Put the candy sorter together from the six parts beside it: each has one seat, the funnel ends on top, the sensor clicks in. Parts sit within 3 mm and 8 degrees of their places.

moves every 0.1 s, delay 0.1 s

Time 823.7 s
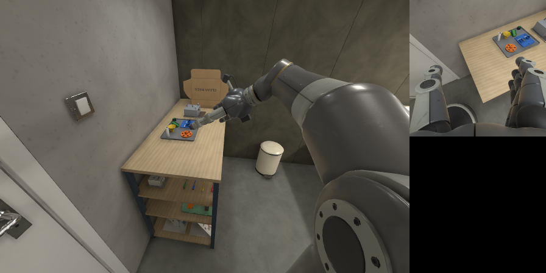C534 R503568380430561538556512582152t500408676i530590678m500590678r470590678e533531257 E494533

hold
R500498500
R500494500e500494500
R500489500e500488500
R500484500e500483500
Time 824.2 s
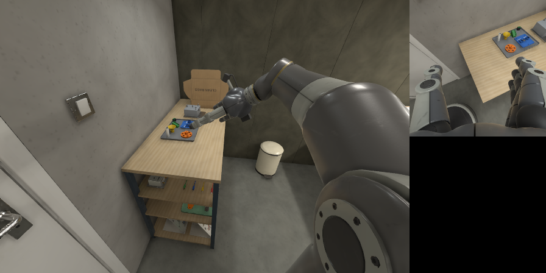C534 R503568380430561538556512582152t500408676i530590678m500590678r470590678e533531257 E494533

R500480500e500481500
R500476500e500480500
R500476500e500480500
R500479500e500480500
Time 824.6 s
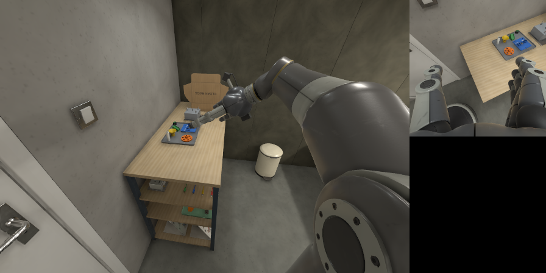C534 R503566380430561538556512582152t500408676i530590678m500590678r470590678e533531257 E494533

R500480500e500480500
R500480500e500480500
R500479500e500480500
R500481500e500480500
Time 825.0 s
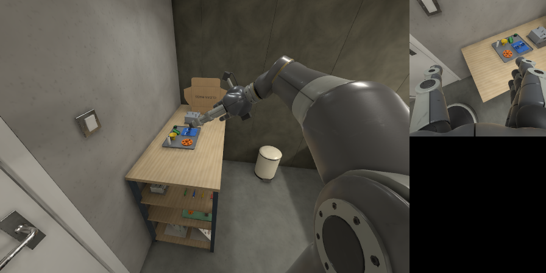C534 R503566380430561538556512582152t500408676i530590678m500590678r470590678e533531257 E494533

R500481500e500480500
R500479500e500480500
R500480500e500480500
R500481500e500480500
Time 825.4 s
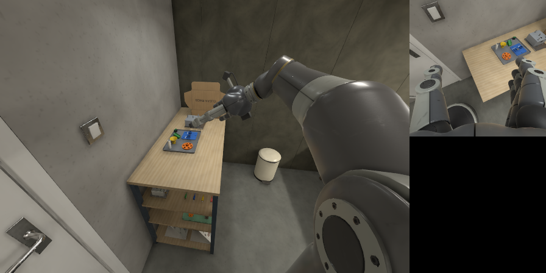C534 R503566380430561538556512582152t500408676i530590678m500590678r470590678e533531257 E494533

R500481500e500480500
R500480500e500480500
R500480500e500480500
R500480500e500480500
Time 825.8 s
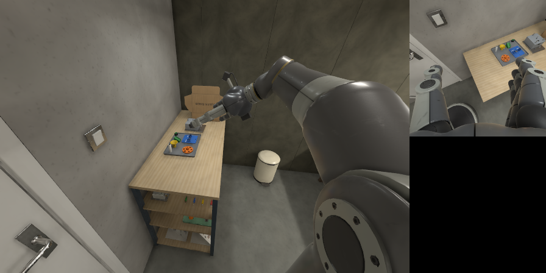C534 R503566380430561538556512582152t500408676i530590678m500590678r470590678e533531257 E494533

R500480500e500480500
R500480500e500480500
R500483500e500480500
R500487500e500480499
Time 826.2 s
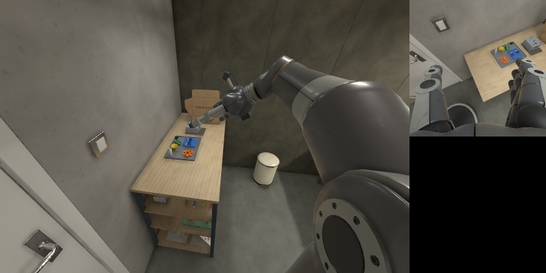C534 R503567380430561538556512582152t500408676i530590678m500590678r470590678e533531257 E494533

R500492500e500487499
hold
hold
hold
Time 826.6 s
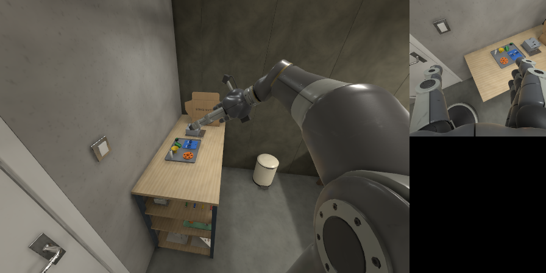C534 R503568380430561538556512582152t500408676i530590678m500590678r470590678e533531257 E494533

hold
B500500499
B501500495
B502500487
B504500479
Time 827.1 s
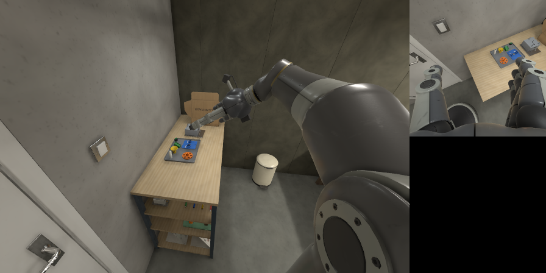C534 R503568380430561538556512582152t500408676i530590678m500590678r470590678e533531257 E494533

R501499500 B505500471
B507500464
R501500500 B508500456
R501500501 B509500450
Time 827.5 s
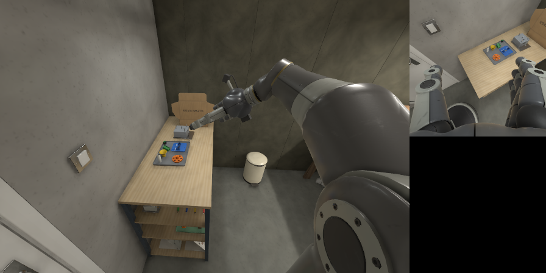C534 R503568380431561538556512582152t500408676i530590678m500590678r470590678e533531257 E494533

B510499444
R501500500 B511499438
R501500500 B512499434
B513499430
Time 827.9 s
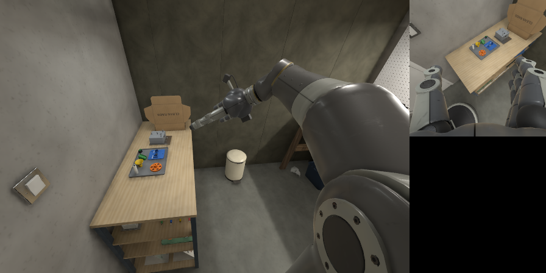C534 R503568380430561538556513582152t500408676i530590678m500590678r470590678e533531257 E494533

B514499425
B514499422
B515499421
R501500500 B515499419
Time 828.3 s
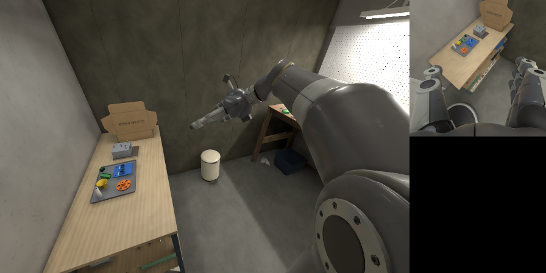C534 R503568380430561538556513582152t500408676i530590678m500590678r470590678e533531257 E494533

B515499418
B515499419
B514499420
B514499421
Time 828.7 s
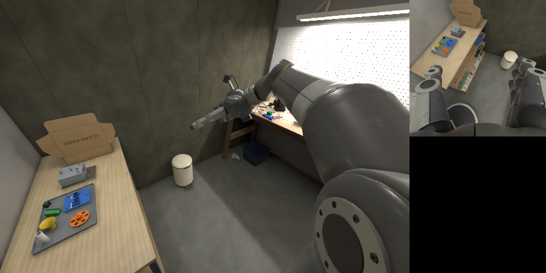C534 R504568380430561538556513582152t500408676i530590678m500590678r470590678e533531257 E494533

B514499424
B513499428
B512499431
R500499499 B512499436
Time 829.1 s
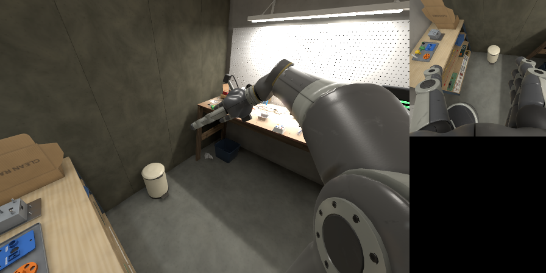C534 R504568381430561538556513582152t500408676i530590678m500590678r470590678e533531257 E494533

B511499442
R499500500 B510499447
B508499454
B507499461
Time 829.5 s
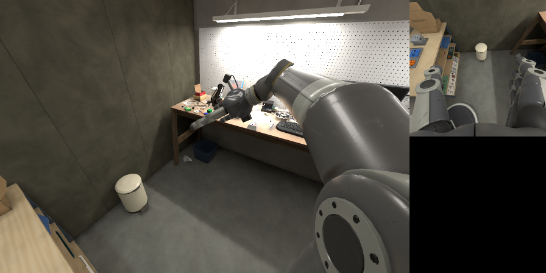C534 R503568380430561538556513582152t500408676i530590678m500590678r470590678e533531257 E494533

B506499468
R499500500 B505499476
B503500484
R499500499 B501500491
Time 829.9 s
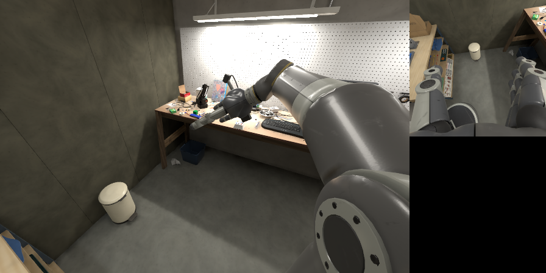C534 R503568380430561538556513582152t500408676i530590678m500590678r470590678e533531257 E494533

B502500498
B505500505
R499500501 B510500513
B517500520
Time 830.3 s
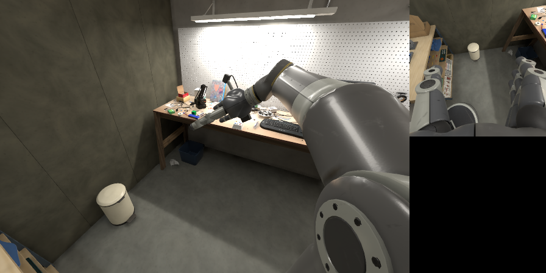C534 R503568380430561538556512582152t500408676i530590678m500590678r470590678e533531257 E494533

B523500527
B528501534
B533501541
R499500500 B538501544
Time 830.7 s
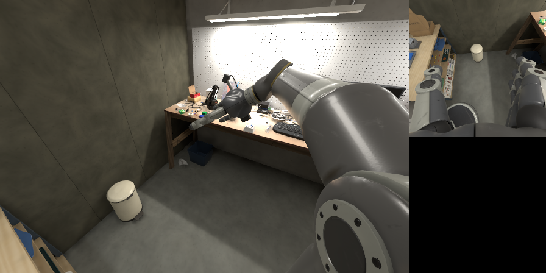C534 R503568380430561538556512582152t500408676i530590678m500590678r470590678e533531255 E494533

B542502550
B547502556
R498500500 B552503559
B556503564
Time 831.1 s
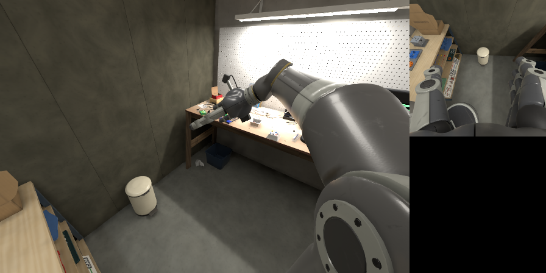C534 R503568380430561538556512582152t500408676i530590678m500590678r470590678e533531254 E494533

B559504568
B562504572
B565505574
B568505577
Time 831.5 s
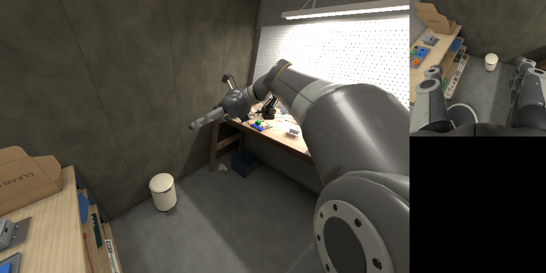C534 R502568380430561538556513582152t500408676i530590678m500590678r470590678e533531257 E494533

B570505578
R499500500 B571506579
B572506581
B573506580
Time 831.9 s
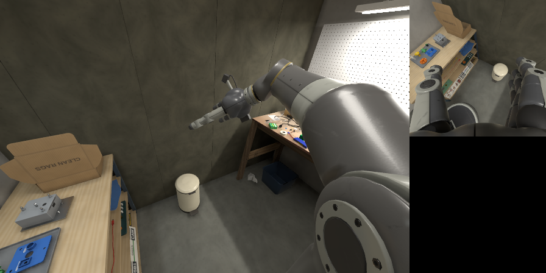C534 R502568380430561538556513582152t500408676i530590678m500590678r470590678e533531253 E494533

B573506580
B572506580
B571506579
B570506578
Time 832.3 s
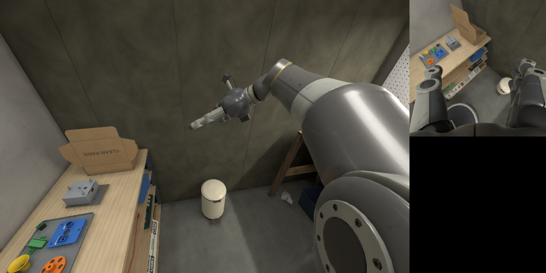C534 R502568380430561538556513582152t500408676i530590678m500590678r470590678e533531257 E494533

B569506576
B567506573
B564505570
B561505567
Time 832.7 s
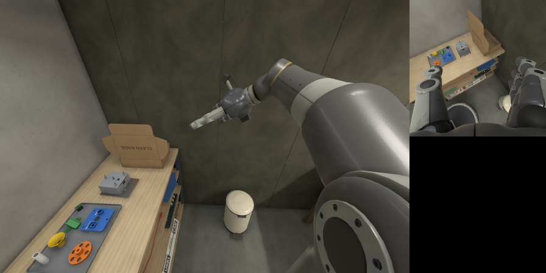C534 R502568380430561538556513582152t500408676i530590678m500590678r470590678e533531257 E494533

B558504564
B554504559
B550504555
B546503550
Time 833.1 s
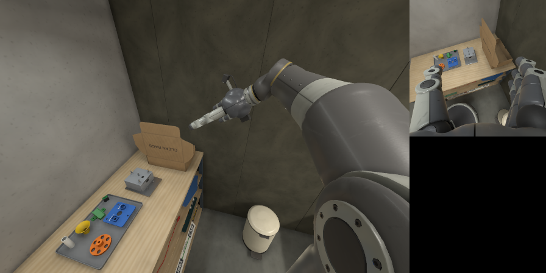C534 R502568380430561538556513582152t500408676i530590678m500590678r470590678e533531254 E494533

B542503543
R501500499 B537502538
B531502530
R501499499 B526501525
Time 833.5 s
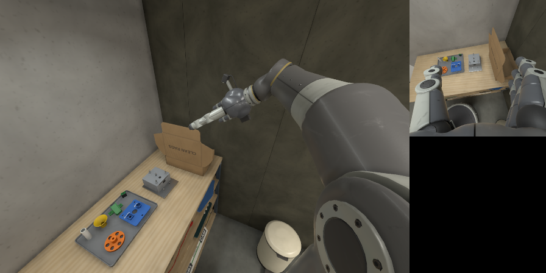C534 R503568380430561538556513582152t500408676i530590678m500590678r470590678e533531256 E494533

B520501518
R501500500 B515501513
R502500499 B509501509
B504501503
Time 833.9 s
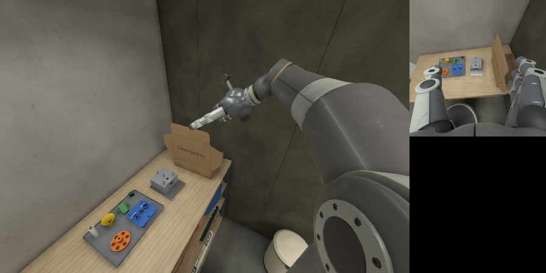C534 R503568380430561538556512582152t500408676i530590678m500590678r470590678e533531257 E494533

hold
hold
hold
B500500500 E501500
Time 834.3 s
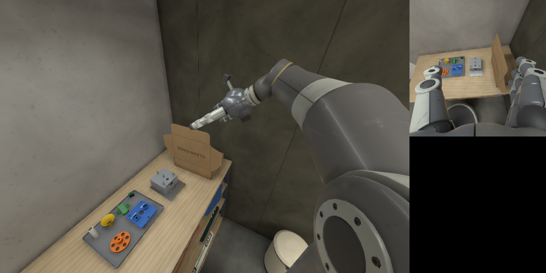C534 R503568380430561538556512582152t500408676i530590678m500590678r470590678e533531257 E494533

E516506
E544516
E577529
E604538
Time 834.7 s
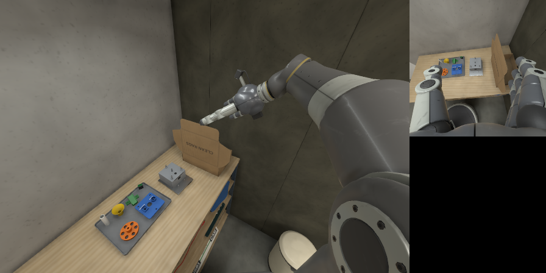C537 R526567378437561548568512572152t500408676i530590678m500590678r470590678e537530251 E503537

E615542
E608539
E583531
E549518
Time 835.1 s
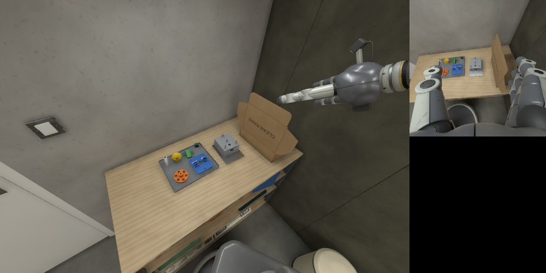C546 R586563354462561570592512538152t500408676i530590678m500590678r470590678e544526234 E527545

hold
hold
hold
hold
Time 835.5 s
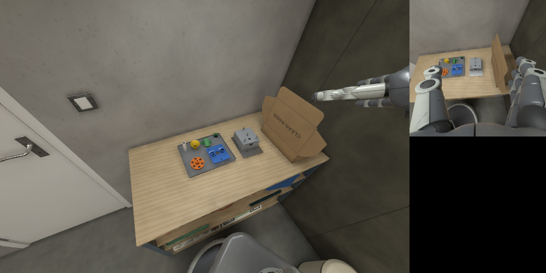C548 R600562343471561574595512527152t500408676i530590678m500590678r470590678e544525229 E534548

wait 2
Ri500501500r500501500
Ri500508497r500508497
Ri500517491r500517491
Ri500528483r500528483
hold
Ri500515489r500516489
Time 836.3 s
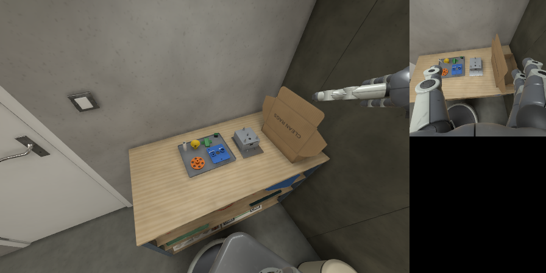C548 R600562343471561574595512527152t500407676i530613666m500590678r470613666e544525229 E534548

Ri500508493r500508493
hold
hold
R494506501t500506500m500494500
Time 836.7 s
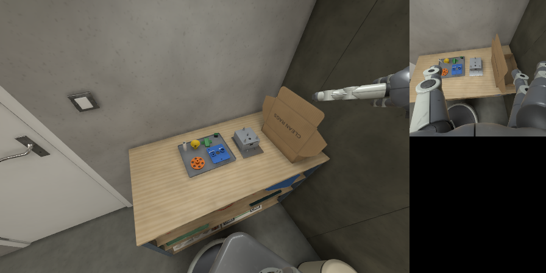C548 R600562343471561574595512527152t500407676i530624657m500590678r470622659e544525229 E534548

R486514502t500512500m500488500
R476522504500498499500t500511500m500489500
R470528506499496498500t500510499m500490499
R466533507498495498500t500508499m500489499
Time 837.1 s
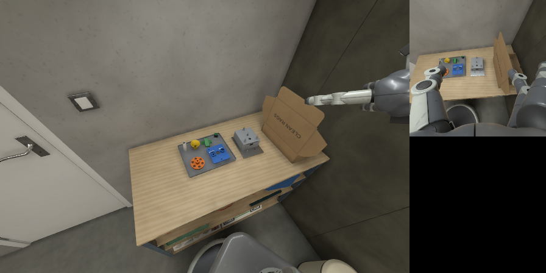C548 R593570345470561573595512529136t500419676i530625657m500578679r470622660e541526226 E534548

R463536507498493498500t500507500m500489500
R462537507498492497500t500506500m500488500
R461537507498491497500t500507500m500487500
R462537507498491497500t500507500m500488500
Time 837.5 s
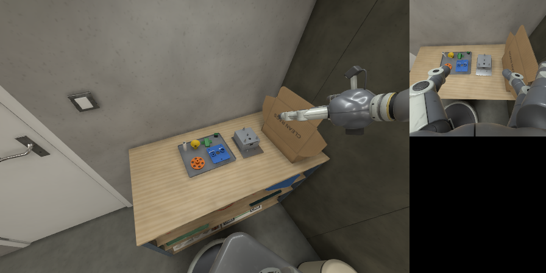C548 R576586348465564568592509539113t500427676i530625657m500563678r470622660e539526225 E534548

R462537507498491496500t500508499m500488500
R462537507499490496500t500509499m500488500
R462537507499489496500t500509500m500488500
R462536508498489496500t500509500m500488500
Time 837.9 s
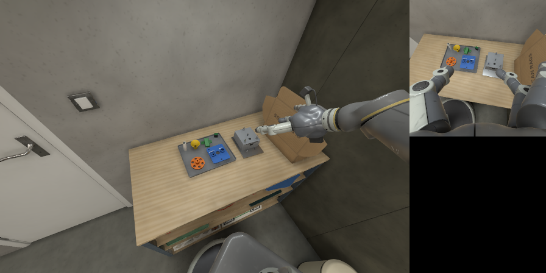C548 R559603351459568561585505552089t500436676i530625657m500548678r470622660e542526228 E534548

R462536508498490496500t500510500m500488500
R462537507499489496500t500510500m500488500
R462537507500489496500t500510500m500490500
R462537507500490495500t500512500m500495500
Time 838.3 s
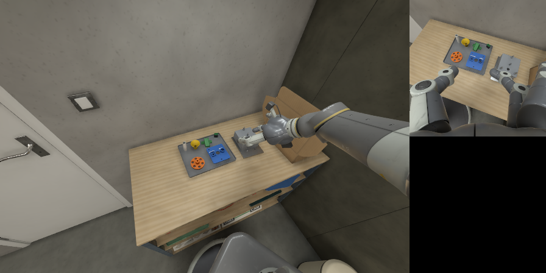C548 R542619354453572551575501566064t500447676i530625657m500534678r470622660e547525236 E534548

R462537507499490495500t500512500m500497500
R462536507500490496500t500512500m500498500
R462536508500490496500t500512500
R462537507500491496500t500502499m500496499
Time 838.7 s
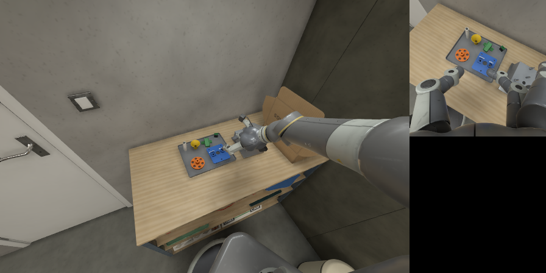C548 R525636357451576543563497577046t500460676i530625657m500530678r470622660e552527249 E534548

R462537507501491496500t500509498i500495504m500484496r500500499
R462537507501492497500t500502500i500500501m500499500r500503497
R462537508501493497500t500509499i500497502m500492498r500502498
R463537507501494497500t500502501i500502498m500509502r500503497
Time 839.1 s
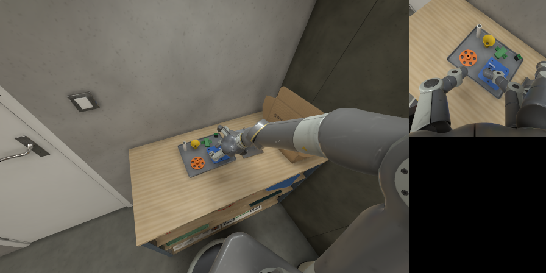C548 R507653360450578536552494585032t500467675i530623659m500522677r470620662e556532266 E534548

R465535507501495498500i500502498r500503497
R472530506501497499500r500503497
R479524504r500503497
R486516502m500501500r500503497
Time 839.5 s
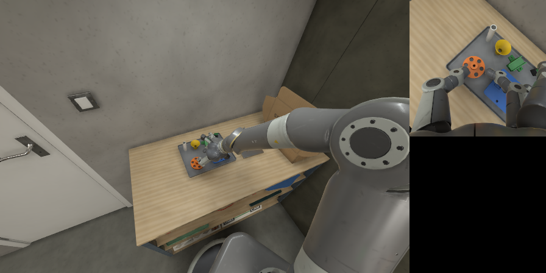C548 R493668363449580533545492589037t500469676i530624657m500529678r470617663e557540281 E534548

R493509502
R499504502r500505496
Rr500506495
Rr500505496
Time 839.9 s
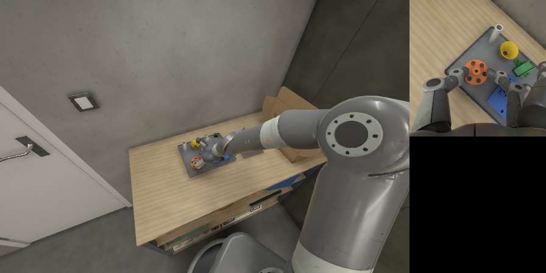C548 R490671363449579534546492589037t500469676i530624657m500529678r470617664e558542284 E534548

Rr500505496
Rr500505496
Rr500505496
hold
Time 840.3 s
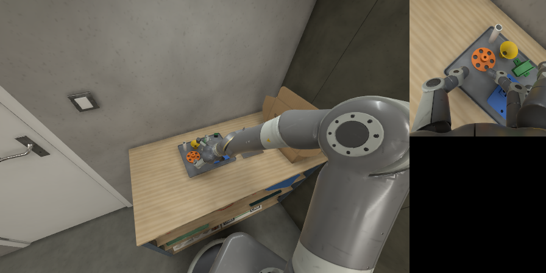C548 R490671363449579534546491589037t500469676i530624657m500529678r470622659e559542284 E534548

hold
R498500502500503500500
R496500504500506500500r500502498
R494500504500510500500
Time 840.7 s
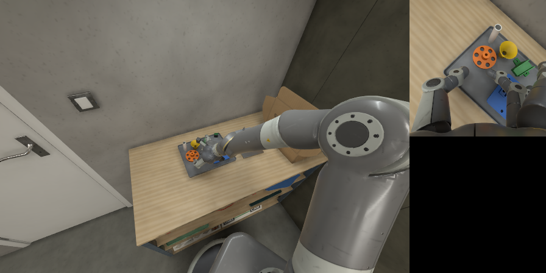C548 R490671364450579535548492587037t500469676i530624657m500529678r470623659e558542285 E534548

R494501505500513500500
R495501505500516499500
R495501505500518499500r500503497e519512511
R495500505500518500500e514512512
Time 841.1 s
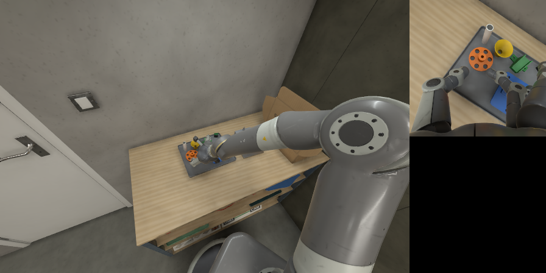C548 R488672366458580543563491577037t500469676i530624657m500529678r470623659e562544287 E534548

R494499505500518500500e504509511
R494500505500518500500e494506510
R494501504501518500500
R494501504501517500500
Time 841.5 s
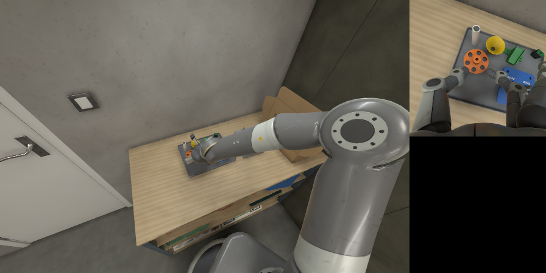C548 R486672369473580554584492554037t500469676i530624657m500529678r470622659e562548292 E534548

R494501505500518500500
R494501505500518499500
R494502505500518499500
R494502505500517499500
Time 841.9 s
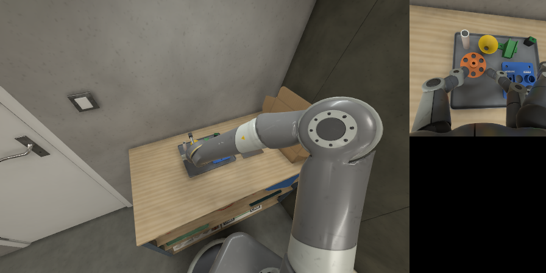C548 R483673371489580559595492529037t500469676i530624657m500529678r470622659e552549295 E534548

R494503505500516499500
R495504504500513500500
R495505503500509500500
R498508502500505499500
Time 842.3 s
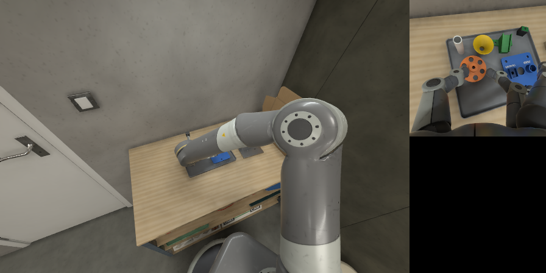C548 R482674373502580560599492508037t500469676i530624657m500529678r470622659e544552299 E534548

R499512501e497509509
R500513500
R501512500
R500510500
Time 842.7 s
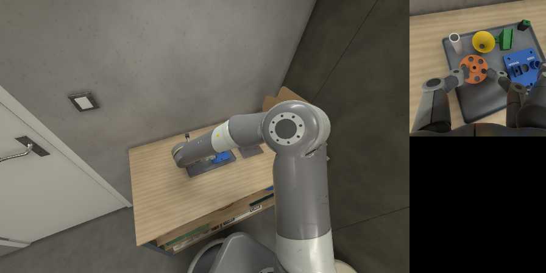C548 R481679373504580560599491505037t500469676i530624657m500529678r470622659e542556302 E534548

R500508499
R500504500
R500501500
hold
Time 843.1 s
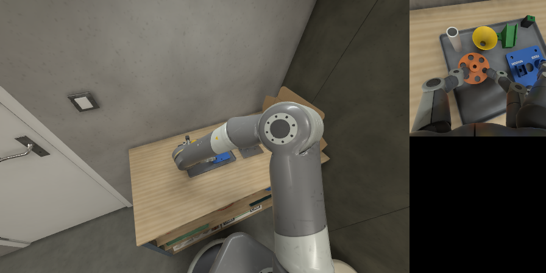C548 R481682374504580560599491505037t500469676i530624657m500529678r470622659e542557303 E534548

Rt500504500m500496500r500502498
Rt500507500m500494500
Rt500504499i500499501m500495499r500502498
Rt500503500i500501500m500498500r500503497
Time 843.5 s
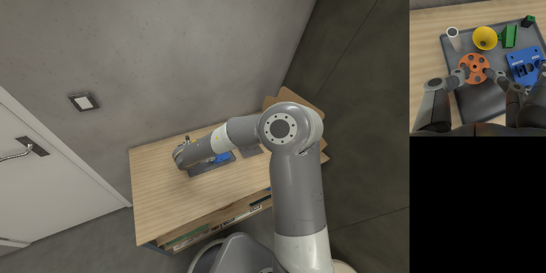C548 R481682374504580560599491505028t500473676i530624657m500524678r470621660e542557303 E534548

Rt500505500m500496500
hold
Rt500504500m500496500
Rt500503499i500499501m500496499r500503497
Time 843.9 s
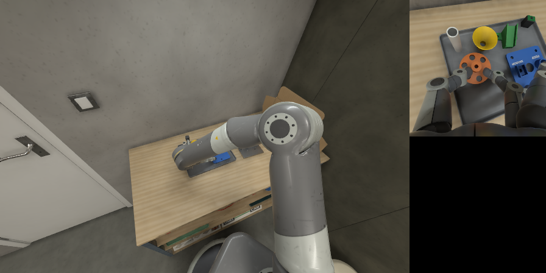C548 R481682374504580560599491505020t500477676i530625656m500521678r470621660e542557303 E534548

Rt500507498i500496504m500489497r500500499
Rt500511496i500491507m500484494r500496503
R500499500t500499500i500501499m500503501r500505495
R500494500t500496502m500508503r500510491
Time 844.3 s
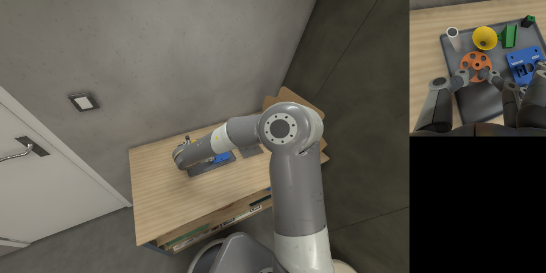C548 R481682374504580560599491505002t500484673i530619661m500510674r470615665e542557303 E534548

R500488500
R500484499
R500483499r500505496
R500486500r500505496
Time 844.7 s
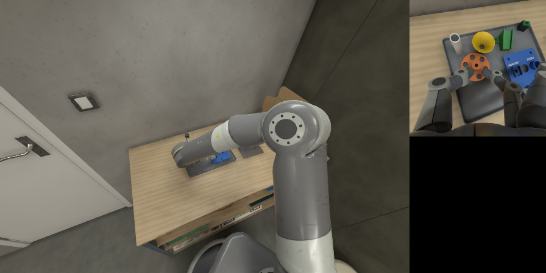C548 R481676373504580560599491505016t500479676i530625657m500519678r470623659e543553300 E534548

R501491500r500502498
hold
R500499500r500501499
hold
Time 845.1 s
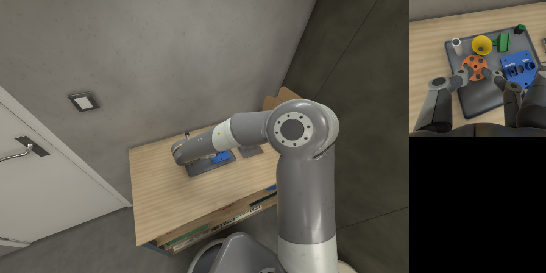C548 R481674373504580560599491505017t500479676i530625657m500519678r470624658e543552298 E534548

hold
hold
Rt500491500m500508500
Rt500490500m500510500
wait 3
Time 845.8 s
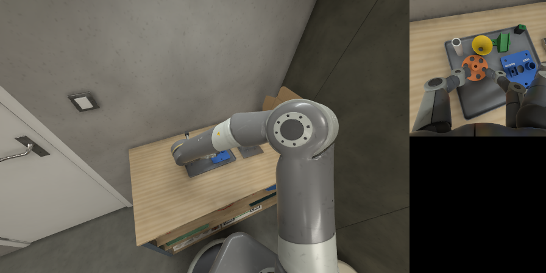C548 R481674373504580560599491505034t500470676i530625657m500528678r470624658e543552298 E534548

hold
R500501502501502500500
R498503506503504501500
R497505508503506501500
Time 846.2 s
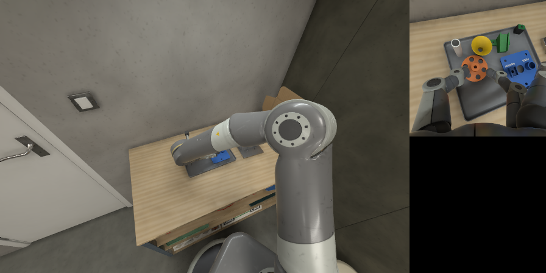C548 R481674375505579561600492502036t500469676i530625657m500529678r470624658e542553299 E534548

R498507508503507500500
R498510506503507500500
R499513505503505500500
R499514503e494512510
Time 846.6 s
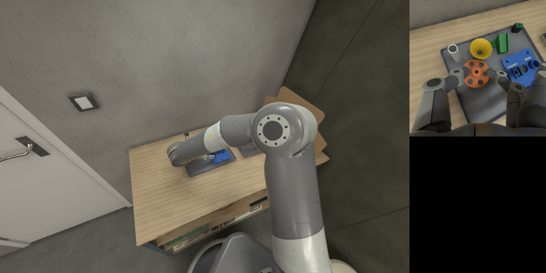C548 R480679378511577563599492492036t500469676i530625657m500529678r470624658e537557303 E534548

R500512501501501500500e497510509
R500509500
hold
hold
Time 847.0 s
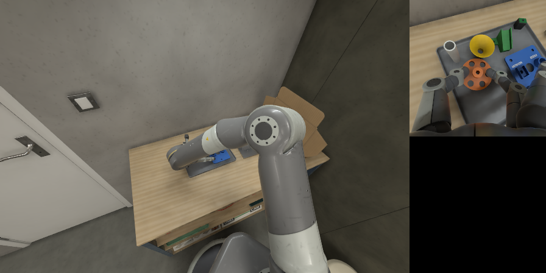C548 R480683378512576564599492491036t500469676i530625657m500529678r470624658e536561305 E534548

hold
Rt500505500m500492500r500501499
Rm500490500
Rt500505500m500495500
Rt500505500m500496500
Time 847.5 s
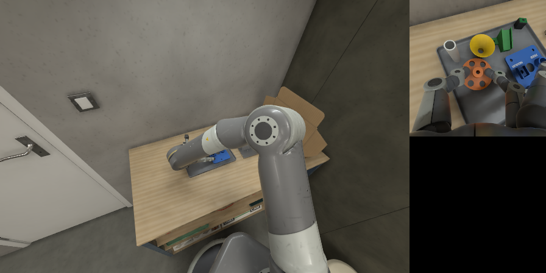C548 R480683378512576564599492491026t500473676i530625657m500522678r470623659e536561305 E534548

Rt500505500
Rt500503499i500499501m500495499r500501499
Rt500506498i500496504m500489496r500498501
Rt500510496i500493506m500482493r500494505
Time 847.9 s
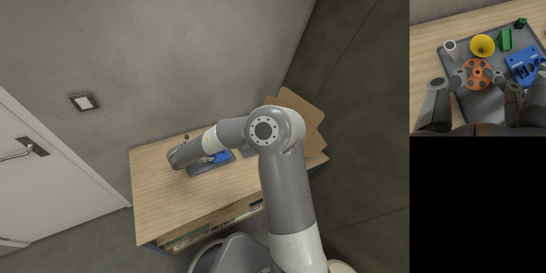C548 R480683378512576564599492491021t500476676i530625657m500520678r470622659e536561305 E534548

R500497500i500491507m500484494r500492506
R500491500t500511496i500490507m500484494r500494505
R500485500i500494505r500496503
R501482500i500498501r500498501
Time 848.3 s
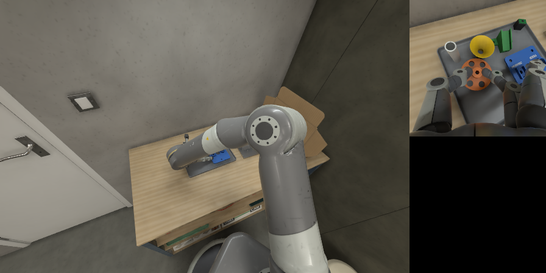C548 R480680378512576564599492491018t500477676i530609670m500519677r470611669e536558304 E534548

R501484500
R500489500i500499501r500499501
R500493500i500495503r500496503
hold
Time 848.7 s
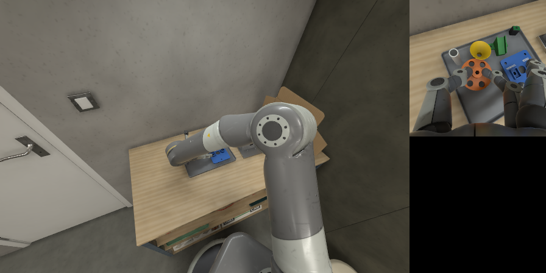C548 R480674378512576564599492491018t500477676i530608670m500519677r470609670e537555301 E534548

Ri500498501r500499501
Ri500498501
hold
Ri500497501
hold
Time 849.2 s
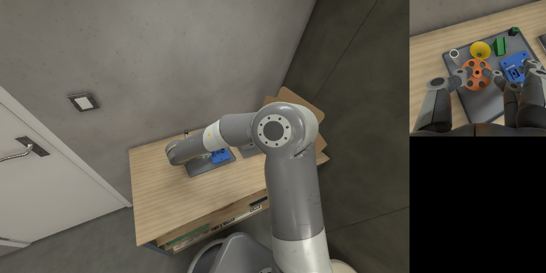C548 R480674378512576564599492491018t500477676i530601674m500519677r470606672e537555301 E534548

Ri500497501
Ri500495502
R500494500
R501483500i500496502
R505470501
R510460501500501500500e514481480
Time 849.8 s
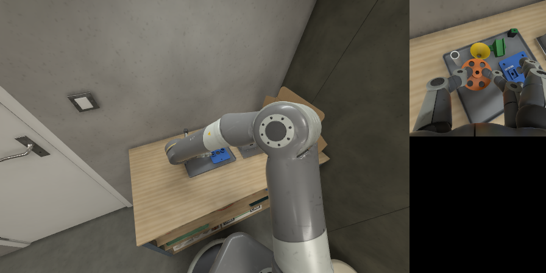C548 R480669378512576564599492491018t500477676i530596676m500519677r470606672e539551297 E534548

R518456503
R529459506499501500500
R539466509499502500500
R546476511500502500500
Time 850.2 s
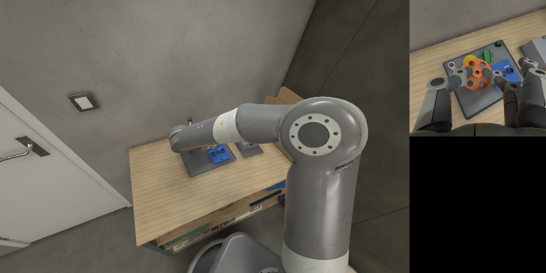C548 R490651380513576564599492490018t500477676i530595676m500519677r470606672e548542286 E534548

R550486513500502500500
R552493513500502500500
R553498514500502500500
R553502515500502500500
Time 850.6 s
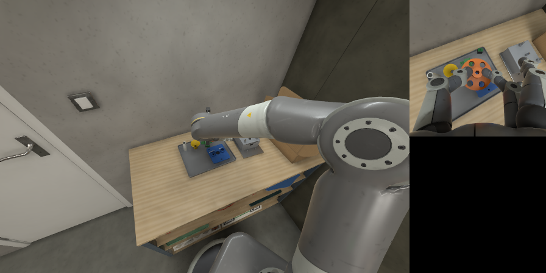C548 R510645385514576563599492487018t500477675i530595676m500519677r470606672e555538280 E534548

R552504516500502500500
R552504517500502499500e522504501
R551503518500502500500
R551503520
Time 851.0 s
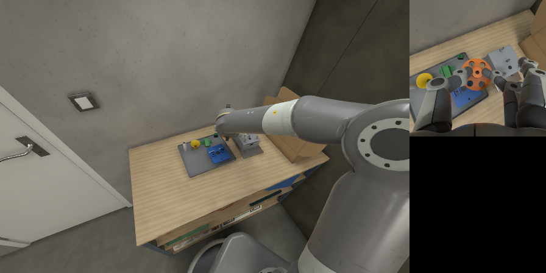C548 R535647393516576563598492484018t500477675i530595676m500519677r470606672e566540279 E534548

R550503519501501500500
R548506517501502500500
R541509514
R531513509
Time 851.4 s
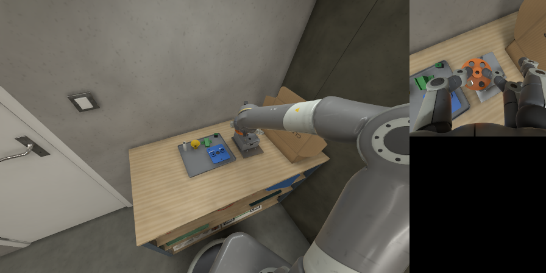C548 R557649401517576562598493482018t500477675i530595676m500519677r470606672e575543281 E534548

R519511505
R510508502
R504504500
R501502500
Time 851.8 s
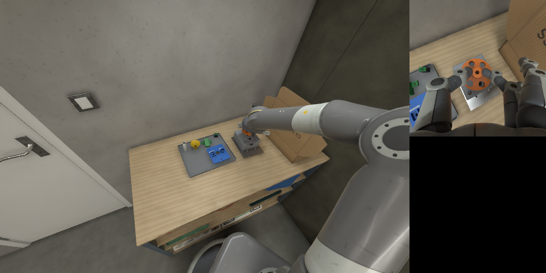C548 R564654404517576563598493482018t500477675i530595676m500519677r470606672e577545282 E534548

hold
hold
hold
hold
R500505499
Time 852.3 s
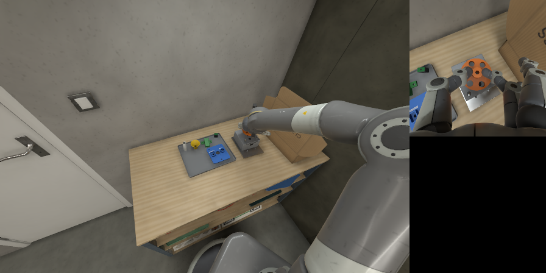C548 R565654404518576563598493482018t500477675i530595676m500519677r470606672e577546283 E534548

R499509499
R499510500
R500509500
R500507500
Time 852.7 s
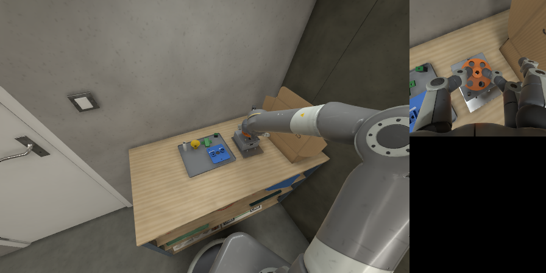C548 R565658403518576563598493481018t500477675i530595676m500519677r470606672e577547285 E534548

R500506500
R500507500
R500508500
R500508500
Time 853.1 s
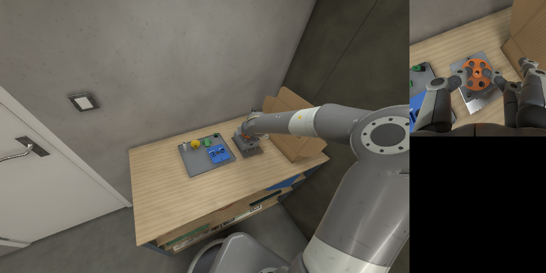C548 R564661404518576563598493482018t500477675i530595676m500519677r470606672e578548286 E534548

R500508499
R500508499
R500507500e505505504
R500504500
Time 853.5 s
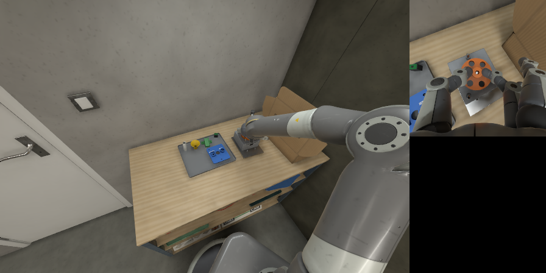C548 R565665403518576563598493482018t500477675i530595676m500519677r470606672e578550288 E534548

hold
R500502500499500500500
hold
hold
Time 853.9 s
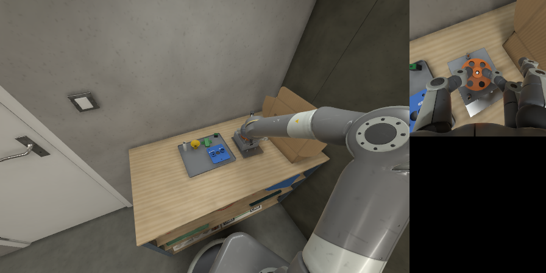C548 R564665404518576562598492482018t500477675i530595676m500519677r470606672e579551289 E534548

Rt500508498m500487496
Rt500503499m500496499r500501500
Rt500499500m500501500
Rt500498500m500502500
Rt500496500m500503500r500500501
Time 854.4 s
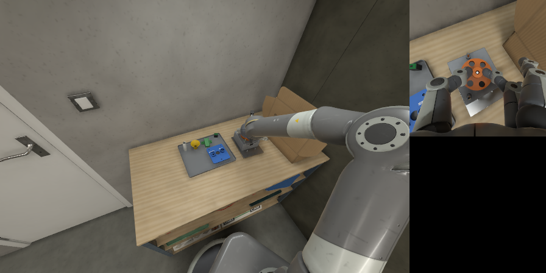C548 R564665404517576562598493482020t500477675i530595676m500520678r470605672e579551288 E534548

Rt500495500m500503500r500498502
Rt500495500i500514492m500505500r500508494
Rt500497500i500517491r500508494
Ri500519488m500503500r500514490
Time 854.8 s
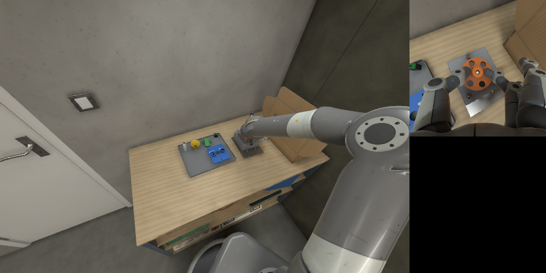C548 R564666403517576562598492482030t500471676i530602673m500525678r470608670e579551289 E534548

Ri500516489m500502500r500512491
Ri500512490r500510492
Ri500508493r500506495
hold
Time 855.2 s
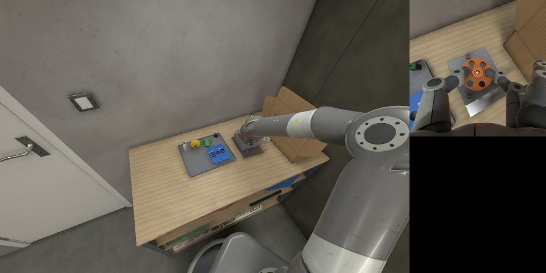C548 R564666404517576562598492482033t500471676i530621660m500527678r470622660e579551289 E534548

Rr500502498
hold
R500498500r500502498
R500491500i500501500r500503497
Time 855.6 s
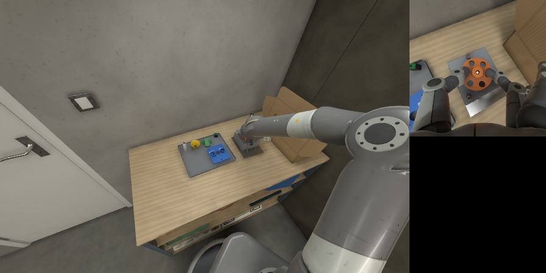C548 R564666403517576562598492482034t500471676i530624657m500527678r470622659e579551288 E534548

R500484500500499500500t500495500m500505500
R498484498500497500500t500487500m500513500
R496488497499495500500t500479500m500520500
R493491496498491501500t500474500m500525500
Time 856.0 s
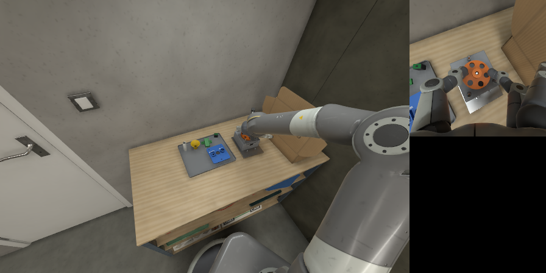C548 R563659403515576563599492486056t500460676i530625657m500539678r470622659e578547284 E534548

R492493496497487501500t500477500m500522500
R492495495497484501500
R492496495497482500500
R492497496496482500500
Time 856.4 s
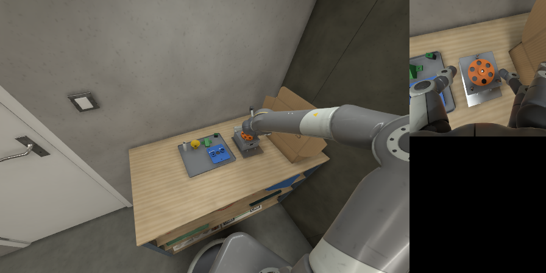C548 R559657401501579561599492509098t500438676i530625657m500560678r470622659e587548280 E534548

R492497497496482501500
R492498496496481501500
R493498496497481500500
R493498497497482500500
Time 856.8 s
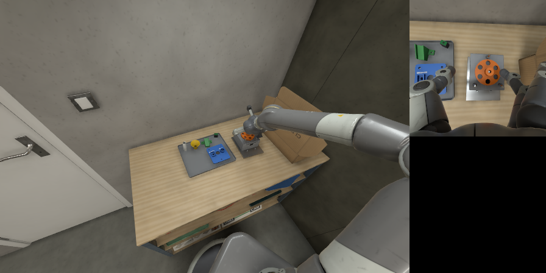C548 R556656399486582555594493533100t500437676i530625657m500561678r470622659e599556279 E534548

R493499497496482500500
R493500497496481499500
R493500497497482499500
R493500498497482498500
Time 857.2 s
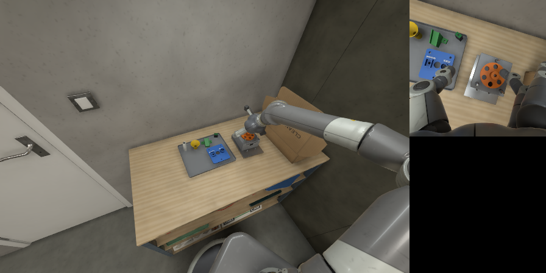C548 R552655397472585544579494561100t500437676i530625657m500561678r470622659e614572281 E534548

R493500498497482498500
R493501497497482498500
R493501497497482498500
R493500498497482498500
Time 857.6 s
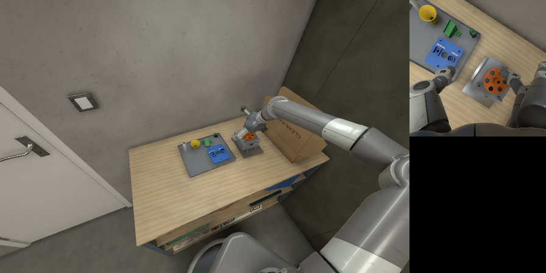C548 R549655396464588531558495581100t500437676i530625657m500561678r470622659e617582286 E534548

R493501498498482497500
R493501498498482497500
R494501498498482497500
R493501498498482497500
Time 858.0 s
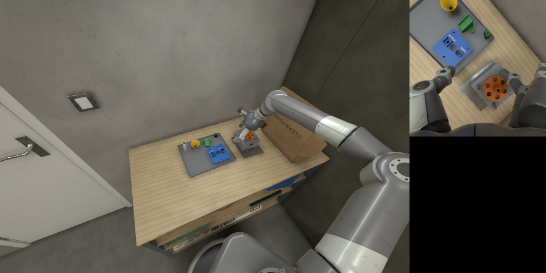C548 R546656395461590518533495594100t500437676i530625657m500561678r470622659e615589293 E534548

R493501498498483496500
R493501498499483496500
R493501498499482497500
R493501498499482497500
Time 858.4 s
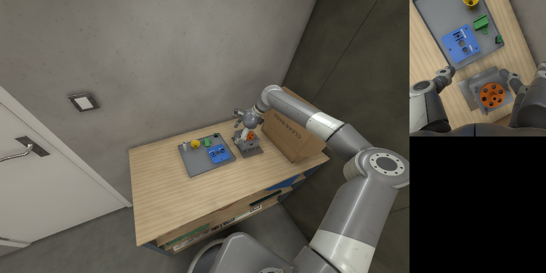C548 R543656393463593506506496600100t500437676i530625657m500561678r470622659e610593299 E534548

R493501498499482496500
R492501497500482496500
R492501497500482496500
R493502498500482496500
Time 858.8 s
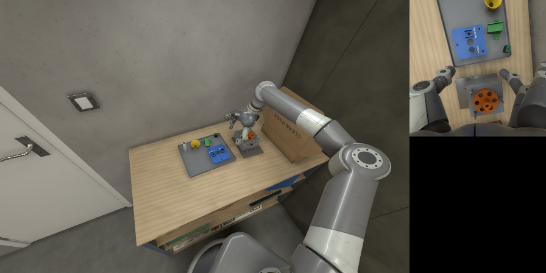C548 R540657392468594496478497597100t500437676i530625657m500561678r470622659e604595305 E534548

R493502498500482496500e487510512
R493502497501483496500e490515512
R493502497501483497500
R493503497501482497500
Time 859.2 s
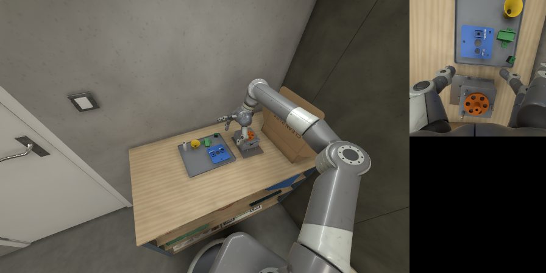C548 R537658391474596490455497589100t500437676i530625657m500561678r470622659e600599309 E534548

R492502498502482496500e488509510
R493502498502482496500e490514509
R493503497502482497500e490510509
R493503497502482497500e491504506
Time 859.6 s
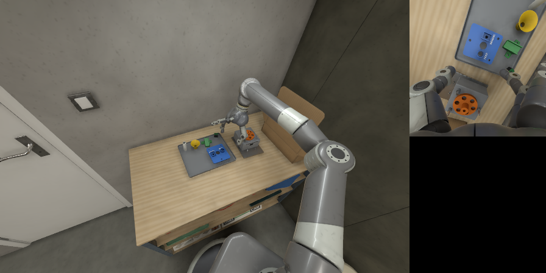C548 R534659390483597486429498571100t500437676i530625657m500561678r470622659e595604314 E534548

R492503496502482497500e491504506
R492503496502482497500e492514507
R492503497503482498500e493518508
R492504497503482498500
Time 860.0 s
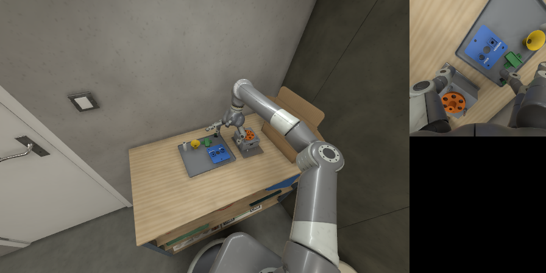C548 R530660388490599486412498548100t500437676i530625657m500561678r470622659e591609317 E534548

R493504497503483498500
R493504496503483498500
R493504496503483498500
R495502498502490499500
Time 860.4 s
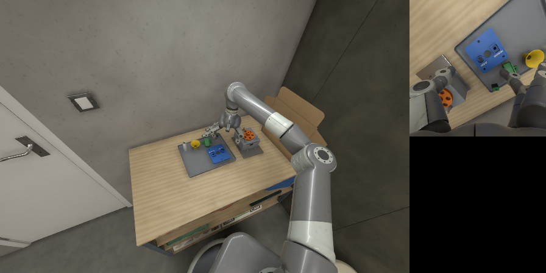C548 R528662387497599489403499523100t500437676i530625657m500561678r470622659e590612318 E534548

hold
R500500500500500500500
hold
R500500499500499500500
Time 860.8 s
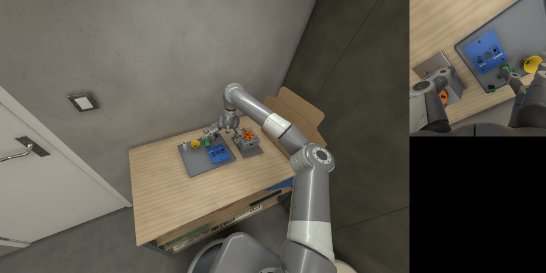C548 R527662387497599489402499520100t500437676i530625657m500561678r470622659e590612318 E534548

R497502498501492500500
R494504497503485499500
R492505496503482499500e498516502
R491505496503482499500e497526502
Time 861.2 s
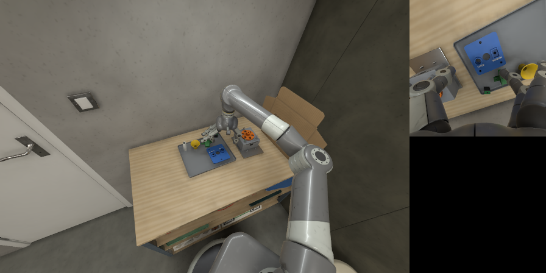C548 R525664386500600492400500501100t500437676i530625657m500561678r470622659e589616319 E534548

R492507496504482500500
R491507496503482500500e491540503
R491508495503483500500e488540503
R490509496503485500500e489534501
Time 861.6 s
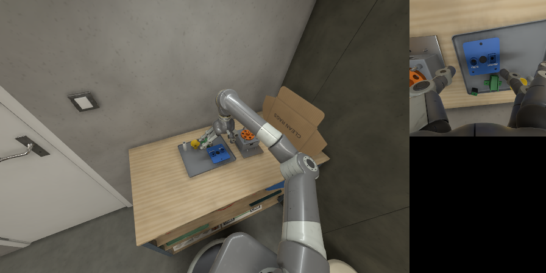C548 R521666384500600498403500474100t500437676i530625657m500561678r470622659e586632320 E534548

R492509496503488500500e491526500
R493509497502491500500e491521500
R495509498e494513500
R496508498500499499500e496508500
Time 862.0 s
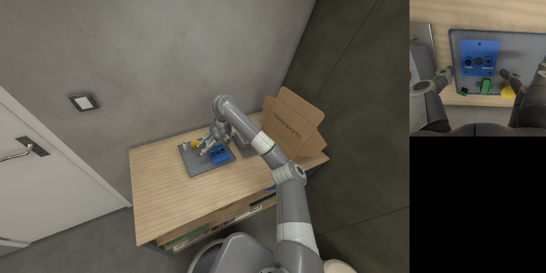C548 R518671383500600501408500461100t500437676i530625657m500561678r470622659e583642320 E534548

R498504499
hold
R500500500
hold
hold
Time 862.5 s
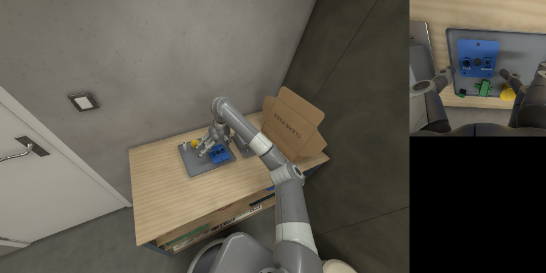C548 R517672383501600501408501461100t500437676i530625657m500561678r470622659e582643320 E534548

R501509500
R502517500
R501520500499500501500
R500518500
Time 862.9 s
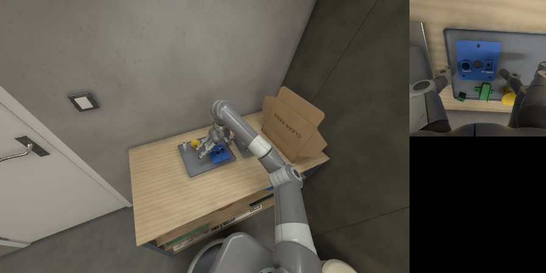C548 R518676383501600501408501461100t500437676i530625657m500561678r470622659e582647319 E534548

R500516499500500500500
R500512499
R500506500
hold
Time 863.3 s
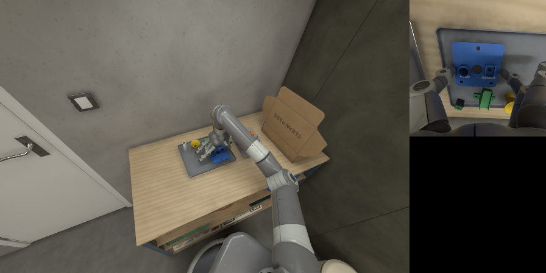C548 R518683382500600500408500461100t500437676i530625657m500561678r470622659e580653317 E534548

hold
Rt500507500m500496500r500502498
Rm500495500
Rm500495500
Rt500502500m500495500r500503497
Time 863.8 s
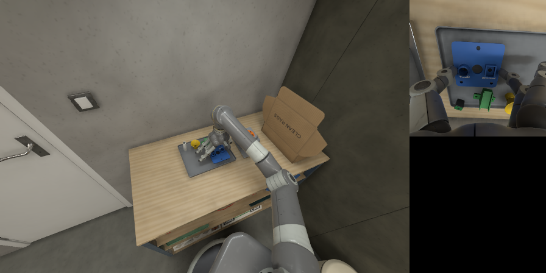C548 R518683383500600500408500461090t500443676i530625657m500557678r470621660e580654317 E534548

Rm500495500
Rt500501500m500496500
Rt500502500m500501500
Rt500504500i500499501m500491500r500503497
Rt500510500i500495504m500482499r500499501
Rt500515499i500492507m500473496r500495504
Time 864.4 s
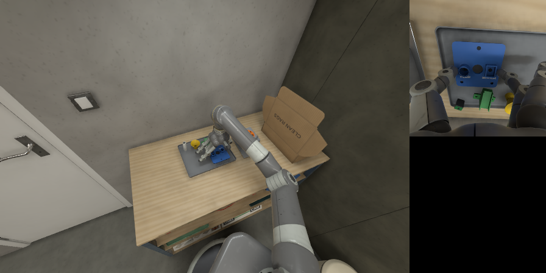C548 R518683383500600500408500461086t500443676i530623658m500553678r470620661e580654317 E534548

R501499500i500493506r500493505
R501494500t500517499i500492506m500473496r500492506
R500488500i500491506r500492505
R500483499i500493505r500492505
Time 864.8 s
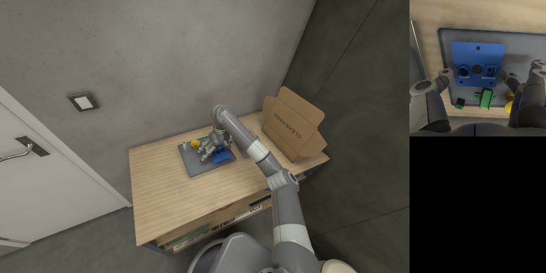C548 R518680383500600500408501461086t500444676i530612667m500553678r470611668e581651318 E534548

R500482499i500492505m500474496r500493504e501486504
R500486500t500516499i500492505r500492504e500490503
R499492500
R500496500i500495503r500493503
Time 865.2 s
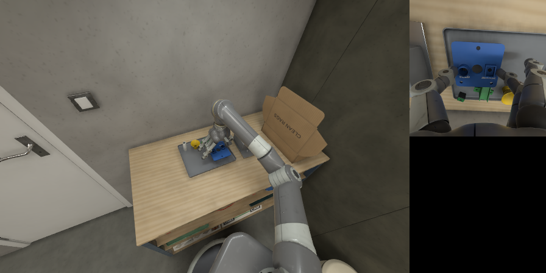C548 R518674382500600500408500461086t500444676i530604672m500553678r470601673e581646319 E534548

Ri500496502r500494503
hold
hold
Ri500498501r500498501
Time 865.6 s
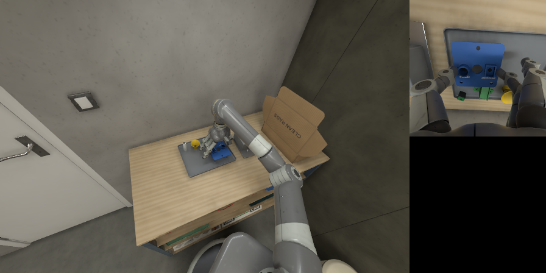C548 R518674382500600500408500461086t500444676i530600675m500553678r470595676e582646319 E534548

hold
hold
Ri500498500m500472496
R501498500
R504494500500502500500t500516499i500498501
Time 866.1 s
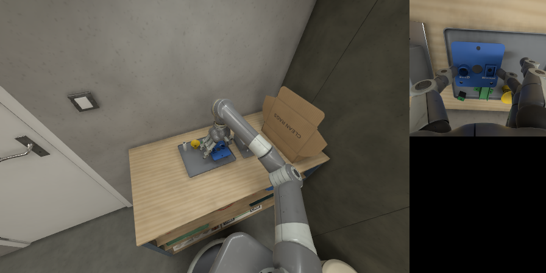C548 R518674382500600500408500461085t500444676i530597675m500553679r470595676e582646319 E534548

R507490500500505500500
R509488500500510501500e513481499
R510488501500514501500e514480498
R511488502500517501500e512482498
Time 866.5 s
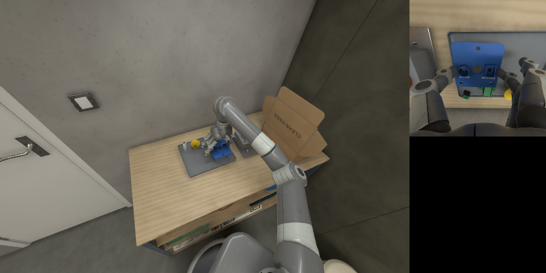C548 R521670383500600500404500472085t500444676i530596676m500553679r470594676e586639319 E534548

R510490501499518502500e510486498
R510491502499518502500e510488497
R510491502500519501500e509489497
R510492502500519501500
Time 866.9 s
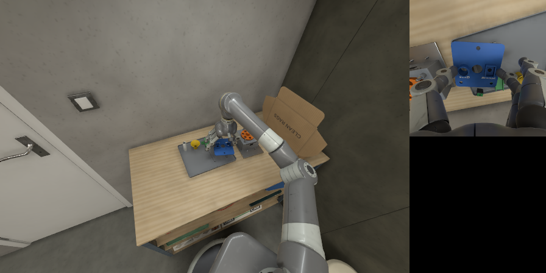C548 R525666384498600500400498499085t500444676i530596676m500553679r470594676e591634318 E534548

R509492502500518501500
R509493502500518501500
R509493502500519501500
R509493502501519502500e509492496
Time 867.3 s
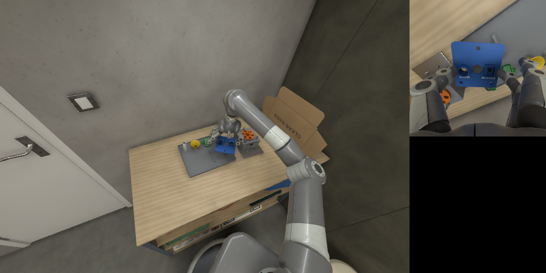C548 R529663384497600501404497528085t500444676i530596676m500553679r470594676e595628316 E534548

R509494503501518502500e508494496
R509494503501518501500e507494496
R508494503501518501500
R507495502500518501500
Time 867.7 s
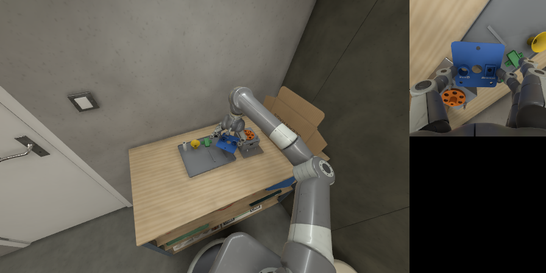C548 R533661386495600503414495551085t500444676i530596676m500553679r470594676e597626314 E534548

R508495502500519501500
R508495503501519501500
R508495503501518501500e506493496
R508495503501518501500e505494496
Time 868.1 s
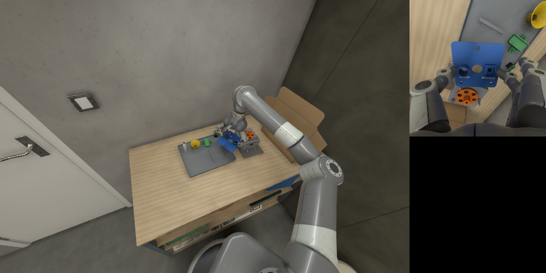C548 R536659387495600505436493576085t500444676i530596676m500553679r470594676e601621312 E534548

R508495503501518501500e506492496
R508495503501519501500e505489496
R507495503502519500500e505489496
R508498503501518500500
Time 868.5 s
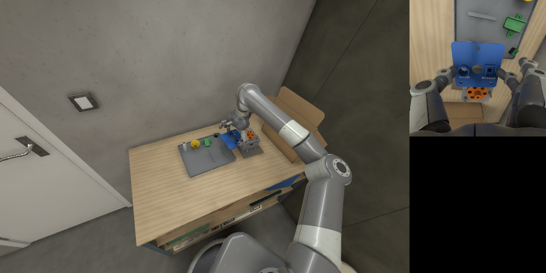C548 R540656389496600508460491591085t500444676i530596676m500553679r470594676e603615311 E534548

R507495504501518501500
R508497503501518501500
R508496504502518500500e502490498
R507496504502519500500e501490498
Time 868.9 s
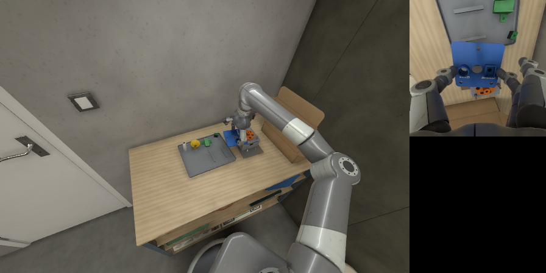C548 R543655390498599511488489599085t500444676i530596676m500553679r470594676e605611309 E534548

R507496504501519500500e500488498
R508496504501518500500e500488498
R508496504501518500500e500486497
R508498504501519500500e499488498
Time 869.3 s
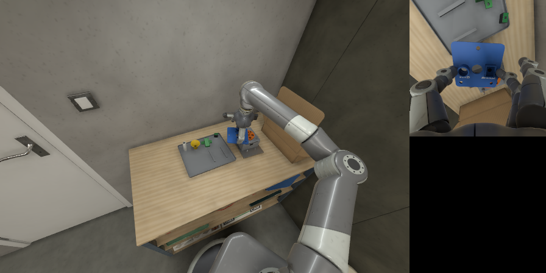C548 R546654392502599512513488598085t500444676i530596676m500553679r470594676e605607308 E534548

R507497505502519499500e498489499
R507497505502518499500
R508497505501518500500
R509498506501518500500
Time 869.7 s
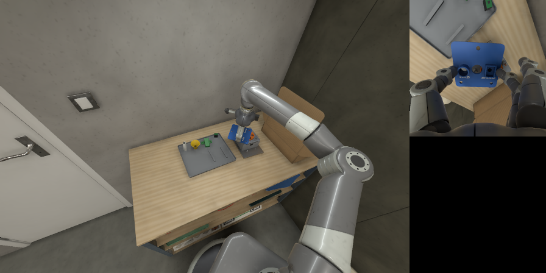C548 R550653395507599513544485589085t500444676i530596676m500553679r470594676e604600307 E534548

R508498506501518499500
R509497506501519499500e494491501
R509497507501519499500
R510499508501518499500
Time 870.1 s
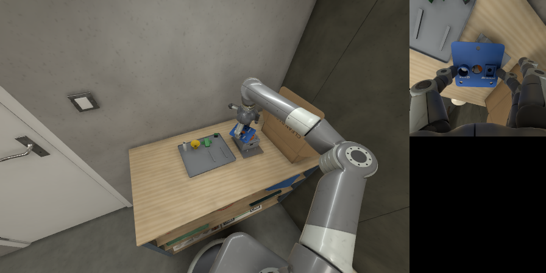C548 R554652397511599512568484572085t500444676i530596676m500553679r470594676e601596308 E534548

R509499508501518499500
R510499508501518499500e492497504
R511500508501518499500e492501506
R511503509501517499500
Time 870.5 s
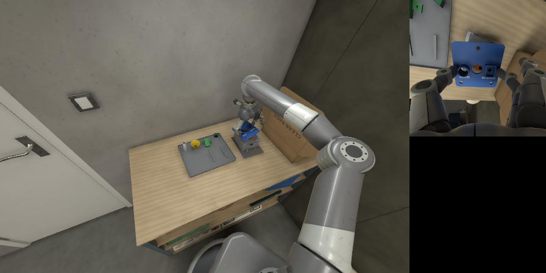C548 R559652401515598509585482550085t500444676i530596676m500553679r470594676e597594310 E534548

R510504508501514499500
R508506506501510499500
R506507504500506499500
R504505502
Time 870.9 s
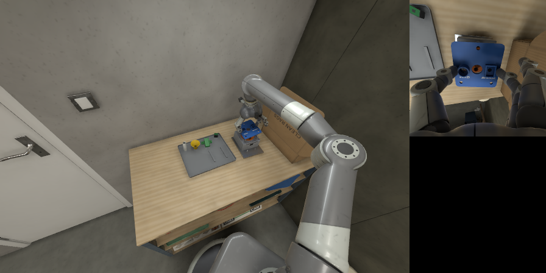C548 R562654404518598507592481533085t500444676i530596676m500553679r470594676e594593311 E534548

hold
R500499500501500500500
hold
hold
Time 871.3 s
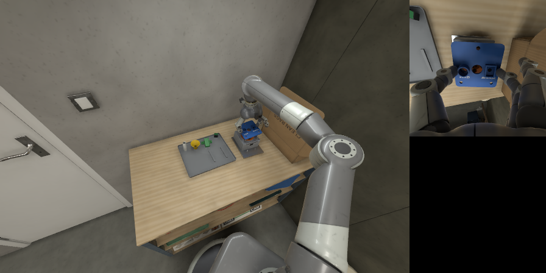C548 R563655405518598506593481531085t500444676i530596676m500553679r470594676e594594312 E534548

R500503500
R500505500
R500504500
hold
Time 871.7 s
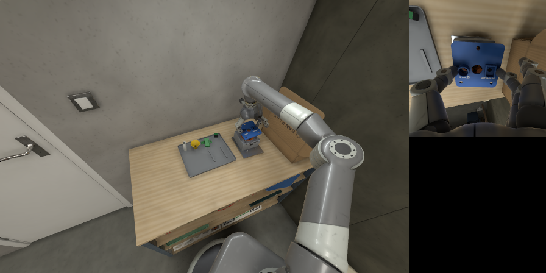C548 R563656405519598507593480531085t500444676i530596676m500553679r470594676e594595312 E534548

hold
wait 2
R500502499500500499500
R499505499
R499505500500501499500
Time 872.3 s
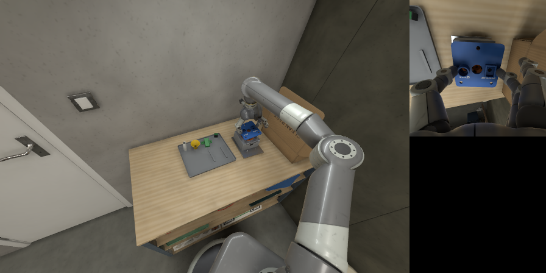C548 R563657405519598507593480531085t500444676i530596676m500553679r470594676e594595312 E534548

R500504500
R500504500
R501504500
R503504500499500503500
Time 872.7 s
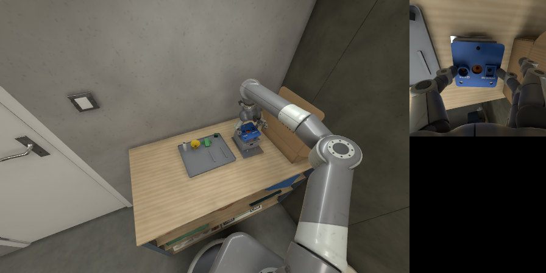C548 R563659405520598506593479531085t500444676i530596676m500553679r470594676e594595312 E534548

R504504501498500507500
R504505501497500509500
R503506501497500510500
R502507501497500509500e505514500
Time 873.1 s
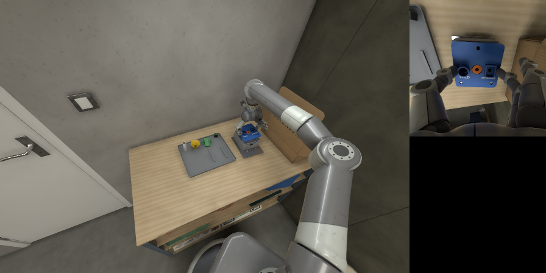C548 R564662405510599503594490531085t500444676i530596676m500553679r470594676e596600312 E534548

R502507500498500506500e504513501
R501506500499500503500
R500504500
hold
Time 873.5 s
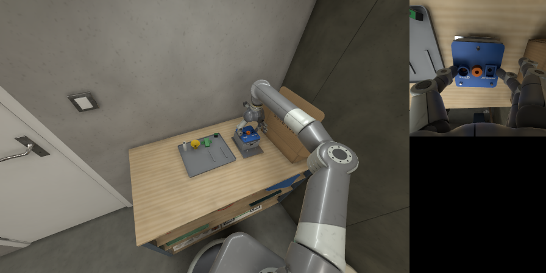C548 R565664405502600500595498531085t500444676i530596676m500553679r470594676e597603312 E534548

R500502500
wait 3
Rt500514499i500499500m500477497
Rt500512499m500480497
Rt500510500m500482498
Rt500509500m500483498
Rm500484498
Rt500508499m500485498
Rt500508500
R500497500
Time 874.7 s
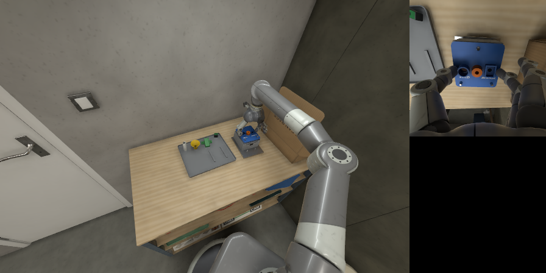C548 R565665405502600500595498531086t500444676i530594676m500553678r470594676e597603312 E534548

R500489500
R499483499501500499500t500514499i500502499m500478497r500502499
R498482499503500497500t500517498i500501499m500474496r500501499
R496486498505500495500
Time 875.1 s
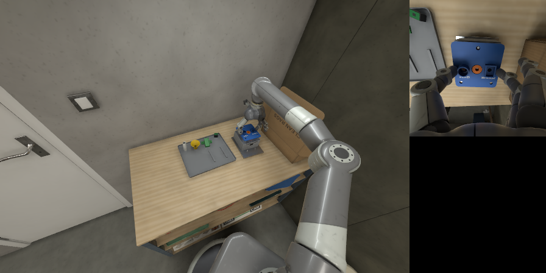C548 R565659405504600502595496531086t500444676i530595676m500553678r470595676e597599312 E534548

R492490498508499492500m500473496
R490491497511499490500i500499500r500499500
R488492497513499489500e508488490
R486493497514498489500e506490492
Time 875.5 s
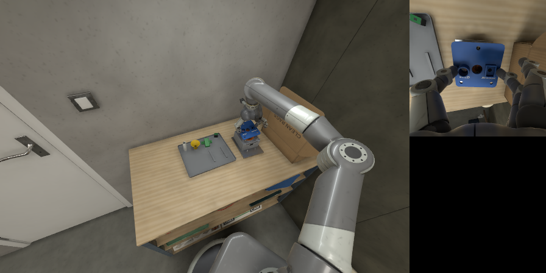C548 R561655404518597518593477530085t500444676i530594676m500553678r470594676e600594308 E534548

R486495498515497489500e504489493
R486495498515497489500e503489493
R486496497514496490500e502492495
R487497498514494491500e503494495
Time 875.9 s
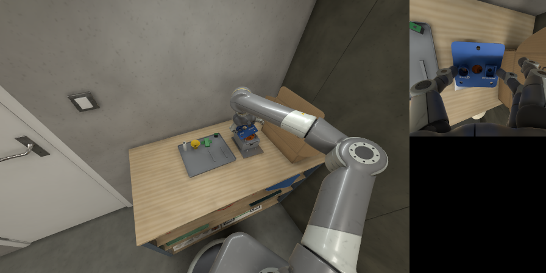C548 R555652404532586540585456527085t500444676i530594676m500553678r470594676e601589305 E534548

R488498498515493491500e504497496
R488499498514493491500e504499497
R487500499514492492500e503501498
R488500500513491491500e504502498
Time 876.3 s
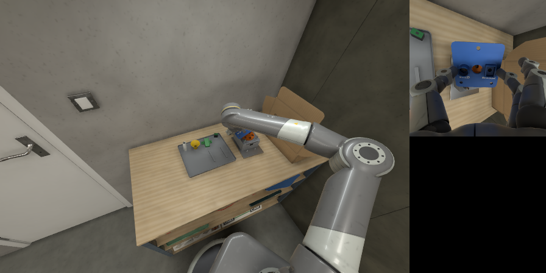C548 R549652404537570561575439525085t500444676i530594676m500553678r470594676e602588304 E534548

R490500499513490491500e504505499
R490501499513490491500
R490502499512489491500
R489502500511489491500
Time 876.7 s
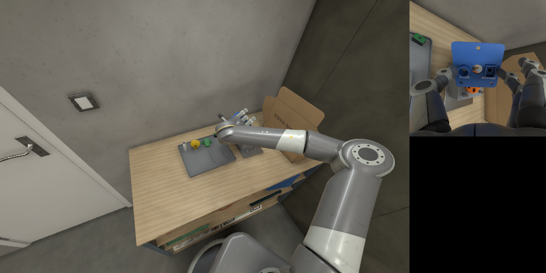C548 R544652404535552578562425522085t500444676i530594676m500553678r470594676e604590303 E534548

R490502501510489491500e505509500
R490502501509488490500e505510500
R491502501509488489500e505507499
R491503501508488488500e504504499
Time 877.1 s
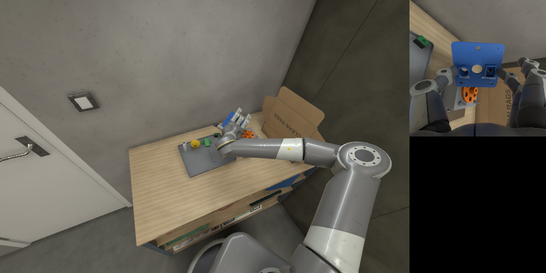C548 R540652405528537589547414521085t500444676i530594676m500553678r470594676e605593304 E534548

R491503502507487488500
R491503502506487489500
R491503502504487488500
R491504502503487488500
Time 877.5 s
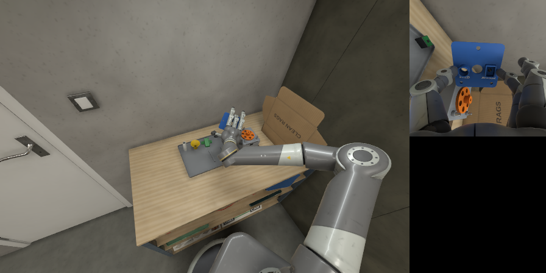C548 R535653406514523596524405519085t500444676i530594676m500553678r470594676e606593303 E534548

R491504503502486488500
R493504503501486489500
R493503503500485489500
R493504503499485489500e503485490
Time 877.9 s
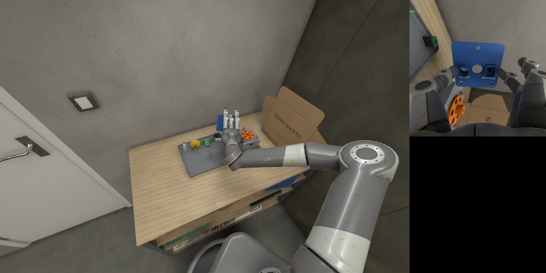C548 R531655408497520598502402520085t500444676i530594676m500553678r470594676e605587300 E534548

R494504504498485490500
R495504504498484491500
R495503504497484491500
R495504504497484491500
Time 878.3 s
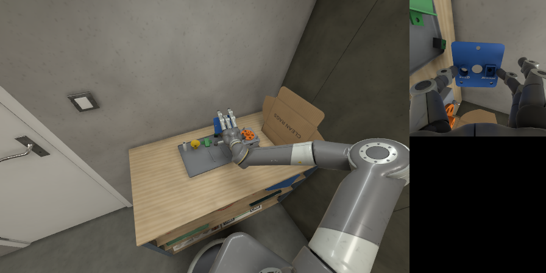C548 R528657409477524594482404520085t500444676i530594676m500553678r470594676e606580297 E534548

R495504505497484491500
R495504505496485491500
R495504505495485491500
R495504505495485490500
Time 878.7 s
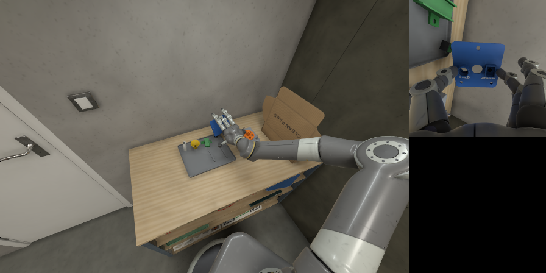C548 R524660411460533586464409519085t500444676i530594676m500553678r470594676e605576294 E534548

R496504505495486489500
R495504505495488488500
R495504504494489487500
R494504504494490486500
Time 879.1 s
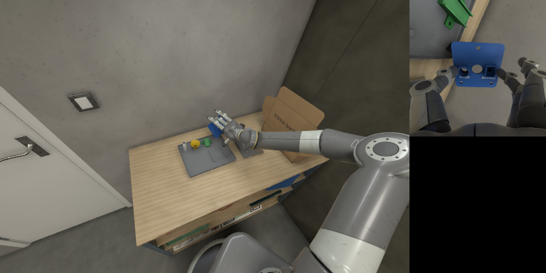C548 R522663413452548574444419517085t500444676i530594676m500553678r470594676e601573295 E534548

R495504504495491485500
R494504503495492484500
R495504503495494483500
R496501503496496487500
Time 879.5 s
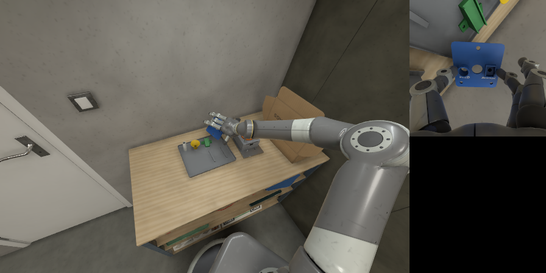C548 R520665414457564564424436514085t500444676i530594676m500553678r470594676e587565298 E534548

hold
hold
hold
hold
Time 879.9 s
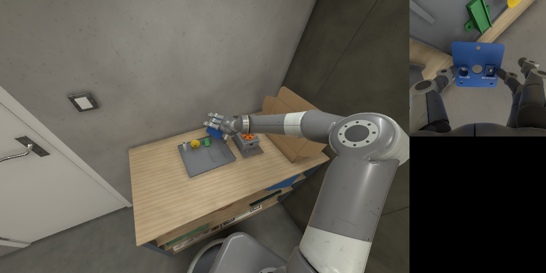C548 R519665414460567562421440514085t500444676i530594676m500553678r470594676e584563299 E534548

hold
R498502501498498492500
R496504502496495485500
R493504502496495483500
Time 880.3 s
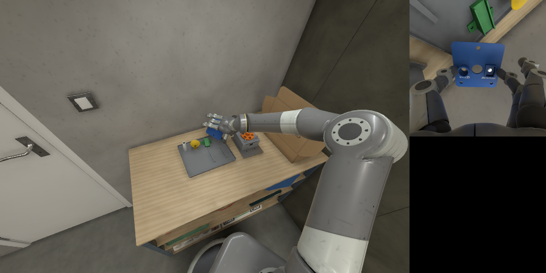C548 R519666415464571560416447513085t500444676i530594676m500553678r470594676e580561299 E534548

R497504502496496482500
R497502502496496482500
R495503502496497482500
R496504502497497482500
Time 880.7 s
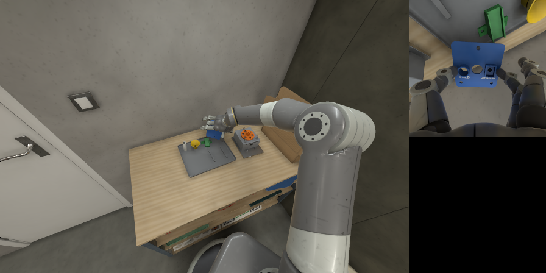C548 R517669415482583552404474508085t500444676i530594676m500553678r470594676e558556302 E534548

R496504501497497483500
R498503501497498486500
R499503500498498489500
R499503500498499492500
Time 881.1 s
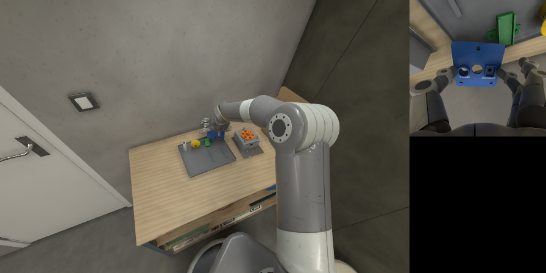C548 R517671416498588548400495505085t500444676i530594676m500553678r470594676e545557303 E534548

R499503500499500495500
R499502500500500497500
hold
R500500500
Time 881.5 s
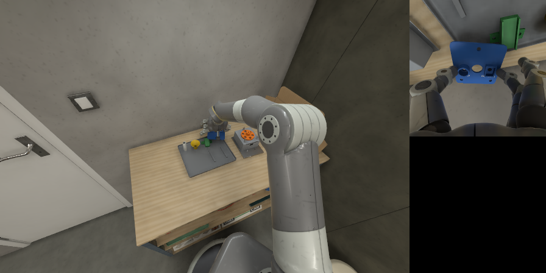C548 R516672416502588547400500504085t500444676i530594676m500553678r470594676e542558304 E534548

hold
hold
hold
R503495499500502500500
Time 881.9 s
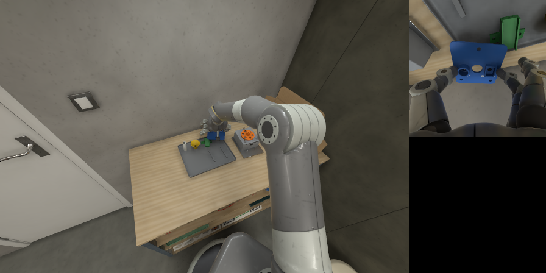C548 R516672416502588547400500504085t500444676i530594676m500553678r470594676e542558304 E534548

R505489499500505500500
R507487498499510501500
R509488498498514502500
R510489499499516502500
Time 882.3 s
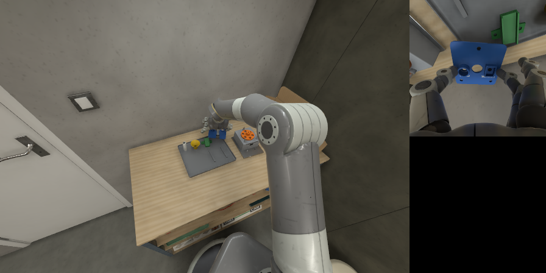C548 R520667415507589545402499518085t500444676i530594676m500553678r470594676e540556302 E534548

R510490499499517501500
R510491498498518501500
R510493498498518502500
R510494498499518502500
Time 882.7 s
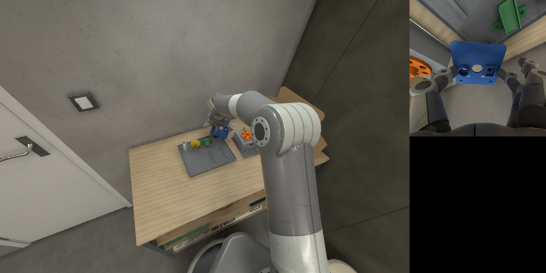C548 R524663414516590540410497544085t500444676i530594676m500553678r470594676e537556302 E534548

R509493498500518502500
R509493498499518502500
R509494499499518502500
R509495498499518502500
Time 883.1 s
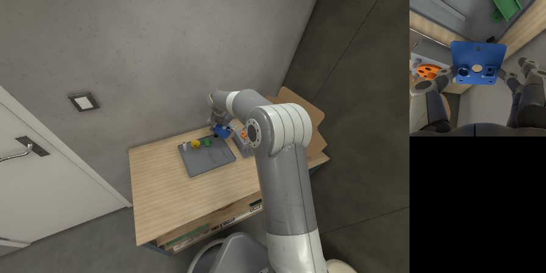C548 R528661414523591534426494567085t500444676i530594676m500553678r470594676e533558302 E534548

R508495498500518502500
R508495498500518502500
R509495498500518502500
R509496499500518502500
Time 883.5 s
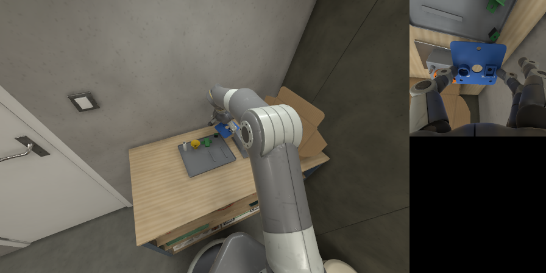C548 R532659412529592526448492585085t500444676i530594676m500553678r470594676e531560304 E534548

R509496499500518502500
R508496498501518502500
R509495498501518502500
R509496498501518502500
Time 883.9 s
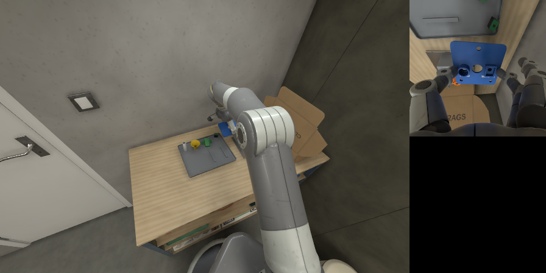C548 R536657412532593518474490596085t500444676i530594676m500553678r470594676e530563306 E534548

R509497499501518502500
R508497498501518502500
R509496498501518502500
R509496498502518502500
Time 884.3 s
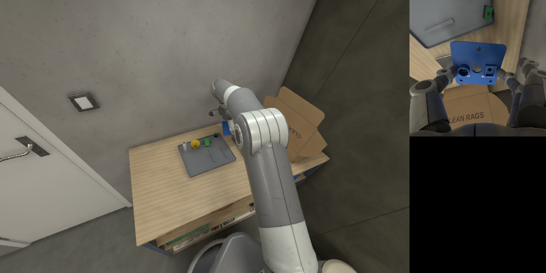C548 R540655411533594511503487599085t500444676i530594676m500553678r470594676e530566308 E534548

R510497498502518502500
R510497498501517502500
R510497499501517501500
R510497498502518501500
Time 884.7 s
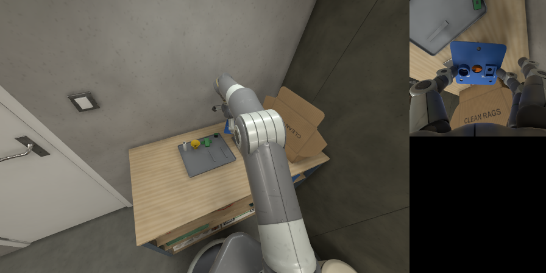C548 R544654410532595504530485594085t500444676i530594676m500553678r470594676e530569310 E534548

R510497497502518501500
R511497497502518501500
R510499498502518501500
R510498498502518501500
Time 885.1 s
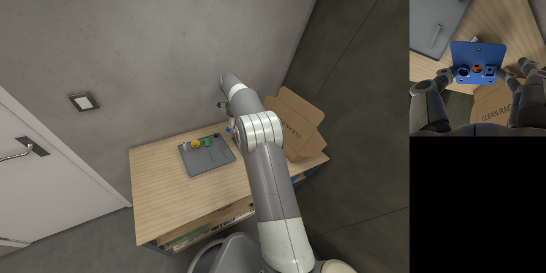C548 R549653409531595499555483582085t500444676i530594676m500553678r470594676e531571312 E534548

R511498497502518500500
R512498497503517500500
R513499497503517500500
R514499497502518500500
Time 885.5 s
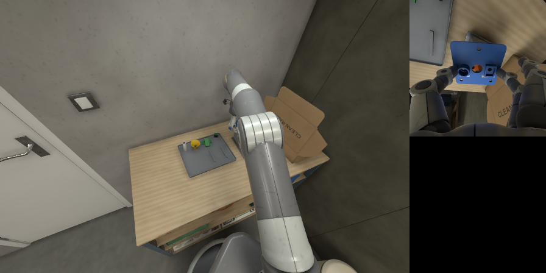C548 R553653408530595495573481565085t500444676i530594676m500553678r470594676e533572313 E534548

R514501497502518500500
R514502497502517500500
R514503496502515500500
R513505496502511500500
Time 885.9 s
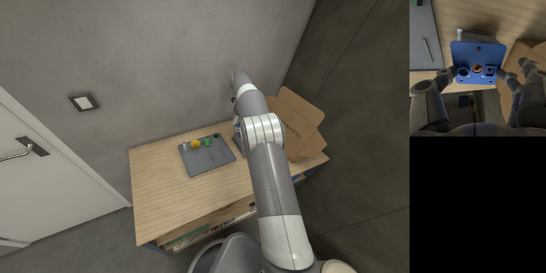C548 R560653406528596490589479540085t500444676i530594676m500553678r470594676e536575315 E534548

R512507497501507499500
R507507498500504500500
R503507500
R501503500
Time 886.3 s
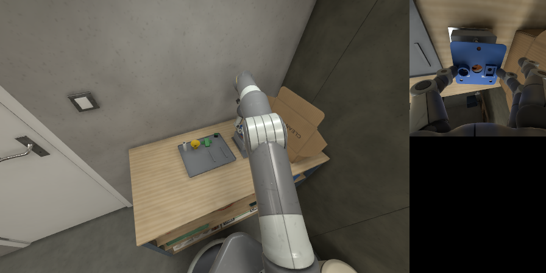C548 R563657405527596488592478533085t500444676i530594676m500553678r470594676e537576316 E534548

hold
hold
hold
hold
R499500499502500500500
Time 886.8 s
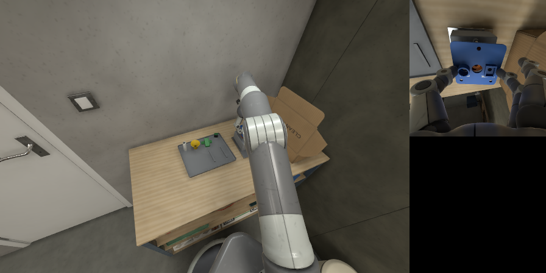C548 R563657405527596488592478534085t500444676i530594676m500553678r470594676e537576316 E534548

R499501499503500500500
R499501499503500500500
R499501500502500501500
R500502500
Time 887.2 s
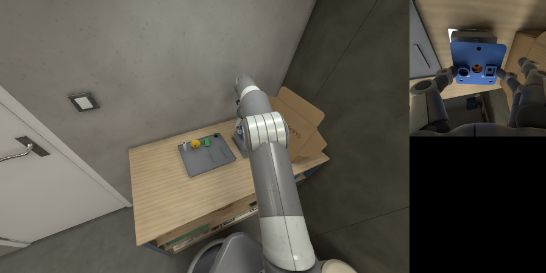C548 R563658405527596492592477533085t500444676i530594676m500553678r470594676e536572314 E534548

R501503500501500500500
R501504500
R500503500
R502504500499500503500
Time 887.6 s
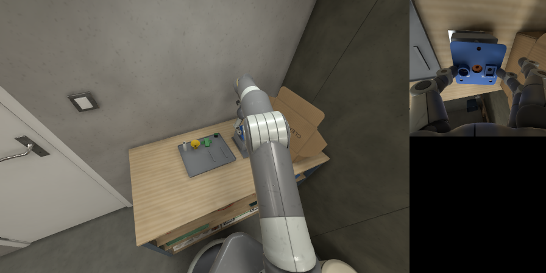C548 R563659405526596493592477533085t500444676i530594676m500553678r470594676e537572314 E534548

R504505501498500507500
R505505501497500509500
R504505501497500510500
R503507501497500509500
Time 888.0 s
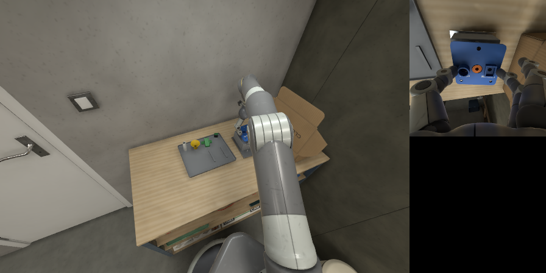C548 R564661405516598489594488533085t500444676i530594676m500553678r470594676e543576317 E534548

R502507500498500506500
R500506500499500503500
R500504500
R500503500
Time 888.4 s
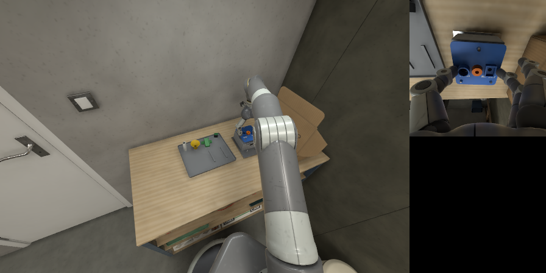C548 R565664406509599487594496534085t500444676i530594676m500553678r470594676e546579318 E534548

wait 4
Rt500508500m500486499
Rt500501500m500501500
Rt500498500m500502500
Rm500502500
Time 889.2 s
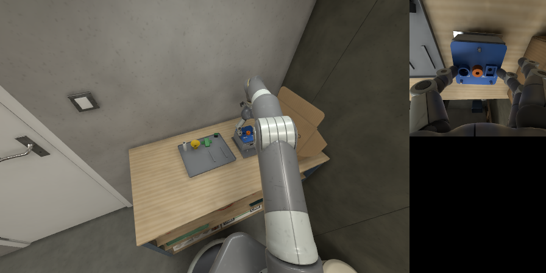C548 R564664406508599487594497534087t500444676i530594676m500554678r470594676e546579318 E534548

hold
R501501499t500498501i500502499m500502500r500502499
Rt500497501i500504498m500502500r500504498
Rt500497501m500502500
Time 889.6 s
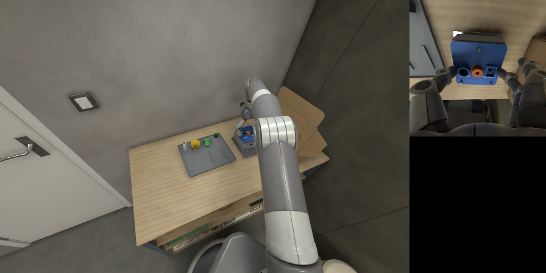C548 R565665406508599487594496534090t500442676i530595675m500555678r470595675e546579318 E534548

Rt500497500m500502500
R500496500t500488500i500510495m500513499r500510495
R500488500t500482500i500517491m500515499r500514492
R498482500500499500500t500483499i500515491m500509499r500519488
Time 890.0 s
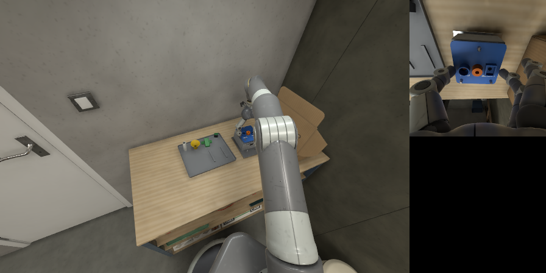C548 R565662405509599487594496533111t500432677i530607670m500566678r470605670e546578318 E534548

R495481498500498500500t500494499i500516489m500501500r500513492
R492485498499495500500t500502499i500511492r500509494
R488490497498490499500t500507500i500508494r500507495
R485494498498485499500t500506500i500504496m500491500r500506495
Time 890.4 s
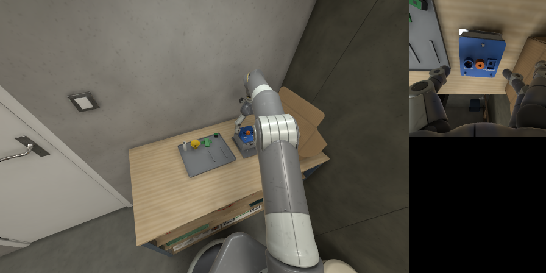C548 R561656405510599486591496542116t500428676i530623659m500568678r470621660e544576316 E534548

R483496498498483499500t500511500i500502498m500488500
R484498498498482499500t500510500m500488500
R486499498498482499500t500509500m500488500
R486498499498481499500t500506500m500488500
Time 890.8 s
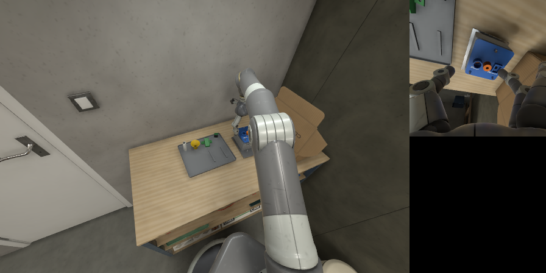C548 R554655404515598487576497565092t500438676i530625657m500554678r470624657e540574315 E534548

R487498499498481499500t500507500m500488500
R487500500498482498500t500508500m500488500
R488501500499482498500t500509500m500488500
R488500500499482498500t500509500m500488500
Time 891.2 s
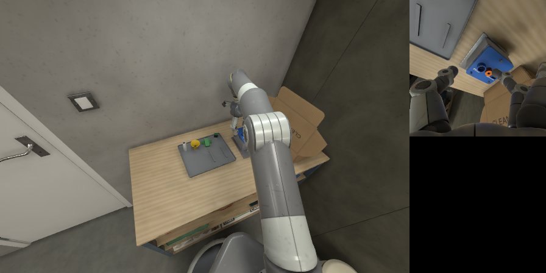C548 R549655404521597490554497584070t500446676i530625657m500539678r470625657e536572313 E534548

R489500500499482498500t500512500m500495500
R488500501499482498500t500512500m500495500
R489501501499482498500t500512500
R489501501499482498500t500512500
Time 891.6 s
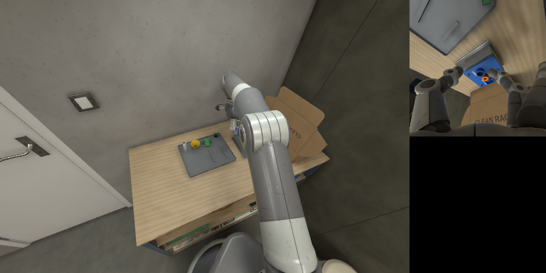C548 R544655405526596495528497596049t500459676i530625657m500531678r470625657e533569311 E534548

R489501501499482498500t500502499i500499501m500495499r500499501
R490501501500482498500t500506498i500495505m500488497r500495504
R491502501500482498500t500501500i500500501m500499500r500501500
R490502501500481498500t500507499i500497502m500494498r500498502
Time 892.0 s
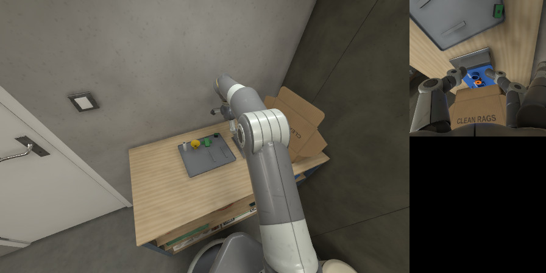C548 R539656405529596502500498600035t500465675i530623659m500524676r470622659e531566309 E534548

R490501502500482497500t500503501i500502498m500506502r500503498
R490501501500482497500i500503497
R490503501501482498500t500500501i500505496
R491502502501482498500i500505496
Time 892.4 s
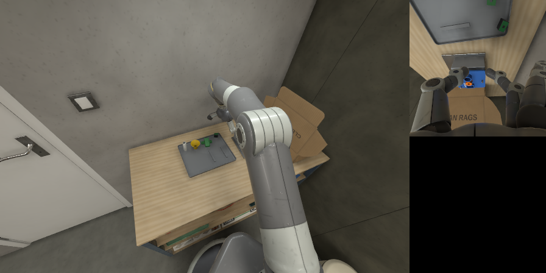C548 R535656406532594509475499597037t500468676i530621660m500528678r470625657e530563307 E534548

R491502502501482498500i500503497
R491503502501481498500m500501500
R491503502501481498500i500502498
R491503503501482499500
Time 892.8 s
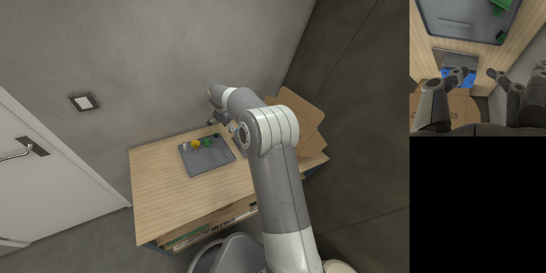C548 R531658407530593521446499584038t500468676i530622659m500530678r470625657e531559303 E534548

R491503503501482499500
R491504503502482498500
R491504503502482498500
R491504503502482499500
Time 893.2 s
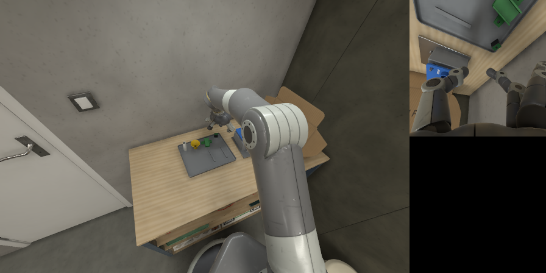C548 R527659409526592529427499568039t500468676i530623659m500530678r470625657e532557301 E534548

R492504504502482499500
R492505504502481499500
R490506505502481499500
R491507505502482499500
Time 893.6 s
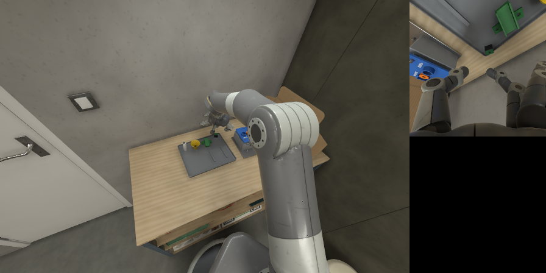C548 R522662411517590539409499541039t500468676i530623659m500530678r470625657e536555300 E534548

R491507505502482500500
R491508506502482500500
R492510507502483500500
R493512506502485500500
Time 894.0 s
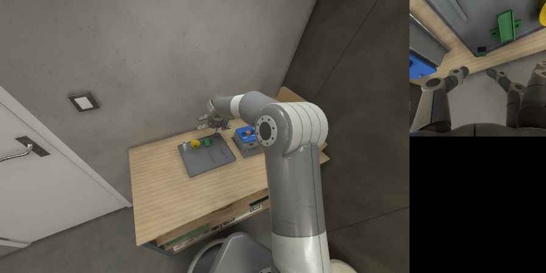C548 R518666414507589545401500515039t500468676i530623659m500530678r470625657e540556302 E534548

R495512505502489500500
R497511503501494501500
R499510502
R500507501500499500500
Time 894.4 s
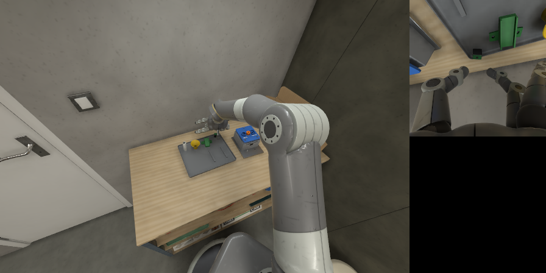C548 R516671416501589546400499504039t500468676i530623659m500530678r470625657e543558304 E534548

hold
R500500499
hold
hold
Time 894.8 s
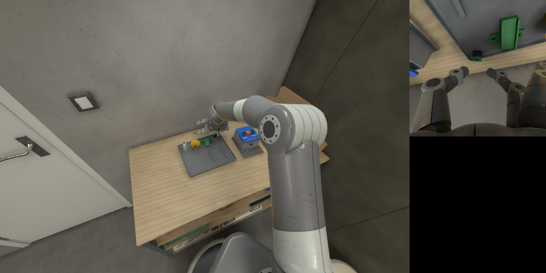C548 R516672416501589547400500504039t500468676i530623659m500530678r470625657e543558304 E534548

hold
R501506502
R502512504501500500500
R502516504
R501516502
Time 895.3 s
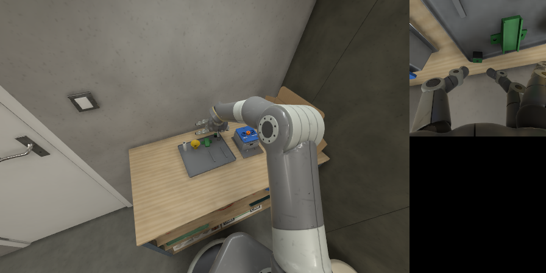C548 R517675417501588547400500504039t500468676i530623659m500530678r470625657e542561306 E534548

R500514501
R500512500
R500511500
R501508500
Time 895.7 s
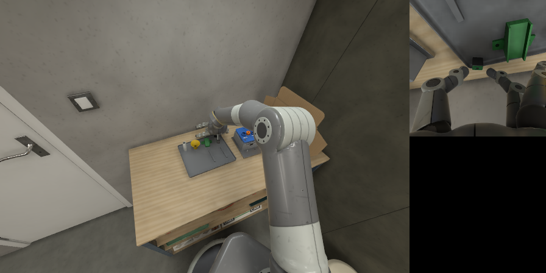C548 R517681417501588547400500504039t500468676i530623659m500530678r470625657e541564308 E534548

R501504500
hold
hold
Rt500504500i500502498m500495500
Rt500505500
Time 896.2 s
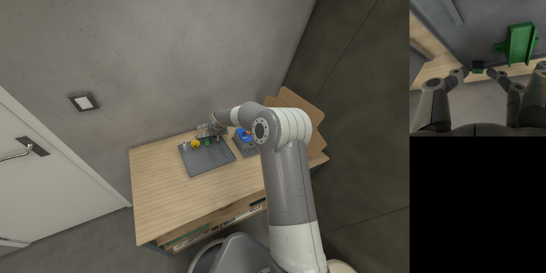C548 R517683418502588547400500504038t500468676i530623659m500530678r470625657e541564309 E534548

Rt500505500m500494500
Rt500505500m500494500
Rt500505500m500495500
Rt500505500
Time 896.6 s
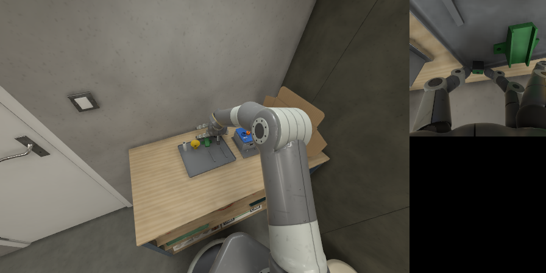C548 R517683417502588547400500504026t500474676i530622659m500523678r470625657e541564309 E534548

Rt500503499i500502498m500494498r500499501
Rt500507497i500499501m500487495r500496504
R500499500t500509496i500494505m500483493r500492507
R500494500t500509497i500492507m500485495r500491507
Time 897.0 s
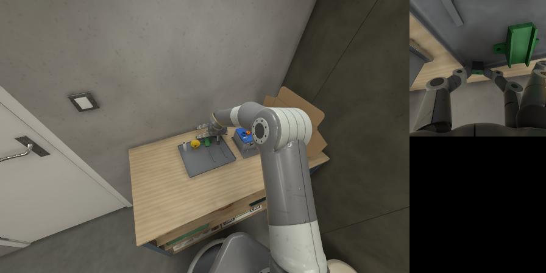C548 R517683417501588547400500504021t500476675i530621661m500520678r470622659e541564309 E534548

R500487500t500510497i500491507m500484494r500492507
R500483500i500493505r500492506
R500483499i500495503r500492505
R500487499i500497502r500492505
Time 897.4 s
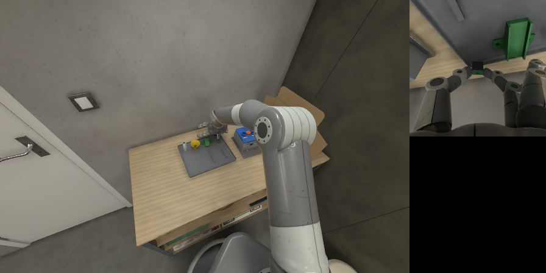C548 R517677418501588547400500504021t500476675i530610669m500520678r470612667e542561307 E534548

R500491500
Rr500493504
R500499500
hold
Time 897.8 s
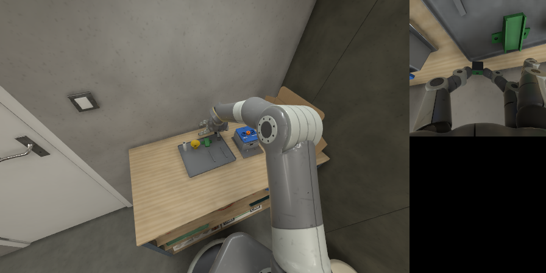C548 R517674418501588547400500504021t500476675i530605672m500520678r470603673e543560306 E534548

Rr500496502
hold
hold
R501490500500502500500r500498501
R503479500499505500500
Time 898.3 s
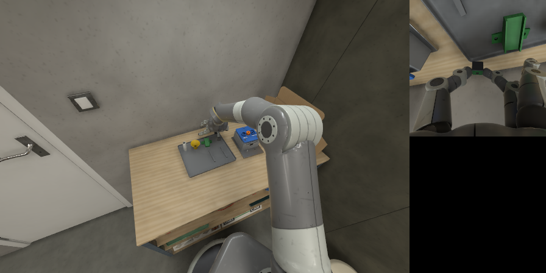C548 R517674417502588547400500504021t500476675i530606672m500520678r470598675e543560306 E534548

R507472498498509501500
R512471497498513502500
R518474497498515502500
R522479497497517503500
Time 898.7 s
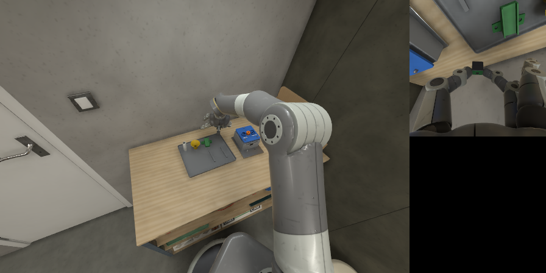C548 R522661417508589544403497523021t500476675i530606672m500520678r470597676e542555301 E534548

R525486496497517503500
R526489496498517503500
R525492496498517503500
R524494496498517503500
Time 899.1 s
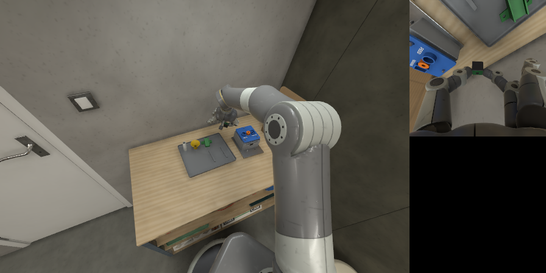C548 R533655415514591538412494547021t500476675i530606672m500520678r470597676e543553300 E534548

R524496496498517503500
R524496496498517503500
R525496495499517503500
R525497495499517503500
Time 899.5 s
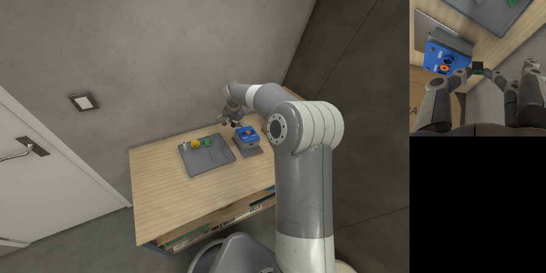C548 R543654413518593532426491566021t500476675i530606672m500520678r470597676e544553300 E534548

R526496495499517503500
R526496495499517503500
R528496494500517503500
R530496494500517504500
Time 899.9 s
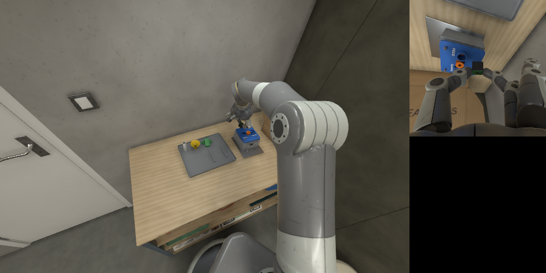C548 R556652410521594526449488585021t500476675i530606672m500520678r470597676e547553299 E534548

R532499494500516503500
R533503494500514503500
R526508495500510502500
R520511496500506501500
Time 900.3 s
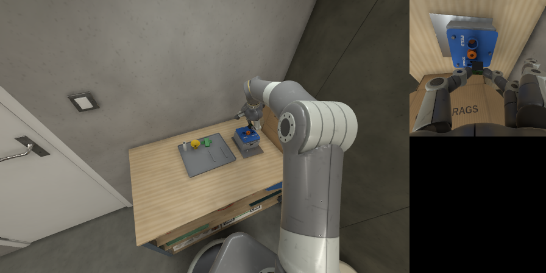C548 R569653408522595522469486594021t500476675i530606672m500520678r470597676e551554300 E534548

R511510498
R504506499
R501503499
hold
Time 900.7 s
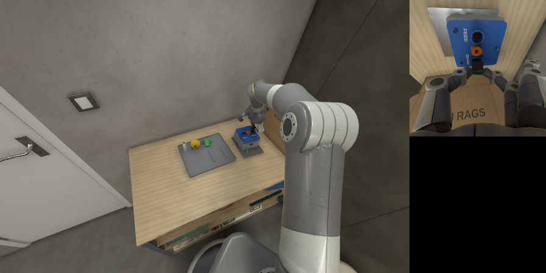C548 R572657407522595521471486595021t500476675i530606672m500520678r470597676e552554301 E534548

R500500500
R500499500501500500500
hold
hold
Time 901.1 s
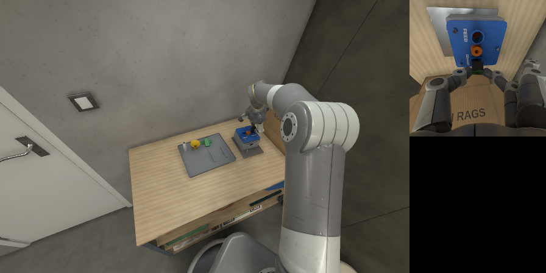C548 R572656407522595522471485594021t500476675i530606672m500520678r470597676e552554300 E534548

hold
R499502500
R499503500500501499500
R500504500
R500503500
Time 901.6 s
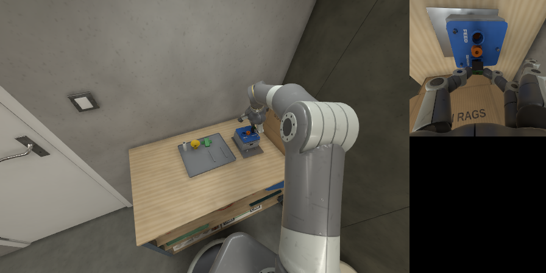C548 R572657407523595522471485595021t500476675i530606672m500520678r470597676e551554301 E534548

R501503499
R502503499
R501503499500500498500
R499502500499500494500
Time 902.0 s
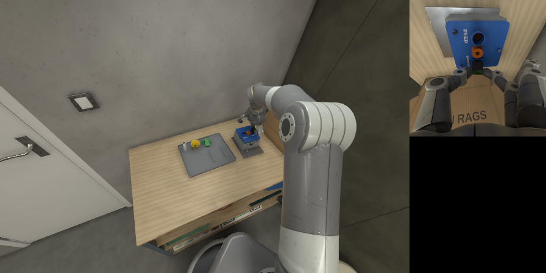C548 R573659407523595522471486595021t500476675i530606672m500520678r470597676e551555301 E534548

R496502501497500489500
R494503501495500486500
R494503501496500487500
R495502502497500489500
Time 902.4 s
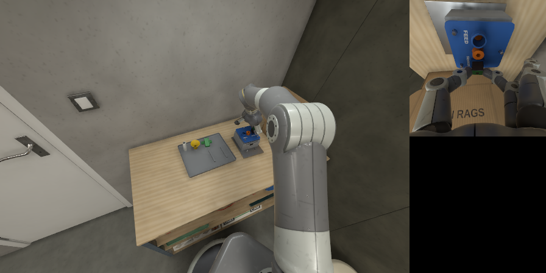C548 R571660407538591517469495595021t500476675i530606672m500520678r470597676e542559304 E534548

R498503501
R499504500499500498500
R500502500
hold
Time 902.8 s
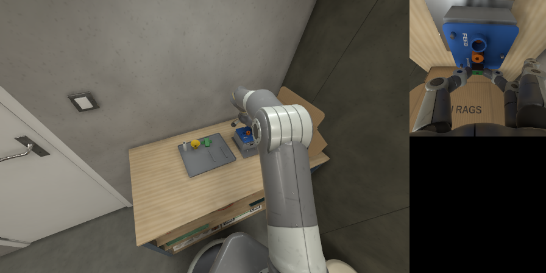C548 R571661407545588515469500595021t500476675i530606672m500520678r470597676e539561306 E534548

hold
hold
hold
R500502500t500515494m500477490r500499500
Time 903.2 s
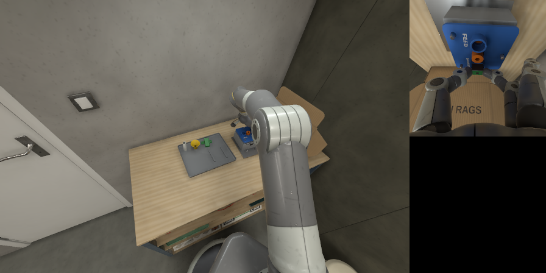C548 R571661407545588515469500595021t500476675i530606672m500520678r470597676e539561306 E534548

R501505500t500516494m500475490
R501507500t500517493m500475489r500499500
R501508500500500500500m500473489r500498500
R501509500t500517493m500473488
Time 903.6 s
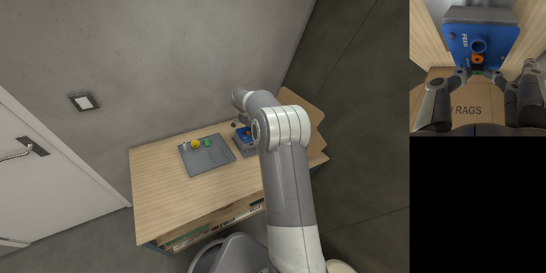C548 R571662408545588516469499595019t500477675i530606672m500520677r470596676e539561307 E534548

Rt500518494m500471488
R501509500t500519493m500470487
hold
R500506499
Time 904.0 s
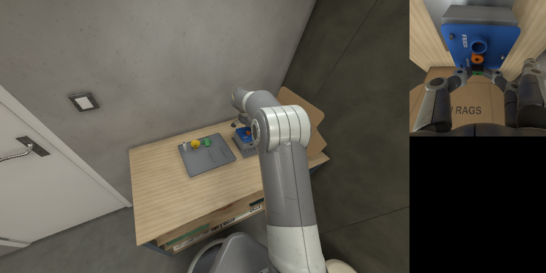C548 R571662408545588516469499595019t500477674i530606672m500520677r470594676e539562307 E534548

R499502499
R499500499
R499498499
R499497499
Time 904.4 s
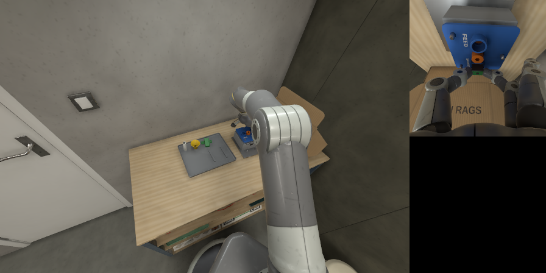C548 R571661407545588515469499595019t500477675i530606672m500520677r470594676e539561306 E534548

R499496500
hold
R500499500t500518493m500472487
hold
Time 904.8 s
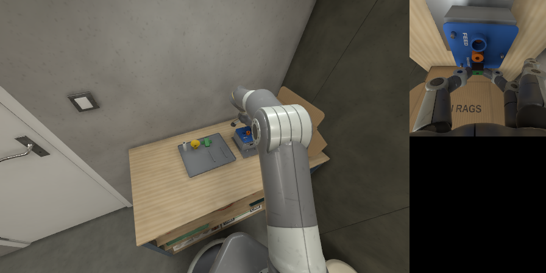C548 R570660407545588515469499595019t500477675i530606672m500520677r470594676e539561306 E534548

Rt500517494m500473488
hold
hold
R500495500
R500490500
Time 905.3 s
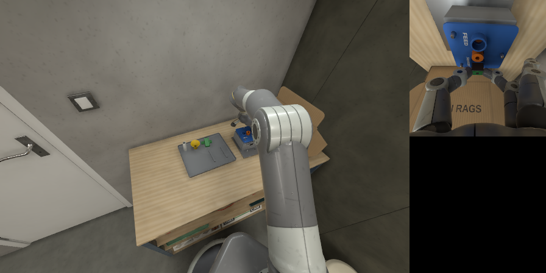C548 R571660407545588515469499595020t500477675i530606672m500520677r470594676e539560306 E534548

R500489500m500474489
R500493499t500516494
hold
hold
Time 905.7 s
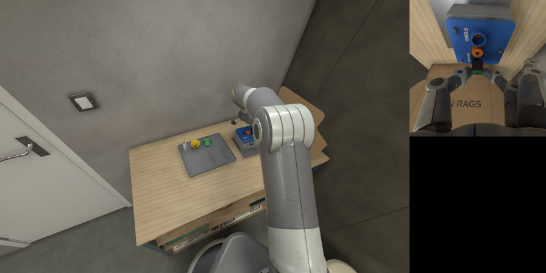C548 R570656407545588515469499595020t500477675i530606672m500520677r470594676e539559305 E534548

hold
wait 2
R501498500501500503500
R502497499502500507500
R505497498503500511500
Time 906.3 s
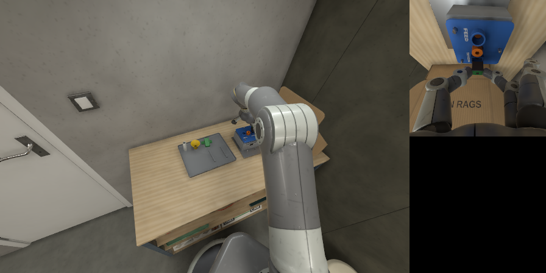C548 R571656407541590516469497595020t500477675i530606672m500520677r470594676e541558304 E534548

R505499499504500513500
R504500499504500512500
R503501499503500510500
R502501499502500507500
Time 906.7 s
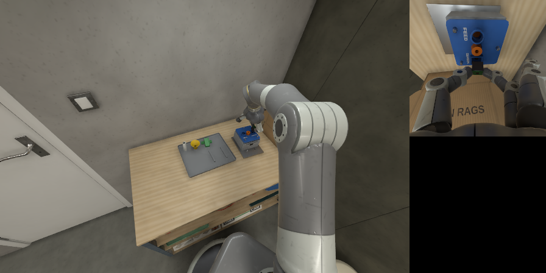C548 R572656407527594521471487595020t500477675i530606672m500520677r470594676e548555301 E534548

hold
R500500500
R499500500500500501500
hold
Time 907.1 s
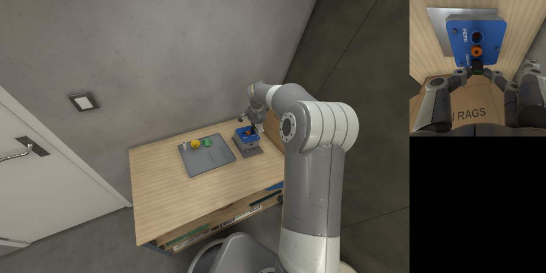C548 R572656407522595522471485595020t500477675i530606672m500520677r470594676e552554300 E534548

hold
R500500500
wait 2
R500502499500500499500
R500504499
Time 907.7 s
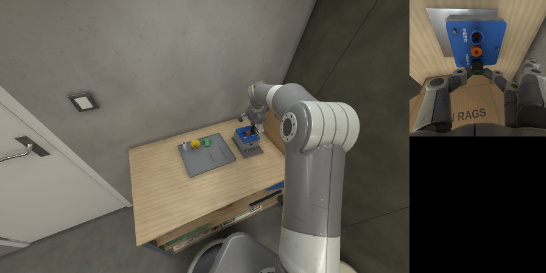C548 R572657407522595522471485595020t500477675i530606672m500520677r470594676e551554300 E534548

R500504500
R500504500
R501503499
R502503498500500499500
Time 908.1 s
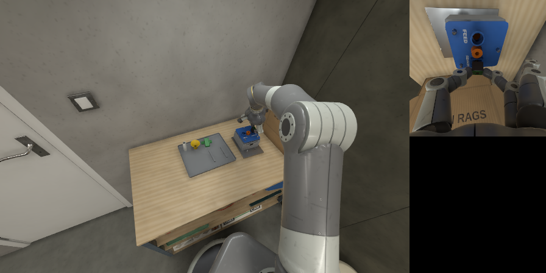C548 R572659407523595522471485595020t500477675i530606672m500520677r470594676e551554301 E534548

R501502499500500497500
R499502500499500494500
R497503501497500490500
R494504501495500486500
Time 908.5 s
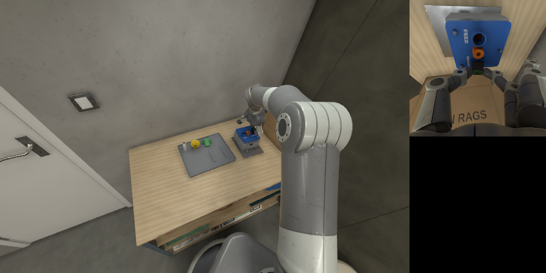C548 R572659407529593521470488595020t500477675i530606672m500520677r470594676e547556302 E534548

R494504502496501486500
R495503501497501489500
R497503500498500494500
R499503500
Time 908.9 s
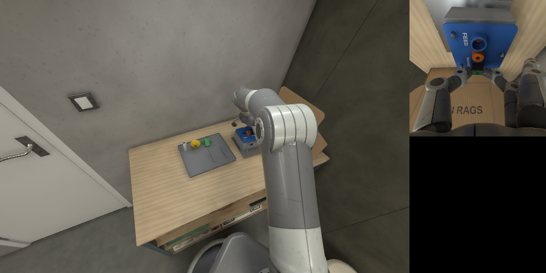C548 R571661407545588516470499595020t500477675i530606672m500520677r470594676e538561306 E534548

R499502500
hold
hold
hold
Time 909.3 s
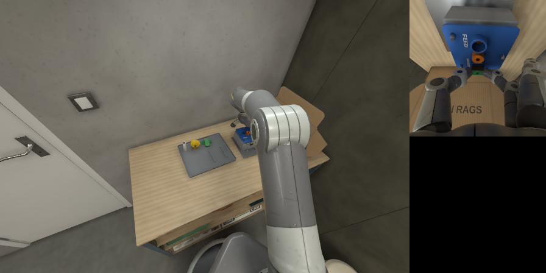C548 R570661407546588515470499595020t500477675i530606672m500520677r470594676e538561306 E534548

hold
R500503500
R501506500
R501508500
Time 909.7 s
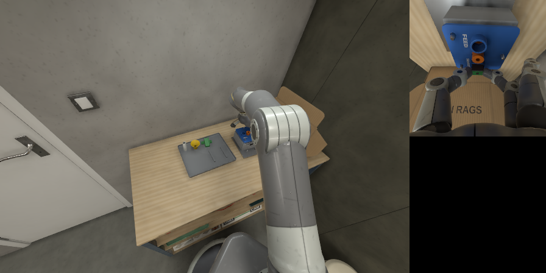C548 R571662407546587516470499595020t500477675i530606672m500520677r470594676e538561307 E534548

R501510500
R501511500
R501512501
Rt500517494m500473488
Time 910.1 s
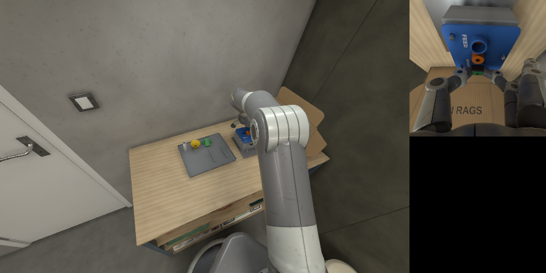C548 R571662408546587516470499595019t500477675i530606672m500520677r470594676e538562307 E534548

R501510500
R500507500t500518493m500471487
R499503500t500519493
R499500499
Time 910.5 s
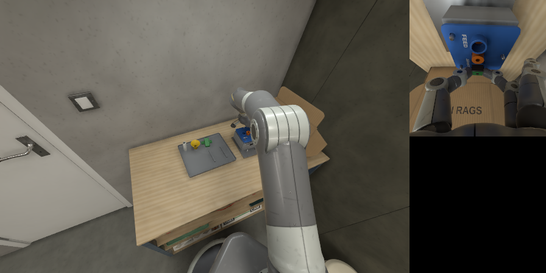C548 R571662407546588516470499595019t500477675i530606672m500519677r470594676e538561307 E534548

R498498499
R498496499
R499496499
R499497500
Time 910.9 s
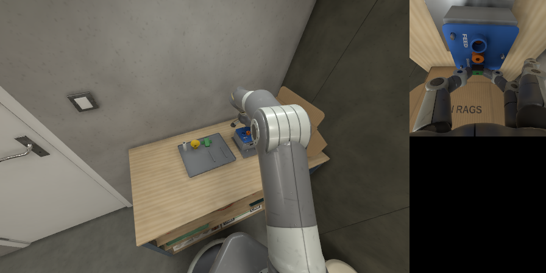C548 R571661407546588515470499595019t500477675i530606672m500520677r470594676e538561306 E534548

Rt500517494m500472488
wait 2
Rt500516494m500473488
Rm500474489
Rm500475489
Rt500515494
R500500499
R500502499
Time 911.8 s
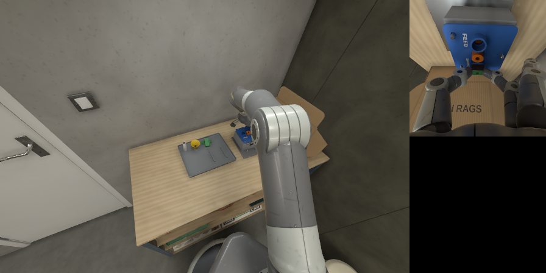C548 R570661407546588515470499595020t500477675i530606672m500520678r470594676e538561306 E534548

R500503499
R500503500
Rt500511496i500502499m500481492
R499501499t500504499i500501500m500493498
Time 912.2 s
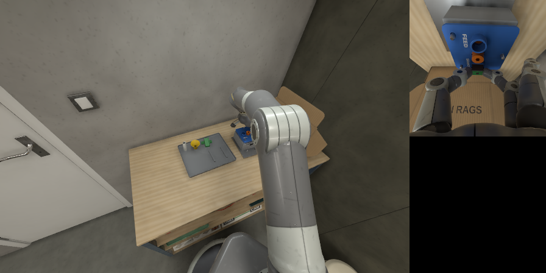C548 R571662407546588515470499595020t500477675i530606672m500520677r470594676e538561306 E534548

Rt500499500m500501500
Rt500498500m500502500
Rt500497500m500503500
Rt500496500m500503500
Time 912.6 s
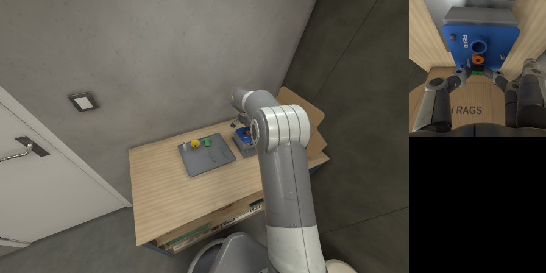C548 R570662407546588515470499595025t500474675i530605672m500522678r470594676e538561306 E534548

Rt500495500i500508494m500506500r500513493
Rt500497500i500507495r500517491
Rt500498500i500513490m500503500r500521488
Ri500512491r500514491
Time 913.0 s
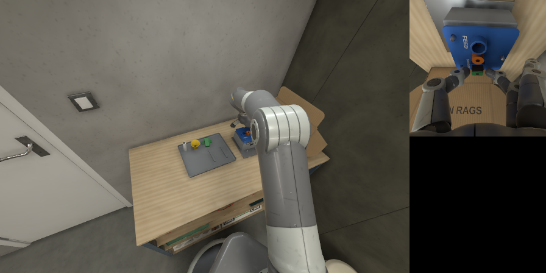C548 R570662407546588515470499595034t500470675i530608670m500528678r470607669e538561306 E534548

Rr500511492
Rr500509493
Ri500505496
Ri500505496
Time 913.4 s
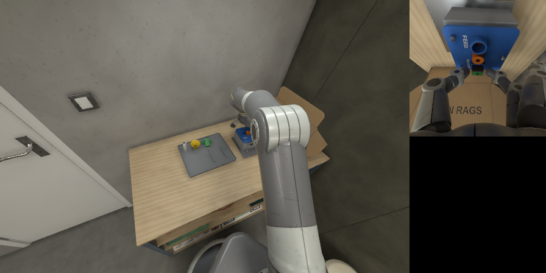C548 R570662407546588515470499595035t500470676i530617664m500528678r470624658e538561306 E534548

Ri500505496
R500498500i500505496
R500491500i500505496
R499485500m500499500
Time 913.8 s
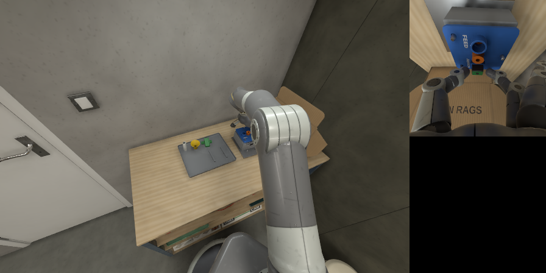C548 R570660407546588515470499595035t500470676i530622659m500528678r470625657e538560305 E534548

R491484498500501501500t500503500i500501499m500495499r500498501
R480487496499502503500t500499500i500501499m500499500r500500499
R467490494498505506500t500503500i500499501m500495499r500499501
R459492492497508510500t500500501i500501499m500501500r500502499
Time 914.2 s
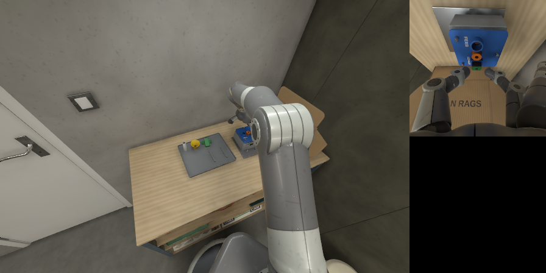C548 R562654405542590513473499596031t500471675i530624658m500525678r470624657e537558304 E534548

R456496492497510513500
R458499492497511515500t500499500m500503501
R461501493497511516500
R464502493497511516500
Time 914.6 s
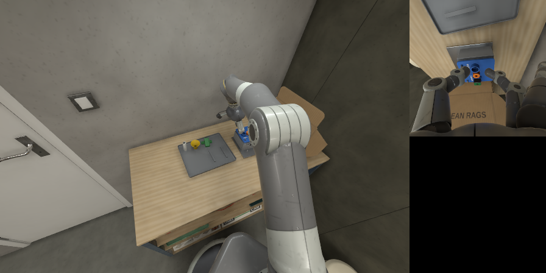C548 R545653402526596505487499599032t500471676i530624657m500527678r470625657e536559304 E534548

R466503493498511516500
R467504493500511517500
R468504493500512517500
R469504494501512516500
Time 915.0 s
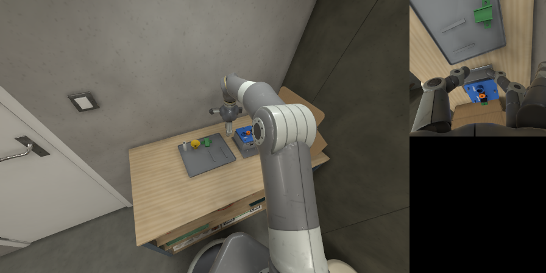C548 R527655399500600501506499600033t500470676i530625657m500527678r470625657e539558304 E534548

R468505494502511516500
R468505493502511516500
R469505493503512516500
R468506493504512516500
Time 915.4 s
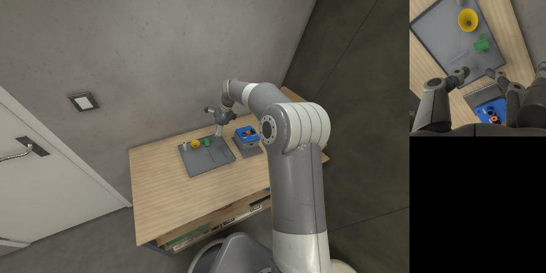C548 R512657396478597506523500597033t500470676i530625657m500527678r470625657e542555301 E534548

R467506492505511516500
R466506492505511516500
R463507492506511516500
R460508492507512515500
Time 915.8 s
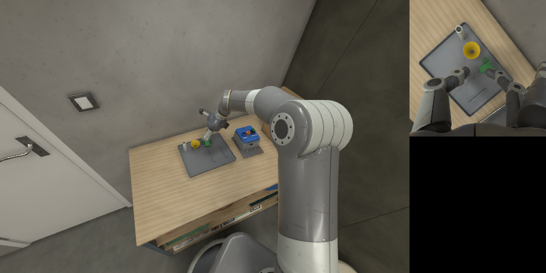C548 R496660393458589518539500592033t500470676i530625657m500527678r470625657e546550296 E534548

R456509491507512514500e502494494
R454509491507510513500
R460509491505507509500
R469508493503505505500
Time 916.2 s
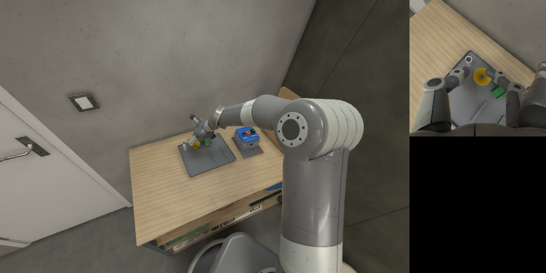C548 R479663390447579531551500586033t500470676i530625657m500527678r470625657e546549295 E534548

R479506496
R488505498
R495503499
hold
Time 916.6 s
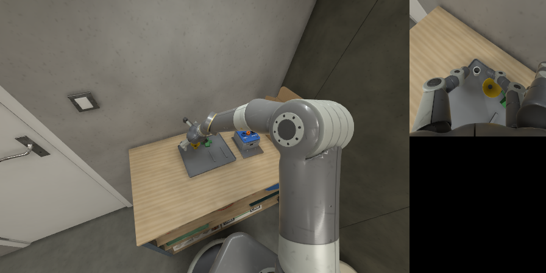C548 R471665389446577534554500584033t500470676i530625657m500527678r470625657e545551297 E534548

hold
hold
hold
R497506502
R495511503500500501500
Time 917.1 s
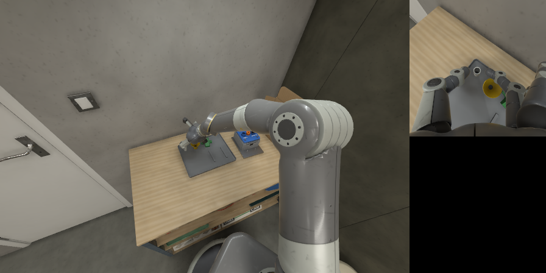C548 R470666389446577534554500584033t500470676i530625657m500527678r470625657e544551298 E534548

R496515503
R499515502501500501500
R499514500
R500513500
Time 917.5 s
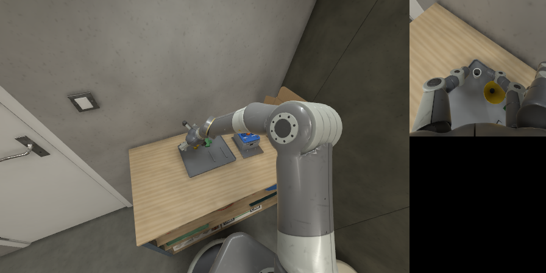C548 R469673390445576535554500584033t500470676i530625657m500527678r470625657e547556302 E534548

R500510500
R500508500
R500505500
hold
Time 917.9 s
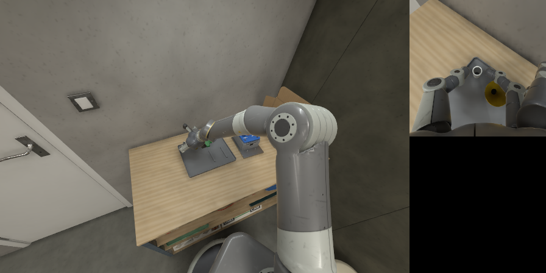C548 R469677390445576535554500584033t500470676i530625657m500527678r470625657e548558304 E534548

hold
Rt500504500m500495500
Rt500510500
Rt500510500m500495500
Rt500505500m500495500
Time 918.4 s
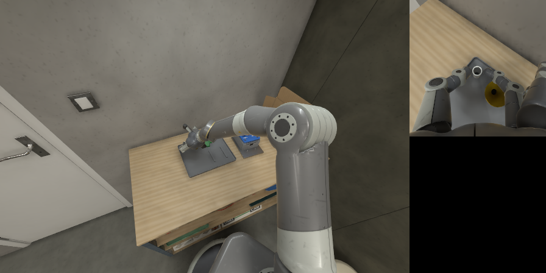C548 R469677390445576535554500584022t500477676i530625657m500523678r470625657e548558304 E534548

Rt500503500m500495500
Rt500503499i500499501m500495498
Rt500506498i500494505m500491496r500496503
Rt500510496i500493506m500486494r500492507
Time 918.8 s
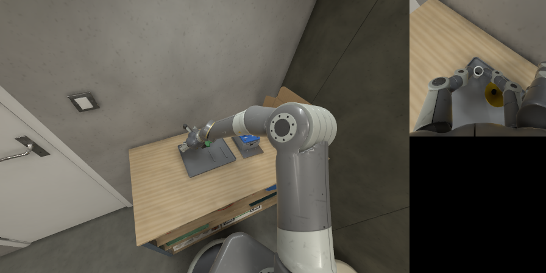C548 R469677390445576535554500584016t500479676i530623658m500519678r470623658e548558304 E534548

R500499499i500492506m500487495r500493506
R500494499i500492506r500492506
R500487500i500492506r500492506
R500483500i500492505r500492506
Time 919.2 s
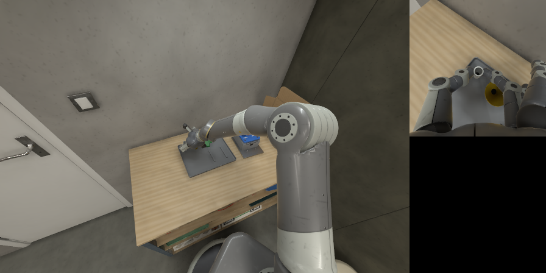C548 R469675390445576535554500584015t500480675i530614665m500519677r470614665e548558304 E534548

R500483500i500492505r500492505
R500487500i500492505r500495503
R500492500i500492505
R501496500i500492504r500496502
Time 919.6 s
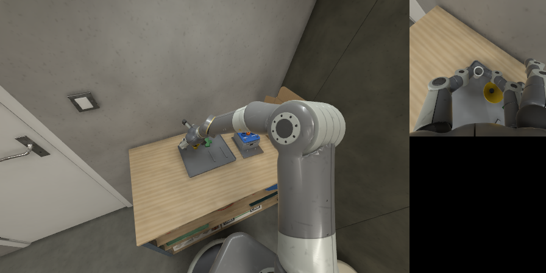C548 R469668390445576535554500584015t500480675i530603673m500519677r470606671e546553300 E534548

Rr500495503
Ri500496502r500495503
R500500500i500496502r500496502
hold
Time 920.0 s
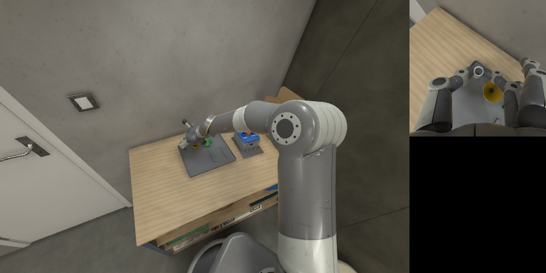C548 R469668390445576535554500584015t500480675i530597676m500519677r470601674e546553299 E534548

hold
R501489500i500499500r500498501
R503477500500502500500
R509467499501505501500
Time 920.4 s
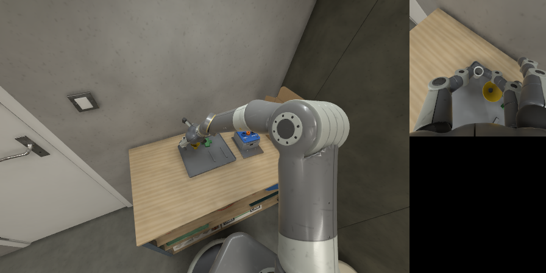C548 R470663390446576536555500584015t500481675i530594677m500519677r470598675e545550296 E534548

R516463499502507502500
R531466501503510503500
R540474501503512503500
R543485501503512503500
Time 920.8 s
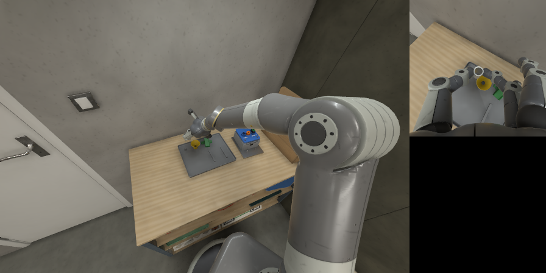C548 R482649390449572547567499575015t500481675i530594676m500519677r470598675e550541285 E534548

R542492501503512503500e525493484
R538497502503511503500e526497488
R529498502503509502500e527500494
R524500502503508502500e531504498
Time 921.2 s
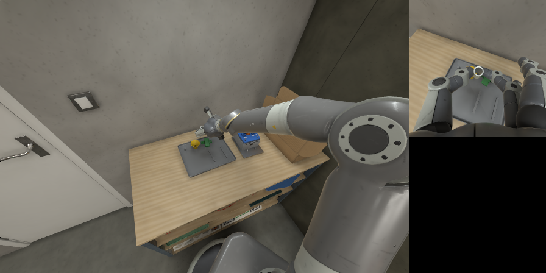C548 R498646391455568558578499563015t500481675i530594676m500519677r470598675e562539280 E534548

R522501502502508501500e538509500
R523500501502508501500e546514500
R528497502503509502500
R532497503504510502500
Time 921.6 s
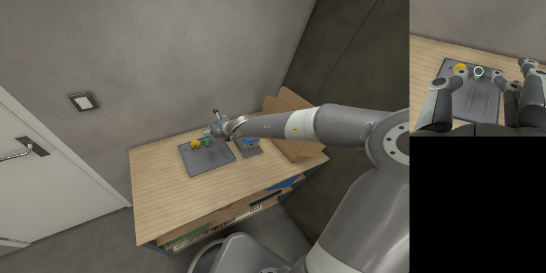C548 R509646392462565566586498552015t500481675i530594676m500519677r470598675e581545279 E534548

R535497504504511502500
R540497505505513502500
R546497505506514502500
R551498505506514501500
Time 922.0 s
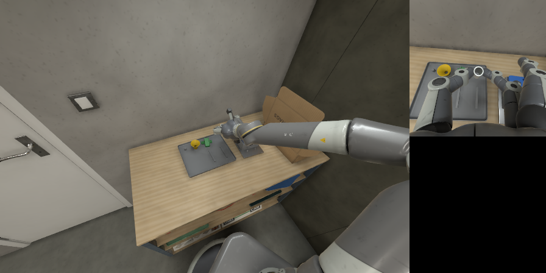C548 R527644394474559577594497534015t500481675i530594676m500519677r470598675e600553275 E534548

R552501505505514501500
R548505504504512501500
R546507504504510500500
R537510503503506500500
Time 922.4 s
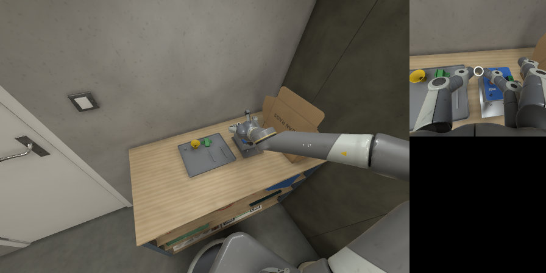C548 R550645396488553584599497516015t500481675i530594676m500519677r470598675e611560270 E534548

R526511502501503500500
R515509501
R507507500
hold
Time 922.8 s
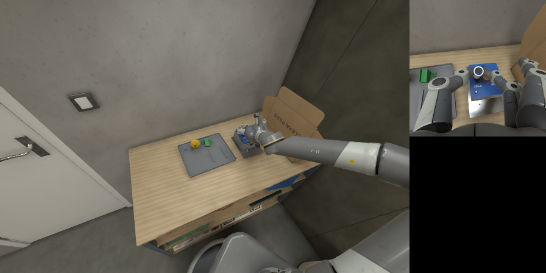C548 R557649397490552585599496514015t500481675i530594676m500519677r470598675e616565269 E534548

R501502500
R500500500
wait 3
R500502500
R501504500501500500500
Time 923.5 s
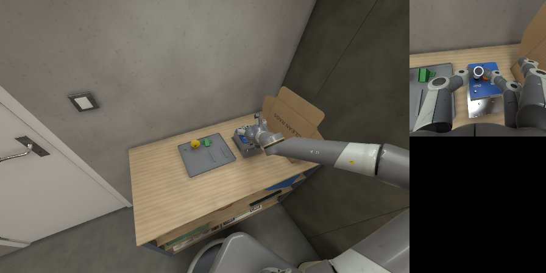C548 R558650397490552585599496514015t500481675i530594676m500519677r470598675e616565270 E534548

R501504499
R500504499
R499503499
R500503499
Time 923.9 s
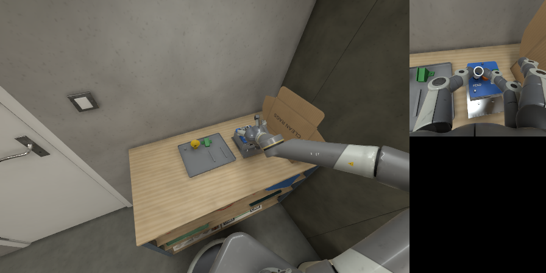C548 R558652397490552585599496514015t500481675i530594676m500519677r470598675e618568270 E534548

R501502499498500500500
R501502500495500499500e490488502
R499501503491500498500
R499500506487500498500e458462508
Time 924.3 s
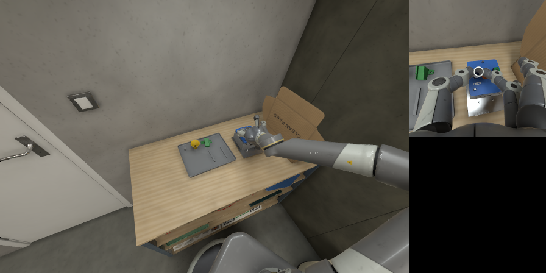C548 R558653397491556582599496514015t500481675i530594676m500519677r470598675e612562271 E534548

R498500506487500498500e453463509
R498499505490500499500e455469508
R500497505493500499500e462476506
R500498504493500499500e472485506
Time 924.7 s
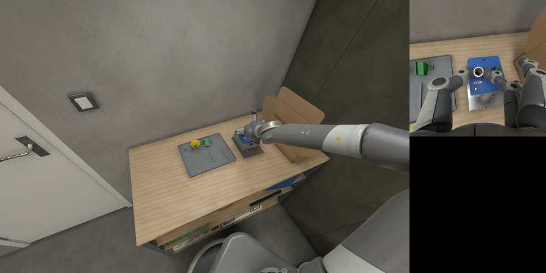C548 R557653399492569572599497515015t500481675i530594676m500519677r470598675e595550275 E534548

R499499504493500499500e481493506
R499502504495500499500e493500507
R499504503496500499500
R500505501
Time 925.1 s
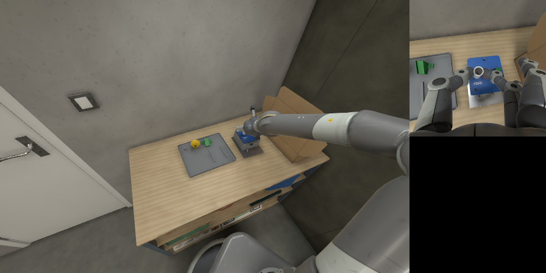C548 R557653401492574567599497515015t500481675i530594676m500519677r470598675e590548277 E534548

R500505500
hold
hold
hold
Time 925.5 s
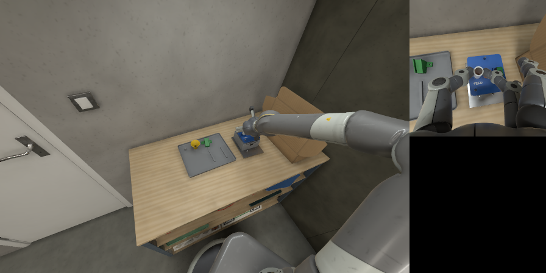C548 R557655401493576565599497515015t500481675i530594676m500519677r470598675e591549278 E534548

hold
Rm500488496r500499500
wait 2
Rt500507498m500491498r500499500
Rt500502499m500497499r500500501
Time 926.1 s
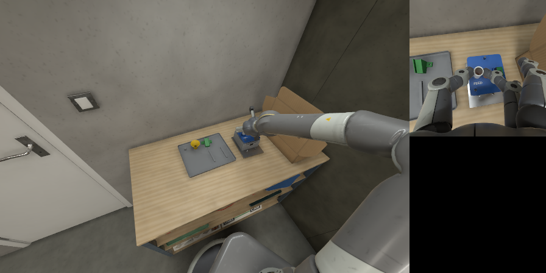C548 R557655401493576565599497515015t500481675i530594676m500519677r470597676e591549278 E534548

Rt500499500m500501500r500501500
Rt500497500m500502499
Rt500496500m500503499
Rt500495500m500503500
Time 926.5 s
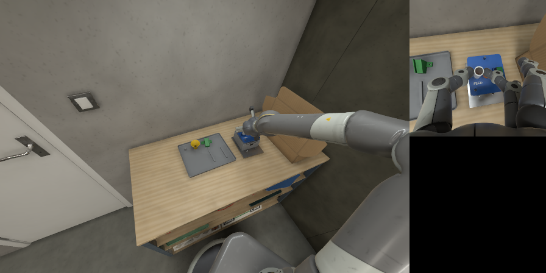C548 R557655401493576565599497515019t500479675i530594676m500521678r470597676e591549278 E534548

Ri500506497r500505497
Rt500496500i500516491m500502500r500515491
Ri500517491m500502500r500520487
Ri500516490r500516489
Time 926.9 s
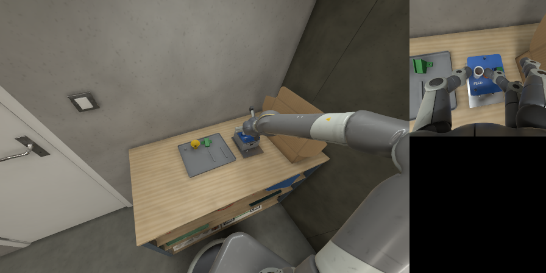C548 R557655401493576565599497515027t500474675i530604671m500524678r470607670e591549278 E534548

Rt500499501i500513491r500513490
Ri500512491r500508493
Rr500506495
R500498500i500504496
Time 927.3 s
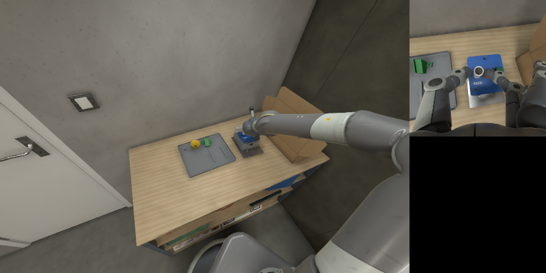C548 R557655401493576565599497515029t500473676i530622659m500525678r470622659e591549278 E534548

R500491500
R500484499t500495500i500501499m500505501
R499479499t500486500m500514501
R496479499t500480499m500520500
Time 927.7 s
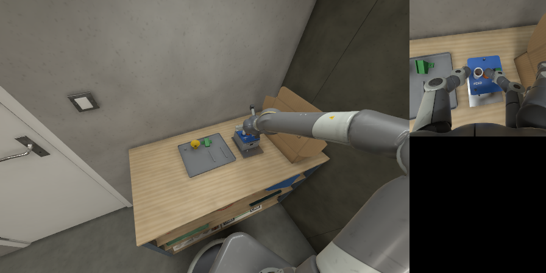C548 R557650401493576565599496515034t500470676i530624657m500528678r470625657e592548275 E534548

R486481498t500484500
R474484496500499500500
R462488494500498500500
R455492493500497500500t500498500
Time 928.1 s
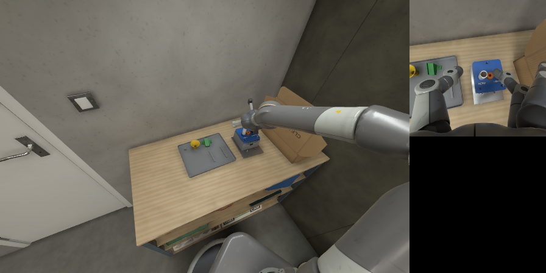C548 R549642400492575565599497516069t500453676i530624657m500545678r470625657e587545274 E534548

R451497492500497500500
R450503492499497500500
R451508492499496500500
R452513493500496500500
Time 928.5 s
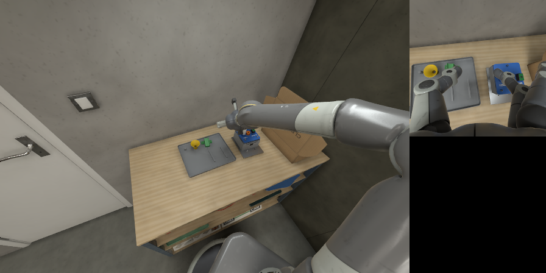C548 R527642396489576564598497520071t500452676i530624657m500546678r470625657e577542277 E534548

R454518493500496500500
R454521493500496500500
R456524494500497500500
R458526495500497501500
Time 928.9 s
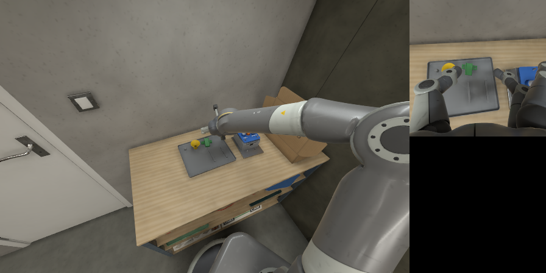C548 R507651393486576563596497526071t500452676i530624657m500546678r470625657e567545286 E534548

R460527495500497501500
R464527496500498500500e487518525
R470523497500498500500
R478518497
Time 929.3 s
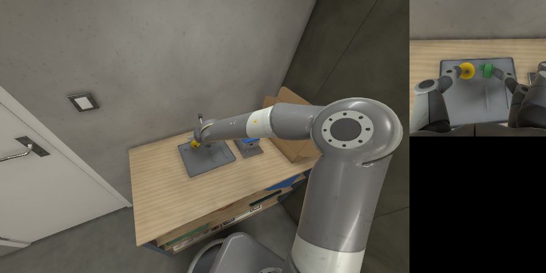C548 R489662391483576562595497530071t500452676i530624657m500546678r470625657e560552297 E534548

R488512498
R495507499
R498503500
hold
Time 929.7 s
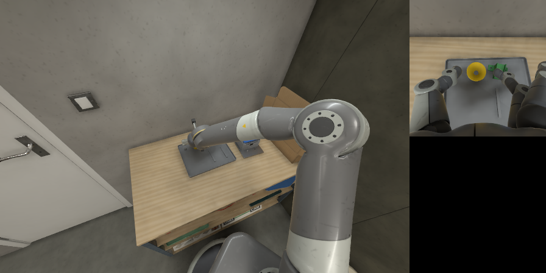C548 R485667391483576562595497530071t500452676i530624657m500546678r470625657e558554300 E534548

hold
hold
hold
R500508503
R499516506
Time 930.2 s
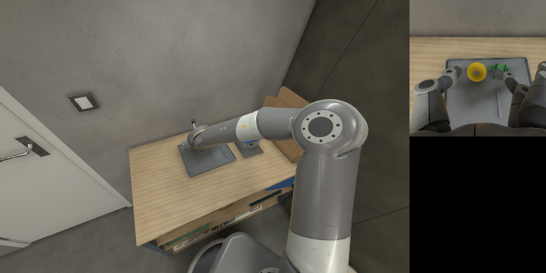C548 R484668391482576562595497530071t500452676i530624657m500546678r470625657e558555301 E534548

R499520506
R499519503
R500516500500500500500
R500512500
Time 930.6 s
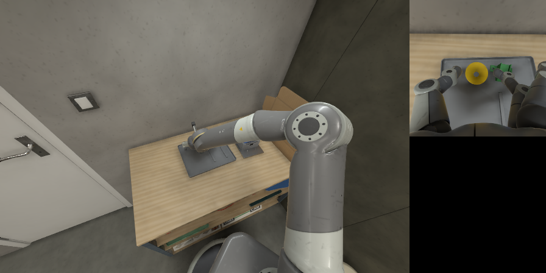C548 R484676393482576562595497530071t500452676i530624657m500546678r470625657e558561306 E534548

R500506500
hold
hold
Rt500504499m500496500
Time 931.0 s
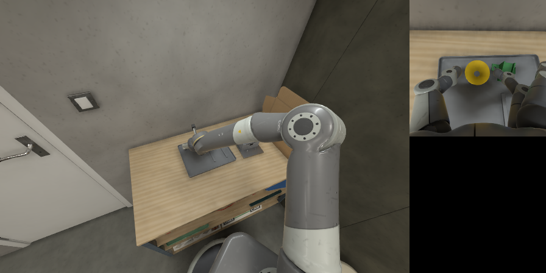C548 R484678393482576562595497530070t500452676i530624657m500546678r470625657e558562307 E534548

Rt500505499m500490500
R500500500t500505500m500495500
Rt500505500m500495500
Rt500505500m500496500
Rt500505500
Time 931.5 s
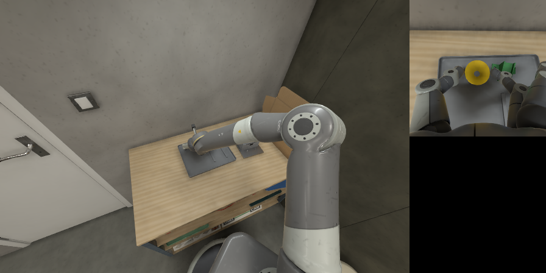C548 R484678393482576562595497530059t500457676i530624657m500539678r470625657e558562307 E534548

Rt500502500i500499501m500496500r500499501
Rt500504499i500493506m500493498r500493506
R501499500m500492498
R501494500t500505499i500492506m500492498r500492506
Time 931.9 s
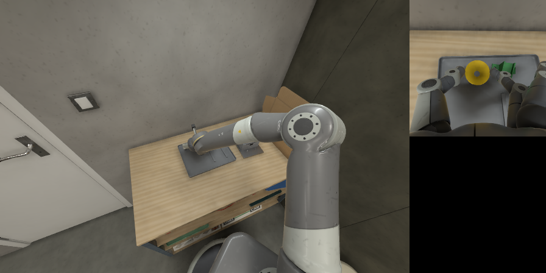C548 R484678393482576562595497530054t500460676i530621660m500537678r470621660e558562306 E534548

R500488500i500492506m500493499r500492506
R500483500i500492506r500492506e501491492
R500483500i500492505r500492505e502491492
R500487500i500493505r500492505
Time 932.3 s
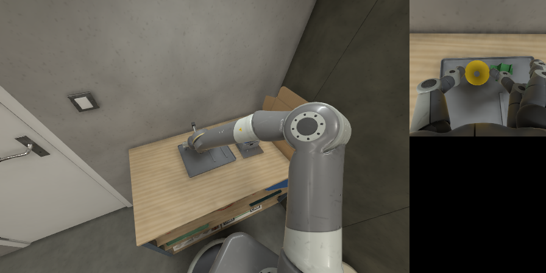C548 R484673393483576562595497530053t500460675i530611668m500537678r470612667e558558303 E534548

R499491499i500494503r500492505
Ri500495503r500493504
hold
Ri500496502
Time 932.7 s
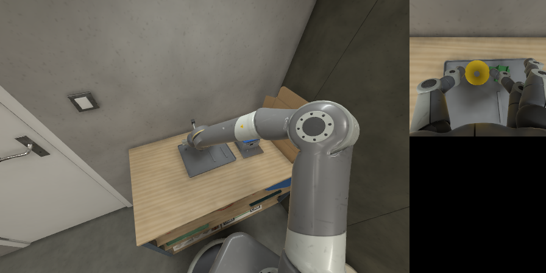C548 R484670393482576562595497530053t500460675i530603672m500537678r470602673e558557302 E534548

hold
hold
R506492500
R514483500500501500500
R523476500502502501500
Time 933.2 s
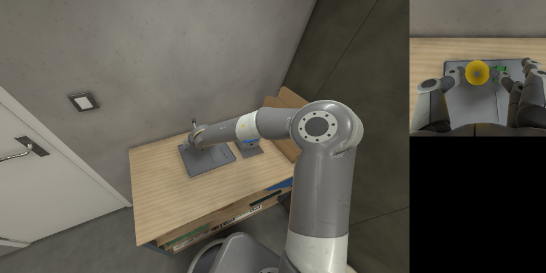C548 R487666393483576562595497530053t500460675i530600674m500537678r470601673e559554299 E534548

R529474499503503501500
R535472500504505501500
R539472500505506501500e513481472
R542473501506507501500
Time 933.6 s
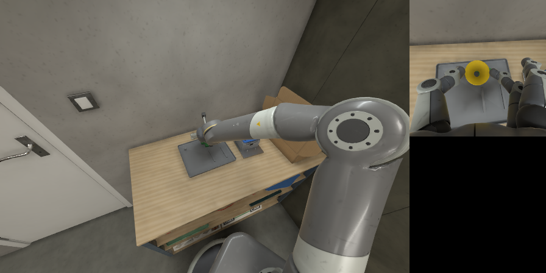C548 R502654393486572568597497523053t500460675i530600674m500537678r470601673e564545287 E534548

R543474502507507501500
R542476502507507501500
R543478502507508501500
R545480502507508501500
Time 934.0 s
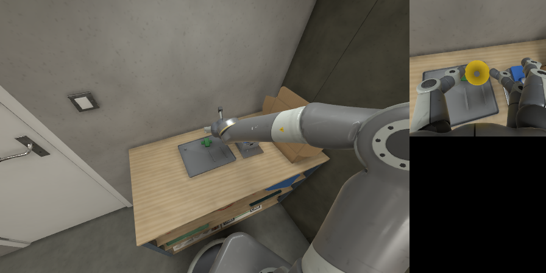C548 R521643394493564577599497511053t500460675i530600674m500537678r470601673e568538275 E534548

R546482503507507500500e515495481
R546484503507507500500
R547487503506507500500
R545491503505505500500
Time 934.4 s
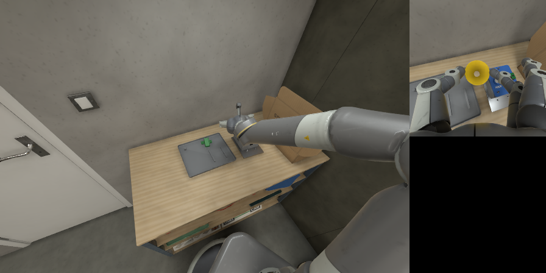C548 R542636395501556583600497500053t500460675i530600674m500537678r470601673e574536267 E534548

R541496503504504500500
R533503502
R522507501502501500500
R511507501
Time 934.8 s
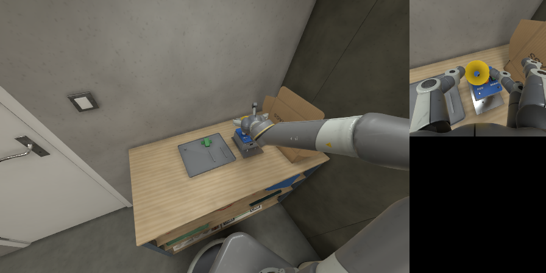C548 R556636396504553585600497497053t500460675i530600674m500537678r470601673e582538266 E534548

R505507500
hold
R500501500
hold
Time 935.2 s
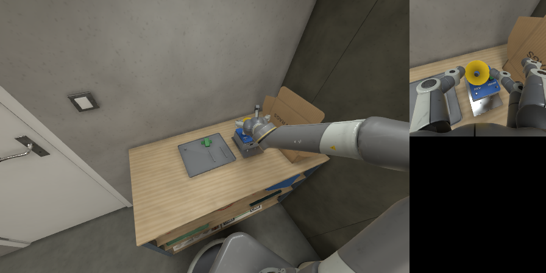C548 R557638396504552585600497496053t500460675i530600674m500537678r470601673e584540266 E534548

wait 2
R500502500500500499500
R499504500
R499505500
R500505500
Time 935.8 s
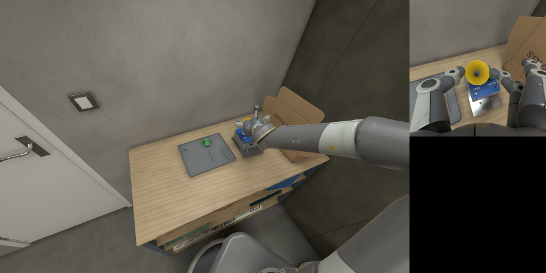C548 R557639397505552585600496497053t500460675i530600674m500537678r470601673e585541268 E534548

R500504501
R500503502
R500501503498500500500
R501501503496500500500
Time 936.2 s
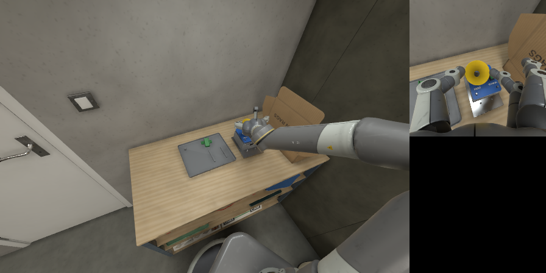C548 R557641397505553585600496496053t500460675i530600674m500537678r470601673e585541269 E534548

R501501504493500500500
R501502504490501500500e469489502
R500499504489501500500e462487502
R500497504491500500500e468490502
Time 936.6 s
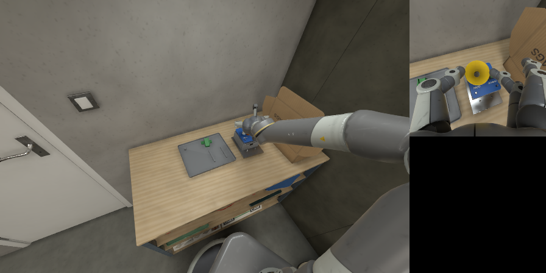C548 R557642399505562578600496496053t500460675i530600674m500537678r470601673e573537270 E534548

R500498503493500500500e479495502
R500499502494500500500e486498503
R500499503495500500500
R500500504495500500500e506504505
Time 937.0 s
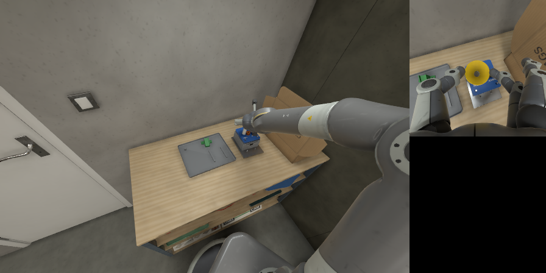C548 R557641400505570571600496497053t500460675i530600674m500537678r470601673e568536271 E534548

R500502502494500500500e509505505
R499502501495500500500
R499503500496500500500
R501504500
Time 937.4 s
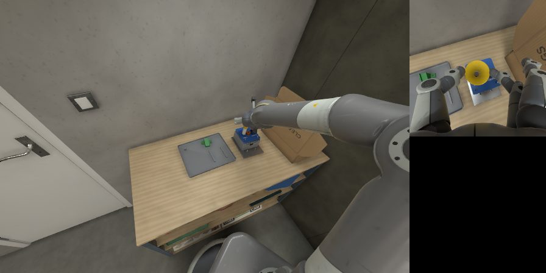C548 R557642401505575566600496497053t500460675i530600674m500537678r470601673e572538273 E534548

R500502500
hold
R500500499
hold
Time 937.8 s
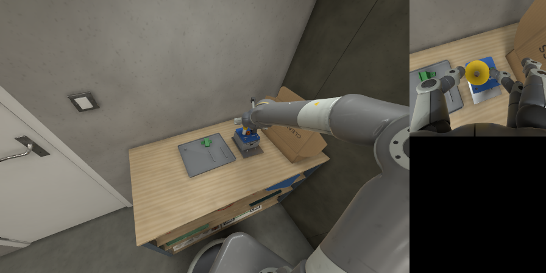C548 R557643401505576565600496497053t500460675i530600674m500537678r470601673e572538274 E534548

hold
R500500500
hold
hold
Rt500504500m500494499
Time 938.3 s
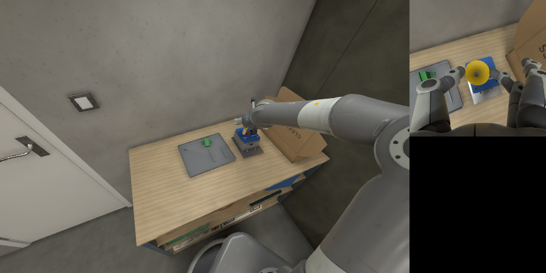C548 R557643401505576565600496497053t500460675i530600674m500537678r470601673e572538274 E534548

Rt500501500m500498500
Rt500499500m500501500
Rt500498500m500502500
Rt500497500m500503500
Rt500496500m500504500
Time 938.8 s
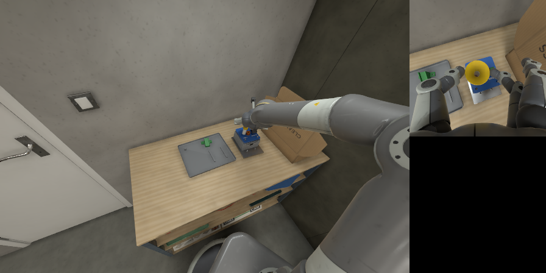C548 R557643401505576565600496497057t500458676i530600674m500539678r470601673e572538274 E534548

Rt500496500i500511494m500505500r500511494
Ri500516490r500516490
Rt500498500i500516489m500503500r500516489
Ri500513490r500513490
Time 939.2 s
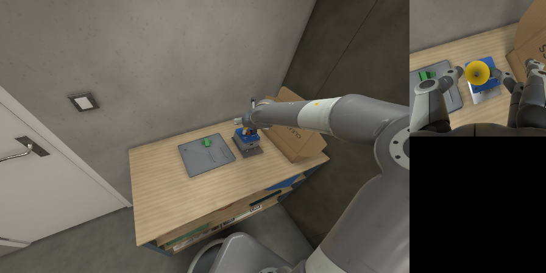C548 R557643401505576565600496497065t500455676i530612667m500543678r470613666e572538274 E534548

Rt500499500i500509493r500509493
Ri500506495
Ri500503497r500502498
hold
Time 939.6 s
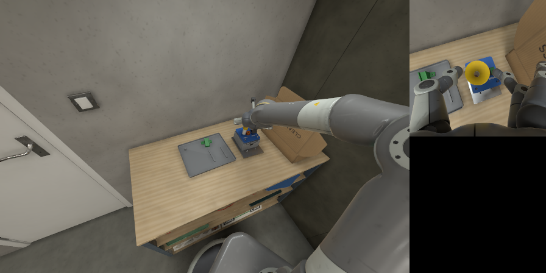C548 R557643401505576565600496497067t500454676i530623658m500544678r470624658e572538274 E534548

Rr500501499
R500499500r500504496
R500492500r500504496
R499484500i500501500
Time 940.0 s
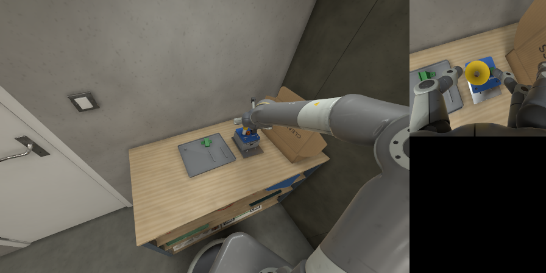C548 R557642401505576565600496497067t500454676i530624657m500544678r470622659e572538273 E534548

R496483498r500504496
R491486495
R480491491500499500500
R468494487499497500500t500503500m500497500r500503497
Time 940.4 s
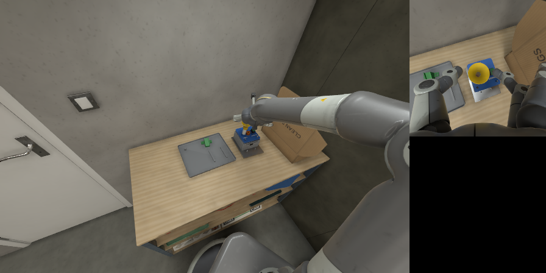C548 R555636400505576565600496497067t500454676i530625657m500544678r470622660e571537270 E534548

R458497484499496499500t500512500m500488500
R453500482500496499500t500501500m500499500
R449504484500495499500t500504500i500498502m500494499r500501499
R449509487500495499500t500505500i500499500m500495500r500503497
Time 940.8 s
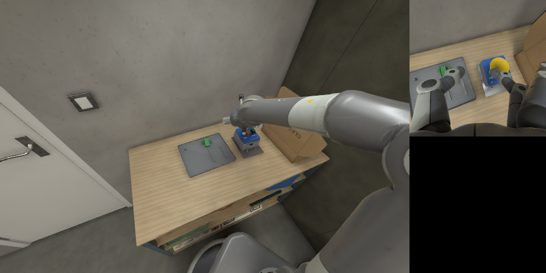C548 R535635392502576565600495503056t500459676i530625657m500539678r470621660e562533267 E534548

R451517493499495499500t500505500m500495500
R453522499499494498500t500505500i500501499m500496500
R460530508500494499500i500503497m500497500
R469537516500495499500m500498500
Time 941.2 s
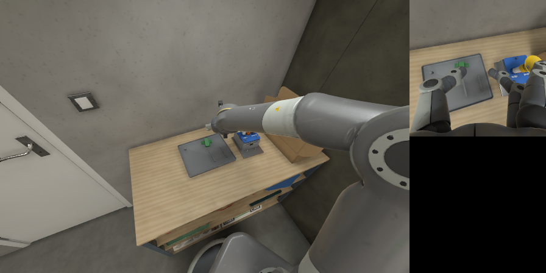C548 R514643390498576565599493512046t500464676i530621661m500533678r470620661e556537277 E534548

R477542520500495499500t500503499i500503497m500496499
R482543521501496499500t500501500i500505496m500500501r500505496
R487539515501497500500m500501500
R491533508
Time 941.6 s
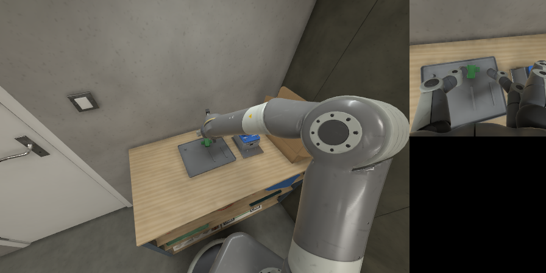C548 R504661399495577564598491518042t500466675i530622659m500531678r470622659e553548293 E534548

R496523503500499500500
R499514501
R500506500
R501502499
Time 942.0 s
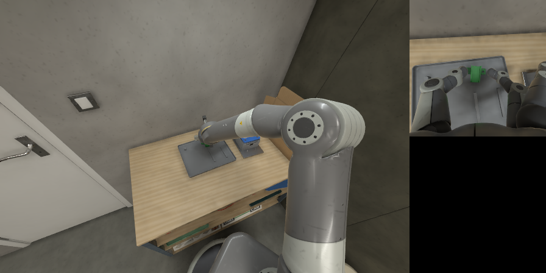C548 R502670400495577564598491519043t500466676i530625657m500532678r470625657e551552298 E534548

hold
R501500500
hold
hold
R500505504
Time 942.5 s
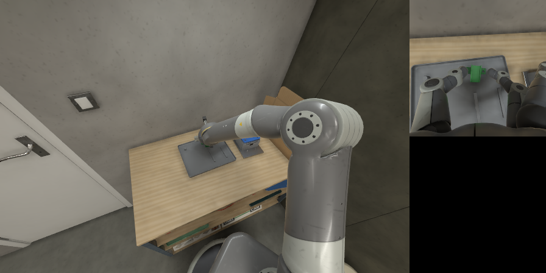C548 R502671400495577564598491519043t500466676i530625657m500532678r470625657e551552298 E534548

R500511507501500501500
R500515506
R500515503
R500514500
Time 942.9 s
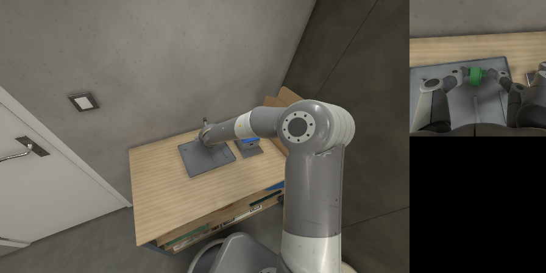C548 R502676402494576565598491519043t500466676i530625657m500532678r470625657e552556302 E534548

R500513500
R500511500
R500508500
hold
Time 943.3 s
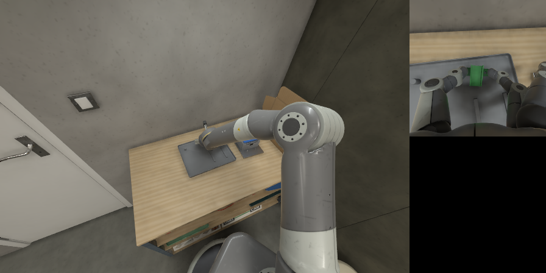C548 R502681402494576565598491519043t500466676i530625657m500532678r470625657e552559304 E534548

hold
hold
R500500500t500508500m500492500
Rt500502500i500499501m500498500
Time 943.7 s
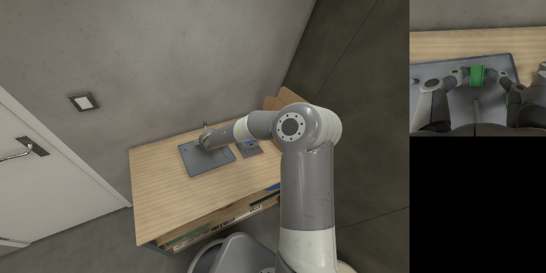C548 R502682402494576565598491519040t500467676i530625657m500531678r470625657e552559305 E534548

Rt500505499i500497503m500493499r500497502
Rt500505500i500499500m500496500r500500499
Rr500501499
Rm500497501
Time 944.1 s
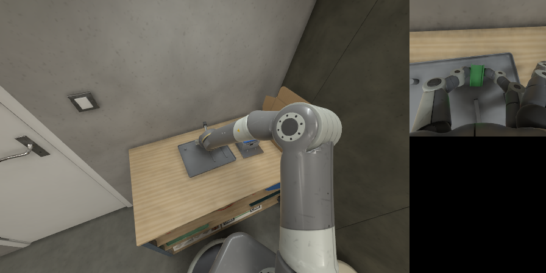C548 R502682402494576565598491519029t500473676i530621660m500525678r470624657e552559305 E534548

Rt500501500m500498500
Rt500504498i500502498m500492497r500495504
Rt500508497i500499501m500487495r500493506
Rt500508497i500495504m500487495r500493506
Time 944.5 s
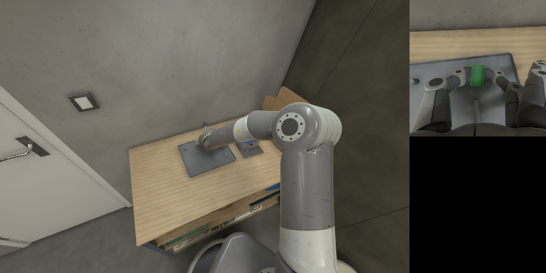C548 R502682402494576565598491519026t500474675i530617663m500523677r470621660e552559305 E534548

R500496500t500509497i500494504m500487496r500492506
R500491500i500494505r500492506
R500486499i500494504r500492505
R500483499i500492505r500492505
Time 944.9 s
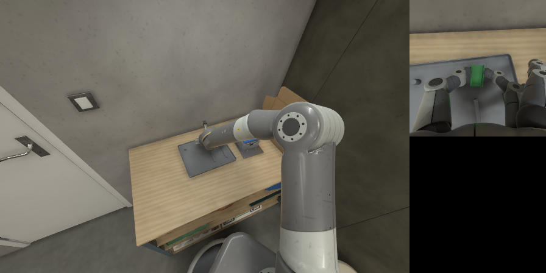C548 R502679402494576565598491519025t500474675i530610668m500523677r470612667e551557303 E534548

R500484500r500492505
R500489500i500495503r500492505
R501493500i500496502r500492505
Ri500496502r500491504
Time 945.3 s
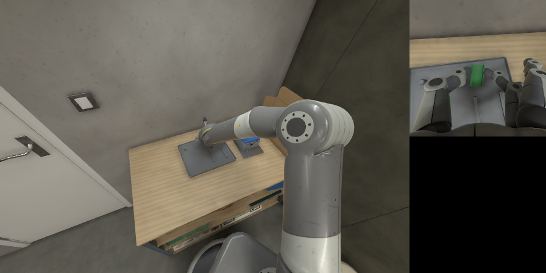C548 R502673402494576565598491519025t500474675i530603673m500523677r470602673e551554300 E534548

hold
Ri500497501r500495502
hold
Ri500497501
Ri500496502
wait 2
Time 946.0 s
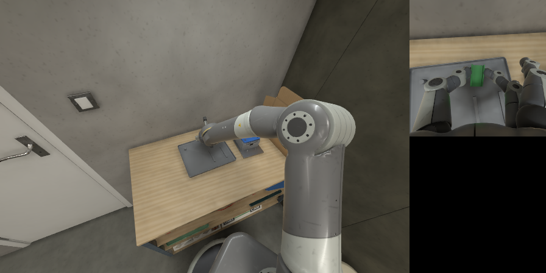C548 R502673402494576565598491519025t500474675i530596676m500523677r470594676e551554300 E534548

R505495493
R510491485
R518488476500499500500e513482479
R526488470
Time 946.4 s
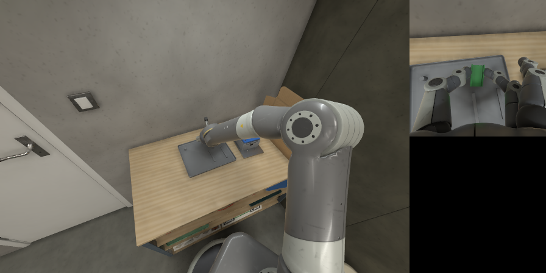C548 R505671398494576565598491520025t500474675i530595677m500523677r470594676e554549295 E534548

R533489468500498500500
R536491468500497500500
R540494470
R543496473499498500500
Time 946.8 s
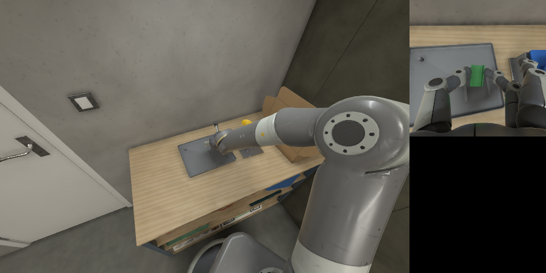C548 R519666384492576565597491522025t500474675i530595677m500523677r470594676e561540281 E534548

R546497477499497500500
R548499481499497501500e526494476
R550501488500497501500e526498481
R550504493500497500500e529503486
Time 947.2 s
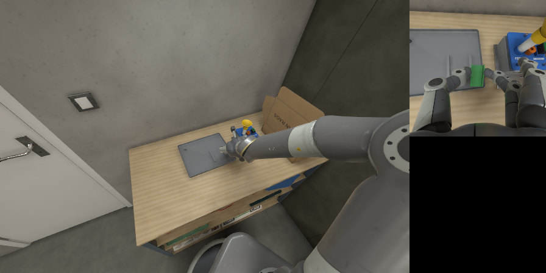C548 R537665376490576564596492526025t500474675i530595677m500523677r470594676e570537272 E534548

R550507500499498500500
R549508507499498500500
R545510513500498500500
R538512516
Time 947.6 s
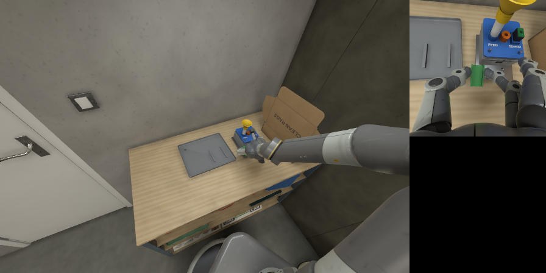C548 R561668376487576563595492530025t500474675i530595677m500523677r470594676e588542269 E534548

R527513516
R517512513500500500500
R508509508
R504506503
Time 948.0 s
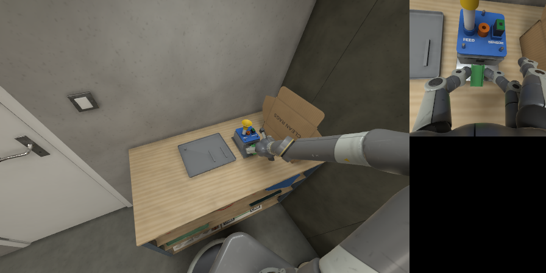C548 R572673382486576563595492531025t500474675i530595677m500523677r470594676e595549273 E534548

R501502501
hold
hold
hold
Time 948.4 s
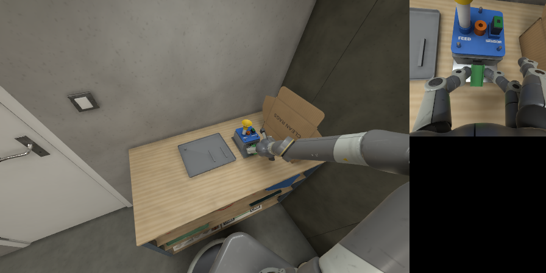C548 R572675383486576563595492531025t500474675i530595677m500523677r470594676e595549273 E534548

hold
R499501503
R498501506
R497502506
R497503505
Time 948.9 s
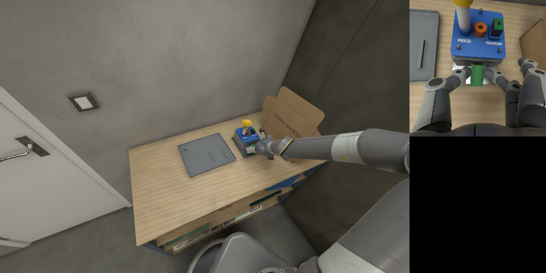C548 R571675384486576563595492531025t500474675i530595677m500523677r470594676e595550275 E534548

R499504503
R500505502
R500506501
R500507500
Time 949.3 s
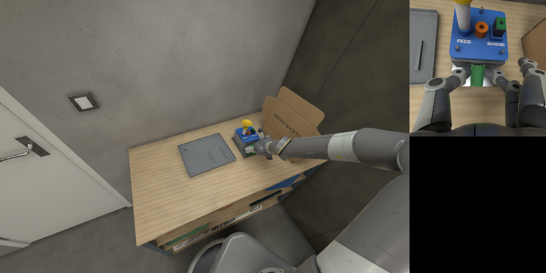C548 R571677386486576563595492530025t500474675i530595677m500523677r470594676e595552277 E534548

R500508500
R500508499
hold
R500502499
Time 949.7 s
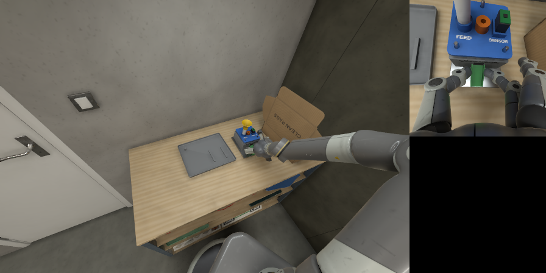C548 R571680386486576564595492531025t500475675i530595677m500523677r470594676e597553278 E534548

R500502500
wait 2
Rt500504499m500493498
Rt500501500m500499500
Rt500498500m500501500
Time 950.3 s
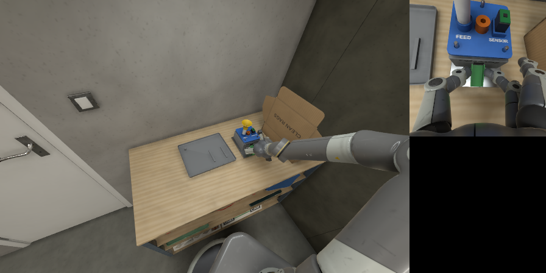C548 R571680386486576563595492531026t500475675i530595677m500524678r470594676e597554278 E534548

Rt500497500m500502500
Rt500495500m500503500
hold
Rt500495501m500502500
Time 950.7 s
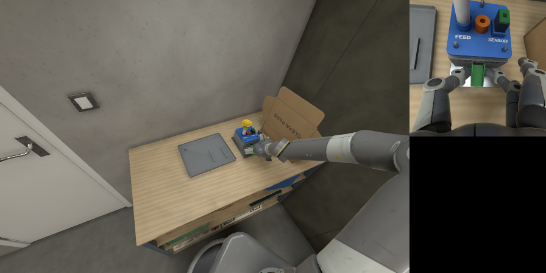C548 R571680386486576564595492530031t500473674i530595677m500527678r470594676e597554278 E534548

Rt500495501
Rt500495501
Ri500511494m500502500r500511494
Ri500517491r500520489
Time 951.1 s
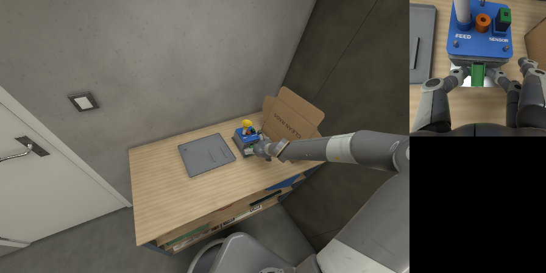C548 R571680386486576563595492531037t500468675i530597676m500528678r470596675e597554278 E534548

Rt500499501i500519489m500502500r500520488
Ri500516489r500517488
Ri500511491r500511492
Ri500509492r500508494
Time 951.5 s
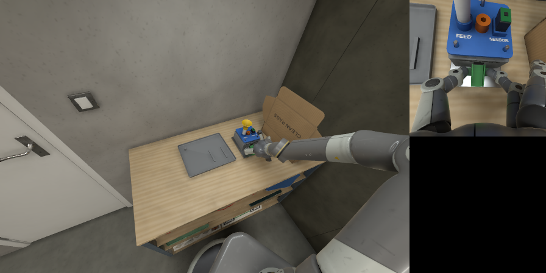C548 R571680386486576563595492530039t500467676i530618662m500530678r470620661e597554279 E534548

R500495500i500506495r500505496
R500487500i500504497
R500478497t500492500m500509500
R501470492t500483500m500517500
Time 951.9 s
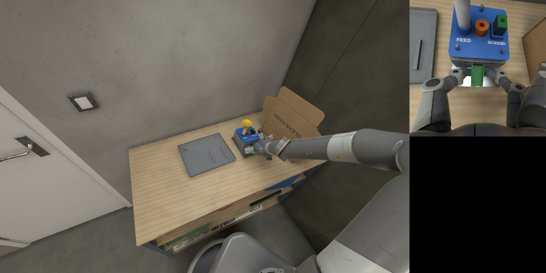C548 R571675385486576563595492530043t500466676i530625657m500532678r470624657e594550275 E534548

R503464486t500476500m500524500
R505459479
R506455474m500510500
R507454472
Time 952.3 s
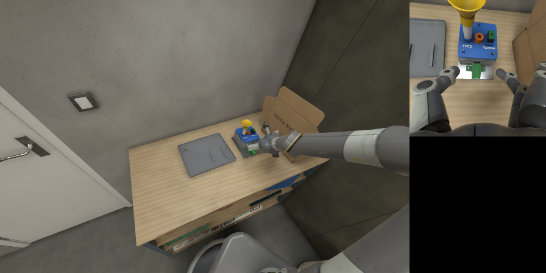C548 R573657376487576564595491530087t500444676i530625657m500555678r470624657e587538259 E534548

R506458473e473477458
R506463477e467480465
R503471482500499500500e469486474
R503480487
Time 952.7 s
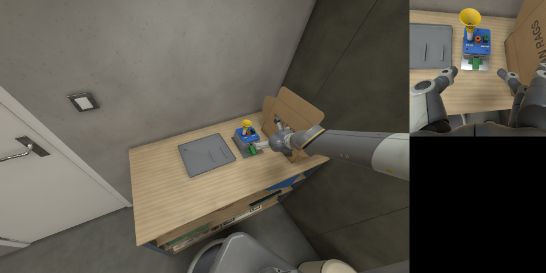C548 R575642367487576564595491530089t500443676i530625657m500555678r470624657e576531246 E534548

R502489492
R501496497
hold
hold
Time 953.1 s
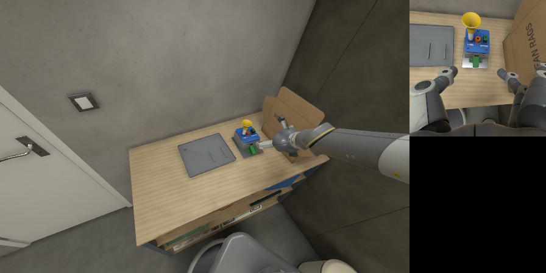C548 R576638364487576564595491531089t500443676i530625657m500555678r470624657e569528241 E534548

hold
hold
hold
hold
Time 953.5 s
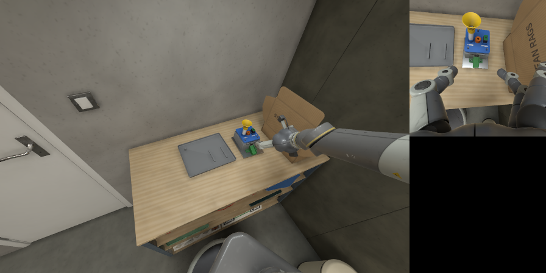C548 R576638364487576563595491531089t500443676i530625657m500555678r470624657e570528241 E534548

hold
hold
hold
hold
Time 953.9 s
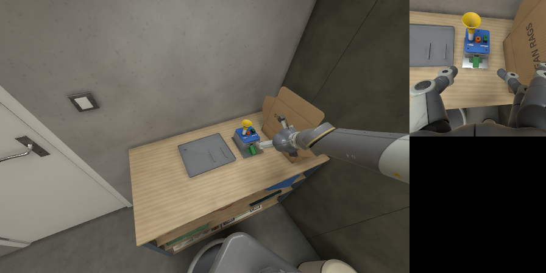C548 R576638364487576563595491531089t500443676i530625657m500555678r470624657e570528241 E534548

done
